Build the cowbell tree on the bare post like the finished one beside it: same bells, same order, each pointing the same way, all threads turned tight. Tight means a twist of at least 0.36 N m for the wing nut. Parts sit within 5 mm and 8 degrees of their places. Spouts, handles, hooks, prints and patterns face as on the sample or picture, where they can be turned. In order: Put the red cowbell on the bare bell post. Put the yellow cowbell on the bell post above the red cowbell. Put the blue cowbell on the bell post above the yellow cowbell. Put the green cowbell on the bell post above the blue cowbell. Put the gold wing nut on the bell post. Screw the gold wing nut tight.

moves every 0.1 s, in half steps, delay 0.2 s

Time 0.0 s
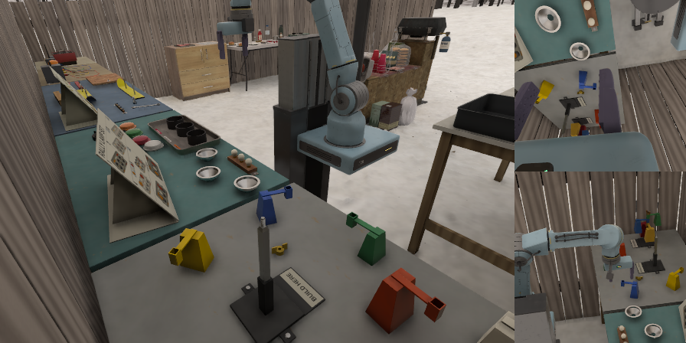C529 R487533493499600500581500559072e553485542

hold
B501500497
B504500490
B507500479
B511500468
B515500459
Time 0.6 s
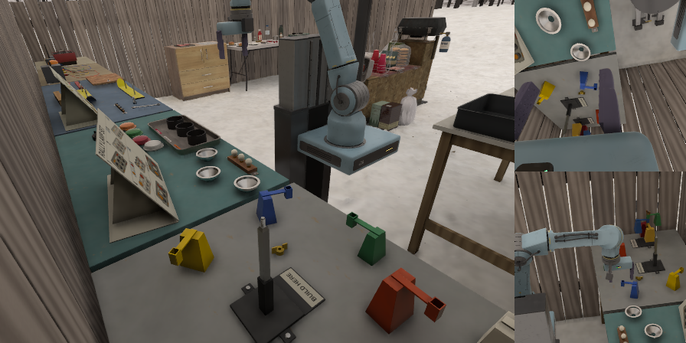C529 R487533494499600500582500557072e553485542

B519501451
B522502442
B524503435
B526504430
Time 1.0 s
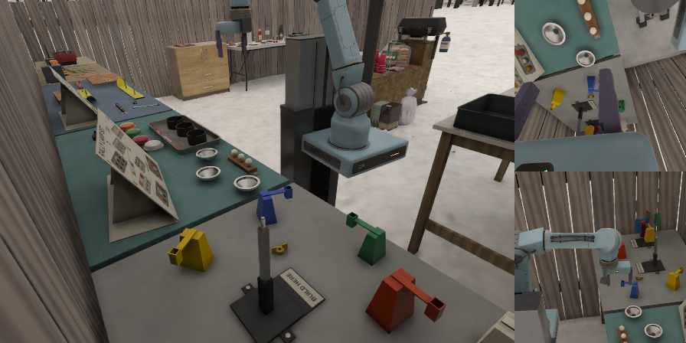C529 R486533501500600500589500546072e558485540

B528506425
B529509422
B529510421
B529511422
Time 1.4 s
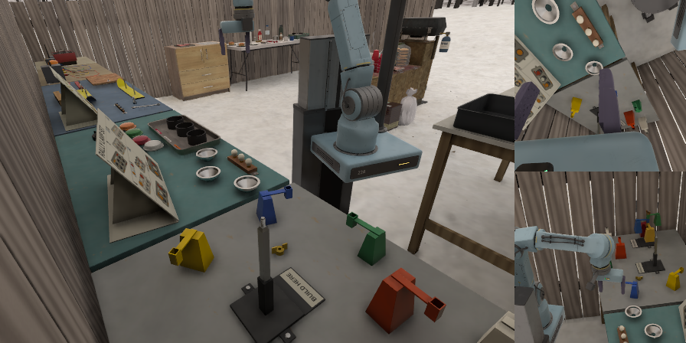C529 R489533513500600500597500525072e567485535

B527513422
B524515426
B522515431
B520514436
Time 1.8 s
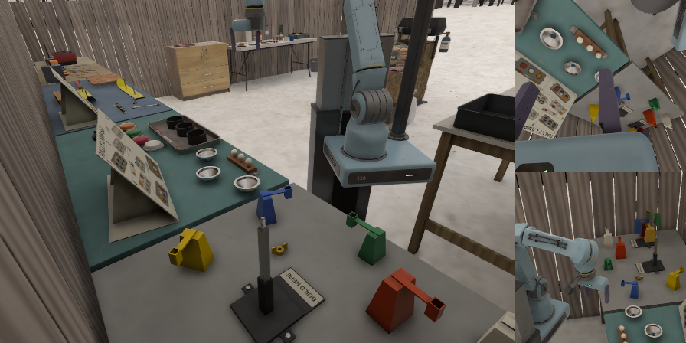C529 R499533525500600500600500501072e579485528

B517513442
B513512450
B510511459
B506506470
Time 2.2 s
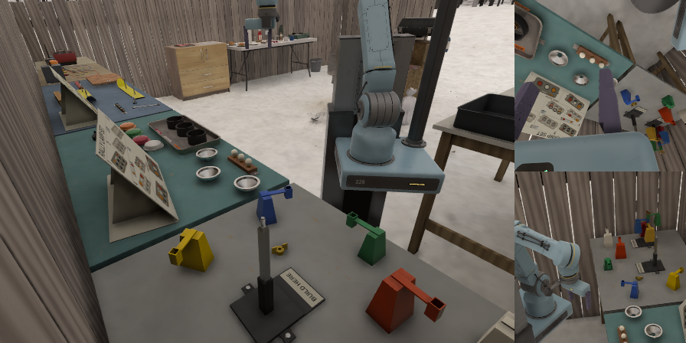C529 R509533535500600500598500482072e589485522

B502502479
B500500489
hold
hold
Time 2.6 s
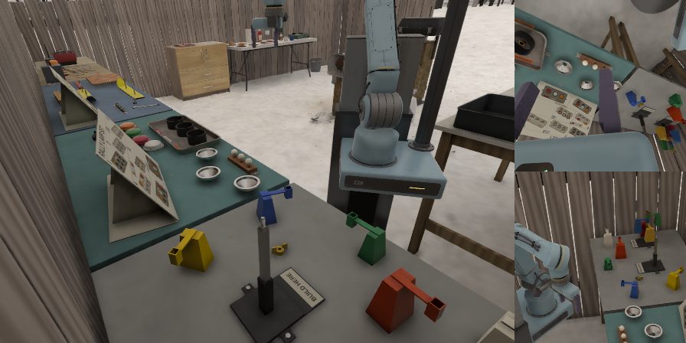C529 R514533540500600501597500474072e594485520

hold
hold
R499502494499500502478
R505508468496502505500
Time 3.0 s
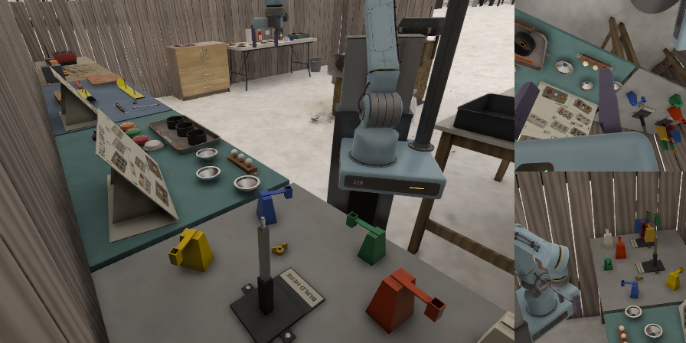C529 R514533540500600501597500474072e594485520

R511516437493504509500
R513520421490506513500
R513520421490506513500
R514522417489506514500
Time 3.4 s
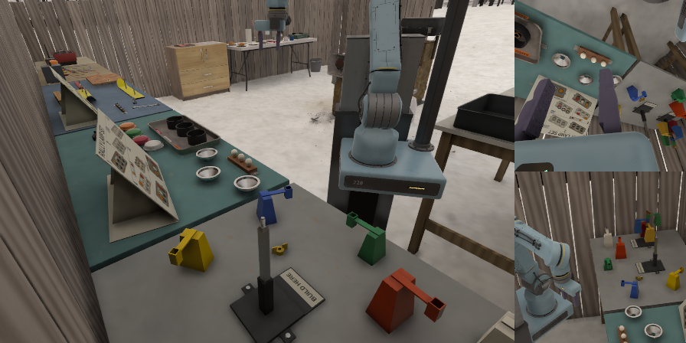C529 R516535531495600497596504472050e597483516

R516524408486506515500
R517524404486508515500
R516524398486508515500
R516524398485508516500
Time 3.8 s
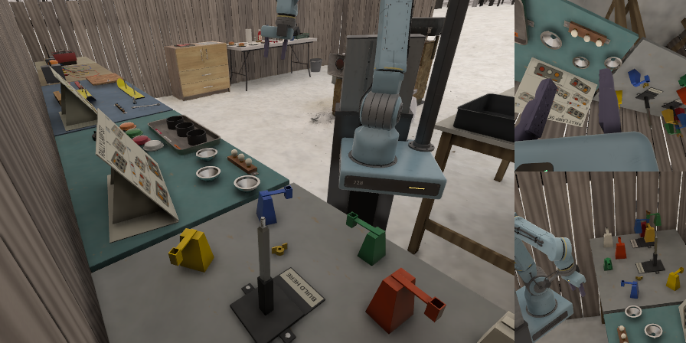C529 R519541512484598489594511467050e607482511

R516526398483510515500
R517526397485510513500
R517526397485510513500
R517526397483512512500
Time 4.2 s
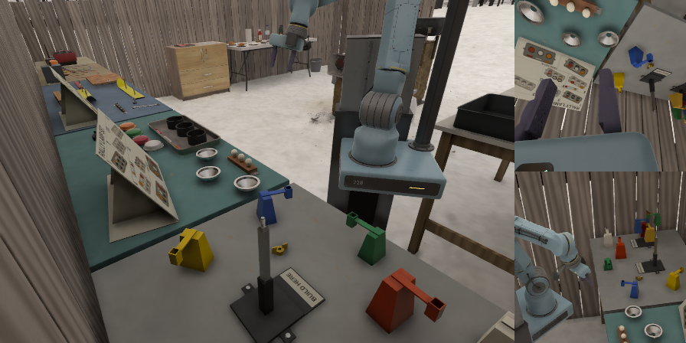C529 R522546489472594480589518459050e615484514

R516526398483514509500
R517526397484514505500
R519526401486516502500
R518528400490518497500
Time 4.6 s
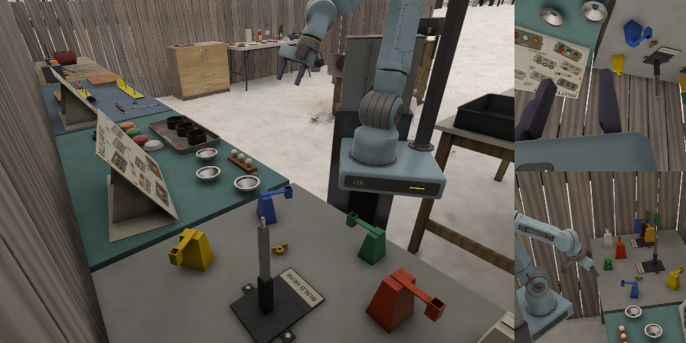C529 R526552466462588472583519448050e617483512

R519528398492518491500
R519528401495516486500
R521528402501514483500
R521528402505512481500
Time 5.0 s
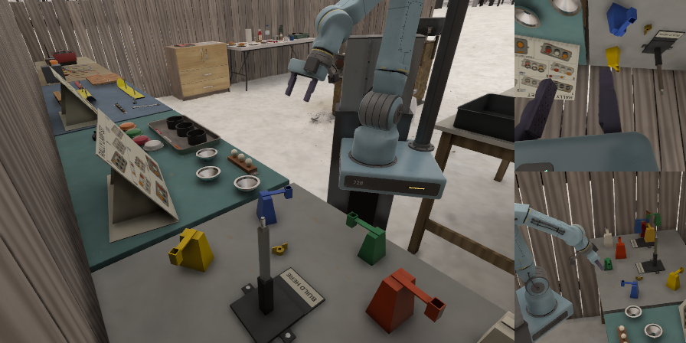C529 R530558444462588471576512436050e613480501

R522528403506512482500
R523528402506510482500
R522530400508510481500
R522530403509510482500
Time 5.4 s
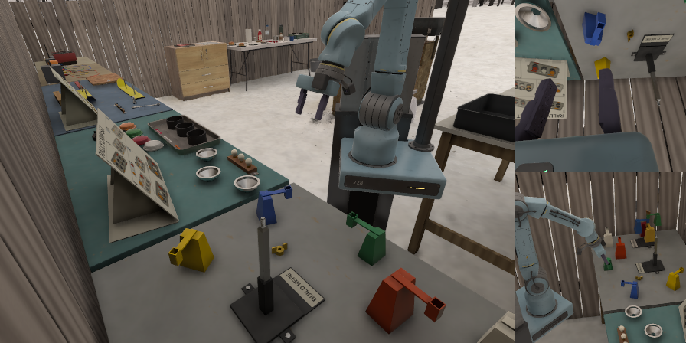C529 R534565423472593478571505430050e602478486

R523528402509508482500
R522528403509506482500
R521528402512506481500
R522528400512508481500
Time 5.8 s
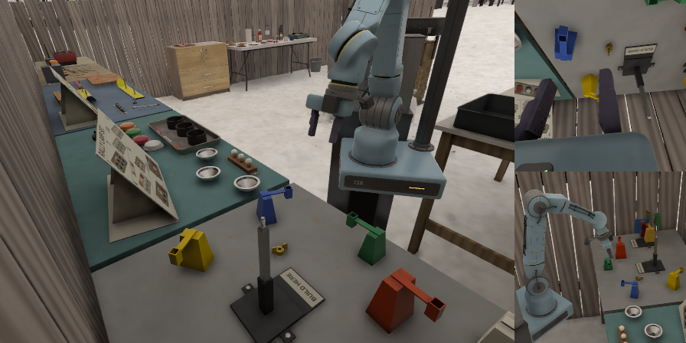C529 R539571401484598486566500425050e589479469

R523528402511508483500
R522528403511506483500
R522528403512506481500
R522528400512506481500
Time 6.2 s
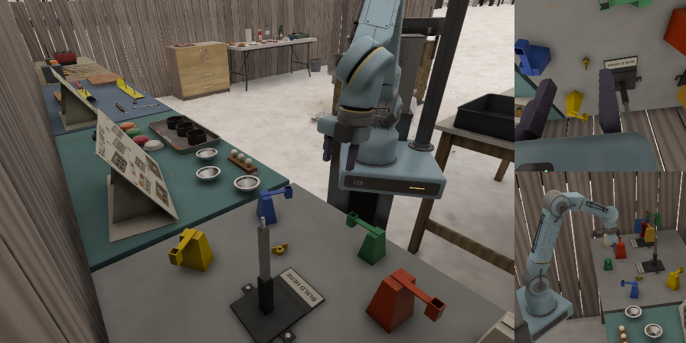C529 R544577379497600495562499421050e578486449

R521528402512506481500
R522528403512506481500
R522528403512506484500
R521526405512504484500
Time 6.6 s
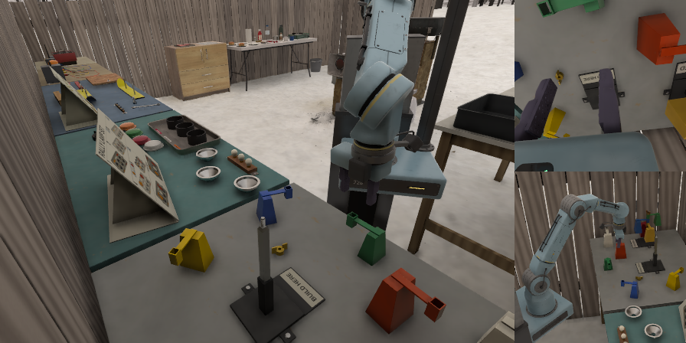C529 R549584357511599505558498418050e570499428

R518524415511504486500
R515520425508504486500
R514516433507504488500
R510514445507502491500
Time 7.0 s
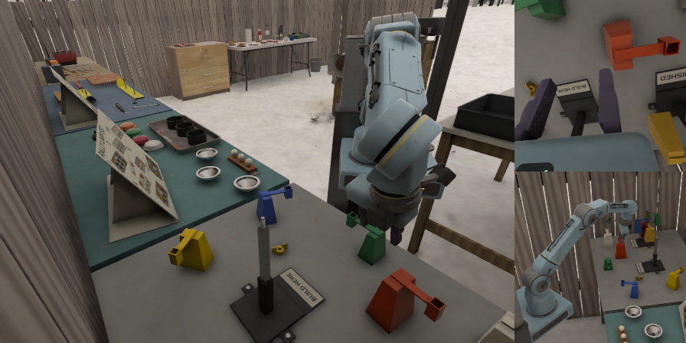C529 R553589338522596514554500416050e567518409

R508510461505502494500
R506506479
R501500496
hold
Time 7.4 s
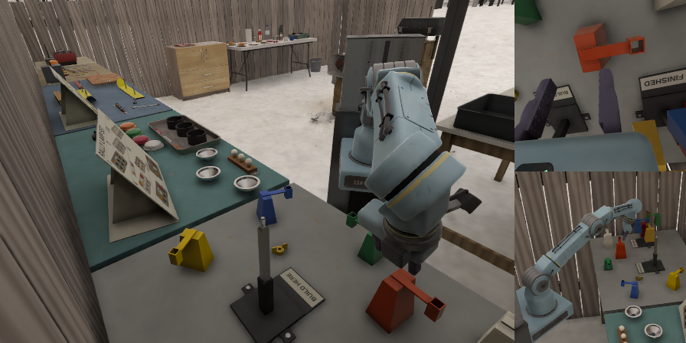C529 R556592327529594518553500415050e566539396

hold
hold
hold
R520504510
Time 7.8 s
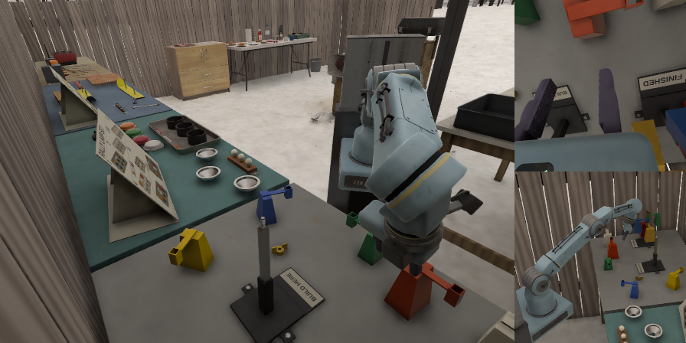C529 R556592327529594518553500415050e566540395

R542508520
R552508525
R541510522
R523506513
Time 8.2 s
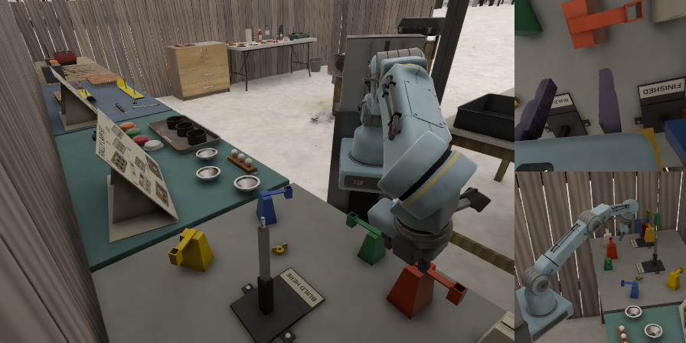C529 R562593330529594518553500415050e568534398

R509500505
hold
hold
R500534500
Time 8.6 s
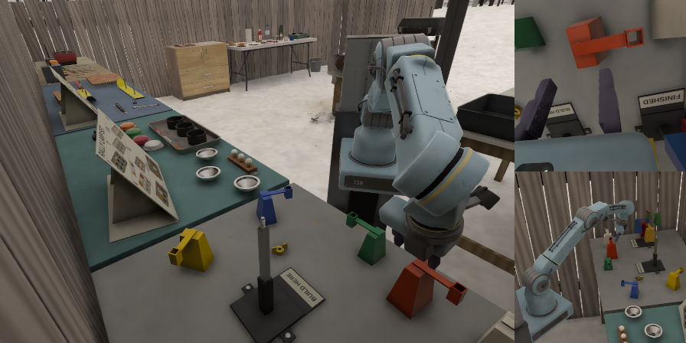C529 R566594332529594518553500415050e570528401

R502566501
R505570504e488518493
R508552509
R507536511
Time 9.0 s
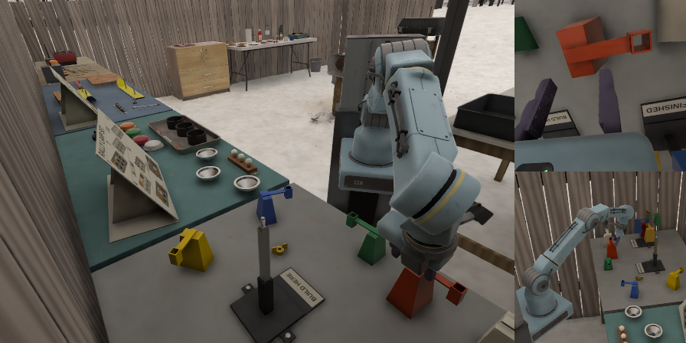C529 R567603332529594518553500415050e570530399

R505524509
R502510504
hold
hold
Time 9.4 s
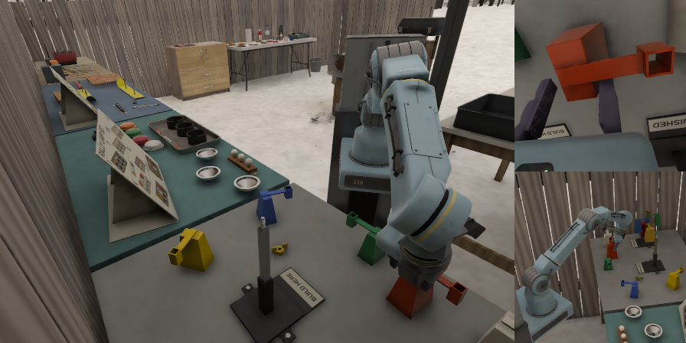C529 R568610334529594518553500415050e569531399

R500500500500498500460
R500500500500498500460
R500500500500500500460
R500500500500500500460
hold
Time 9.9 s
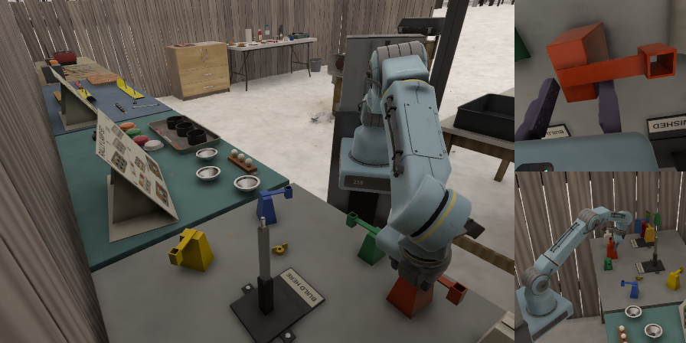C529 R568611334528594518554500416041e569531399

hold
hold
hold
R494480501497496500500
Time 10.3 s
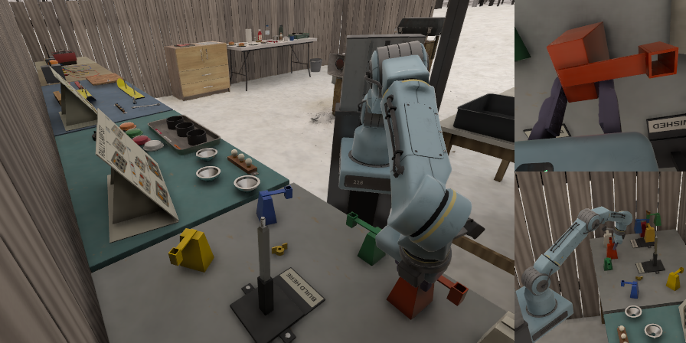C529 R568611334528594518554500416033e569531399

R488460499492490501500
R485460496485482503500
R485474496482474504500
R482482496481468505500
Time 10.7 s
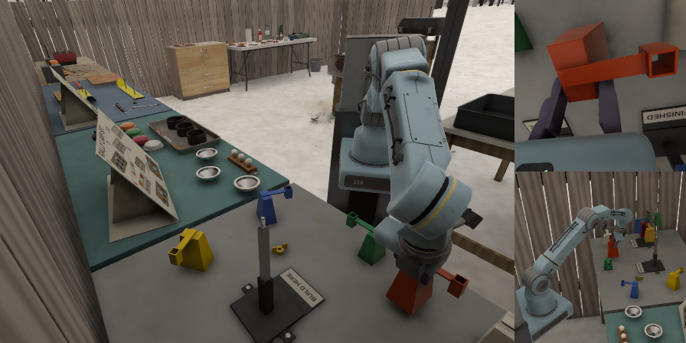C529 R566605334527595515558497419033e568528401

R480484497479468507500
R479484494479468507500
R478484496481468508500
R480484497484468508500
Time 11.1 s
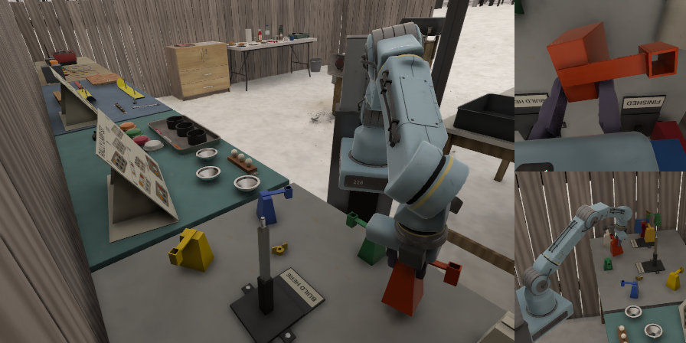C529 R562602333520598506576488436033e567523405

R480484497484468508500
R478484496484468511500
R480484497484468511500
R480484497487468510500
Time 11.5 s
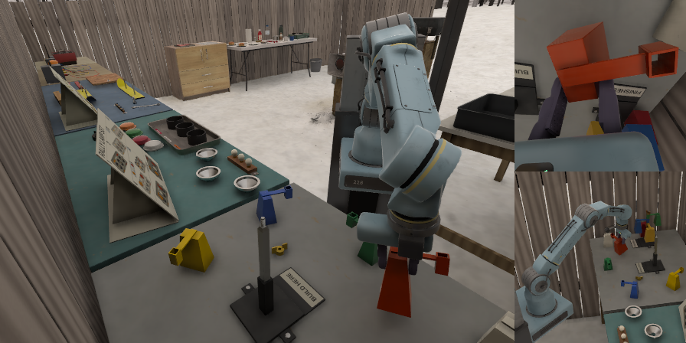C529 R558598332514599498590487458033e565519408

R478486496489466511500
R481486495489466511500
R480484497489466511500
R478482498489466511500
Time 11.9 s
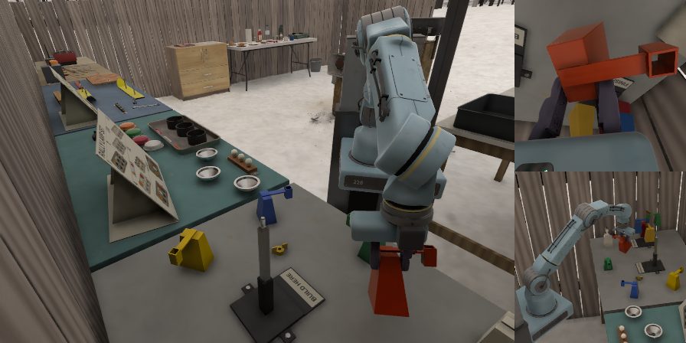C529 R553595331507599490598492484033e564517411

R480484497490466513500
R480484497492468514500
R480486497493466515500
R480484497493466515500
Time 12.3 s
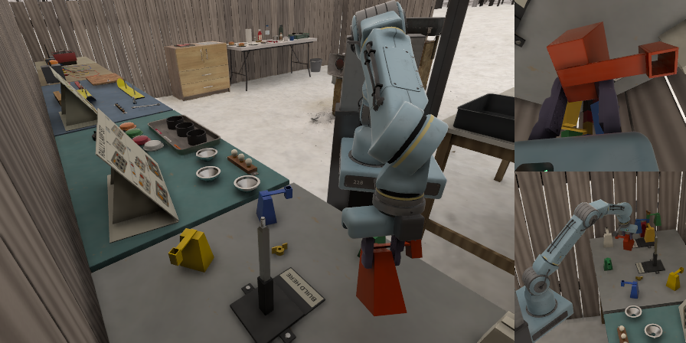C529 R548592331501599484599501510033e562514415

R478484496493466515500
R478484496495466513500
R480484497496466515500
R481484498498466516500
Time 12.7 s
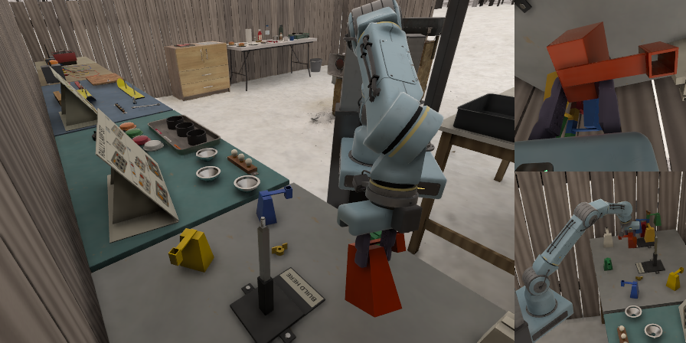C529 R544589330495598478592513536033e561513417

R478484498498466516500
R480484497499466514500
R480484497501466516500
R480484497501466516500
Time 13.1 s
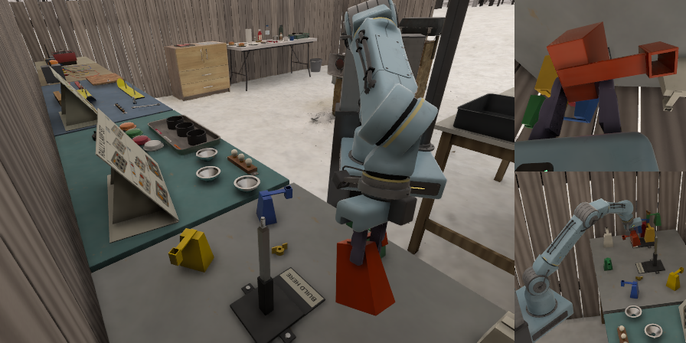C529 R539585329490596475578523558033e559512419

R478484498501466516500
R478484498502466517500
R482484496503466515500
R480484497505466514500
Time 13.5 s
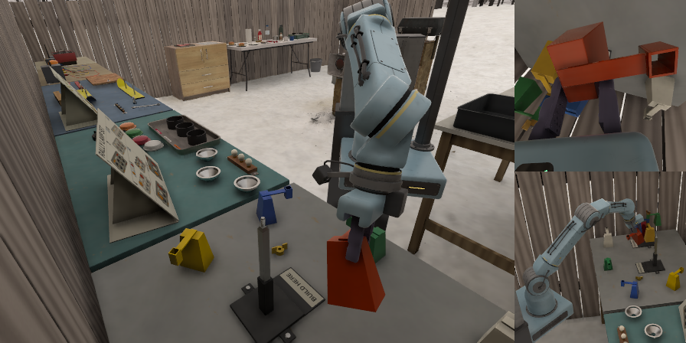C529 R534582329485595473557531576033e557512420

R478486498506466515500
R478484498505466516500e488506503
R481484498506468515500
R480486500507468513500
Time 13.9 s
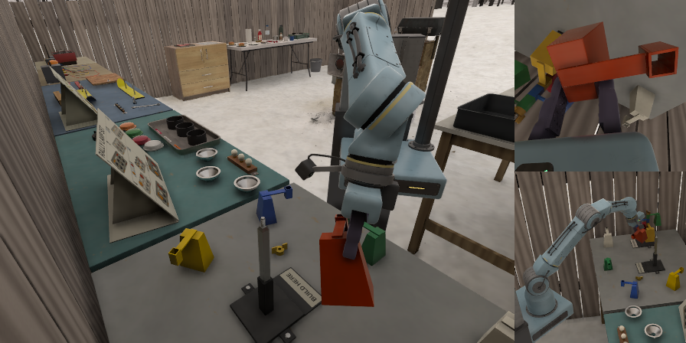C529 R530579328482594472531532589033e556512420

R481486498509466515500
R480484500509466515500
R480482497509466515500
R480484497509468515500
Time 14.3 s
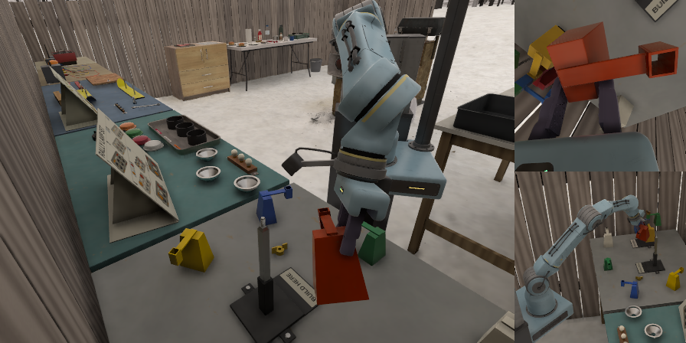C529 R526576328478594473503528596033e554514420

R481486498510468513500
R480486500513466513500
R480486500513466513500
R481484498513468513500
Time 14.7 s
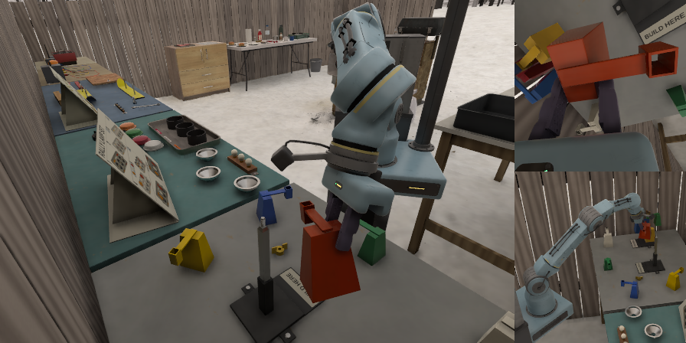C529 R521572327475594475476519595033e553515420

R481482498514468511500
R480484500514468511500
R480488500514470508500
R490490500508480506500
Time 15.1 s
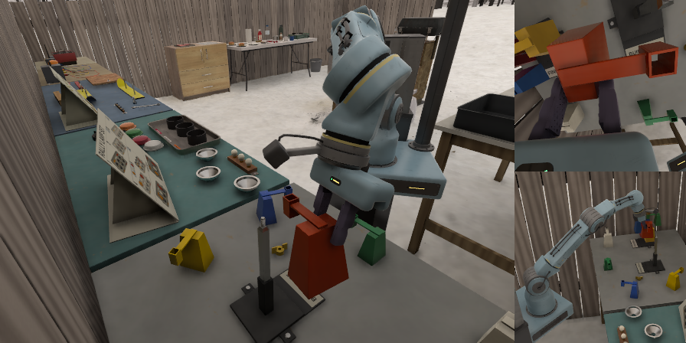C529 R517569327473594479452506587033e552518417

hold
R500498500
hold
R497502500
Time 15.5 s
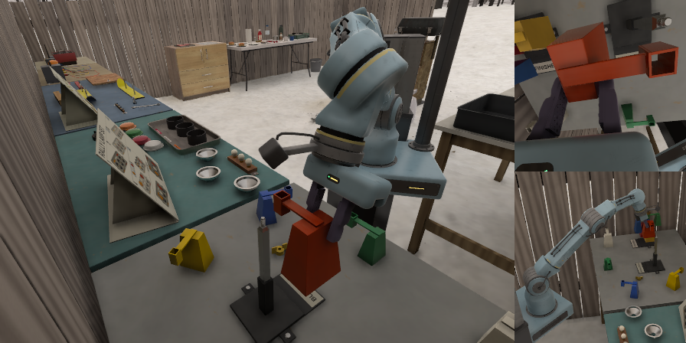C529 R515568327472594480442500581033e552519416

R482506504
R466512504
R464512505
R474510505500502500500
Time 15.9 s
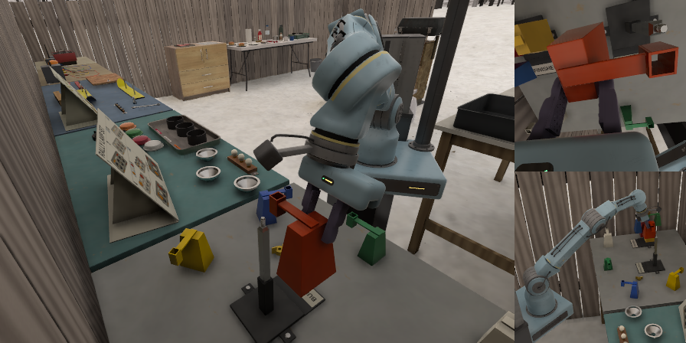C529 R512569327472594480442500581033e551520416

R486516505
R494526501
R500530500
R501530498
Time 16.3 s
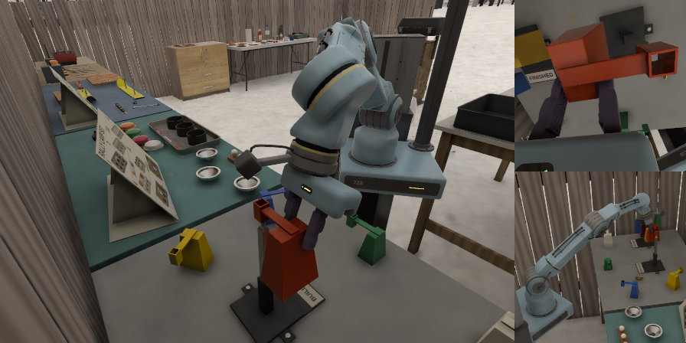C529 R507573328472594480442500582033e549523415

R500530500
R502534501
R500548500
R500560500
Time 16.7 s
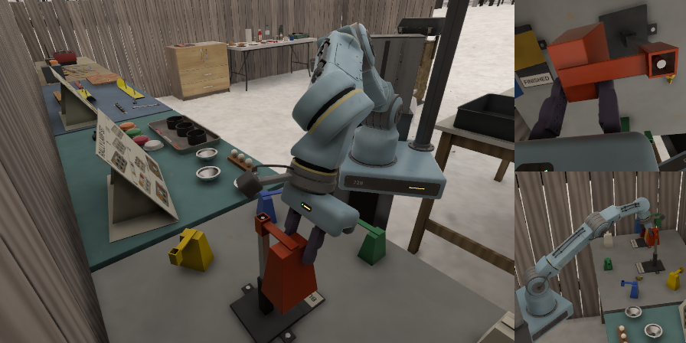C529 R507580328472594480442500582033e547524415

R499568502e481520498
R499568502e480524497
R500566500
R500564500
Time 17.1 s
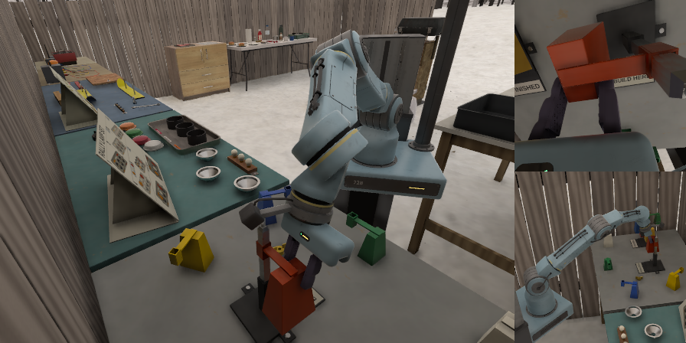C529 R507593328472594480442500582033e545527415

R500546500
R500526500
hold
hold
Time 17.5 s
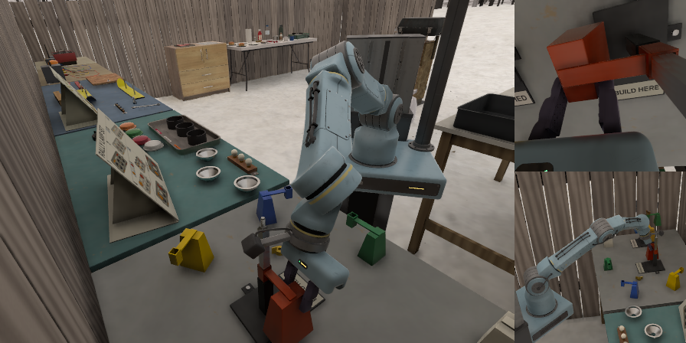C529 R507605328472594480442500582033e542532413

hold
R500504500500500500510
hold
hold
hold
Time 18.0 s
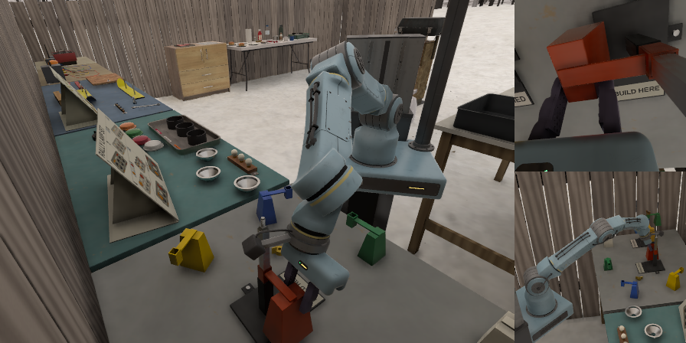C529 R507606328471594481442499582036e542533413

hold
hold
R508470506
R511440516498502499500
R494430533494510498500
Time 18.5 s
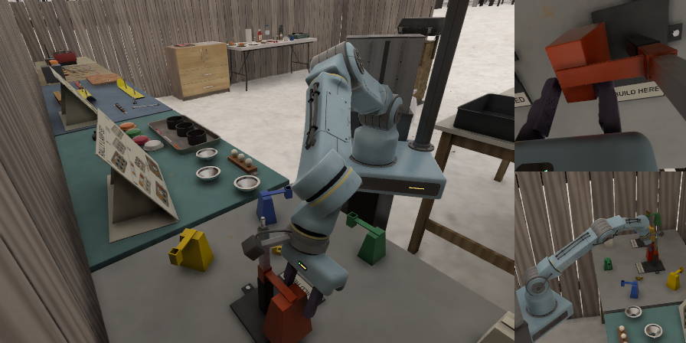C529 R507606328472594481442499582043e542533413

R472448549490518497500
R463468570485526496500
R465486584485530496500
R469496592487534497500
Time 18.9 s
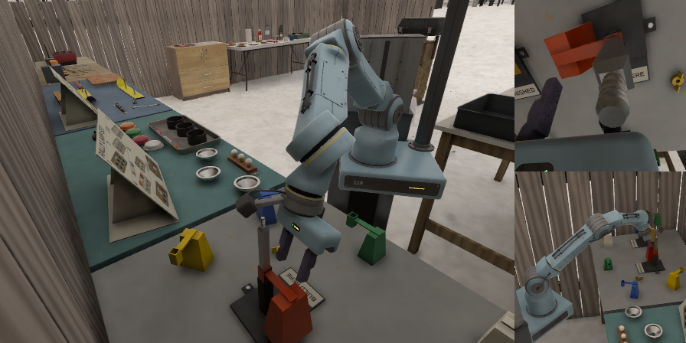C529 R505593337471593478450505587043e542522421

R473498596490536497500
R477496598494536495500
R475498597498538496500e506462551
R467502591503538500500
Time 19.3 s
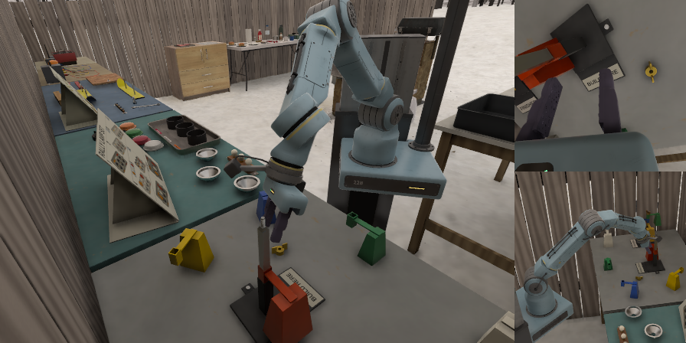C529 R498591357467592477475515596043e542510436

R453506583507536501500
R431514556509536502500
R415520525512536504500
R411526494513534505500
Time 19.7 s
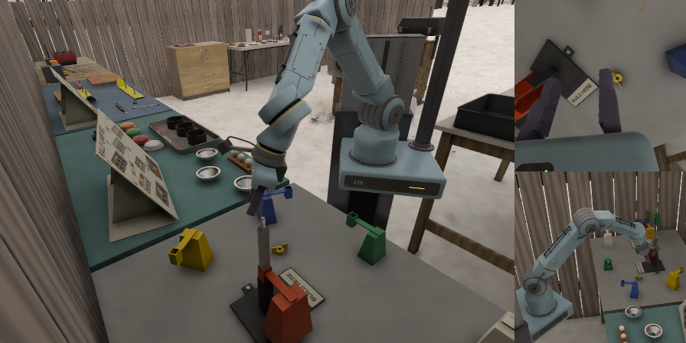C529 R490592377463592489503513599043e543504444

R415526472515532507500
R429524465515526507500
R446520465512520507500
R470510479508510506500
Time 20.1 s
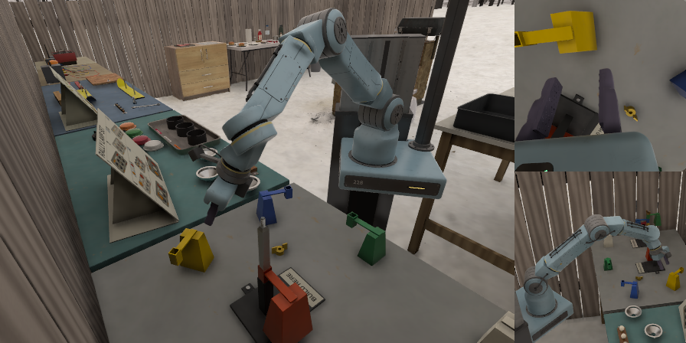C529 R471597375459591508528504596043e536516434

R492502491503502502500
hold
hold
hold
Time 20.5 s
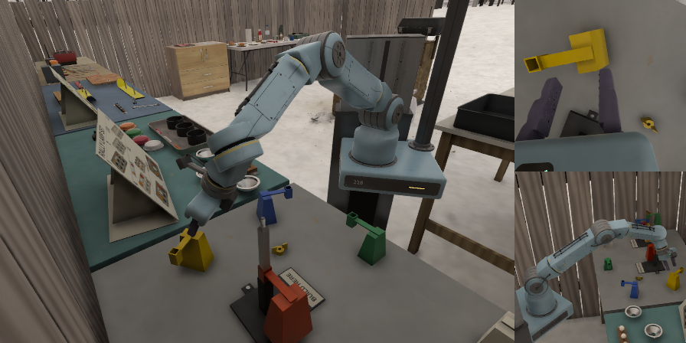C529 R465599372457589515534500594043e534527425

hold
R497530500
R493556502502500501500
R488560506
R485542503
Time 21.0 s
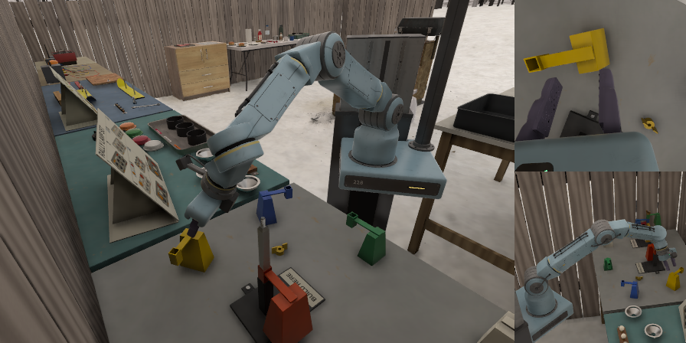C529 R465601371457589515534500594043e534528425

R486528502
R488522499
hold
hold
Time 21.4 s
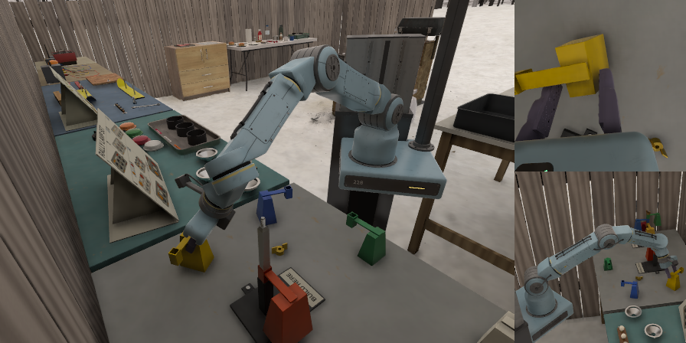C529 R462612372457589516534499594043e531534423

R500500500
hold
R500500500500500500460
R500500500500500500460
R500500500500500500460
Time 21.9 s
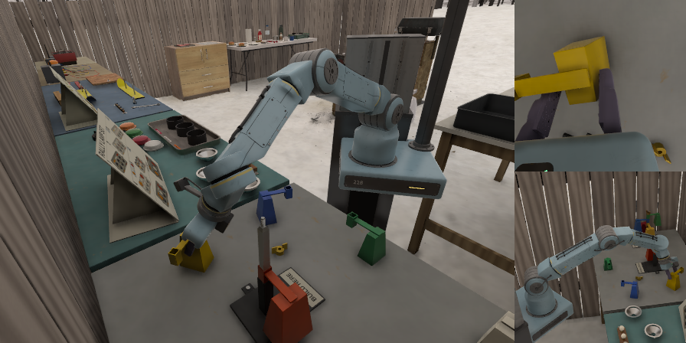C529 R462613372457589516534500594043e531535423

R500500500500500500464
hold
hold
hold
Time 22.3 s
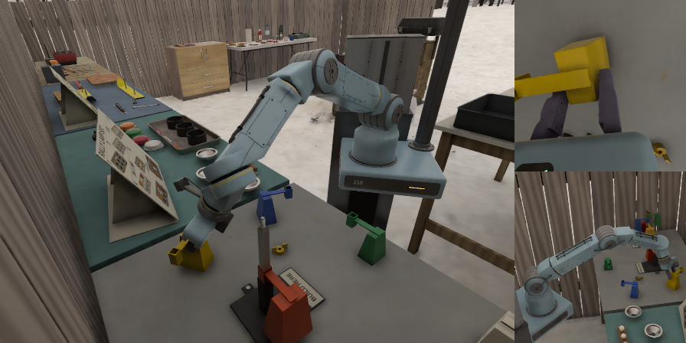C529 R462613372457589516534500594032e531535423

hold
R502474497500496500500
R506450492500490500500
R511440486500480500500
R513446480500470500500
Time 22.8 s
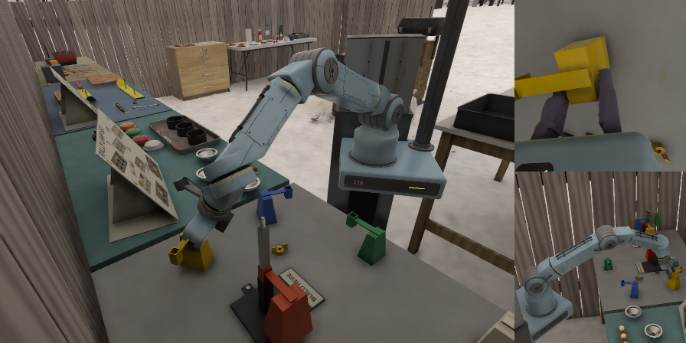C529 R462611372457589516533499595031e531534423

R516448477500466500500e506468525
R518448474497464500500
R518450474497464500500
R520450475500464500500
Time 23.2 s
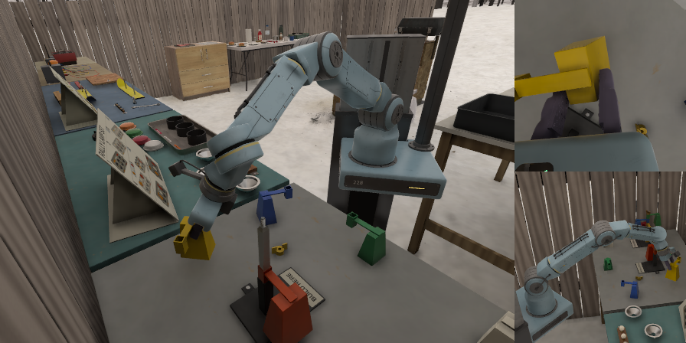C529 R465599368455589507513499599031e533527427

R519450472500466500500
R519450472500466500500
R520450475500466500500
R518450476498464499500
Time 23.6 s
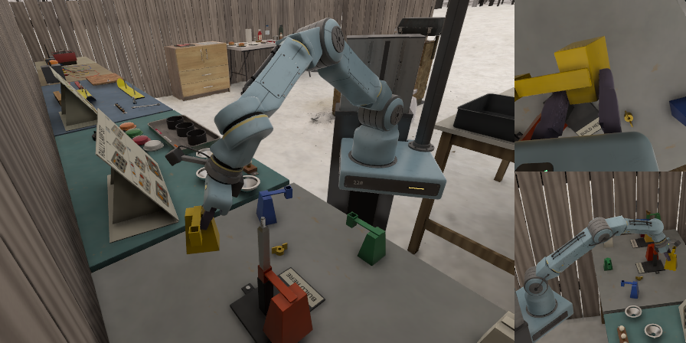C529 R469588362455589494486500599031e535521431

R520450475498464499500
R520450475500466500500
R520452475499468502500
R517456478497470500500
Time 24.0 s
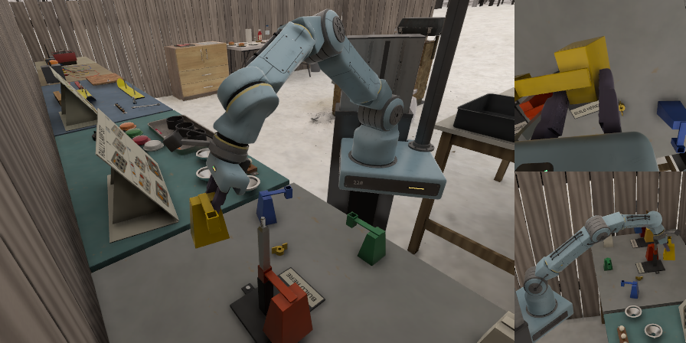C529 R473577356459589482460500591031e536517435

R510472487498482499500
R501492496500494500500
hold
R500500500
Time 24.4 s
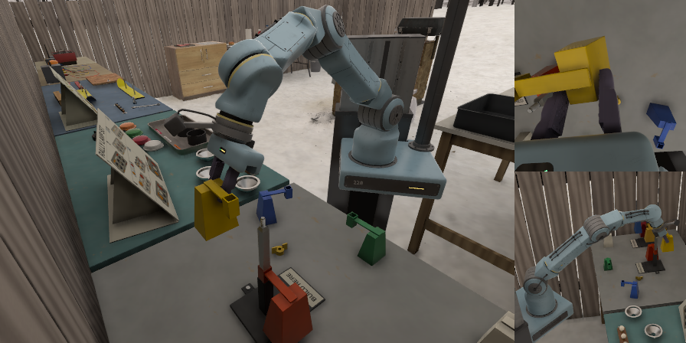C529 R476568352463589473442500581031e536516436

R506498502
R529504505
R551508507
R553508506
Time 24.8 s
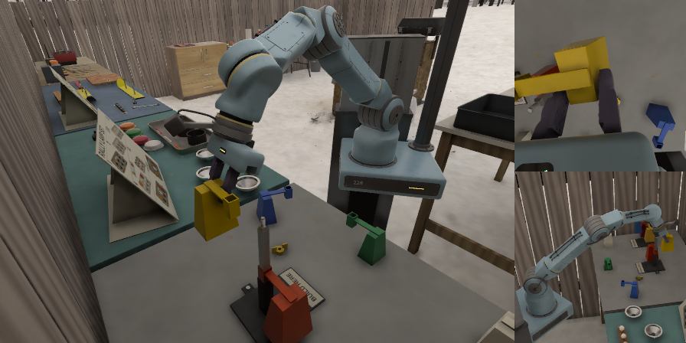C529 R477569352463589473441500581031e536515436

R541508506
R520516503
R507526501
R500530500
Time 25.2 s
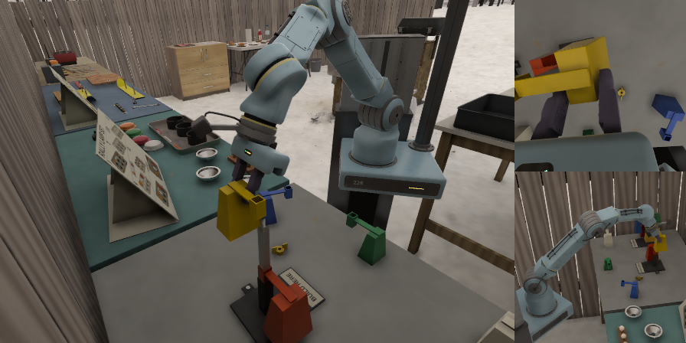C529 R487571353463589473441500581031e541509439

R500530500
R500530500
R500534500
R499546502
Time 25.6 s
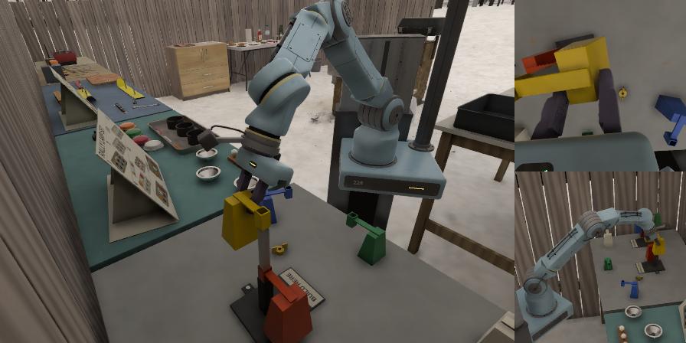C529 R488577353463589473441500581031e540510438

R500562500
R500570500e480524490
R500564500
R499544502
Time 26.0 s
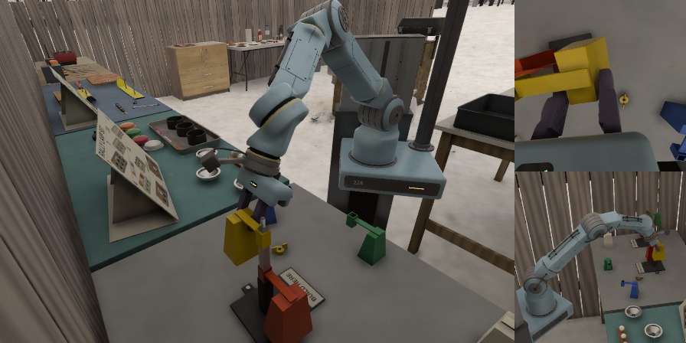C529 R488588353463589473441500581031e538513437

R500524500
hold
R502504501
hold
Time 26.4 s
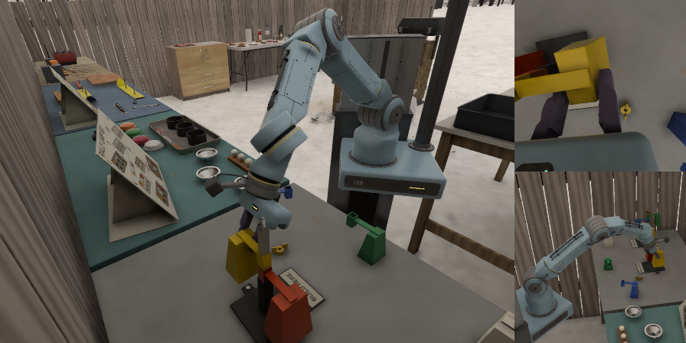C529 R487598353463589473441500581031e535517435

hold
R499502502503500500510
hold
hold
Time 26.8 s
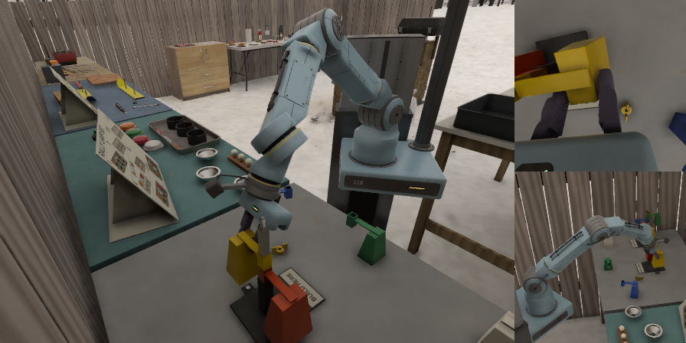C529 R488598353463589473441501581031e535517435

hold
hold
hold
R509470507500500500504
R518444516498500499500
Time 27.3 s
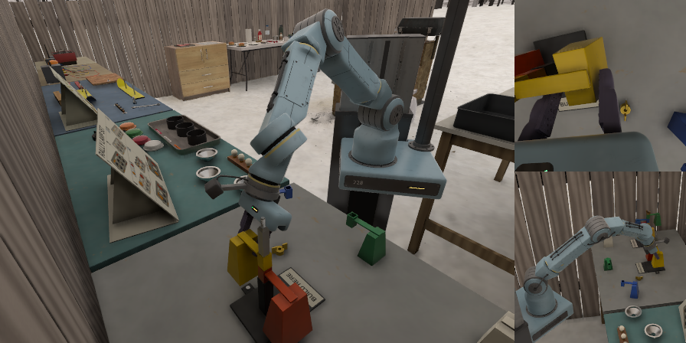C529 R487599353463589474442500581041e535517435

R516438522494508498500
R508454522492518494500
R508476522489524491500
R510496526487528490500
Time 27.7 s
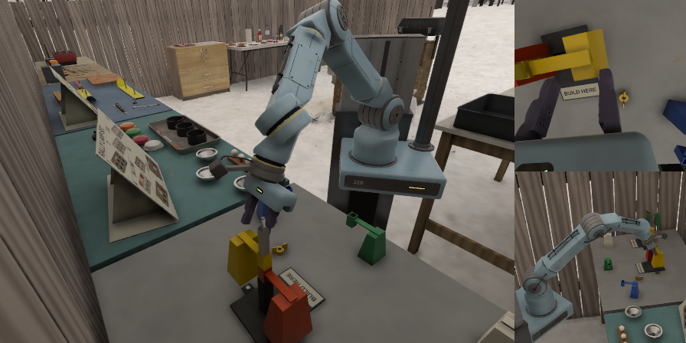C529 R490589356463589473443502582045e538511439

R508508529489532489500
R509510527487532487500
R509510527489532489500
R509512527491532488500
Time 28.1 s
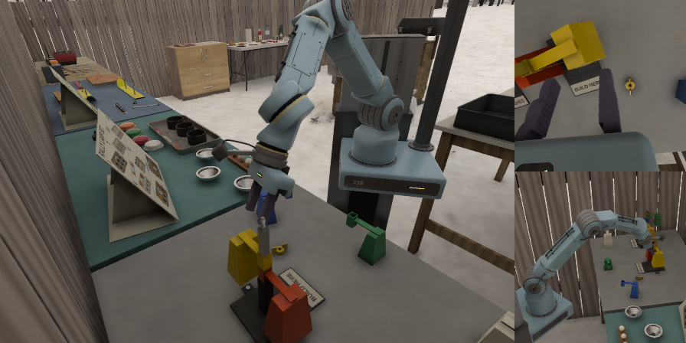C529 R492587362464589472462513592045e541506443

R510512526493534487500
R509510527493534487500
R509510527494532488500
R508510529495532486500
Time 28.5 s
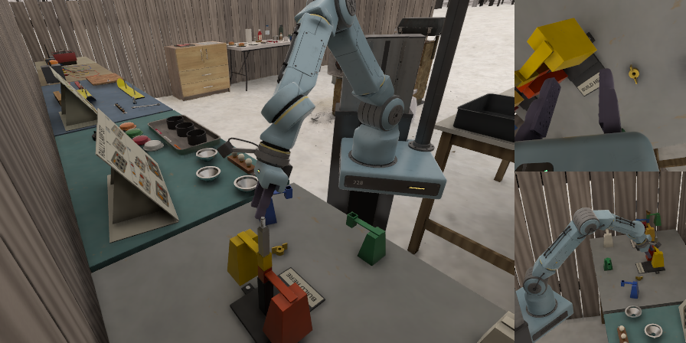C529 R494589368466590474488523597045e543503445

R511510529497534488500
R511510529500534487500
R511512529501534488500
R508512529501534488500
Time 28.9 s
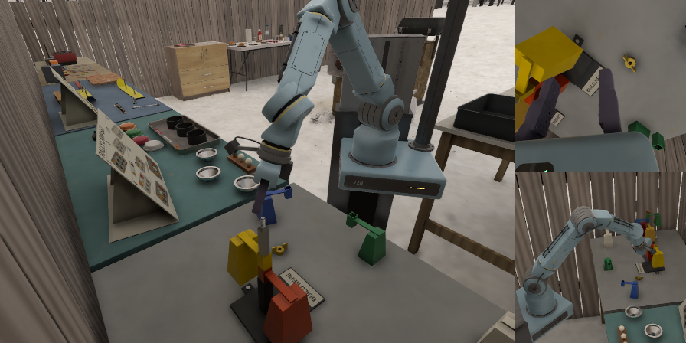C529 R496591374469593479516527595045e545501446

R509510527503534490500
R511510529503534490500
R511510529505534491500
R509510530507536491500
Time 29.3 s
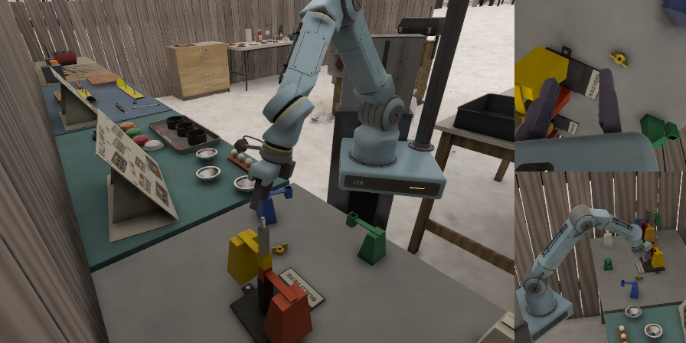C529 R498594380472595488542523588045e547500446

R509512530509534492500
R511512531509534492500
R511510531509534495500
R511508529511534496500
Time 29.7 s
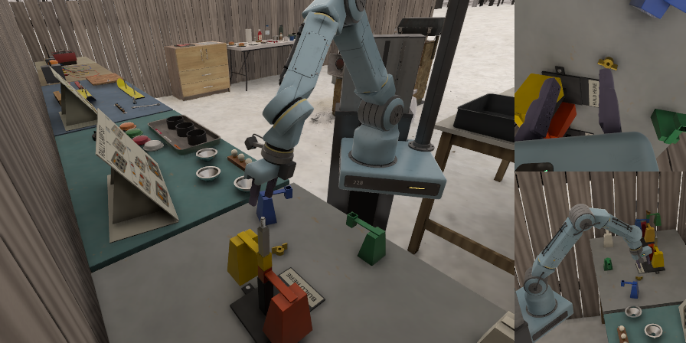C529 R501596387477597499565516574045e549500444

R511510529514534495500
R509510530515532497500e497508488
R509510530517532498500
R510510533517534498500
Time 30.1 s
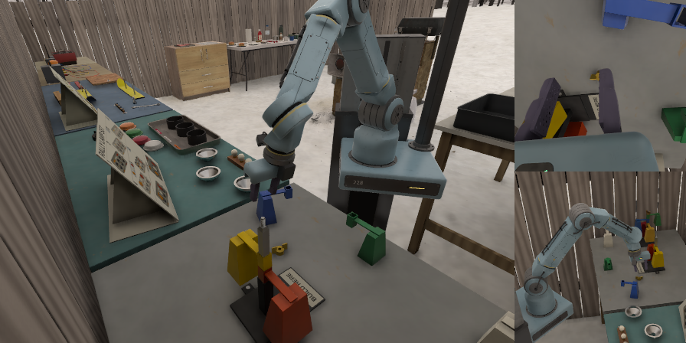C529 R503598394483598512583508555045e550501442

R509510530517532501500
R509508527517528501500
R506504518510516500500
R502502507503506500500
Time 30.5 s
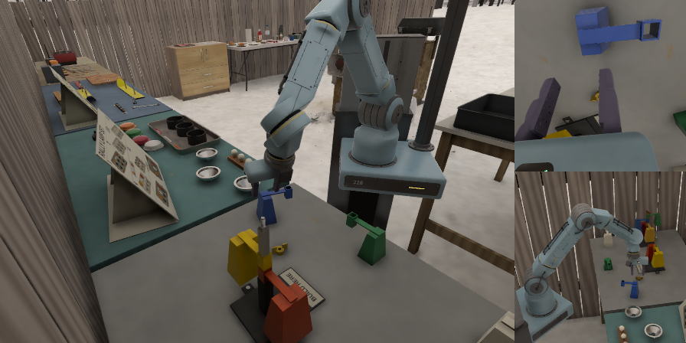C529 R505601400488595528594502534045e550502439

hold
hold
R497528500
R495554504
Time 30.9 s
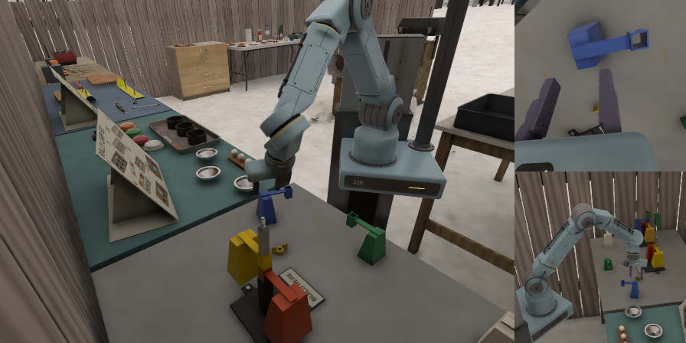C529 R506601403491594533597500526045e550503438

R494556508
R494542511
R493528509500500500500
R494520505
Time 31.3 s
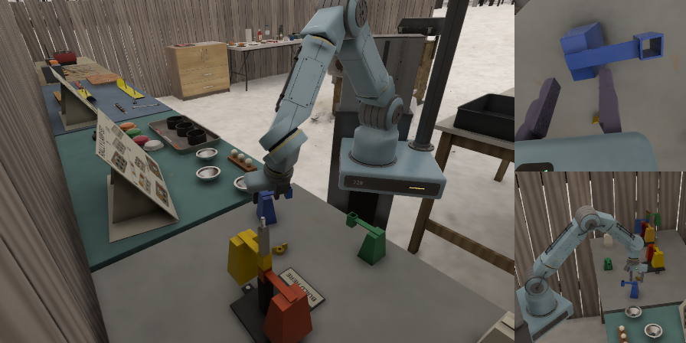C529 R505610404491594533596500526045e547507435

R498510503
hold
hold
R500500500500500500460
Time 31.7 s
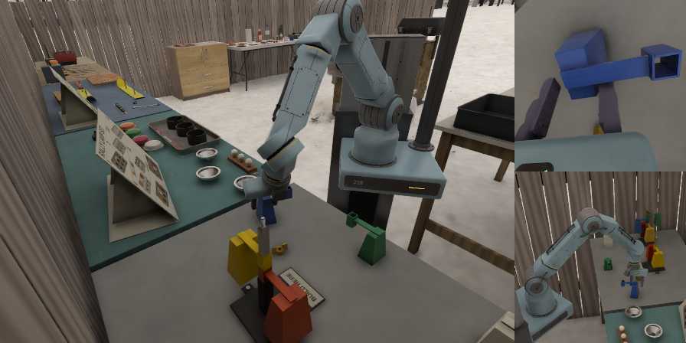C529 R504615405491594533597500526045e545509434

R500500500500500500460
R500500500500500500460
R500500500500500500461
hold
hold
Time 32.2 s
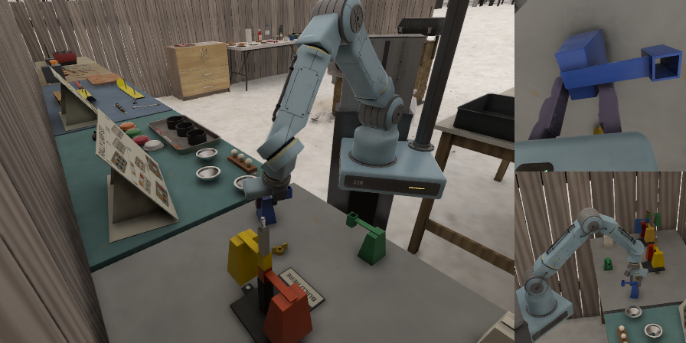C529 R504615405491594533597500526030e545509434

hold
hold
R501478493498504503500
R501460488494508505500
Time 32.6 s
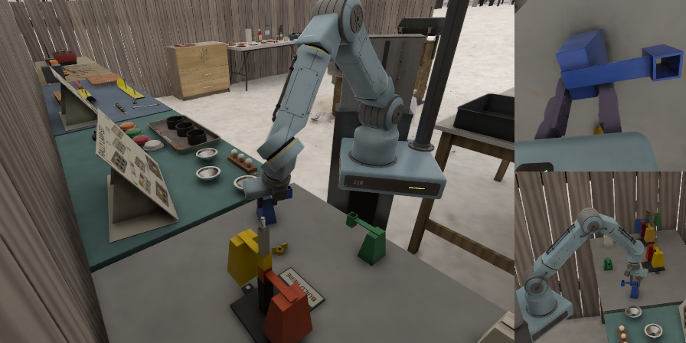C529 R504615405491594533597500526029e545509434

R501460486488516509500
R499472482484524511500
R500480477483530512500
R500480477480530512500
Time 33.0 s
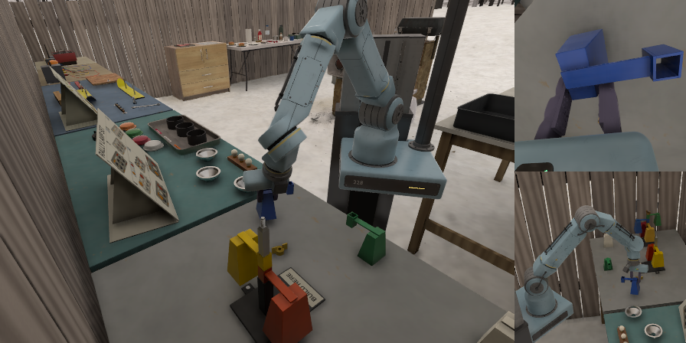C529 R504608403489595529598505520029e548505436

R500482477481530511500
R501482476481530508500
R501482473481530508500
R501482476481532508500
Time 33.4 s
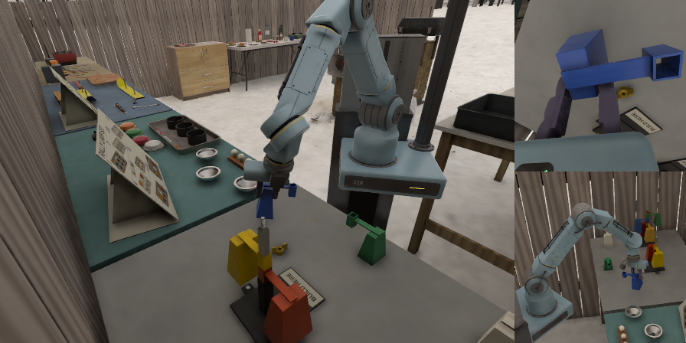C529 R504604398486597518599515496029e551502438

R500482477481532505500
R500482477482530504500
R500482477482532504500
R501484476483532502500
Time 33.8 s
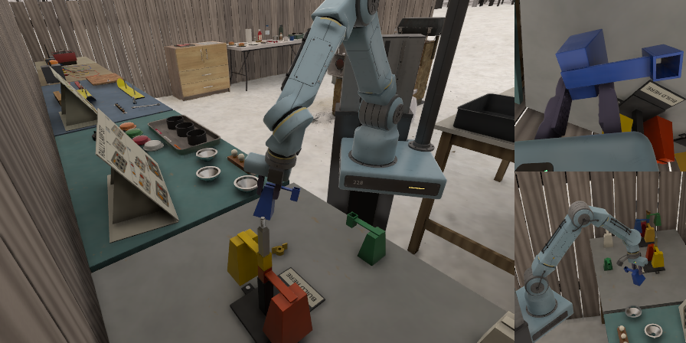C529 R504600392484598507594517470029e554500439

R501482476483532499500
R501482476483532499500
R501482476483532499500
R501482476484532498500
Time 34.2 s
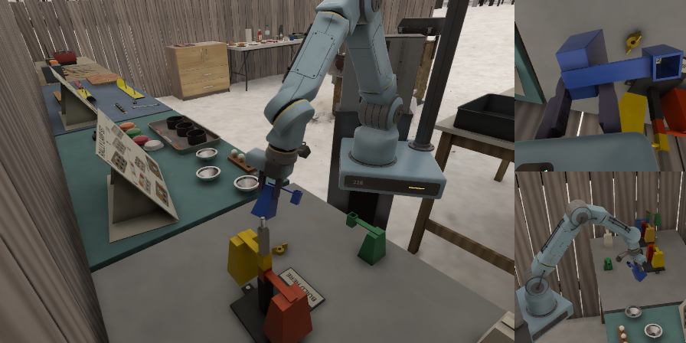C529 R505597387483599498583513446029e556499439

R500482477484534495500
R503482477485532493500
R503482477485532493500
R503482477485534493500
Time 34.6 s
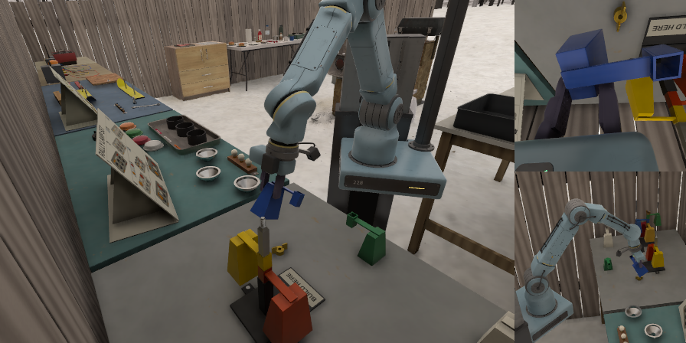C529 R505593382483598489567503425029e558498439

R502482478486534492500
R502482478487532490500
R501482476489532489500
R501482476490532487500
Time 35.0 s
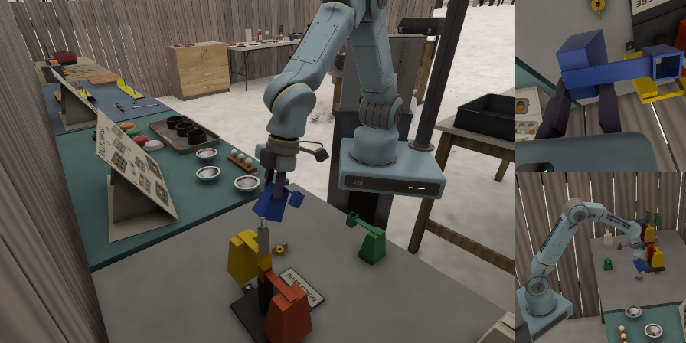C529 R505589377485597482546491411029e559497439

R503482477490532487500e496504499
R502482478490532487500
R502482478491534485500
R503484477492532484500
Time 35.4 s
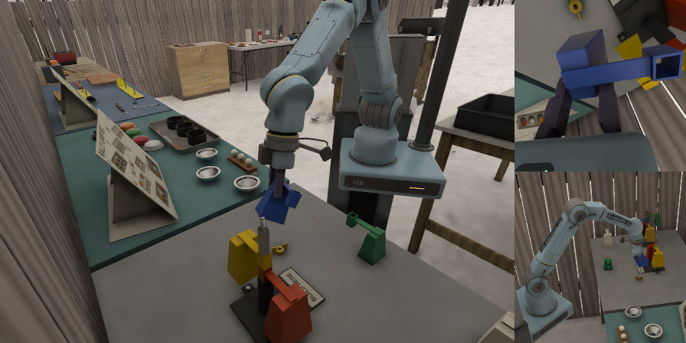C529 R506585371489597477521480404029e559498438

R504482478494532485500
R503482480495532484500
R503482477495532484500
R500482477496532482500
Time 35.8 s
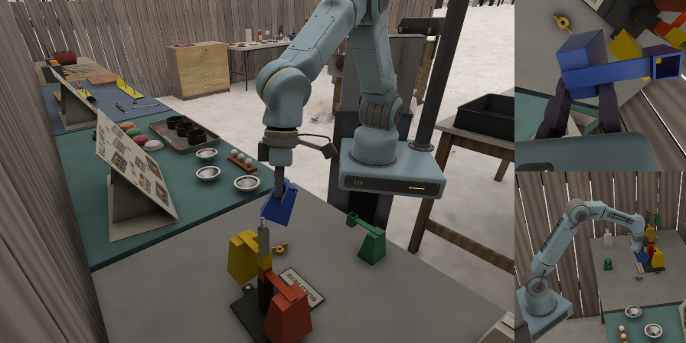C529 R506582367494596474494473404029e559499436

R504482478498532480500
R503482480498530480500
R502482478499530482500
R502482478500530480500
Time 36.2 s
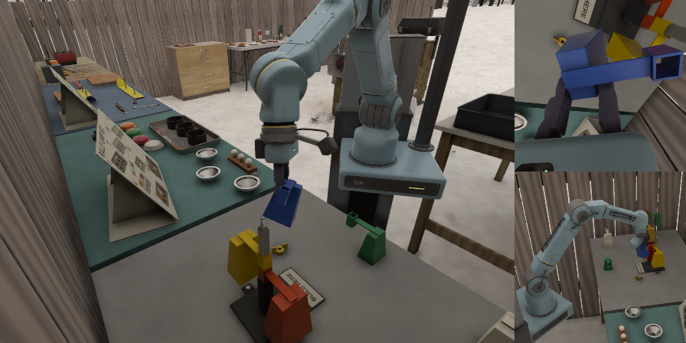C529 R507578362500596472466474410029e558501433

R504484478502530481500
R504482478503530480500
R503482480504530478500
R500484480504530478500
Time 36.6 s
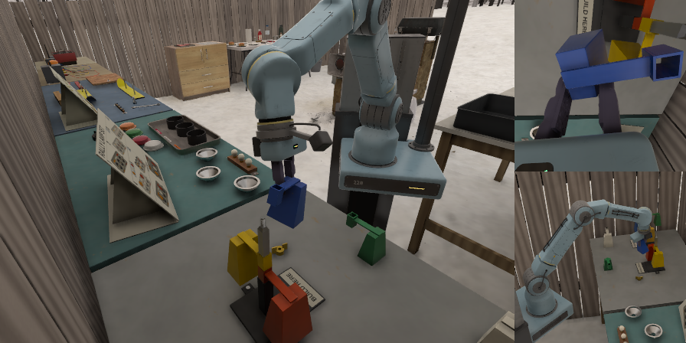C529 R507574357508595471443481420029e557504430

R504482478506530479500
R505484481508526481500
R501490488504516488500
hold
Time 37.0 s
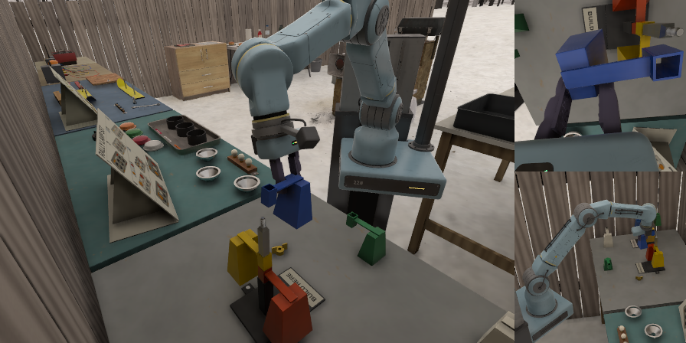C529 R508570352517595472424494436029e555509425

R500498500
hold
R500500497
R495502486
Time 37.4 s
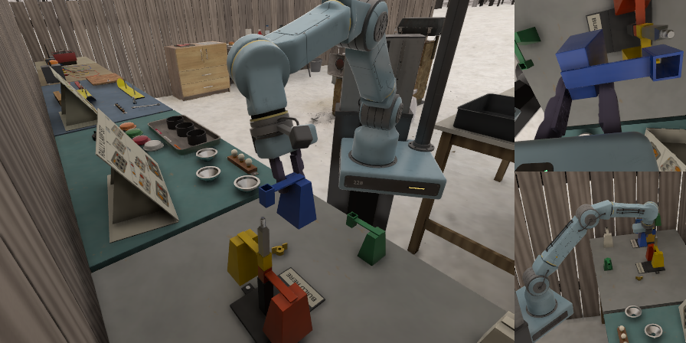C529 R508569351520594473419500441029e554510424

R491506475
R490510474
R492508481
R496514489498502499500
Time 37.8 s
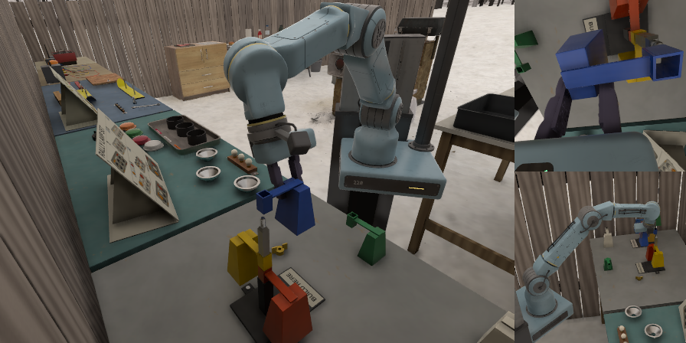C529 R507570347520594473419500441029e553513421

R500526497
R500530500
R499528502
R500530500
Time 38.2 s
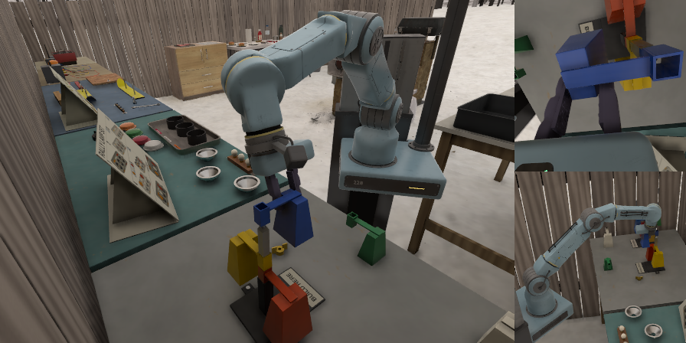C529 R506574345520594472419500442029e551517419

R500536500
R498552499
R497558500
R497546500
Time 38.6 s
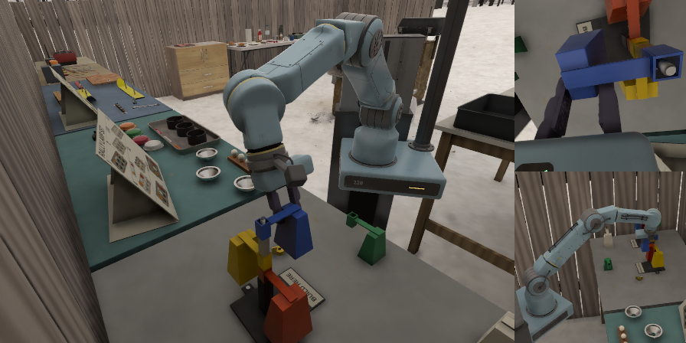C529 R507582345520594472419500441029e551518418

R498524499
R497510500
hold
hold
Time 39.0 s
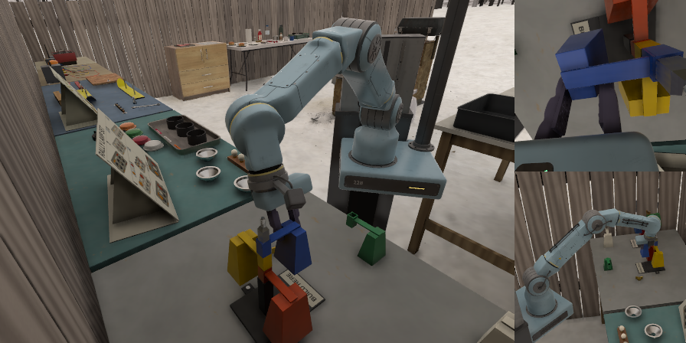C529 R507590345520594472419500441029e550520417

R500500500500500500500
hold
hold
hold
R500500500500500500500
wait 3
R500500500500500500510
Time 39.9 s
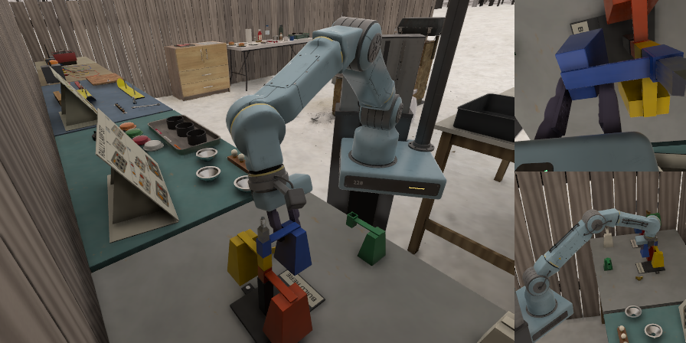C529 R507591345519594471419499441029e550520417

hold
hold
hold
hold
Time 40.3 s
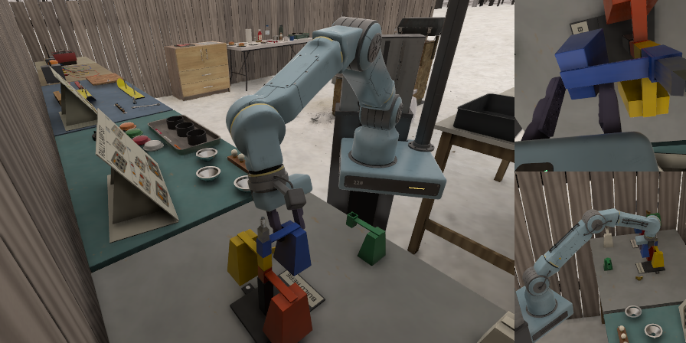C529 R506591345519594471419499441039e550520417

hold
R494472508503500500494
R491446515
R510446523498502506500
R536470528495502513500
R558498533494502518500
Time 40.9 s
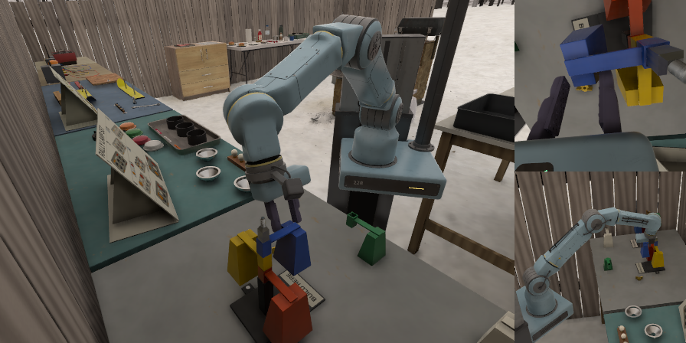C529 R505585347519594472419499441033e551518418

R562522538492504519500
R568536540492504517500
R575538543489500511500
R584542545490498500500
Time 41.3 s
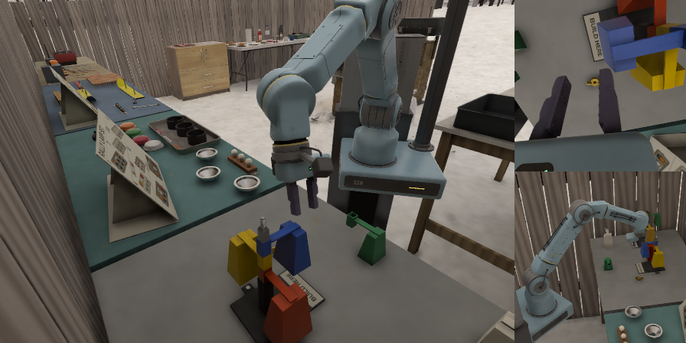C529 R516583354507594467419486443033e563503426

R584540548497496485500
R587542548501494476500
R587542548502494474500
R578536543503494477500
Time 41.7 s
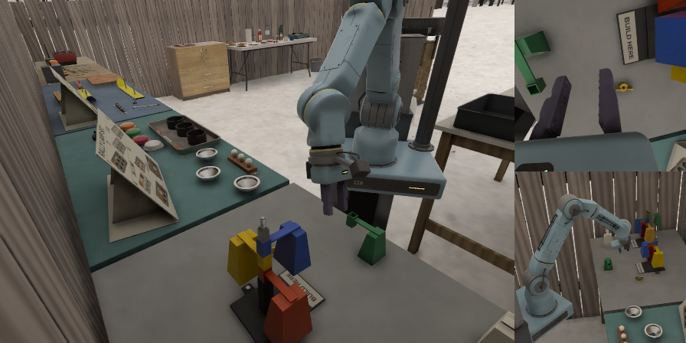C529 R534592363508592461419483444033e569495435

R564528535503494480500
R538518522503496487500
R517508508
R502502501500500497500
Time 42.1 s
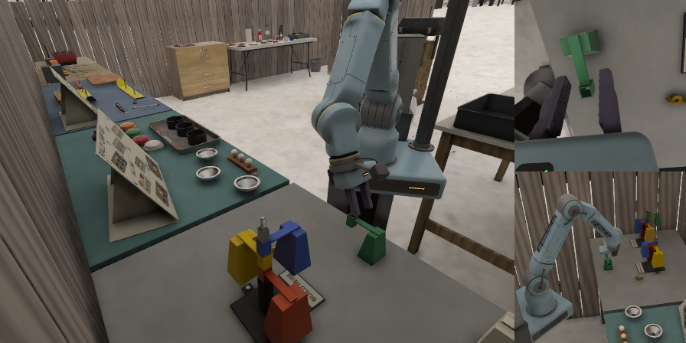C529 R551600372525590463420498440033e568494438

hold
hold
R501514498
R503536500
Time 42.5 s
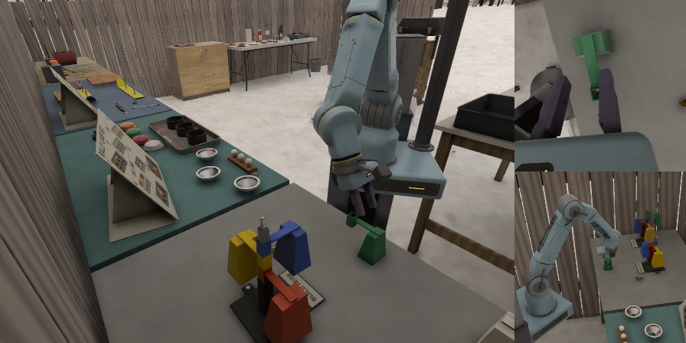C529 R553601374527589464420500440033e567494438

R503546500500502500500
R504538498
R505528496
R508520496
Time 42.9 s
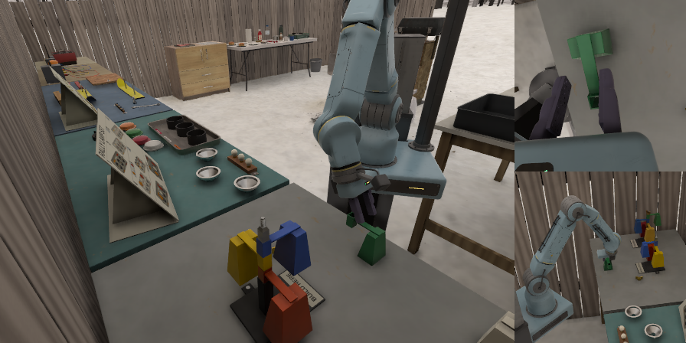C529 R553607373527589463420500440033e564497435

R507510498
hold
R500500500
hold
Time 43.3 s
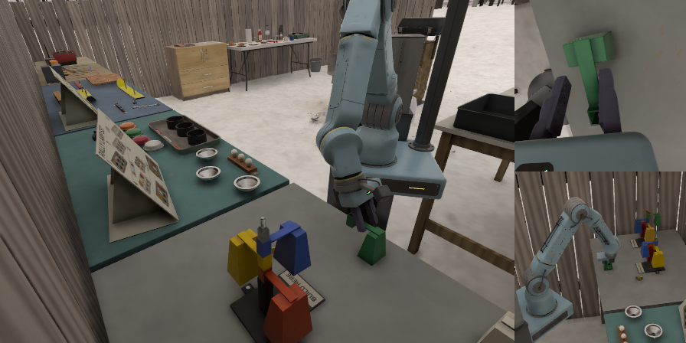C529 R555612373527589463420500440033e562499433

R500500500500500500467
hold
hold
hold
hold
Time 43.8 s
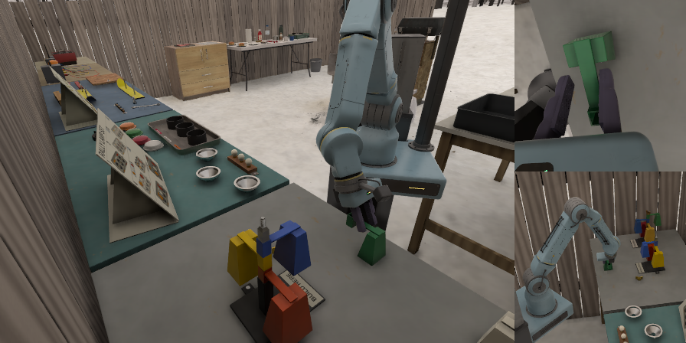C529 R555612373527589463420500440024e562499433

hold
hold
hold
R495474494500506500500
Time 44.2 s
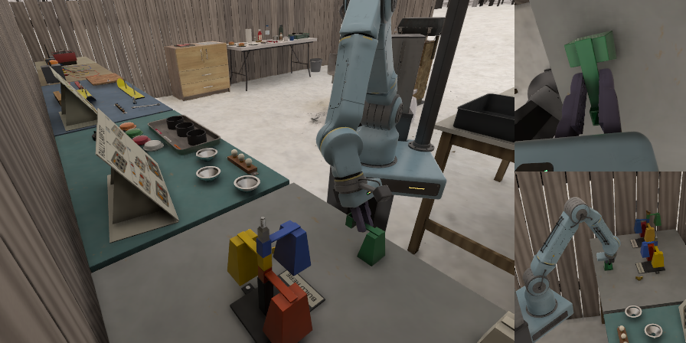C529 R555612373527589463420500440014e562499433

R488448483500512500500
R482444468500522500500
R473452456500532500500
R470456451500536500500
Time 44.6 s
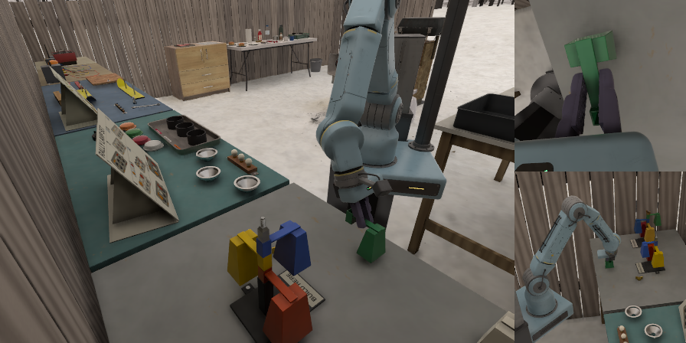C529 R553606371525589462417500444014e566497434

R470456451500536500500
R468456450500538500500
R468456450499538502500
R468456450499536502500
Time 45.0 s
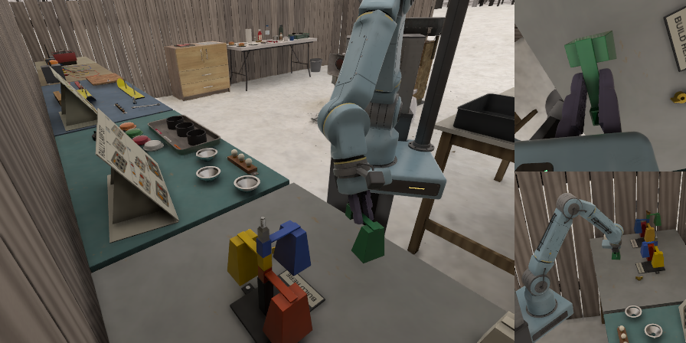C529 R547596361515589457405500467014e573495433

R468458450500536500500
R467458451498538499500
R467458451498538499500
R464458455500536500500
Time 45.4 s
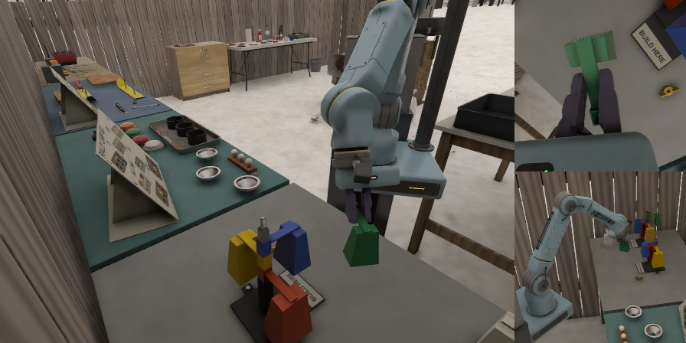C529 R540587350502589455400500495014e580496428

R462460455500536500500
R459460455499538502500
R456462456499538502500
R454462459500536500500
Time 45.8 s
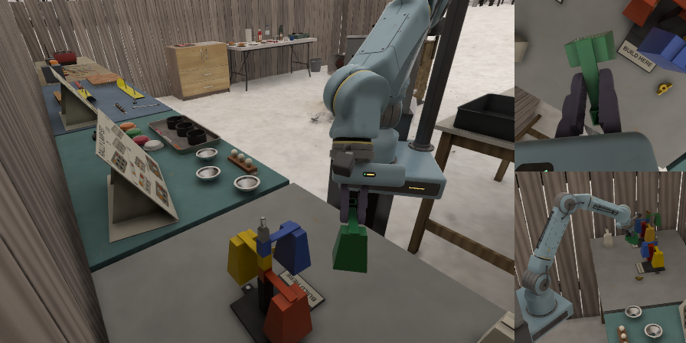C529 R532577339490589456403501524014e585501420

R449466465500536500500
R442468470499538502500
R437472474497538500500
R431478481497536500500
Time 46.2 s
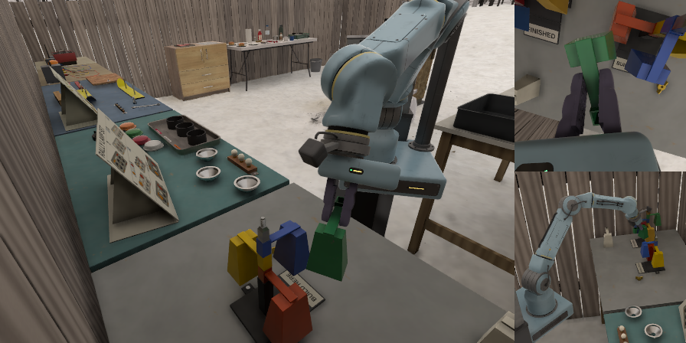C529 R522569331478589461413500550014e587509411

R429484490500536500500
R434492497500534500500
R442498503499530502500
R465500506499518502500
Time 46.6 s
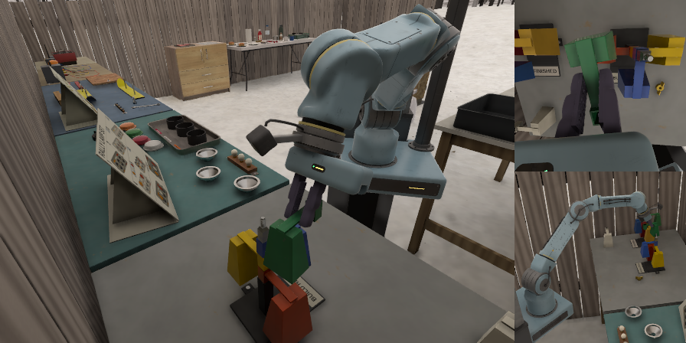C529 R507564326468589468431501572014e579521403

hold
R500498500
hold
R496500502
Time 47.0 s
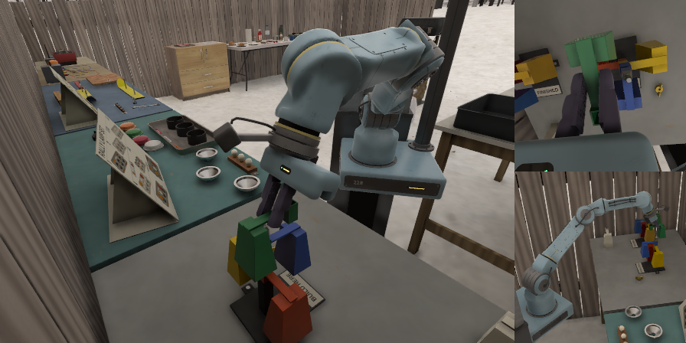C529 R499564327463589473442501582014e574526400

R476502512
R454506520
R451508520500500497500
R466508514
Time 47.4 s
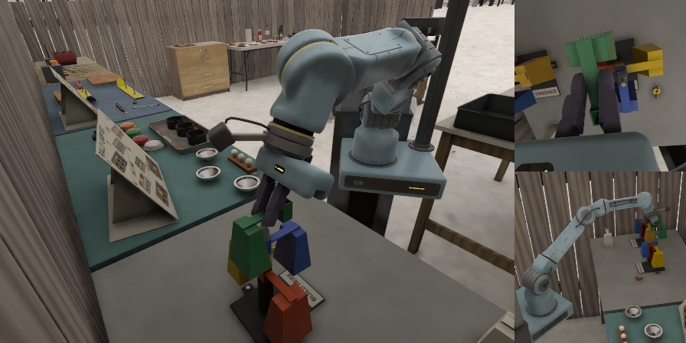C529 R496565329463589473442500582014e572526401

R484514508
R495524504
R500528500
R500528500
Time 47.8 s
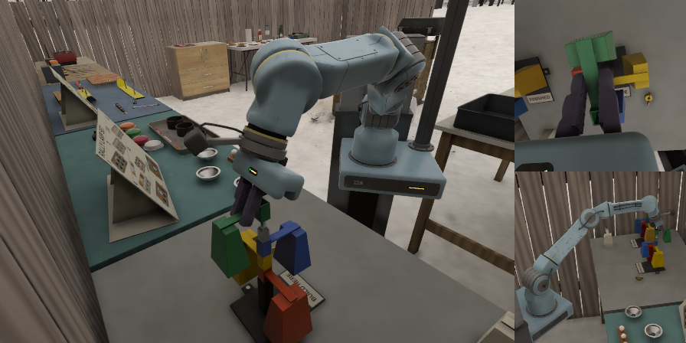C529 R489568331464589473442501581014e566528402

R503532500
R502540501
R500532500
R500516500
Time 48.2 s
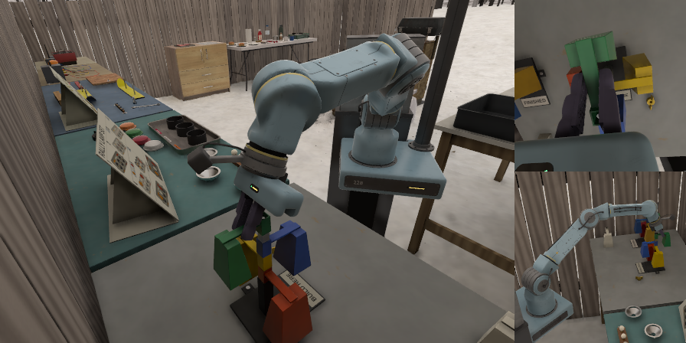C529 R489575331464589473442501581014e568529401

hold
hold
hold
R498504499500500500510
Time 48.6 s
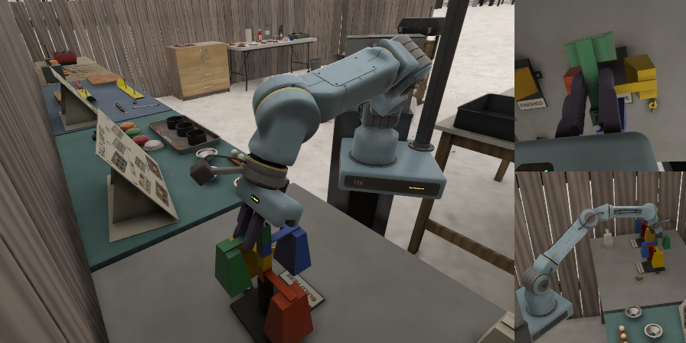C529 R489578331464589473442501581014e569530400

hold
R500502500
hold
hold
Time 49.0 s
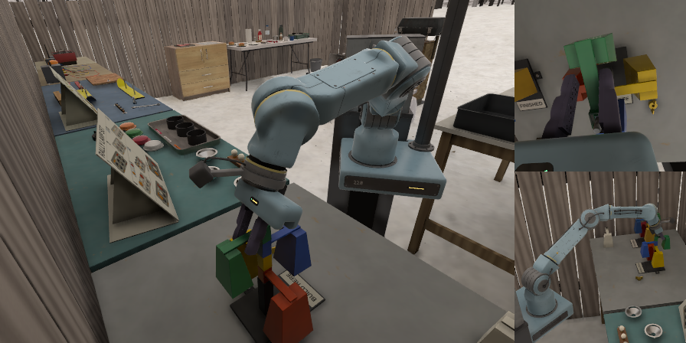C529 R489579331464589473442501581024e568530400

hold
R504468505500500500517
R502442517
R482446542498498503500
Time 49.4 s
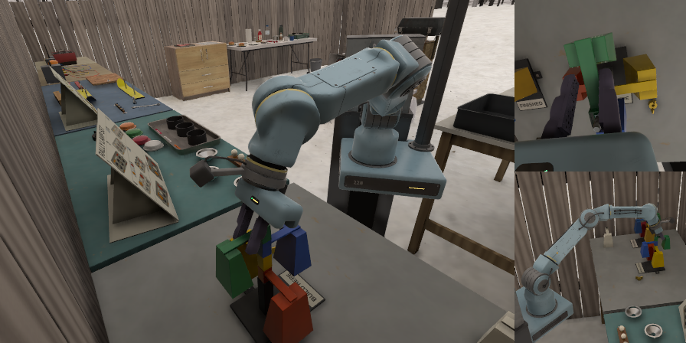C529 R489578331464589473442501581024e569530400

R462476565498496503500
R471512576498494503500e504444541
R492540575496494505500
R511562570496494505500
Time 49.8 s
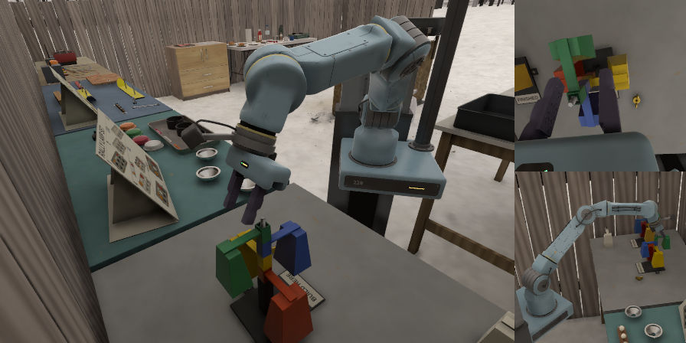C529 R485569342463588471440501580041e569522405

R524574567496494505500
R533578561496492505500
R540578556498492506500
R542582553498494506500
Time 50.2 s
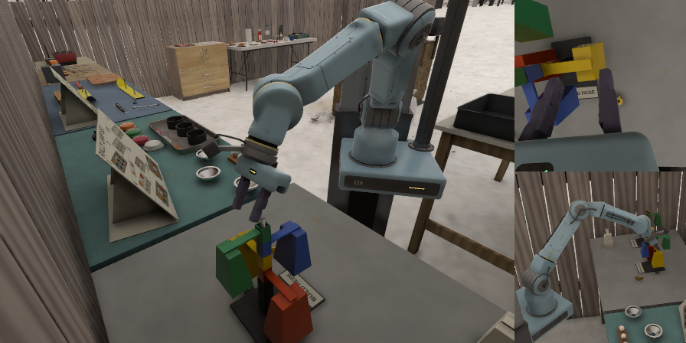C529 R488583357461586466436502577041e572511413

R542580550496494505500
R535566543498494503500
R528550532498496503500
R524542524
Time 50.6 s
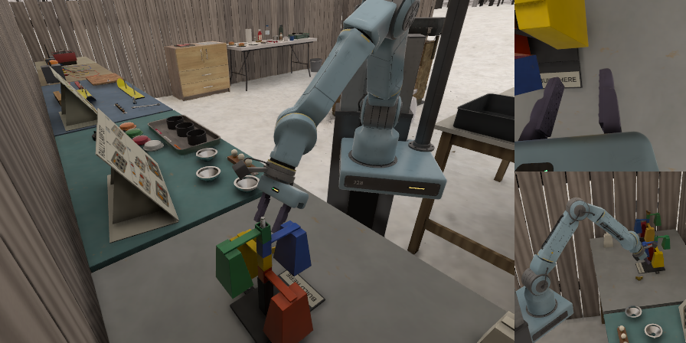C529 R497601369460583462432501573041e568504422

R522540524499496502500e435504548
R524544524498496503500
R526544525498496503500
R518528516
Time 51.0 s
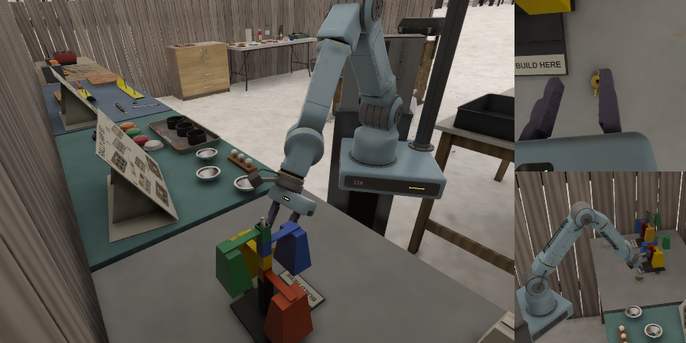C529 R502611375459582460430500572041e554503433

R509510505499498502500
R503502500
hold
hold
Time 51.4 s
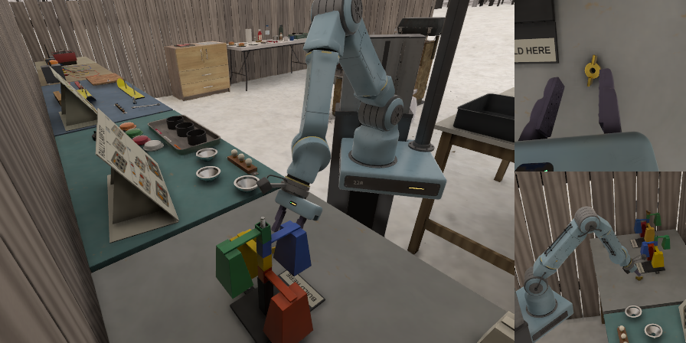C529 R505616378458581458429500571041e545505439

R500518500
R500538500
R500544497501498498500
R498536493500498500500
R497524490
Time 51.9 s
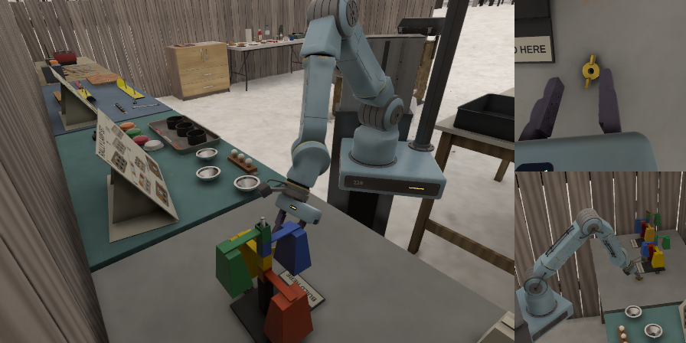C529 R505620378458581458429500571041e542508438

R496516492
R499508494
R500502497
hold
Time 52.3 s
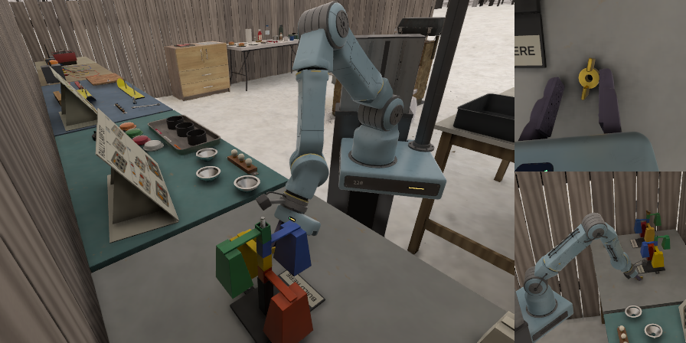C529 R505626376459581458429500570041e538513436

hold
R500500500500500500460
hold
hold
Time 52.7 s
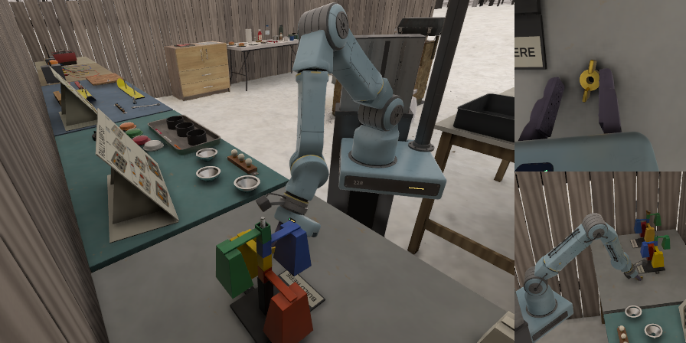C529 R505626375459581458429500570041e538514436

hold
hold
hold
hold
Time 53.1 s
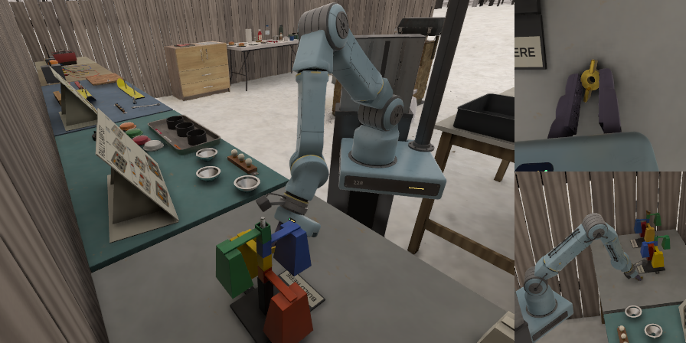C529 R505626375459581458429500570019e538514436

hold
R500472497
R499442492500498500500
R498420480
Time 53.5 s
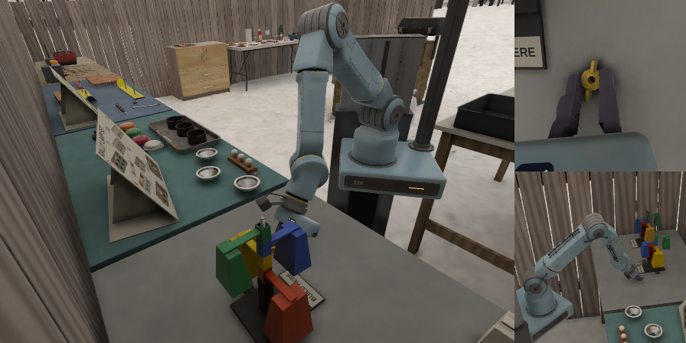C529 R505626375459581458429500570019e538514436

R494416472501498498500
R495420471501496498500
R495432474500496500500
R494438472
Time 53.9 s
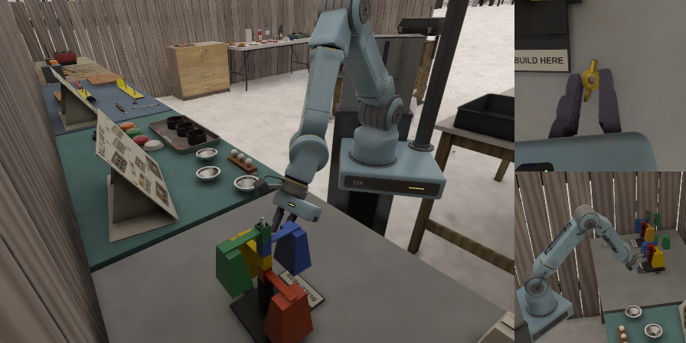C529 R504610372460581458428500569019e551504435

R495434468499498502500
R493432467499496502500
R490430464500496500500
R489424456500496500500
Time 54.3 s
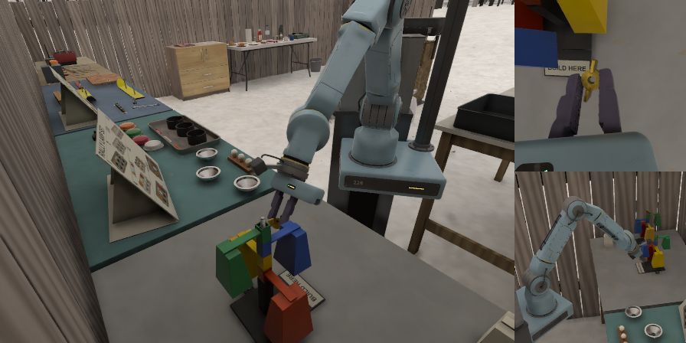C529 R503595365461581456426500567019e569500428

R489420446500496500500
R486422441500496500500
R488434440
R489454446500498500500
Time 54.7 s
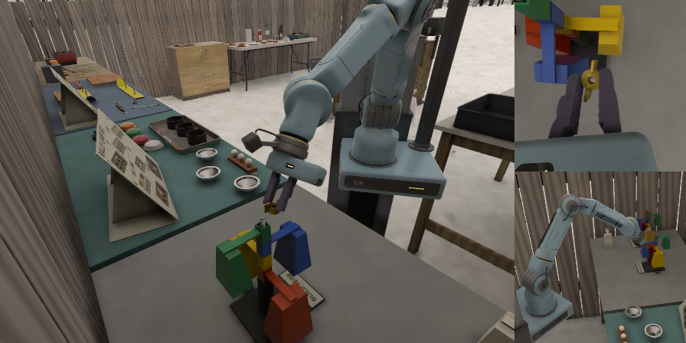C529 R501579355462581455424500564019e579501422

R491470460
R495488481499498502500
R500498497
hold
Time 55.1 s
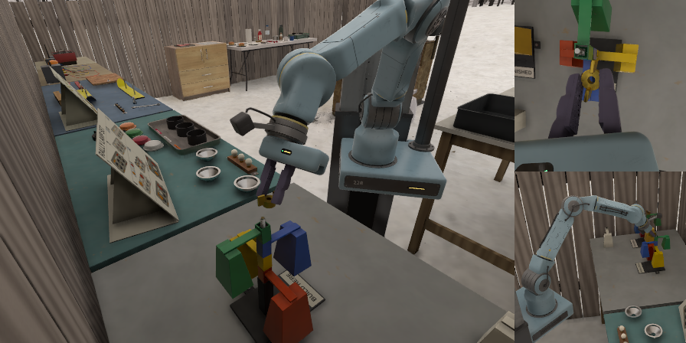C529 R498567344463581455422500563019e580506416

hold
R495502486
R491502473
R487504467
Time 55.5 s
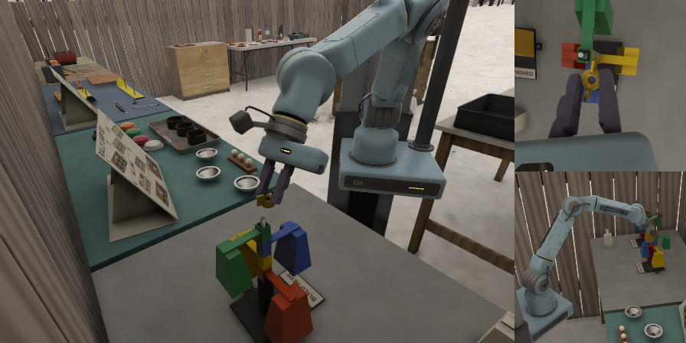C529 R498567344463581454422500563019e580505416

R489502471
R494500482
hold
hold
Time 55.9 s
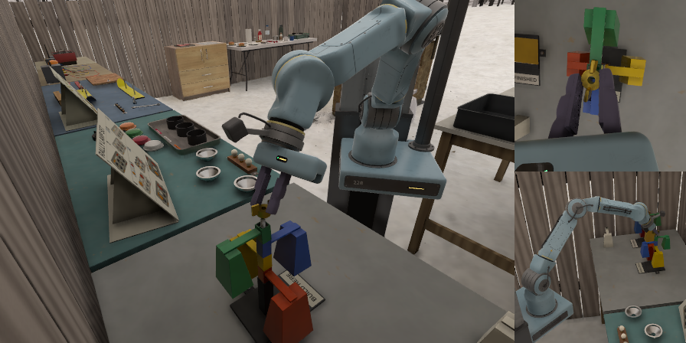C529 R496568337463581454422500563019e577511412

hold
hold
R500502500
R500504500
R500506500
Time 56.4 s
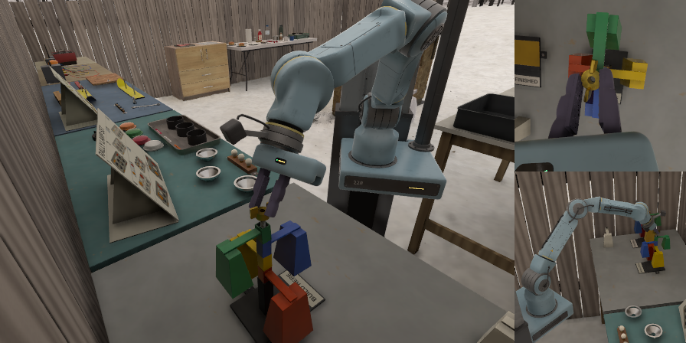C529 R496568337463581454422500563019e577511411

R500508500
R500512500
R500512500
R500512500
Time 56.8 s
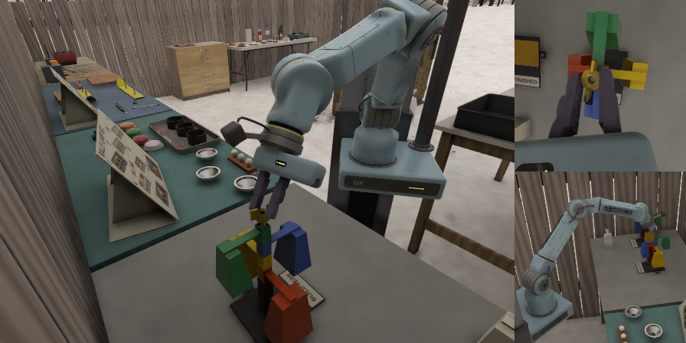C529 R496569337463581454422500563019e577511411

R500512500
R499512502
R499518502
R500500500500500500500
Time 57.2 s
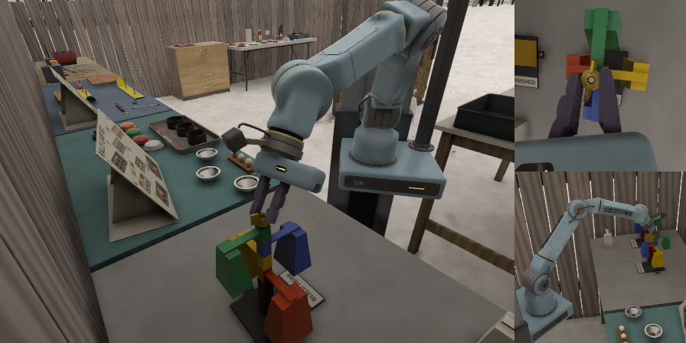C529 R496571337463580454422500563019e577512411

R500500500503500500500
hold
hold
hold
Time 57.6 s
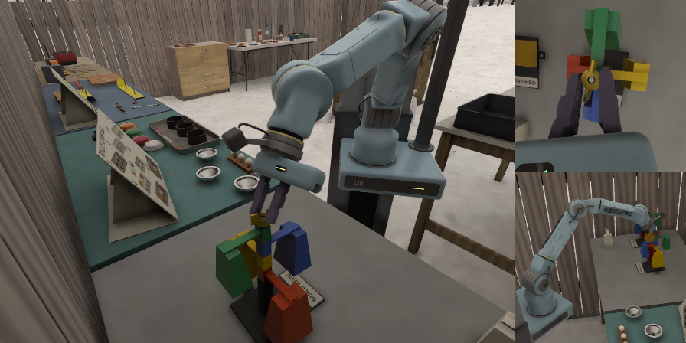C529 R496571337463580453422500563019e577511411

hold
R499500502501500498510
R499502502501500498509
hold
hold
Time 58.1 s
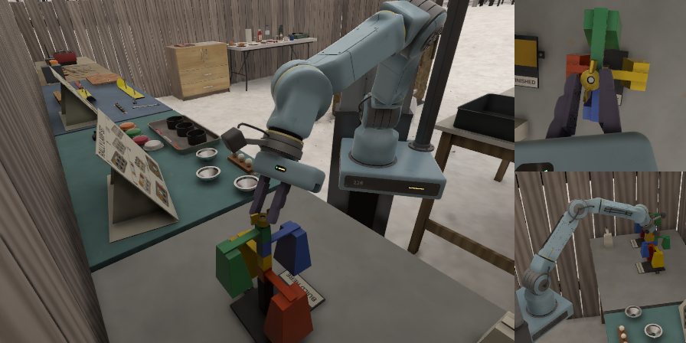C529 R496571337463581454422500563025e577512411

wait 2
R501496508500500500530
R505492516
R515492519500498500500
R528498517500494500500
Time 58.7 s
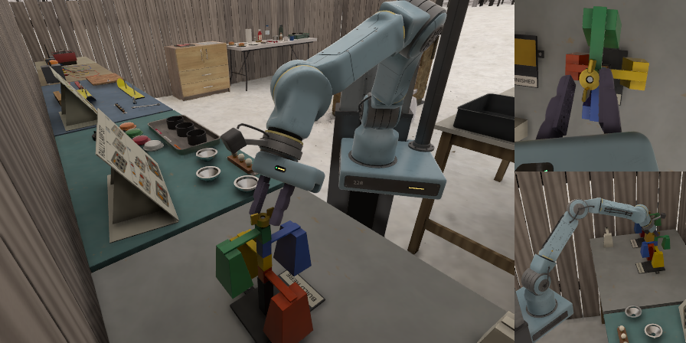C529 R496571337463581454422500563028e577511411

R540500498502494501500
R540500475503494500500
R520502452501492498500
R490502441501492498500
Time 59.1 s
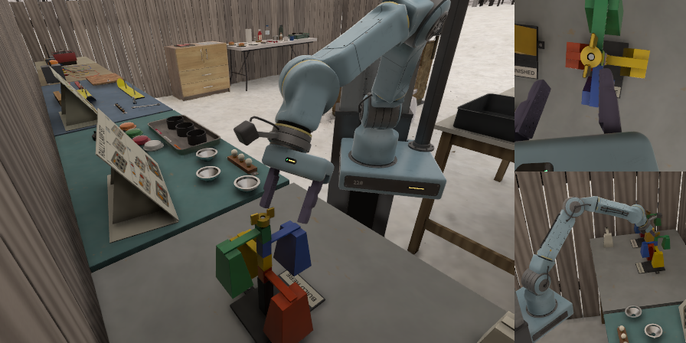C529 R501570340464581453420500560058e580507414

R465502447500494500500
R451502465500494500500
R452500493500494500500
R463500515500492500500
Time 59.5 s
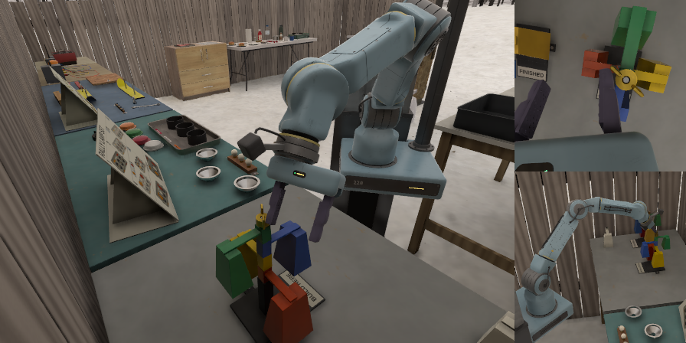C529 R501570329467582452417500556058e577514408

R480500538500492500500
R497500556500494500500
R523500558500494500500
R542502550501494498500
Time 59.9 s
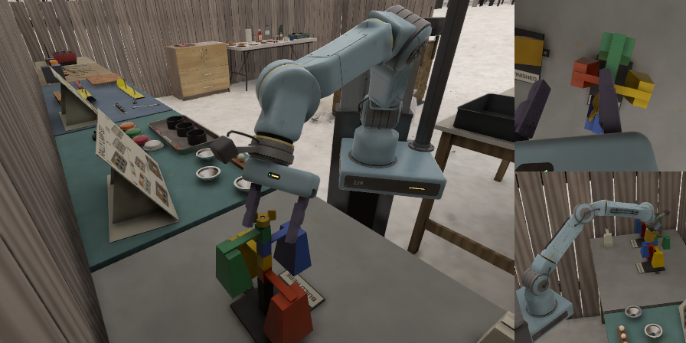C529 R493570331470582451414500551058e570516410

R551500519501494498500
R548500484501492498500
R528502454501492498500
R501500440501494498500
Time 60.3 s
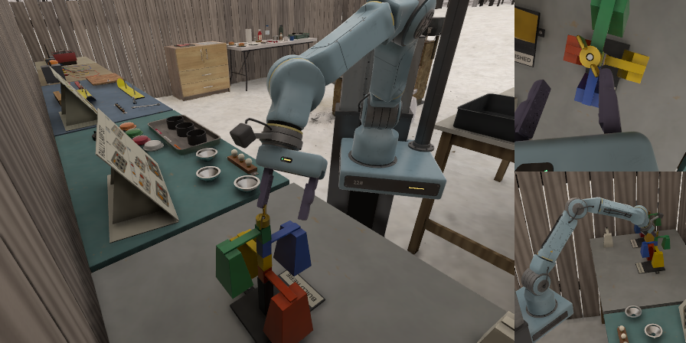C529 R500570341473582450412500547058e575506417

R477502442501494498500
R460502456500492500500
R454502484500492500500
R460500509500494500500
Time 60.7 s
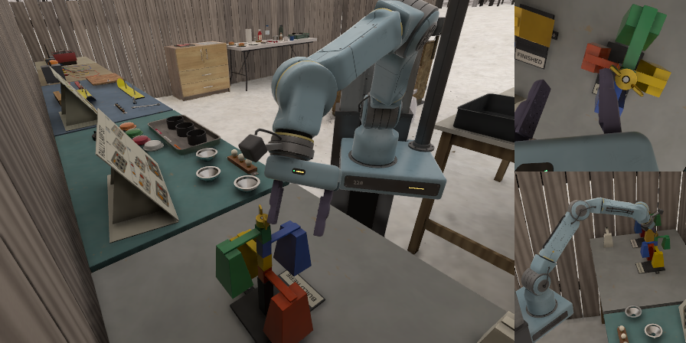C529 R502570330476583449410500543058e573513411

R475498536500494500500
R490500555500492500500
R513500561500492500500
R533502556502494501500
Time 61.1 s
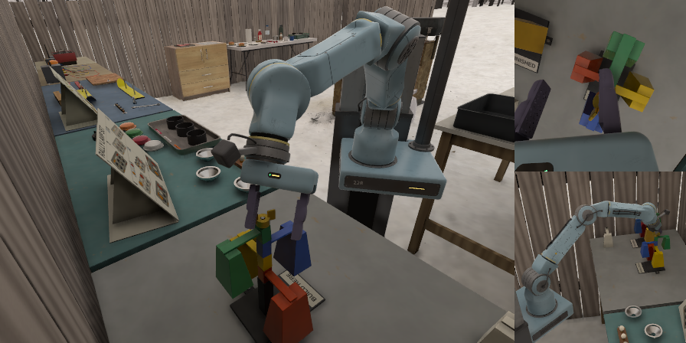C529 R494570331479583448407500538058e565516411

R549500525503494500500
R552500492501494498500
R532502459501494498500
R510500442501492498500
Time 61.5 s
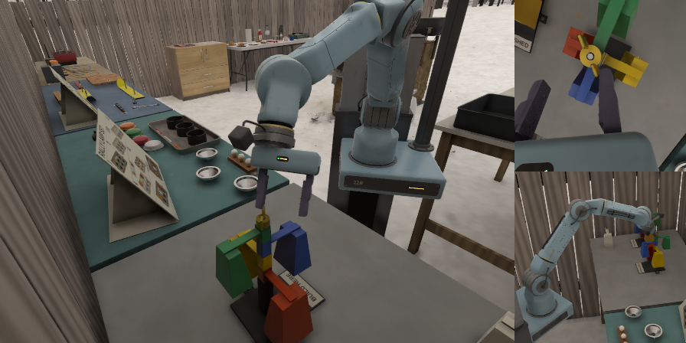C529 R500570341482583448406500533058e569507419

R484502439501492498500
R467502451500492500500
R457502477500494500500
R459500504500494500500
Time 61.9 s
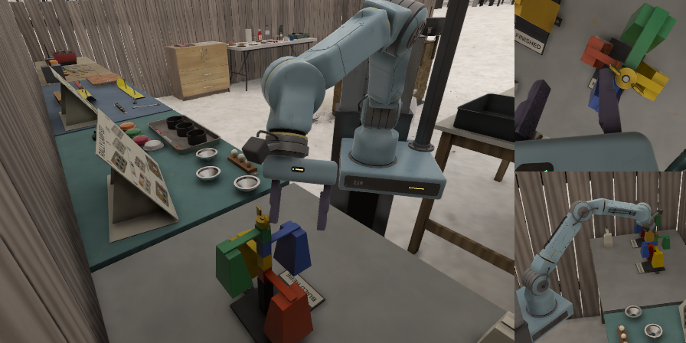C529 R503571331485584448404500528058e568513413

R471498531500494500500
R482500552500492500500
R502500562500492500500
R523502558500494500500
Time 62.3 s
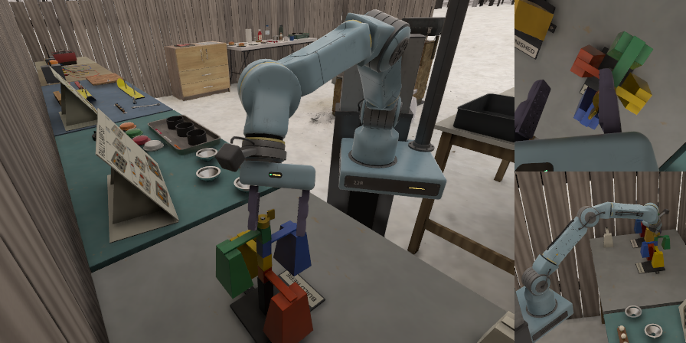C529 R495571330488584448403500523058e561518412

R543502533502494501500
R551500499503494500500
R540500465501494498500
R519500444501492498500
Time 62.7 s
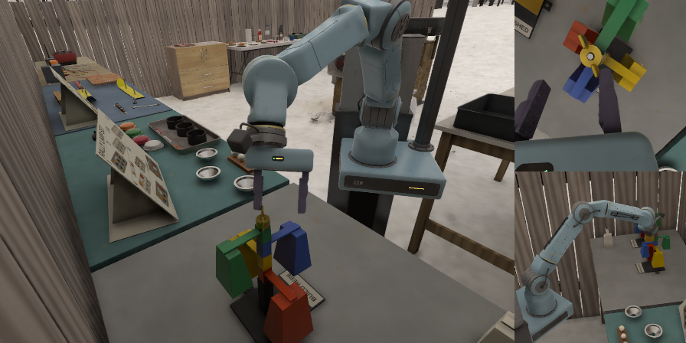C529 R499571341490584447402500518058e564508420

R492502438501492498500
R478502447500494500500
R472502473500494500500
R480500497500494500500
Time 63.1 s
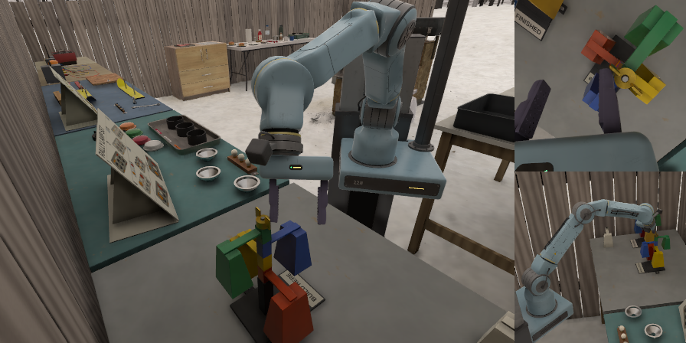C529 R503571331494585448401500513058e564513414

R488500503500496500500
hold
hold
hold
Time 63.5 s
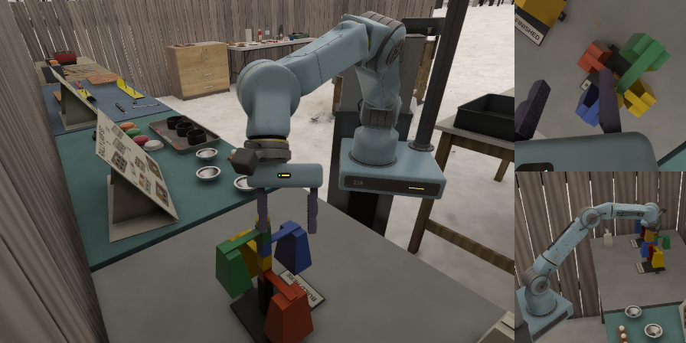C529 R500571328496585448400501509058e559519412

R487500500
R478500503
R473500525
R479500547
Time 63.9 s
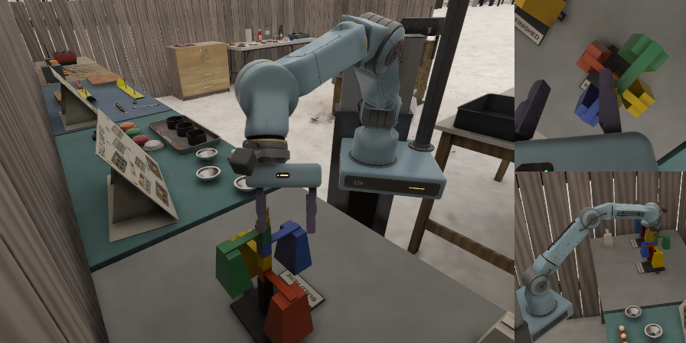C529 R499571328496585448400501508058e559520412

R496500563
R514502564
R522500540
R520500513
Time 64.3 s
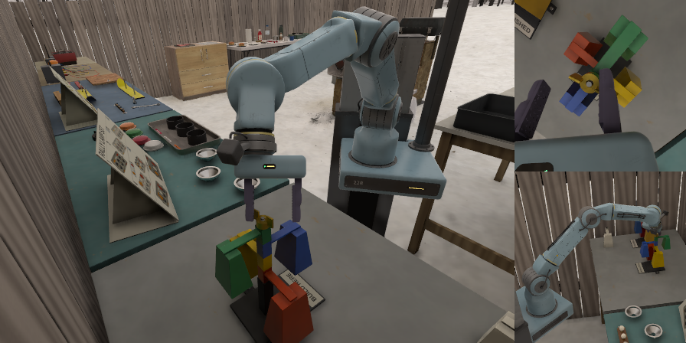C529 R495571336496585448400500509058e558515416

hold
R506500499
hold
hold
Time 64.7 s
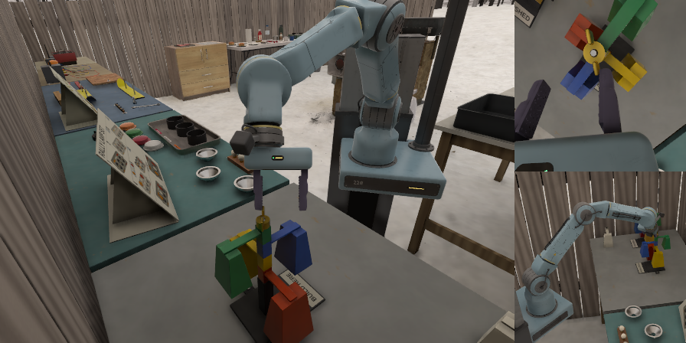C529 R498571341496585448400500509058e561510420

R504500498
R510500497
R514500495
R515500497
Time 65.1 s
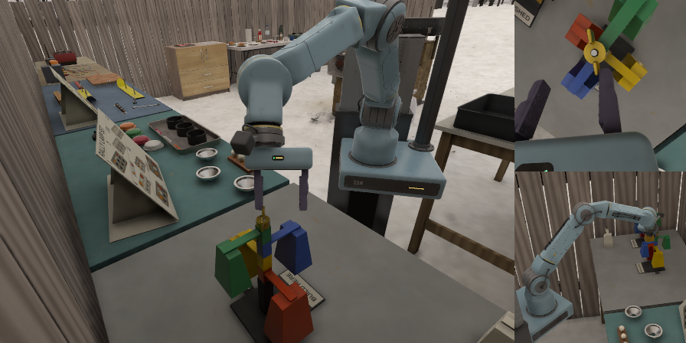C529 R498571341496585448400500509058e561509420

R514500495
R514500495
R513500493
R513500493
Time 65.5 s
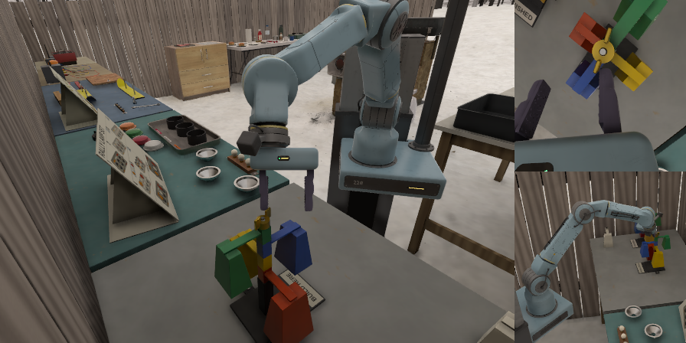C529 R501571341496585448400500509058e563509420

R512500491
R509500489
R506500489
R504500488
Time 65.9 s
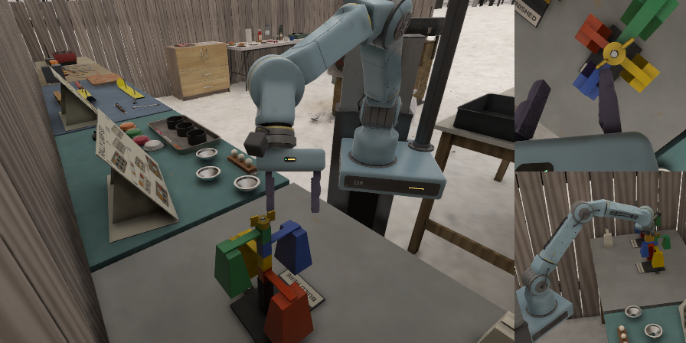C529 R503571340496585448400500509058e564508420

R503500487
R500500487
R500500487
R500500487
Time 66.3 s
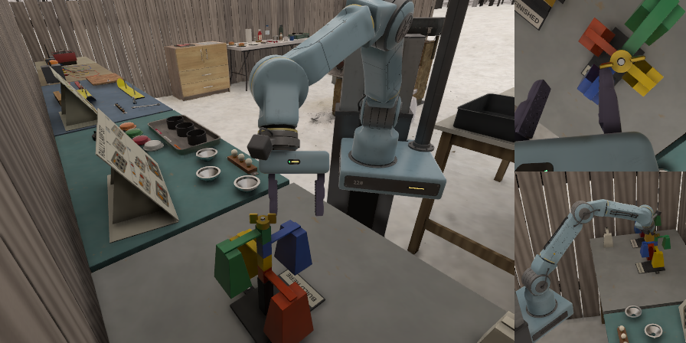C529 R504571337496585448400500509058e565509418

R498500486
R499500484
R498502486
R499500489
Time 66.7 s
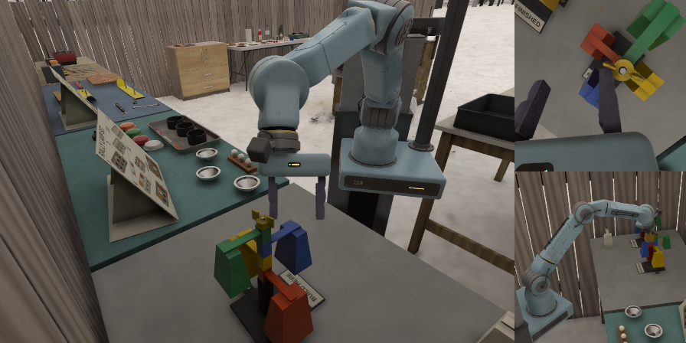C529 R504571335496585448400501509058e564511417

R497500490
R496502489
R496502489
R496500489
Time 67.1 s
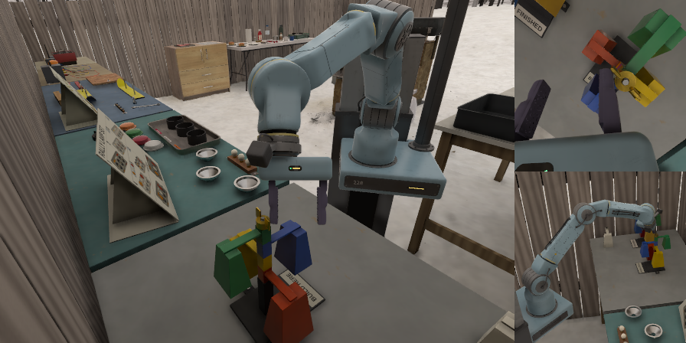C529 R504571332496585448400501509058e564513415

R495498491
R491500493
R489502494
R489502494
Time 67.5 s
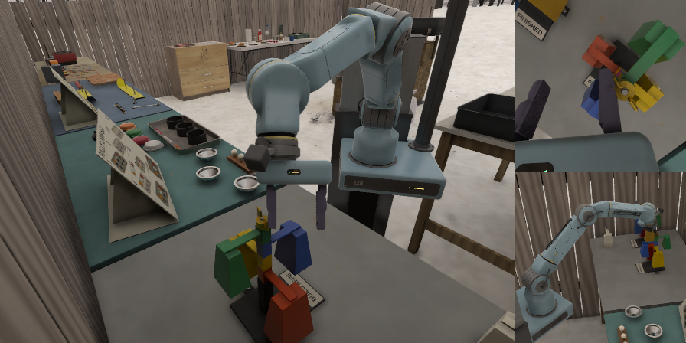C529 R503571330496585448400501509058e563515413

R488500496
R487500497
R488500499
R486500499
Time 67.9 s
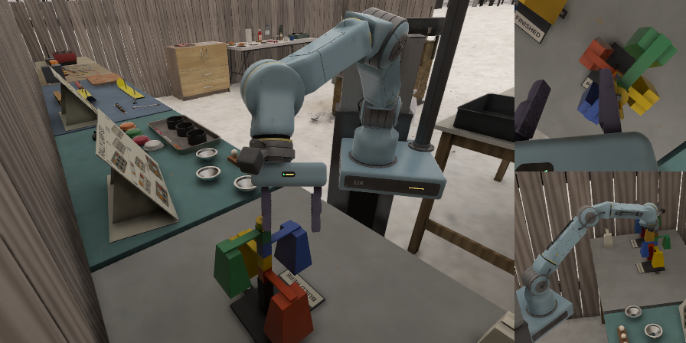C529 R501571329496585448400501509058e561517413

R484500501
R483502502
R482502504
R481502505
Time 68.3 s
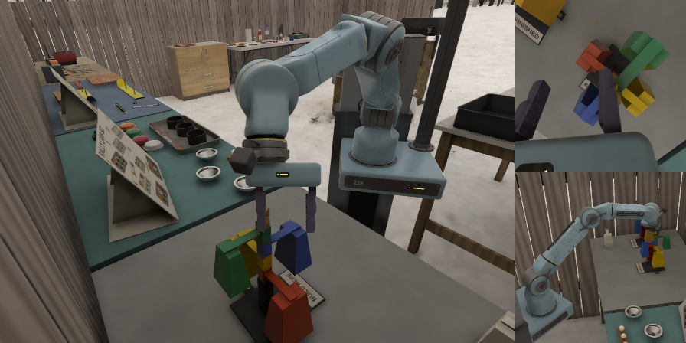C529 R499571329496585448400501508058e559519412

R481502508
R480502512
R481502515
R479502517
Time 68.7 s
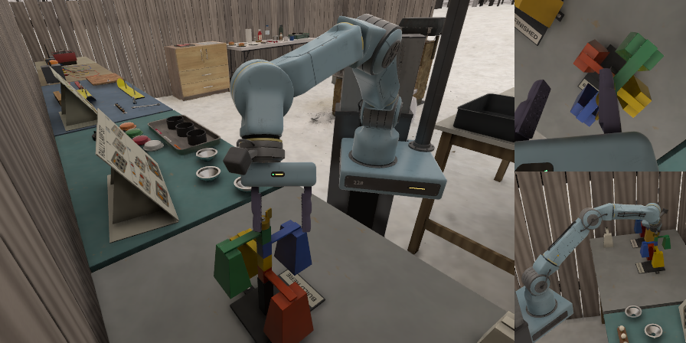C529 R498571329497585448400501508058e558520412

R481502521
R482502524
R499500502500500500500
hold
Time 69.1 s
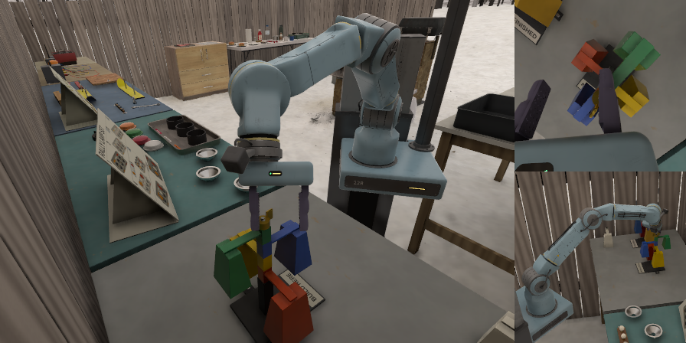C529 R497571329497585447400501508058e557519413

hold
hold
R496502505
hold
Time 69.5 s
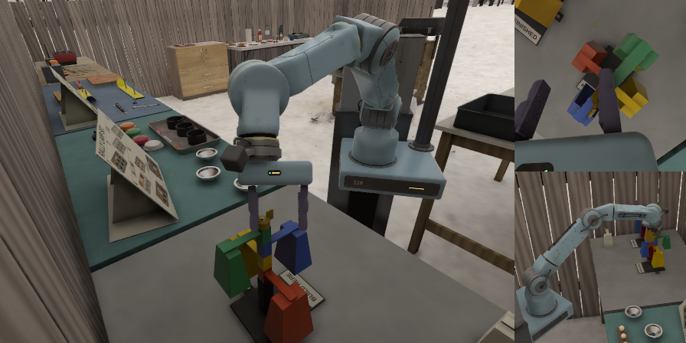C529 R497571329497584446400501507058e557520413

R498502503500498500500
R495502504494488501500
R490502500488478503500
R487504497484472501500
R488504496484470498500
R485504496484470498500
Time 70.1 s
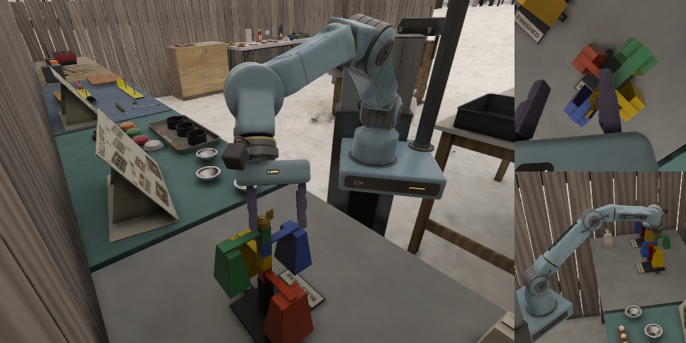C529 R496571329501582442400500498058e554520414

R488504499482470496500
R497500500482470496500
R501500506484470495500
R503502510488470496500
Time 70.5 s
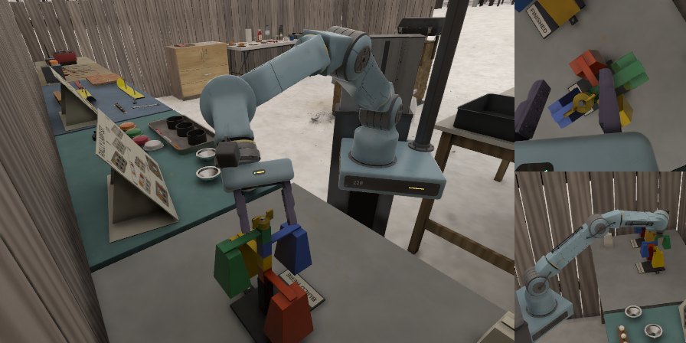C529 R494571328517574435403501476058e544525417

R503502510494470498500
R504502508498470499500
R502502507500472500500
R501502506500484500500
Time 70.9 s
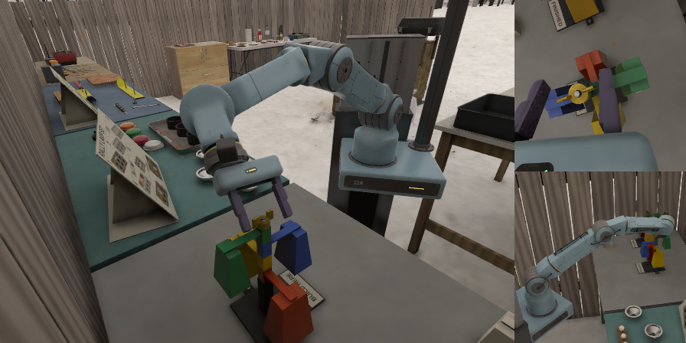C529 R494571330534567434411500454058e536532419

hold
R502498501
hold
R500500500500498500460
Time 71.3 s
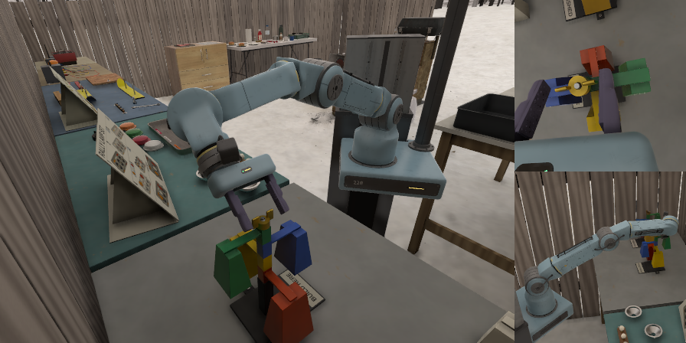C529 R494572331542567439418500443058e533540418

R503500502500498500460
R506502505500500500460
R506498505500500500460
R502498501500500500460
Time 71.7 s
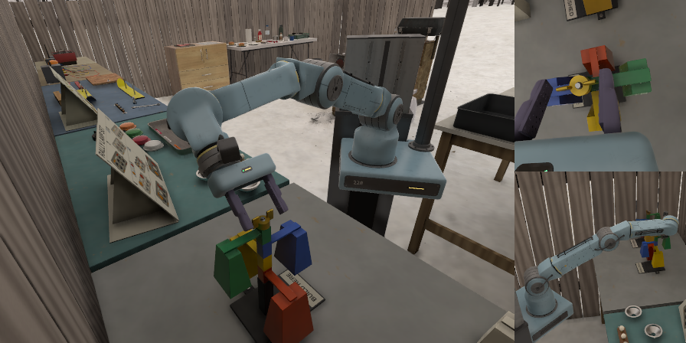C529 R495572331543567440418500442050e533540418

hold
hold
hold
hold
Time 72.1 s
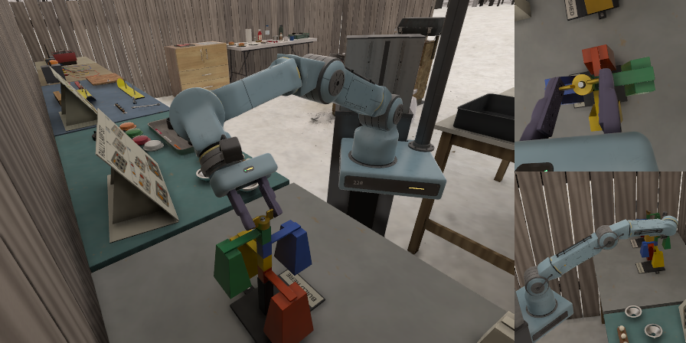C529 R495572332542567440418500443040e533537418

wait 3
R502496501
hold
hold
R499496502500512500500
R498496503500524500500
R498496503500530500500
R498496503500530500500
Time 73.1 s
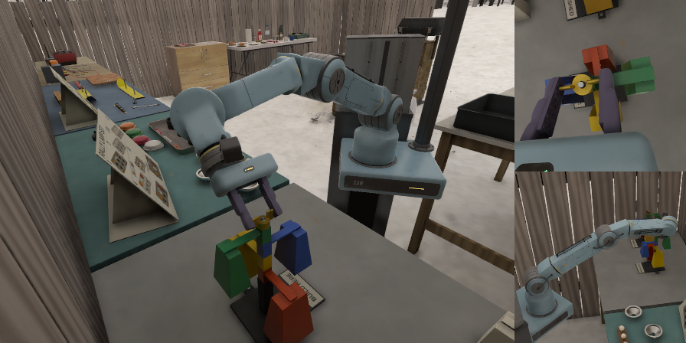C529 R495572332541567438416500445040e534535419

R496496505500530500500
R496496505500530500500
R498496503500524500500
R498496503500518500500
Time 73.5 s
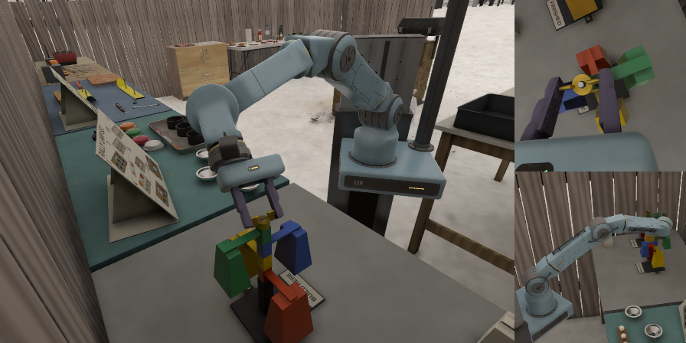C529 R494572332528567431407500462040e540524422

R498498503500514500500
R500500500500496500500
hold
R500500500500496500500
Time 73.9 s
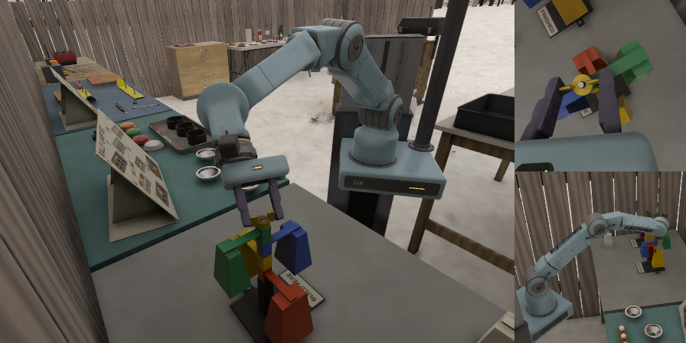C529 R494572333520567429404500473040e543520423

hold
hold
R500500500500498500518
hold
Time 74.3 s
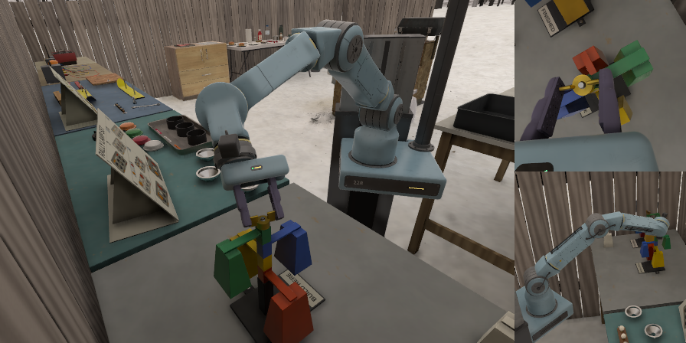C529 R494572333521567429404500471040e542521423

R496500499
hold
R496502499
hold
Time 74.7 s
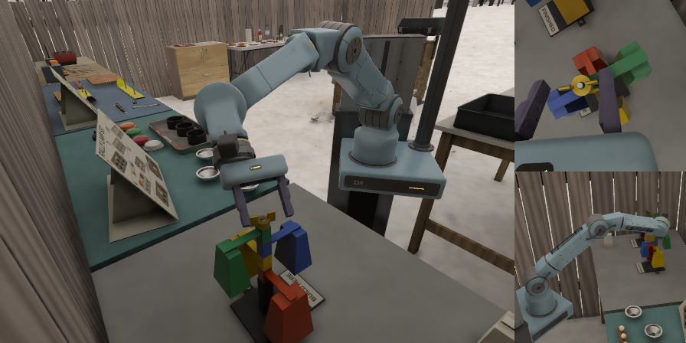C529 R493572332522567429405500470058e542521423

hold
hold
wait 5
R500500500504492501500
R501500498509482502500
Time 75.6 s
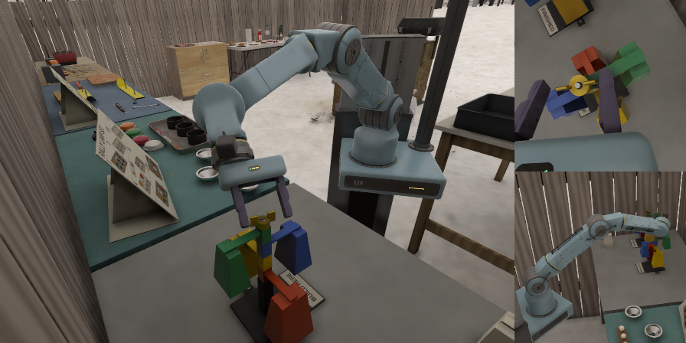C529 R493572332522567429405500470058e541522422

R501502496512476504500
R501502496511476506500
R504500495511476506500
R502500497509478505500
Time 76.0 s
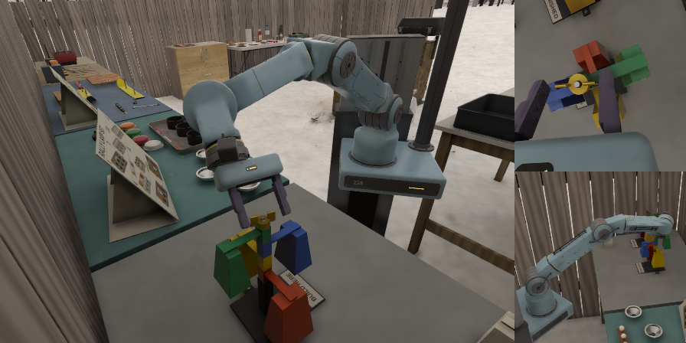C529 R493572332530572438410500457058e539528420

R502500497505488504500
R500500500
hold
hold
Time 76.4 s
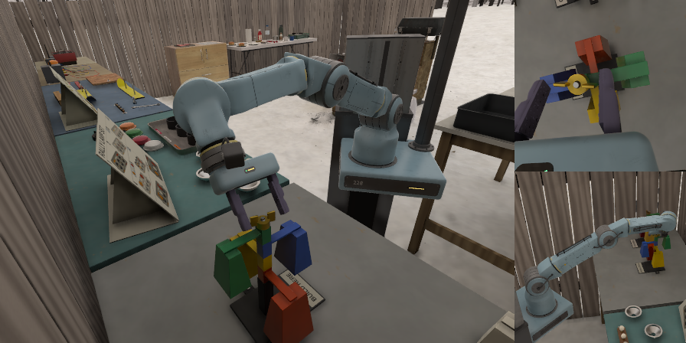C529 R494572331534576445415500447058e535539416

hold
hold
R504500501500500500460
R508500503500500500460
R506500502500500500460
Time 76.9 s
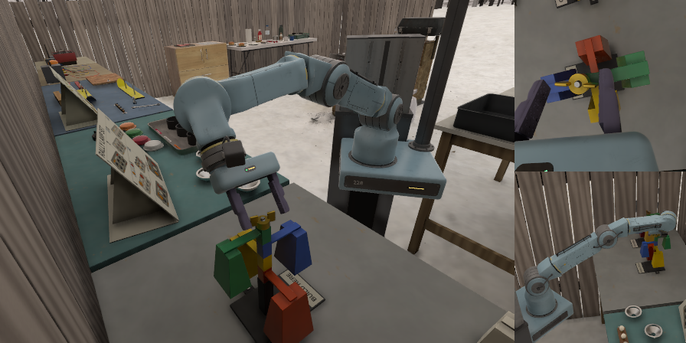C529 R494572331534576445415500447058e535538416

R502500501500500500460
R500500500500500500490
R500500500500500500490
R500500500500500500490
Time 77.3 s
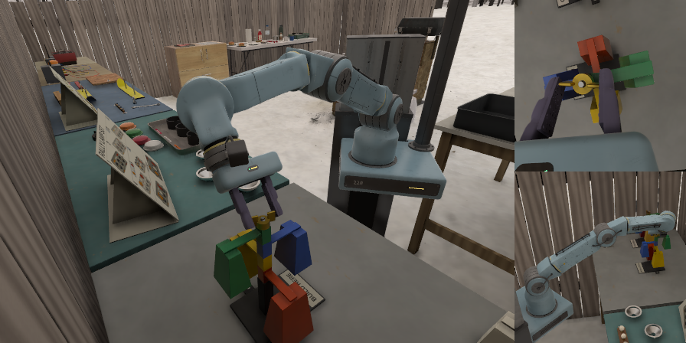C529 R495572332534576445415500447040e536536416

hold
hold
R497500500500512500500
R496500502500526500500
R495500504501534498500
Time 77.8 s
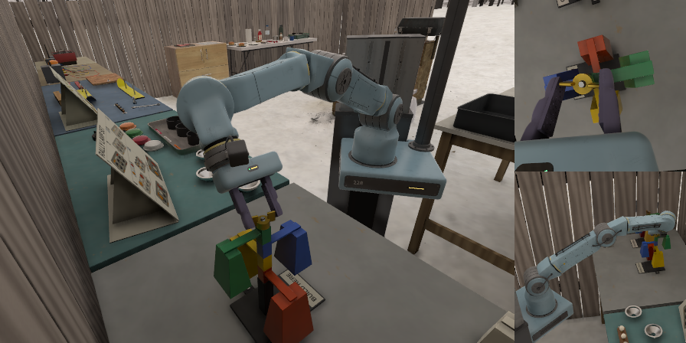C529 R495572332534576445415500447039e536536416

R495500504501536498500
R498500503500528500500
R498500503500520500500
R498500503501516498500
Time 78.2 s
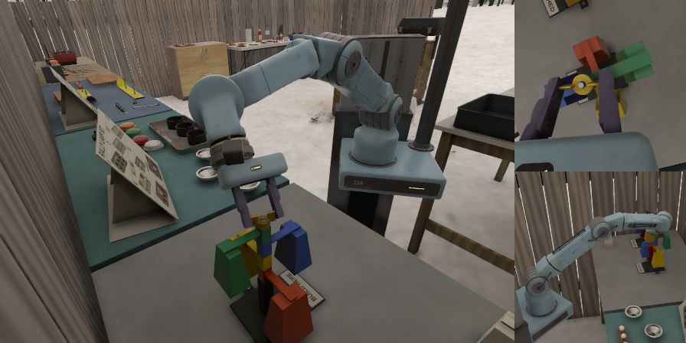C529 R494572332523576440407500464040e542526419

R498500503503514500500
R498500503500516500500
R498500503500516500500
R498500503500516500500
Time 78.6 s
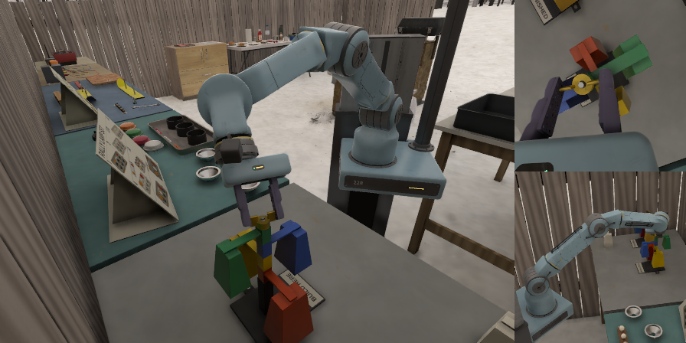C529 R494572333517577438404500473040e545522419

R498500503501514498500
R498500503501514498500
R498500503501514498500
R499500502500514500500
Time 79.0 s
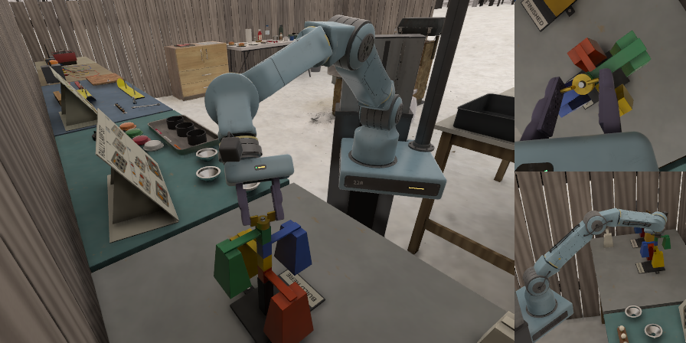C529 R494572333512576436402500482040e547519420

R498500503500514500500
R498500503500520500500
R496500505502528501500
R496500505501532498500
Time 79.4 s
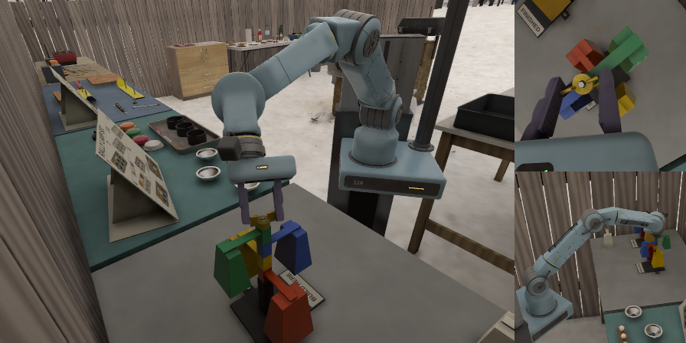C529 R493572334506576435400500491039e550517420

R497500508501532498500
R497500508500532500500
R497500508500530500490
R495502506500530500490
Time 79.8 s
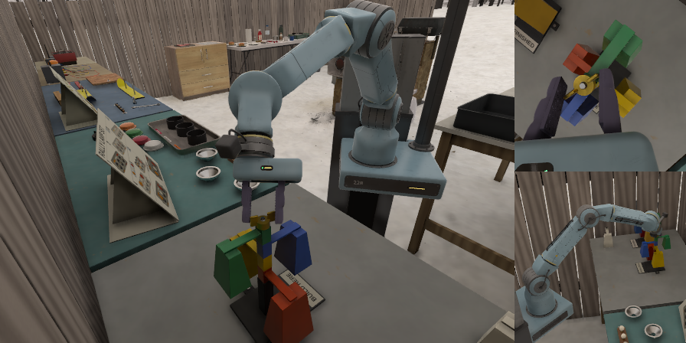C529 R493572335491577436401500514037e558512419

R494502508500530500490
R492502507502530501490
R491502508502530501490
R485502509502530501490
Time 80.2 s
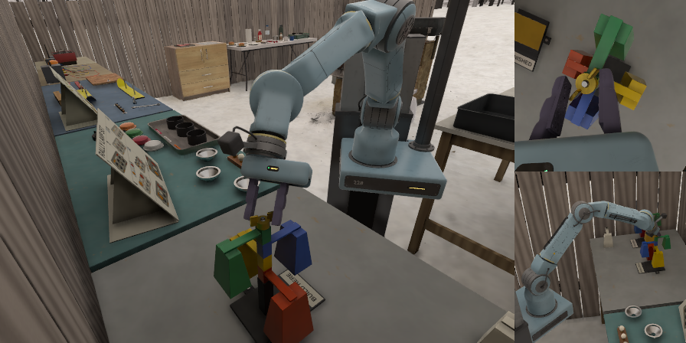C529 R494572336476576440407501537031e566510417

R483502509500532500490
R483504512502532501490
R483504515502532501490
R485508519502532501490
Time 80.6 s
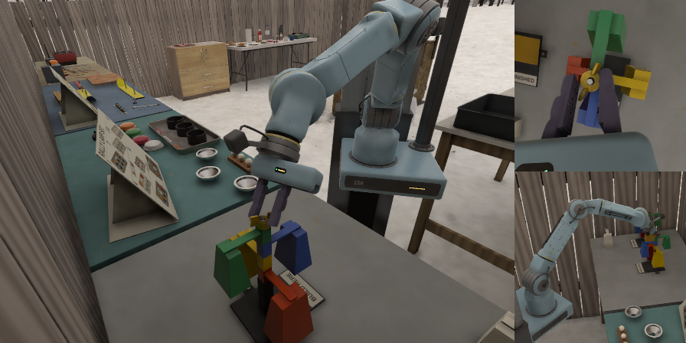C529 R495572336463576447419501558023e575510413

R484508518503534502490
R482508519504534501490
R482506519504532501500
R482506519503522502500
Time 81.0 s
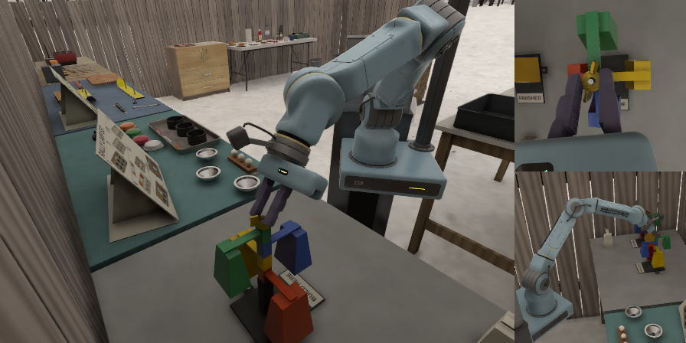C529 R496571337452576456434502575019e584514406

R482506516505512504500
hold
hold
R479506517504506501539e501516488
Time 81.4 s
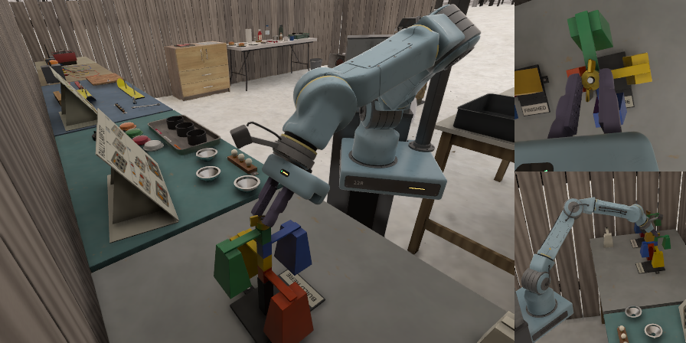C529 R496571337447576463444502583019e589518403

R478506518e503518487
R483508512e504516488
R492510504e504516488
hold
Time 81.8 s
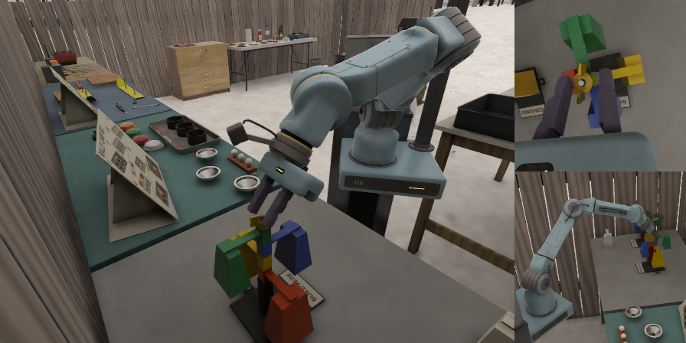C529 R494571340446576464446501584034e589519402

hold
hold
hold
hold
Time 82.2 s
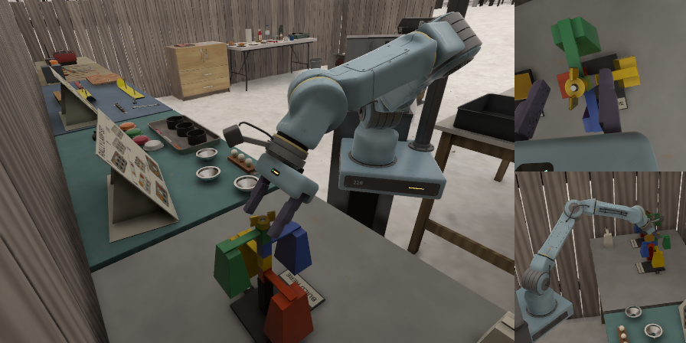C529 R493572340446577466447500585058e590521401

R495500496500484500500
R492500494500468500500
R488498496500462500500
R491498493500462500500
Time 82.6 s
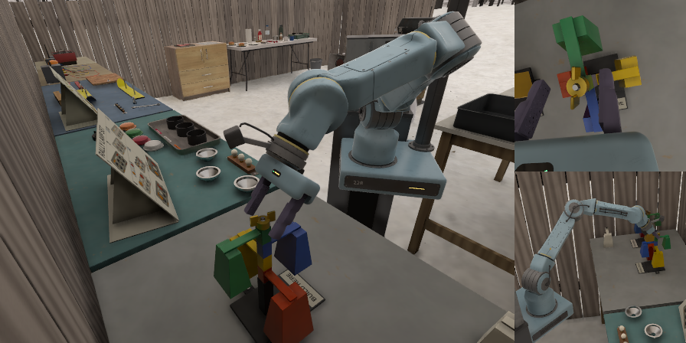C529 R493572340447577463443500582058e588520402

R491498493498462499500
R489498494498462499500
R489498494499462502500
R491500493500462500500
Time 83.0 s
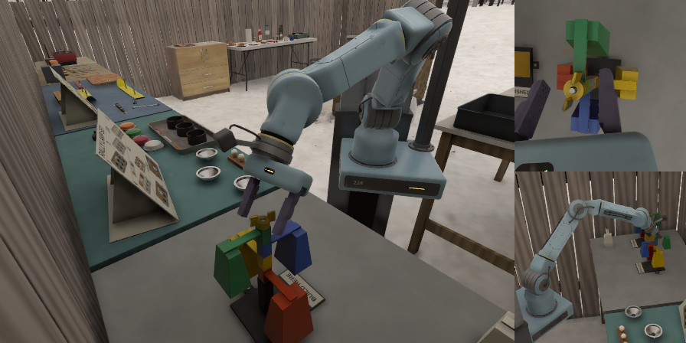C529 R491572338460577450422500562058e577514409

R496500492498464499500
R503500492498464499500
R509498492500462500500
R508500493500462500500
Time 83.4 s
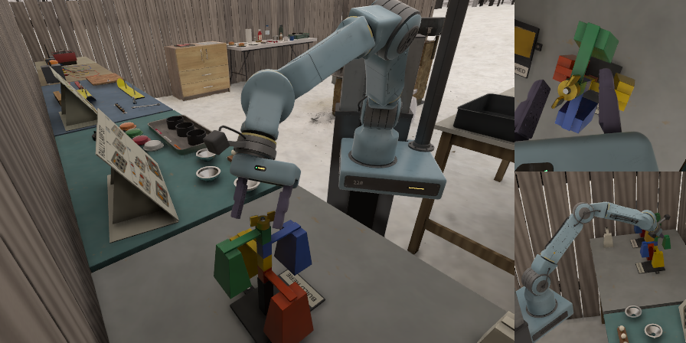C529 R489572337476577440407500538058e565513414

R507502491500464500500
R509500492500464500500
R509500492500462500500
R506500492500462500500
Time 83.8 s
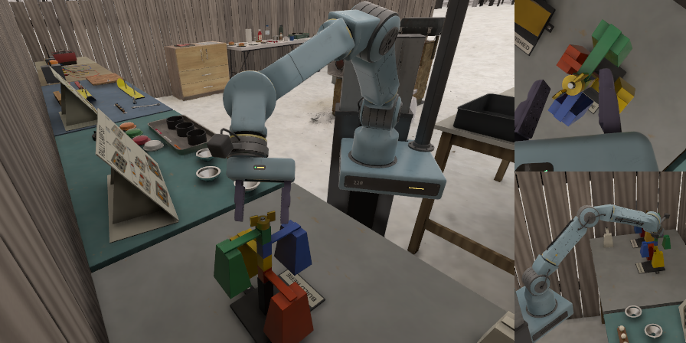C529 R491572335493577436401500510058e557515417

R506500492500464500500
R506500492500464500500
R507500491498462499500
R506500492498462499500
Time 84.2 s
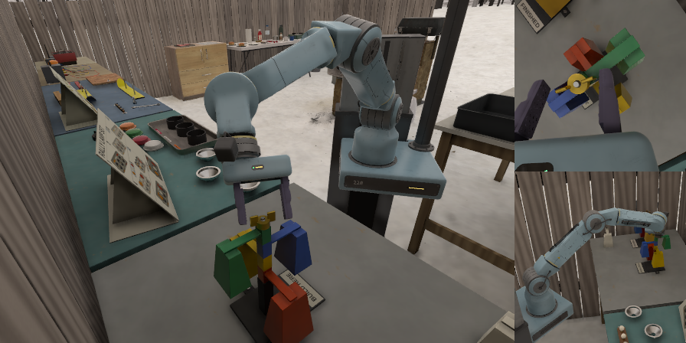C529 R492572334511577437402500482058e549520418

R506500492500464500500
R507500491500466500500
R502502494500478500500
R501502498
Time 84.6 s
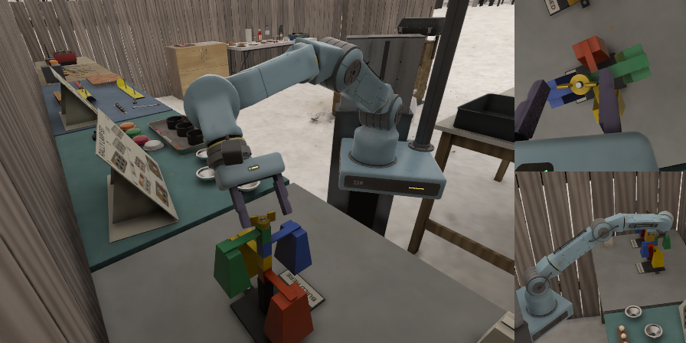C529 R494572332529577442411500455058e540532416

hold
hold
R502500501500500500460
R504500505500500500460
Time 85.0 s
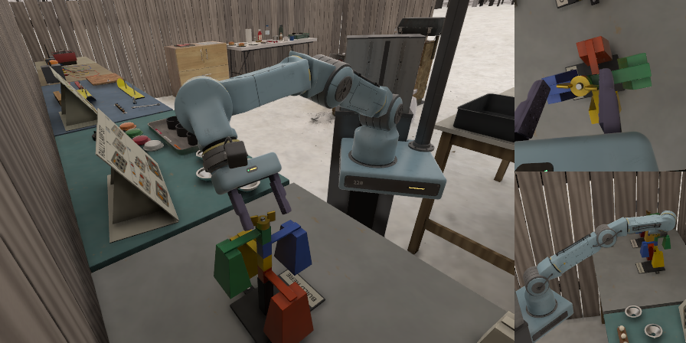C529 R495572331534577446416500446058e537538415

R504500505500500500460
R502500501500500500460
R502500501500500500490
R500500500500500500490
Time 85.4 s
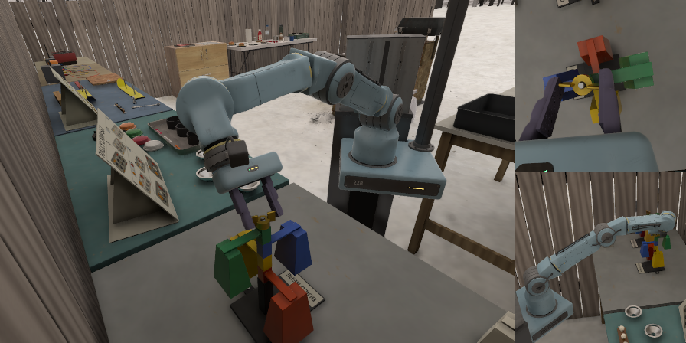C529 R495572332534576445416500446040e537536415

R500500500500500500490
hold
hold
R499500502500514500500
R496500502501530498500
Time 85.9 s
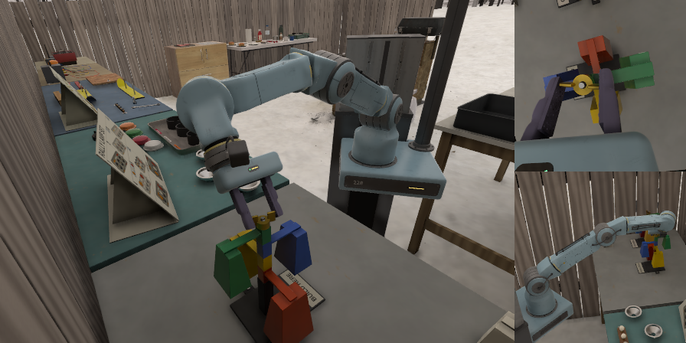C529 R495572332534577446416500446039e537536415

R496500505501538498500
R496500505500538500500
R496500505501538498500
R497500508501538498500
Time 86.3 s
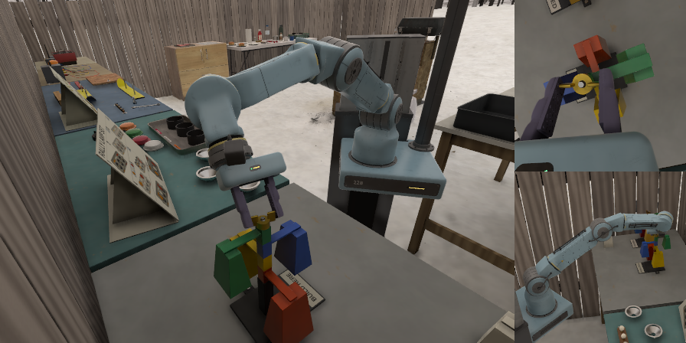C529 R494572332525576441408500460040e542528417

R497500508501538498500
R498500509501538498500
R497500510501538498500
R499500512501536498500
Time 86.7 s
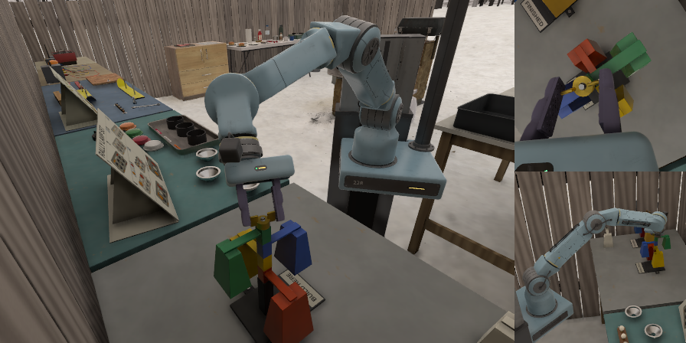C529 R494572333510576436401500485040e550519418

R499500512501536498500
R497500510501534498500
R498500509500532500490
R497502508500534500490
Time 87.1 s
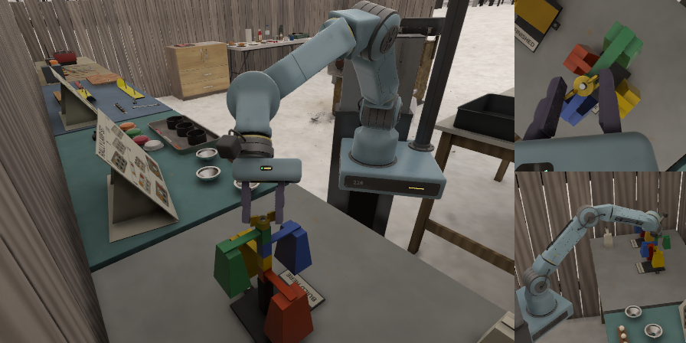C529 R493572334492576436401500513037e559513417

R497502508501534498490
R495502506501532498490
R489502507502532501490
R487502507502534501490
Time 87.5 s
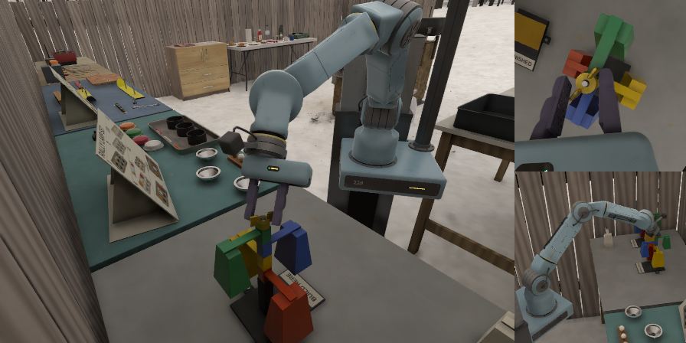C529 R494572336476577440407501538030e568511415

R484502511502534501490
R485502513500534500490
R486506517502534501479
R486506517502534501500
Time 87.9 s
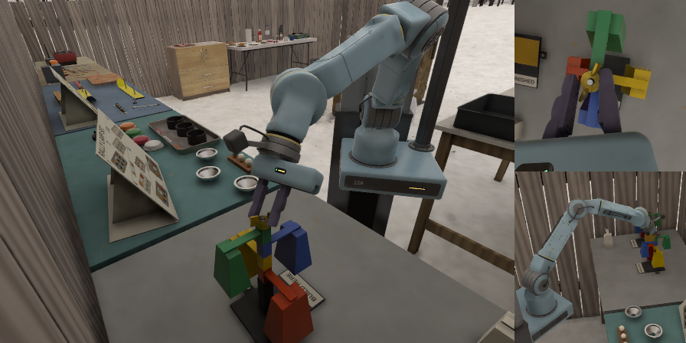C529 R495571336462577448420501560021e578512410

R485506519503536502500
R485506519503538502500
R485506519503538502500e539552457
R485506519503536502500e534560456
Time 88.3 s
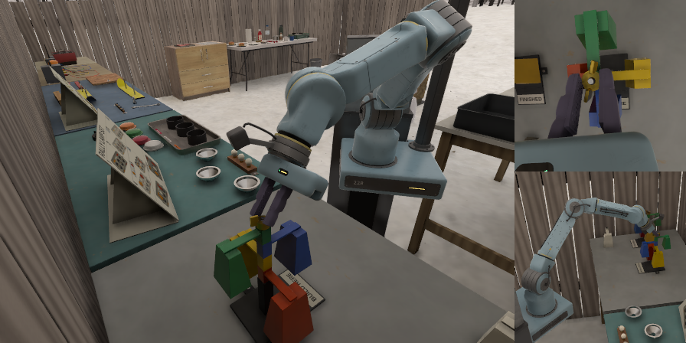C529 R496571337452577458436502577019e587517404

R484506518503526502500e519544469
hold
hold
hold
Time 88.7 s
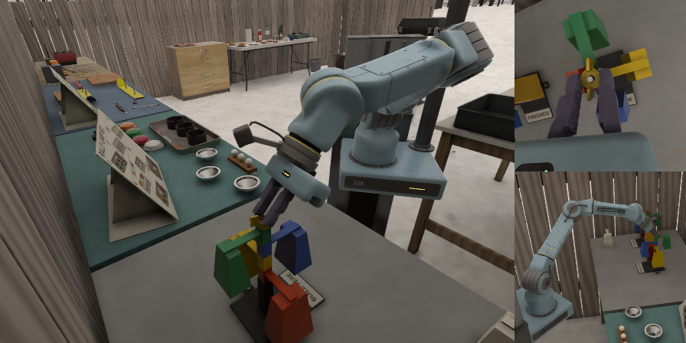C529 R497571338444576468453502588019e594525397

R481506518504506501538
Re499518489
R482506516
R489510504
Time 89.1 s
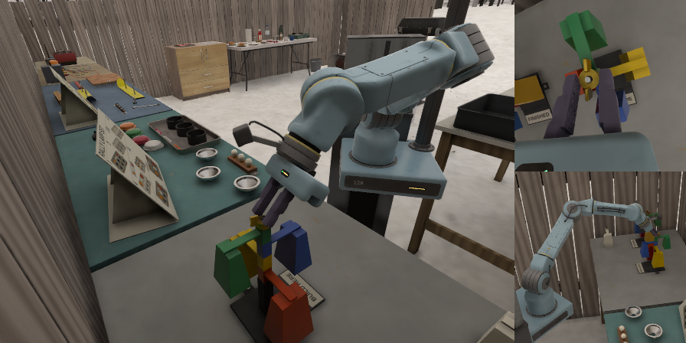C529 R496571339443577469454502589028e594525397

R496504502e503514492
hold
hold
hold
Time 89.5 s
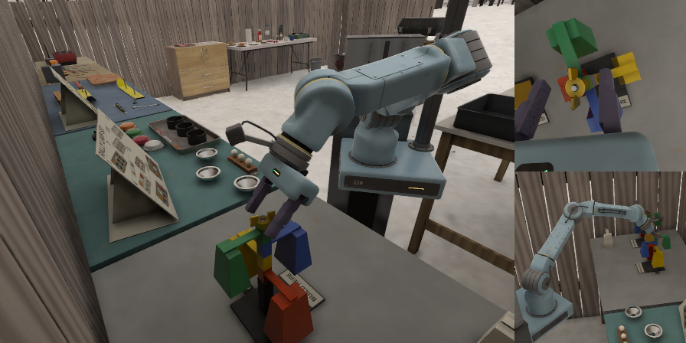C529 R494572341443577471456500590057e594528396

R497500498500484500500
R494500495500470500500
R488498496500464500500
R491500493500462500500
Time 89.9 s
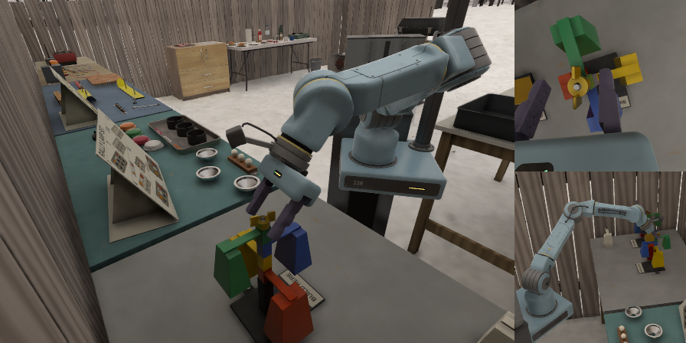C529 R494572340445577467449500586057e593527396

R489500494500464500500
R491498495500464500500
R492500494500462500500
R491500493498462499500
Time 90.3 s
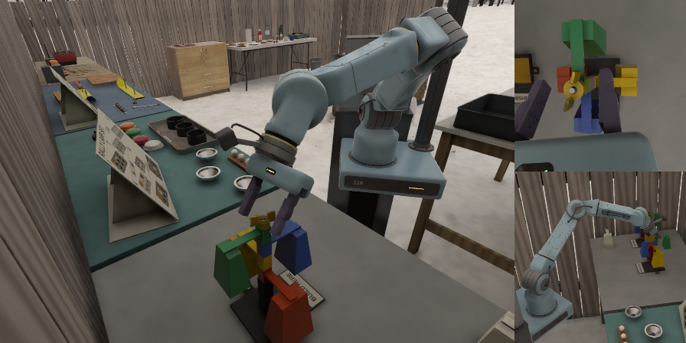C529 R491572339456577454427500569057e584519403

R491498493498464499500
R492500494500464500500
R498498493499462502500
R503498492498464499500
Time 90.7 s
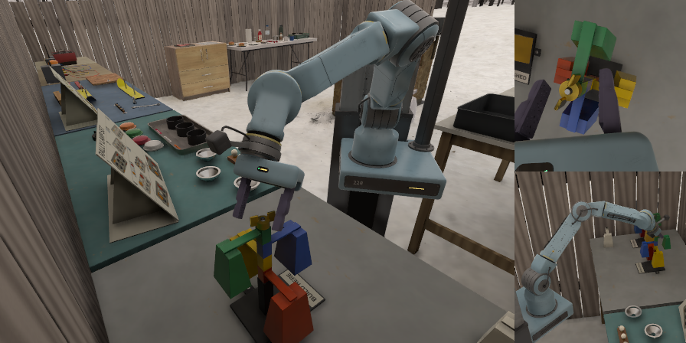C529 R489572337471577443411500546057e573515409

R509498492498464499500
R509502492500464500500
R508500493500464500500
R507500491500464500500
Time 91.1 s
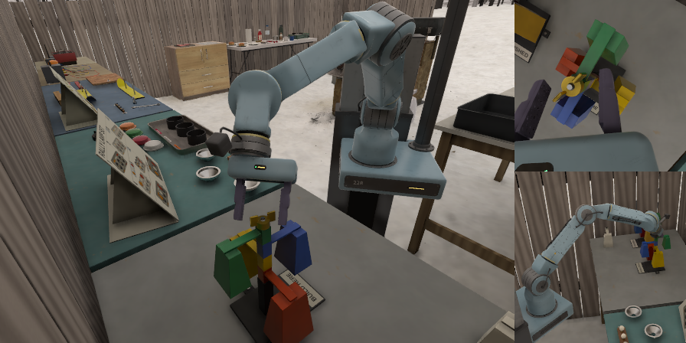C529 R490572336488576437402500519057e564515413

R507500491500464500500
R507502491500462500500
R508500493500462500500
R506500492500464500500
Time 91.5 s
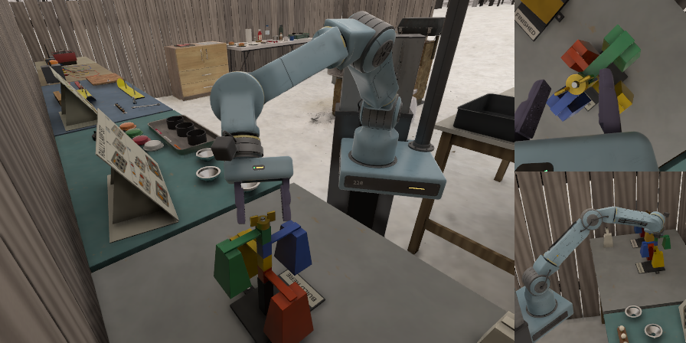C529 R492572334505577436400500491057e555519414

R507500491498464499500
R507500491498464499500
R506500492500464500500
R506500492500466500500
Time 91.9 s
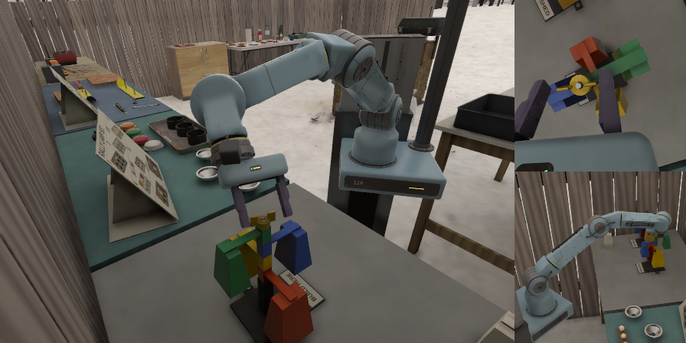C529 R494572332523576440407500464057e546527414

R504502495500480500500
R501500498
hold
hold
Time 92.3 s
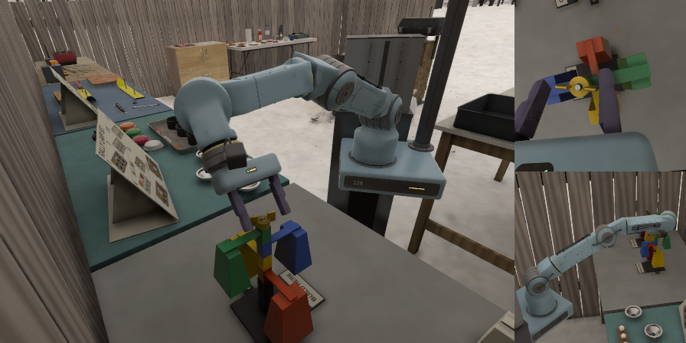C529 R495572331534577446416500446057e538539413

hold
hold
R502500504500500500460
R504500505500500500460
R505500504500500500460
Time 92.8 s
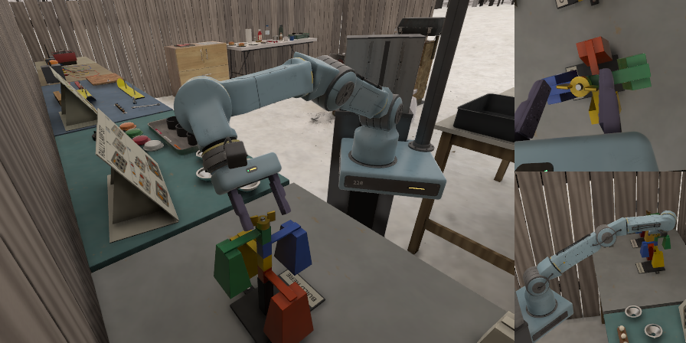C529 R495572331534577446415500447057e538539413

R502502501500500500460
R502502501500500500490
R500502500500500500490
R500502500500500500490
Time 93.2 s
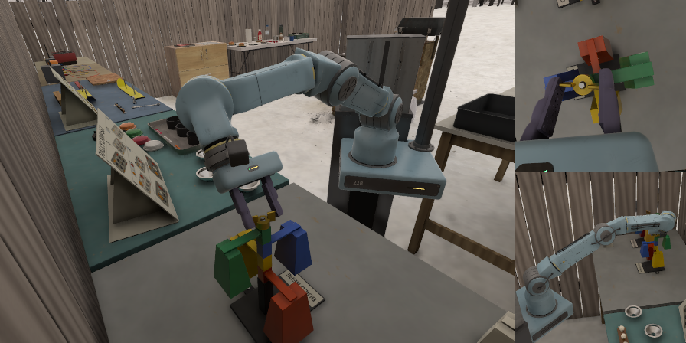C529 R495572332534576445415500447040e539537414

hold
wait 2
R499502502500514500500
R496502502500528500500
R496502505503536500500
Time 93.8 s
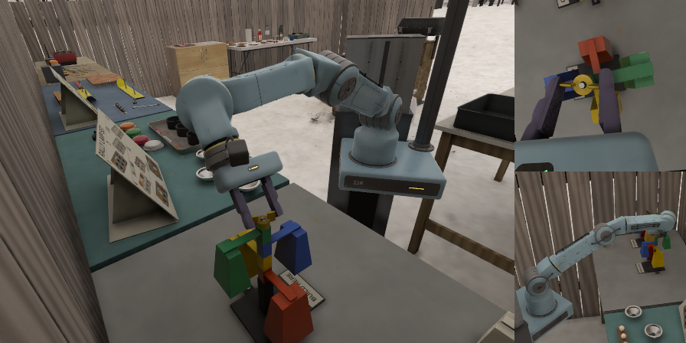C529 R495572332534576445415500447039e539537414

R496502505501538498500
R496502505500538500500
R497502508501538498500
R497502508501540498500
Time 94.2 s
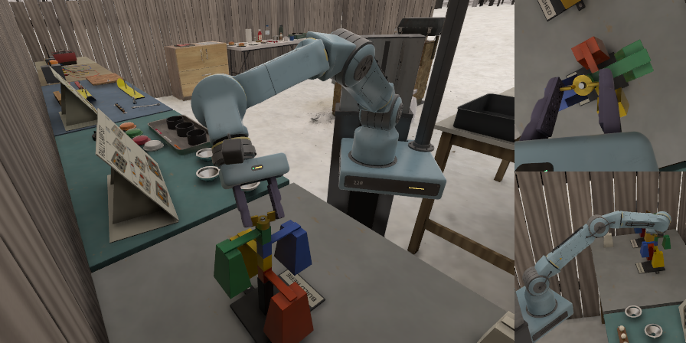C529 R494572332520576439405500468040e546526415

R497502510503540500500
R497502510503536500500
R499502512501536498500
R499502512501536498500
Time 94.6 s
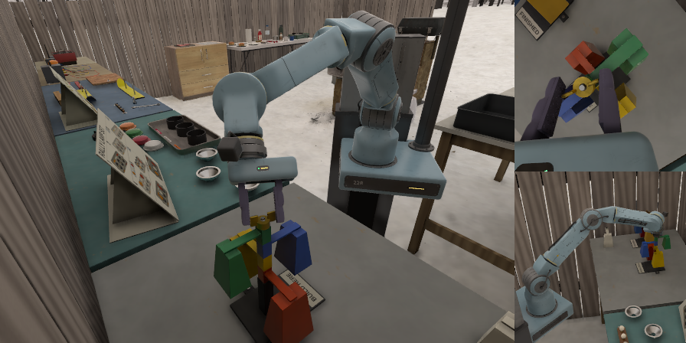C529 R494572333503576435400499495039e555518415

R497500510501534498500
R497500508500532500490
R497500508500532500490
R497502508500534500490
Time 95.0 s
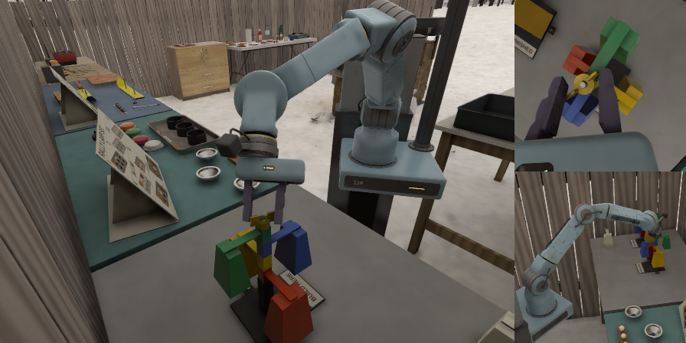C529 R494572335486576437402500522036e564514414

R494502508501534498490
R491502508501532498490
R485502509502532501490
R484502511500534503490
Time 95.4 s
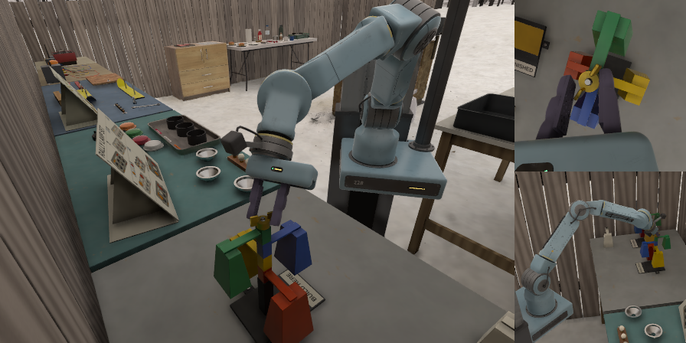C529 R495572336471577443411501546027e574513411

R485502513500536503490
R483502515502536501490
R486506517503534500490
R485506519502534501490
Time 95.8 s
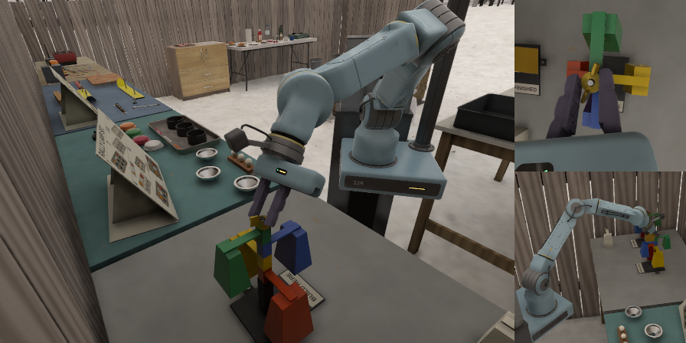C529 R496572336457576452426501567020e583515406

R485506519503536502490
R485504519503538502500
R485504519503538502500
R485504519504526501500
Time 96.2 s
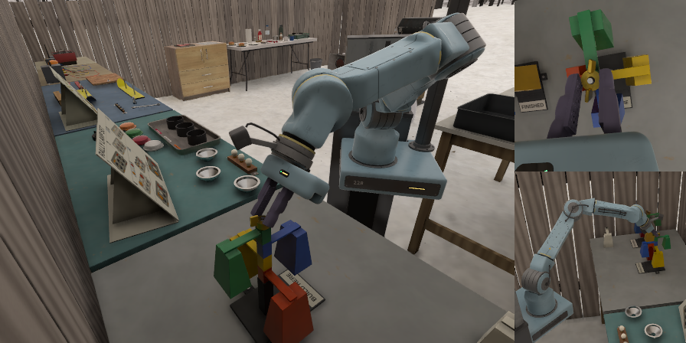C529 R496572337448577462443502582020e591521400

hold
hold
R499500502500500500500
hold
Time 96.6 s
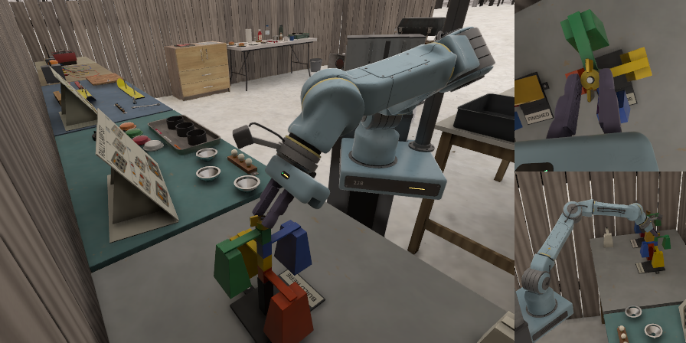C529 R497572337444577469453501588020e595527396

hold
hold
R500500500500500500500
R500500500
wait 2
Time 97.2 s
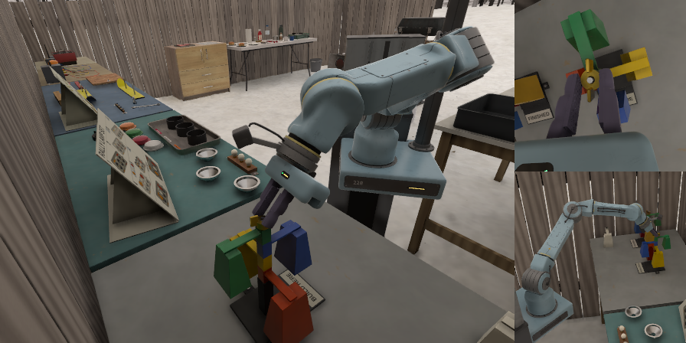C529 R497572337444577469453502588020e595527396

R500500500500500500524
hold
hold
hold
hold
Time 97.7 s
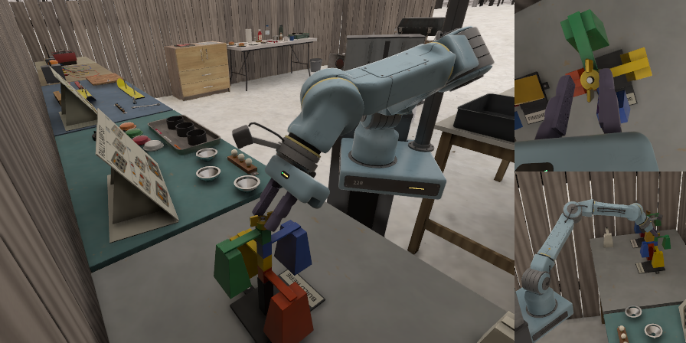C529 R497572338444577469453502588035e595527396

hold
R501498498
R501490498e500490500
R501474498e500474500
R501458498e502460501
R502448501e500454503
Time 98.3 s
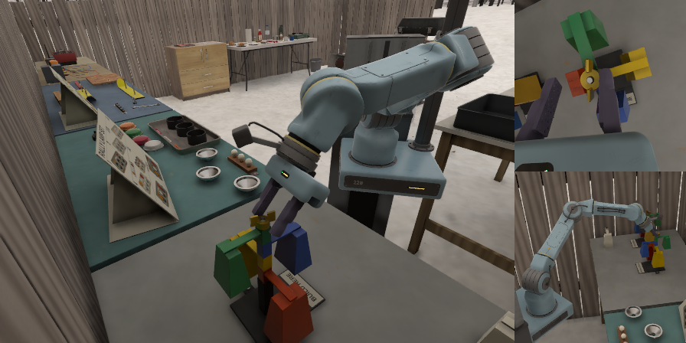C529 R497571338444577469453502588044e595526396

R500450500e499456502
R500454500e499458502
R500462500e500462500
R500466500e500462500
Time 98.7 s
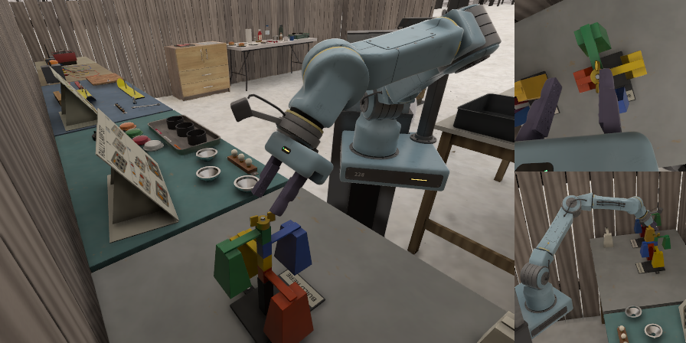C529 R497560337444577469453502588044e595517397

R500466500e500462500
R500472500e500464497
R500486500e500478497
hold
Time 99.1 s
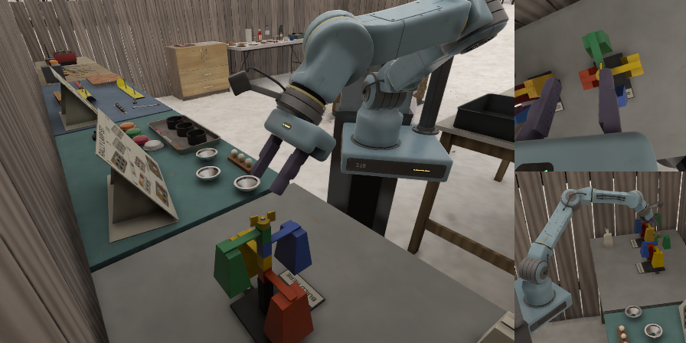C529 R497552337444577469453502588044e595508397

hold
hold
hold
R498502499512488501500
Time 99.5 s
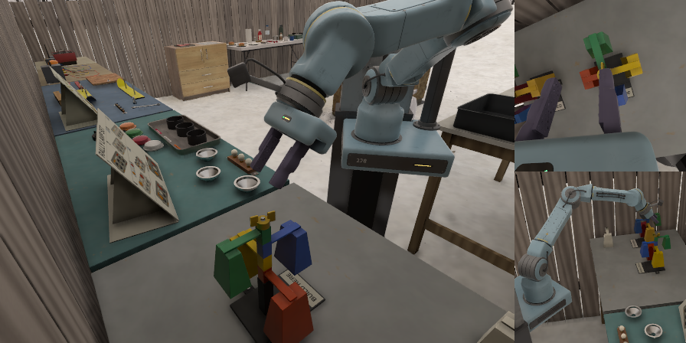C529 R497551337444577469453502588044e595506396

R500506497523476503500
R500510497526472502500
R501508498524472501500
R501508498524472501500
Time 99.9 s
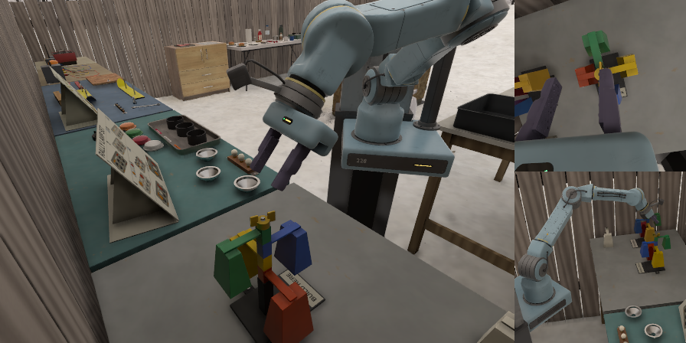C529 R497551337446579471445494583044e593505397

R498508499524472501500
R500508497523472503500
R500508497523470503500
R500508497523470500500
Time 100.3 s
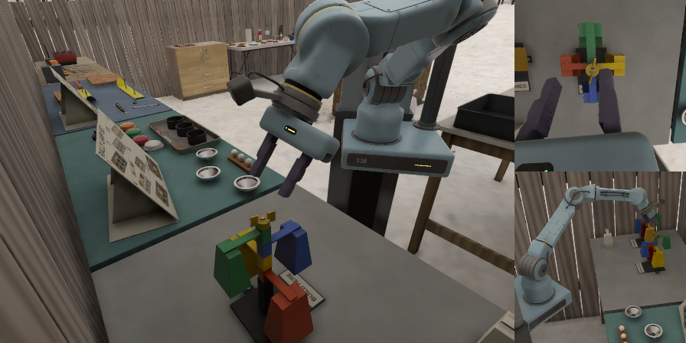C529 R497553337451583475429478567044e588505397

R498508499521470499500
R500508497520468500500
R500506497522468502500
R500508497520468500500
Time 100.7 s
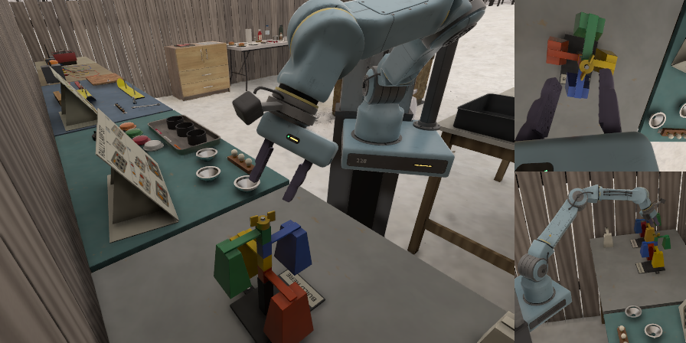C529 R497555336456587479416468545044e583506398

R500508497518468499500
R501506498518468499500
R502508497518466499500
R500510497516466499500
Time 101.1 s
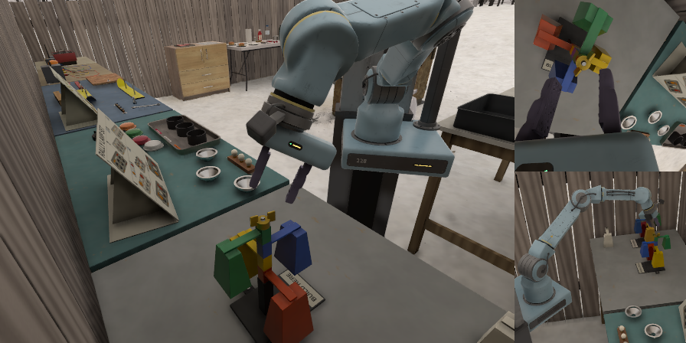C529 R497557336460590482409463517044e579506398

R500508497516466499500
R500506497517466498500
R501508496515466497500
R500510497514466498500
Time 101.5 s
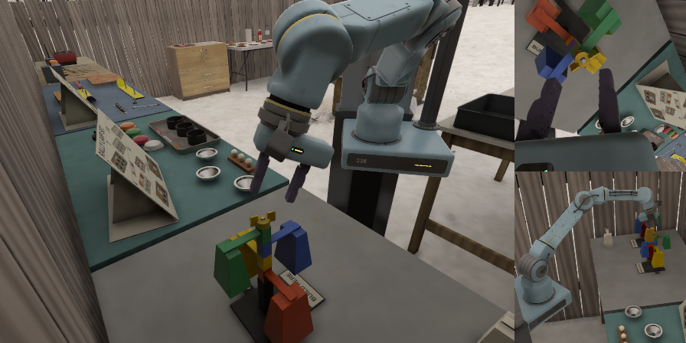C529 R497558335465592484408463488044e574507399

R500508497512464497500
R500508497512464497500
R500508497512464497500
R502510497511464496500
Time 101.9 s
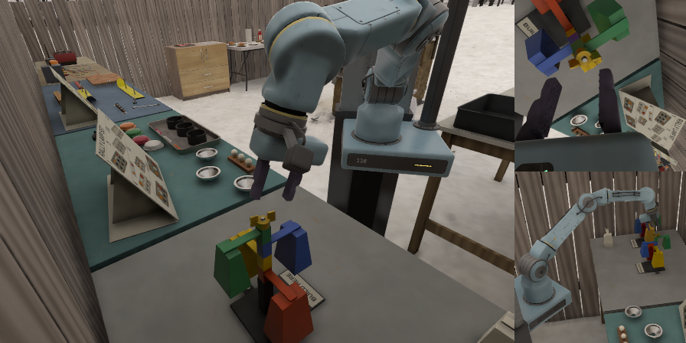C529 R497560334470595486414467460044e569509400

R501508496509466495500
R500508497509466495500
R501508498509464495500
R501508498509464495500
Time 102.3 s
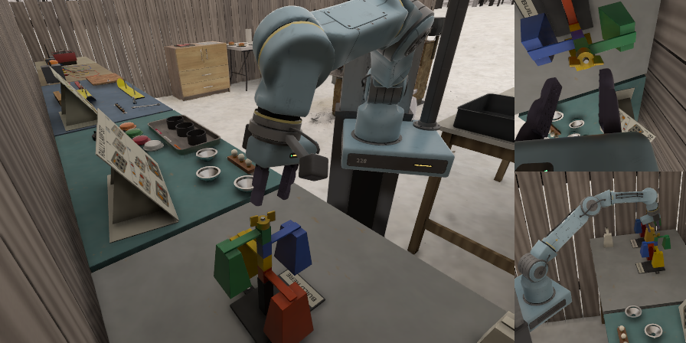C529 R497562334477596487428474436044e564511400

R500508497508464493500
R500508497506464492500
R501510498506464492500
R502516497505468494500
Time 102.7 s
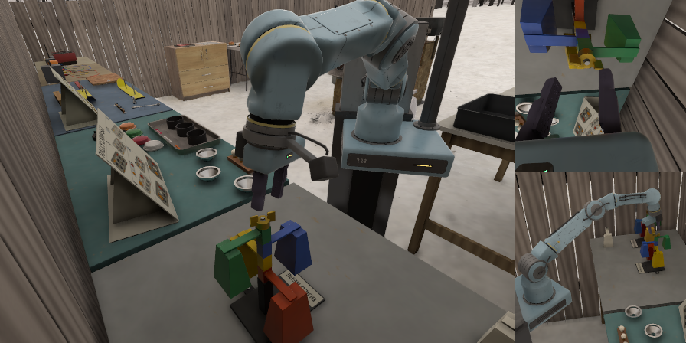C529 R497564333485598489448482417044e558515401

R498526496504476495500
R499532494501486496500
R498530496
R498518499500500500500
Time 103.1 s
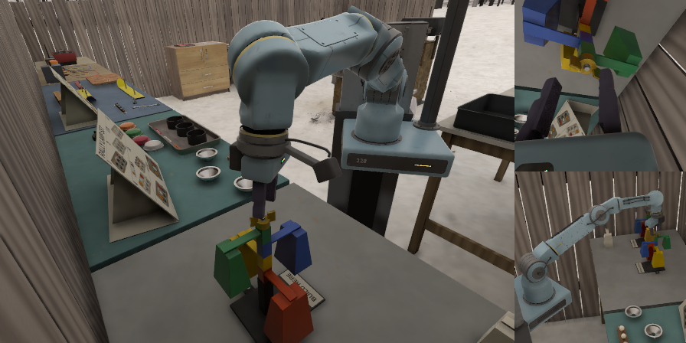C529 R497568332492599490468488406044e553521401

R498506499
hold
hold
hold
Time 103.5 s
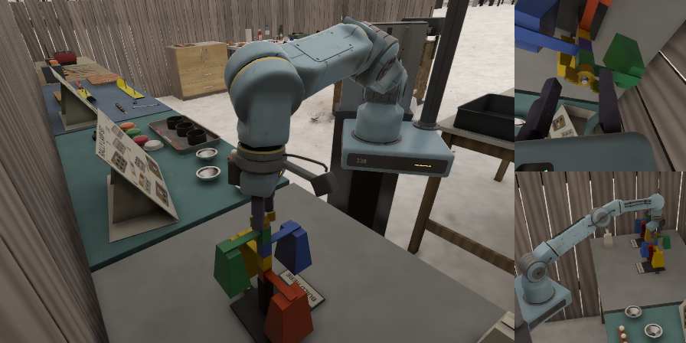C529 R497572332493599490470488405044e552523400

hold
hold
R499500502
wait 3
R504500505500500500460
R505500509500500500460
R505500506500500500460
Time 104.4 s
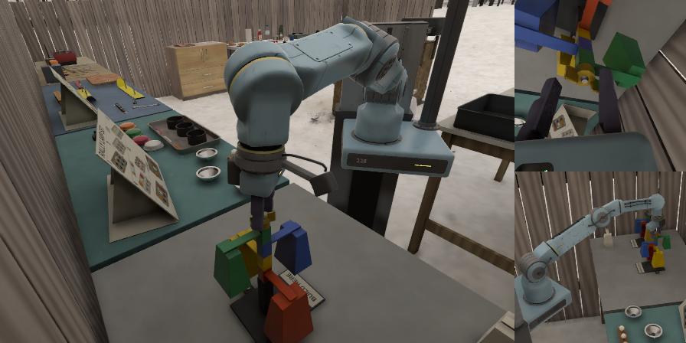C529 R497572332493599490470488405044e552523400

R500502503500500500467
hold
hold
hold
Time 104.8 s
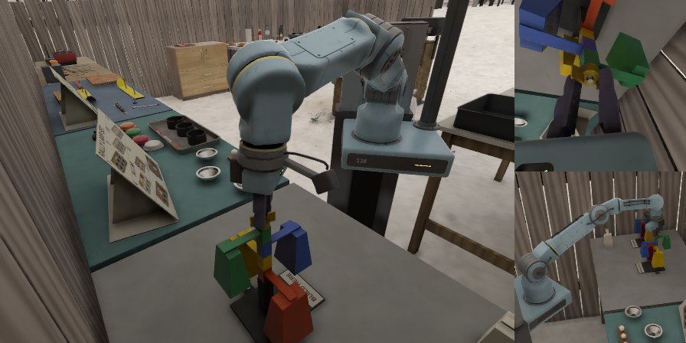C529 R497572333493599490470488405020e554520401

hold
R500502500500510500500
R499502502500520497500
R499502502498524496500
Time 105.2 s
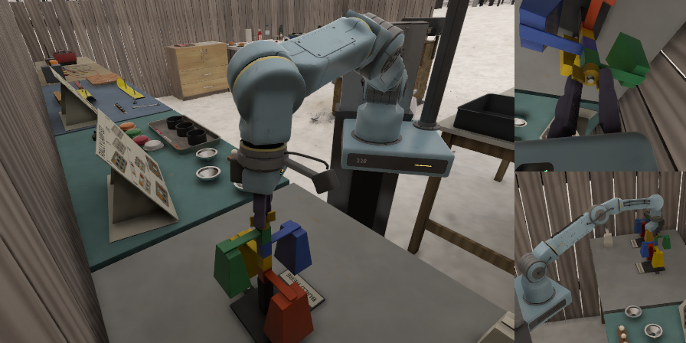C529 R498572333493599490470488405020e554520401

R496502502497526498500
R496502502497526498500
R496502502497528498500
R498502503497524498500
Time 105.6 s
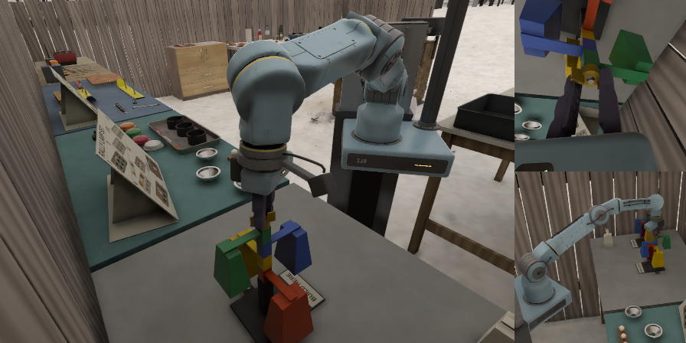C529 R497572333493599491457488410020e554520400

R498502503495518496500
R498502503495516496500
R498502503497514498500
R498502503497514498500
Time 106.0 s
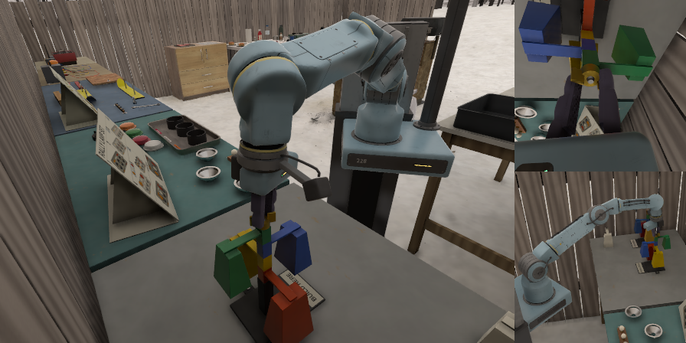C529 R497572333492599491447488416020e554521400

R498502503495516496500
R498502503495516496500
R498502503495516496500
R498502503496516495500
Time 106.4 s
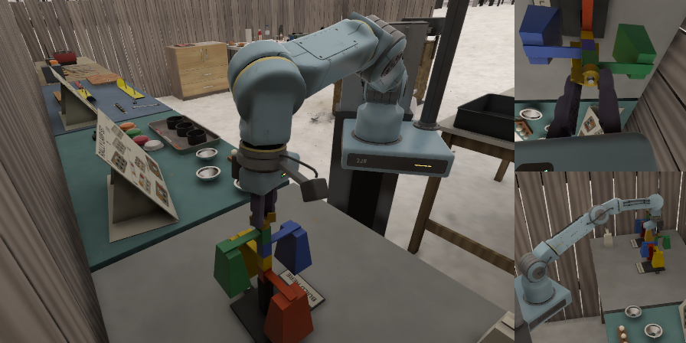C529 R497572333492599491443488419020e555521400

R498502503496516495500
R498502503495516496500
R498502503495516496500
R498502503497518498500
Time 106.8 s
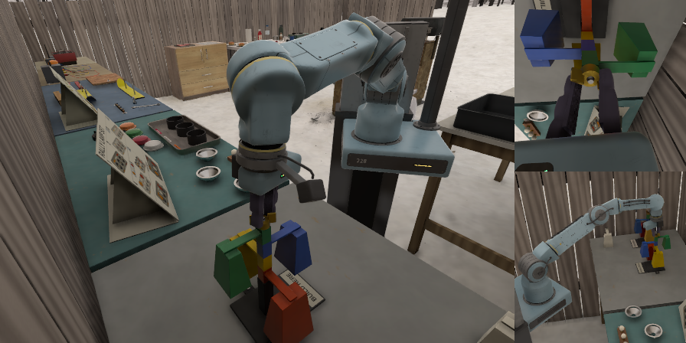C529 R497572334492599491438488422020e554521400

R498502503497518498500
R500500500500500500500
hold
hold
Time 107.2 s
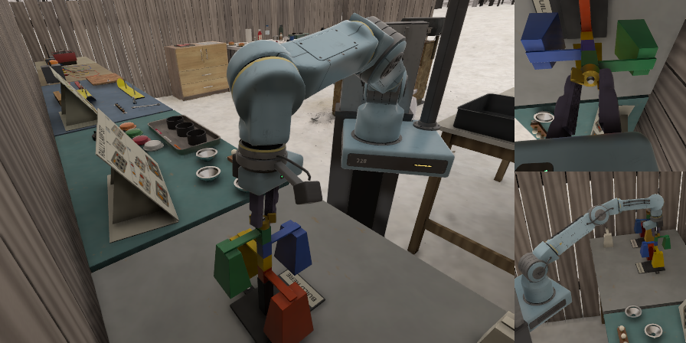C529 R497572334492599492434488426020e555521400

hold
hold
R500500500497502500540
R498498499497502500540
R498498499498502499540
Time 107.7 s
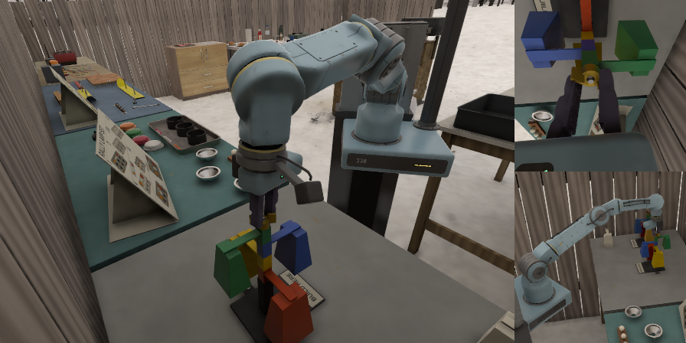C529 R497572334492599492436489424020e554522400

R497494498500502500540
R498472499496502502529
R502448501493504502500
R510446510489506504500
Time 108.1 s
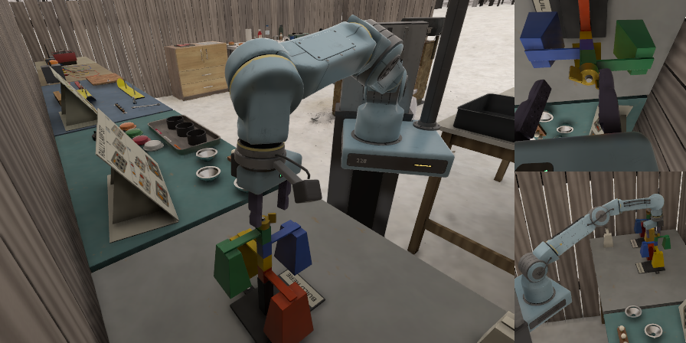C529 R496571333492599491435488425064e553522400

R514462518485508506500
R519470525484508505500
R521470529484508505500
R526468535481512508500
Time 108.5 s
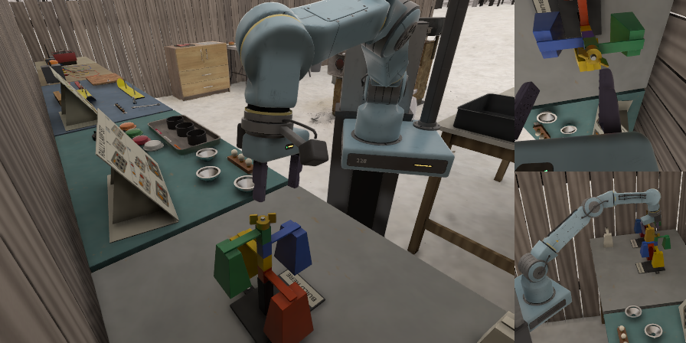C529 R499561336488598482432479430072e560509403

R531466545480514510500
R532468547480514510500
R528472542481514508500
R519480530488510506500
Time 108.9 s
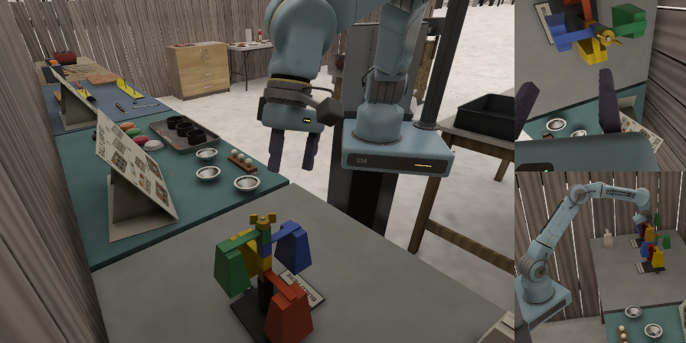C529 R504554344480593469428465440072e572491412

R507492513496504502500
hold
hold
hold
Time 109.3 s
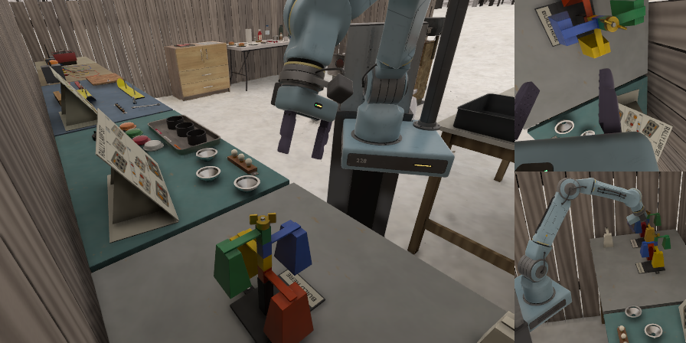C529 R508550350475590463426458448072e580481420

hold
hold
R500500497
hold
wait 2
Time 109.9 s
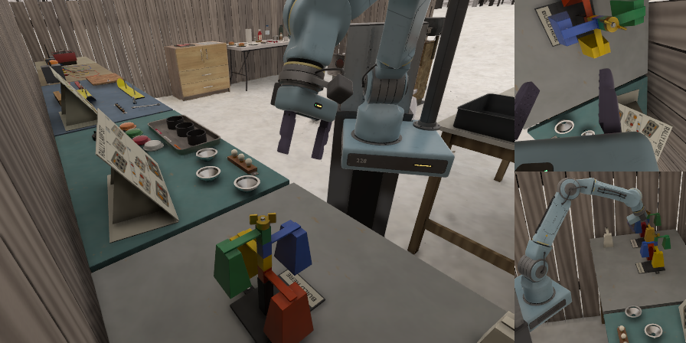C529 R508550349475590463426458448072e580481420

hold
hold
hold
hold
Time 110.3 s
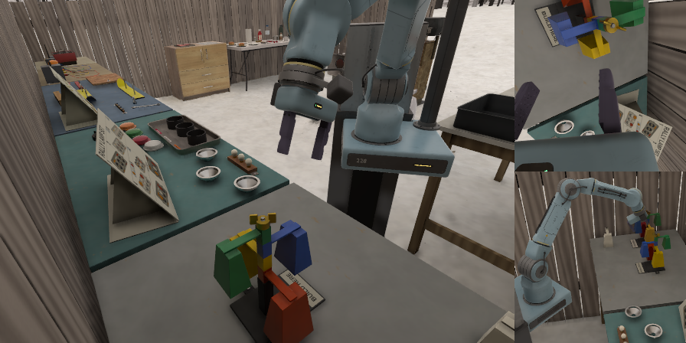C529 R508550349475590463426458448072e580482420

hold
hold
hold
hold
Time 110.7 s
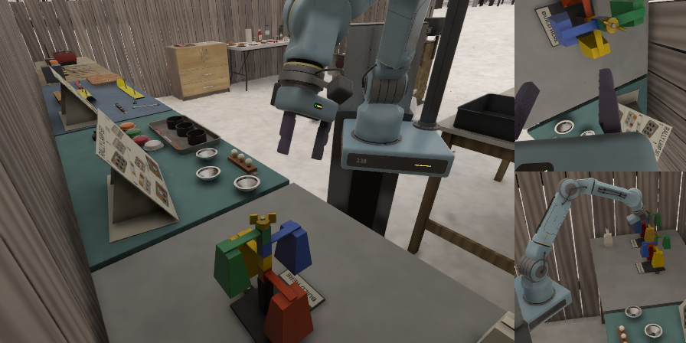C529 R508550349475590463426458448072e580482420

done
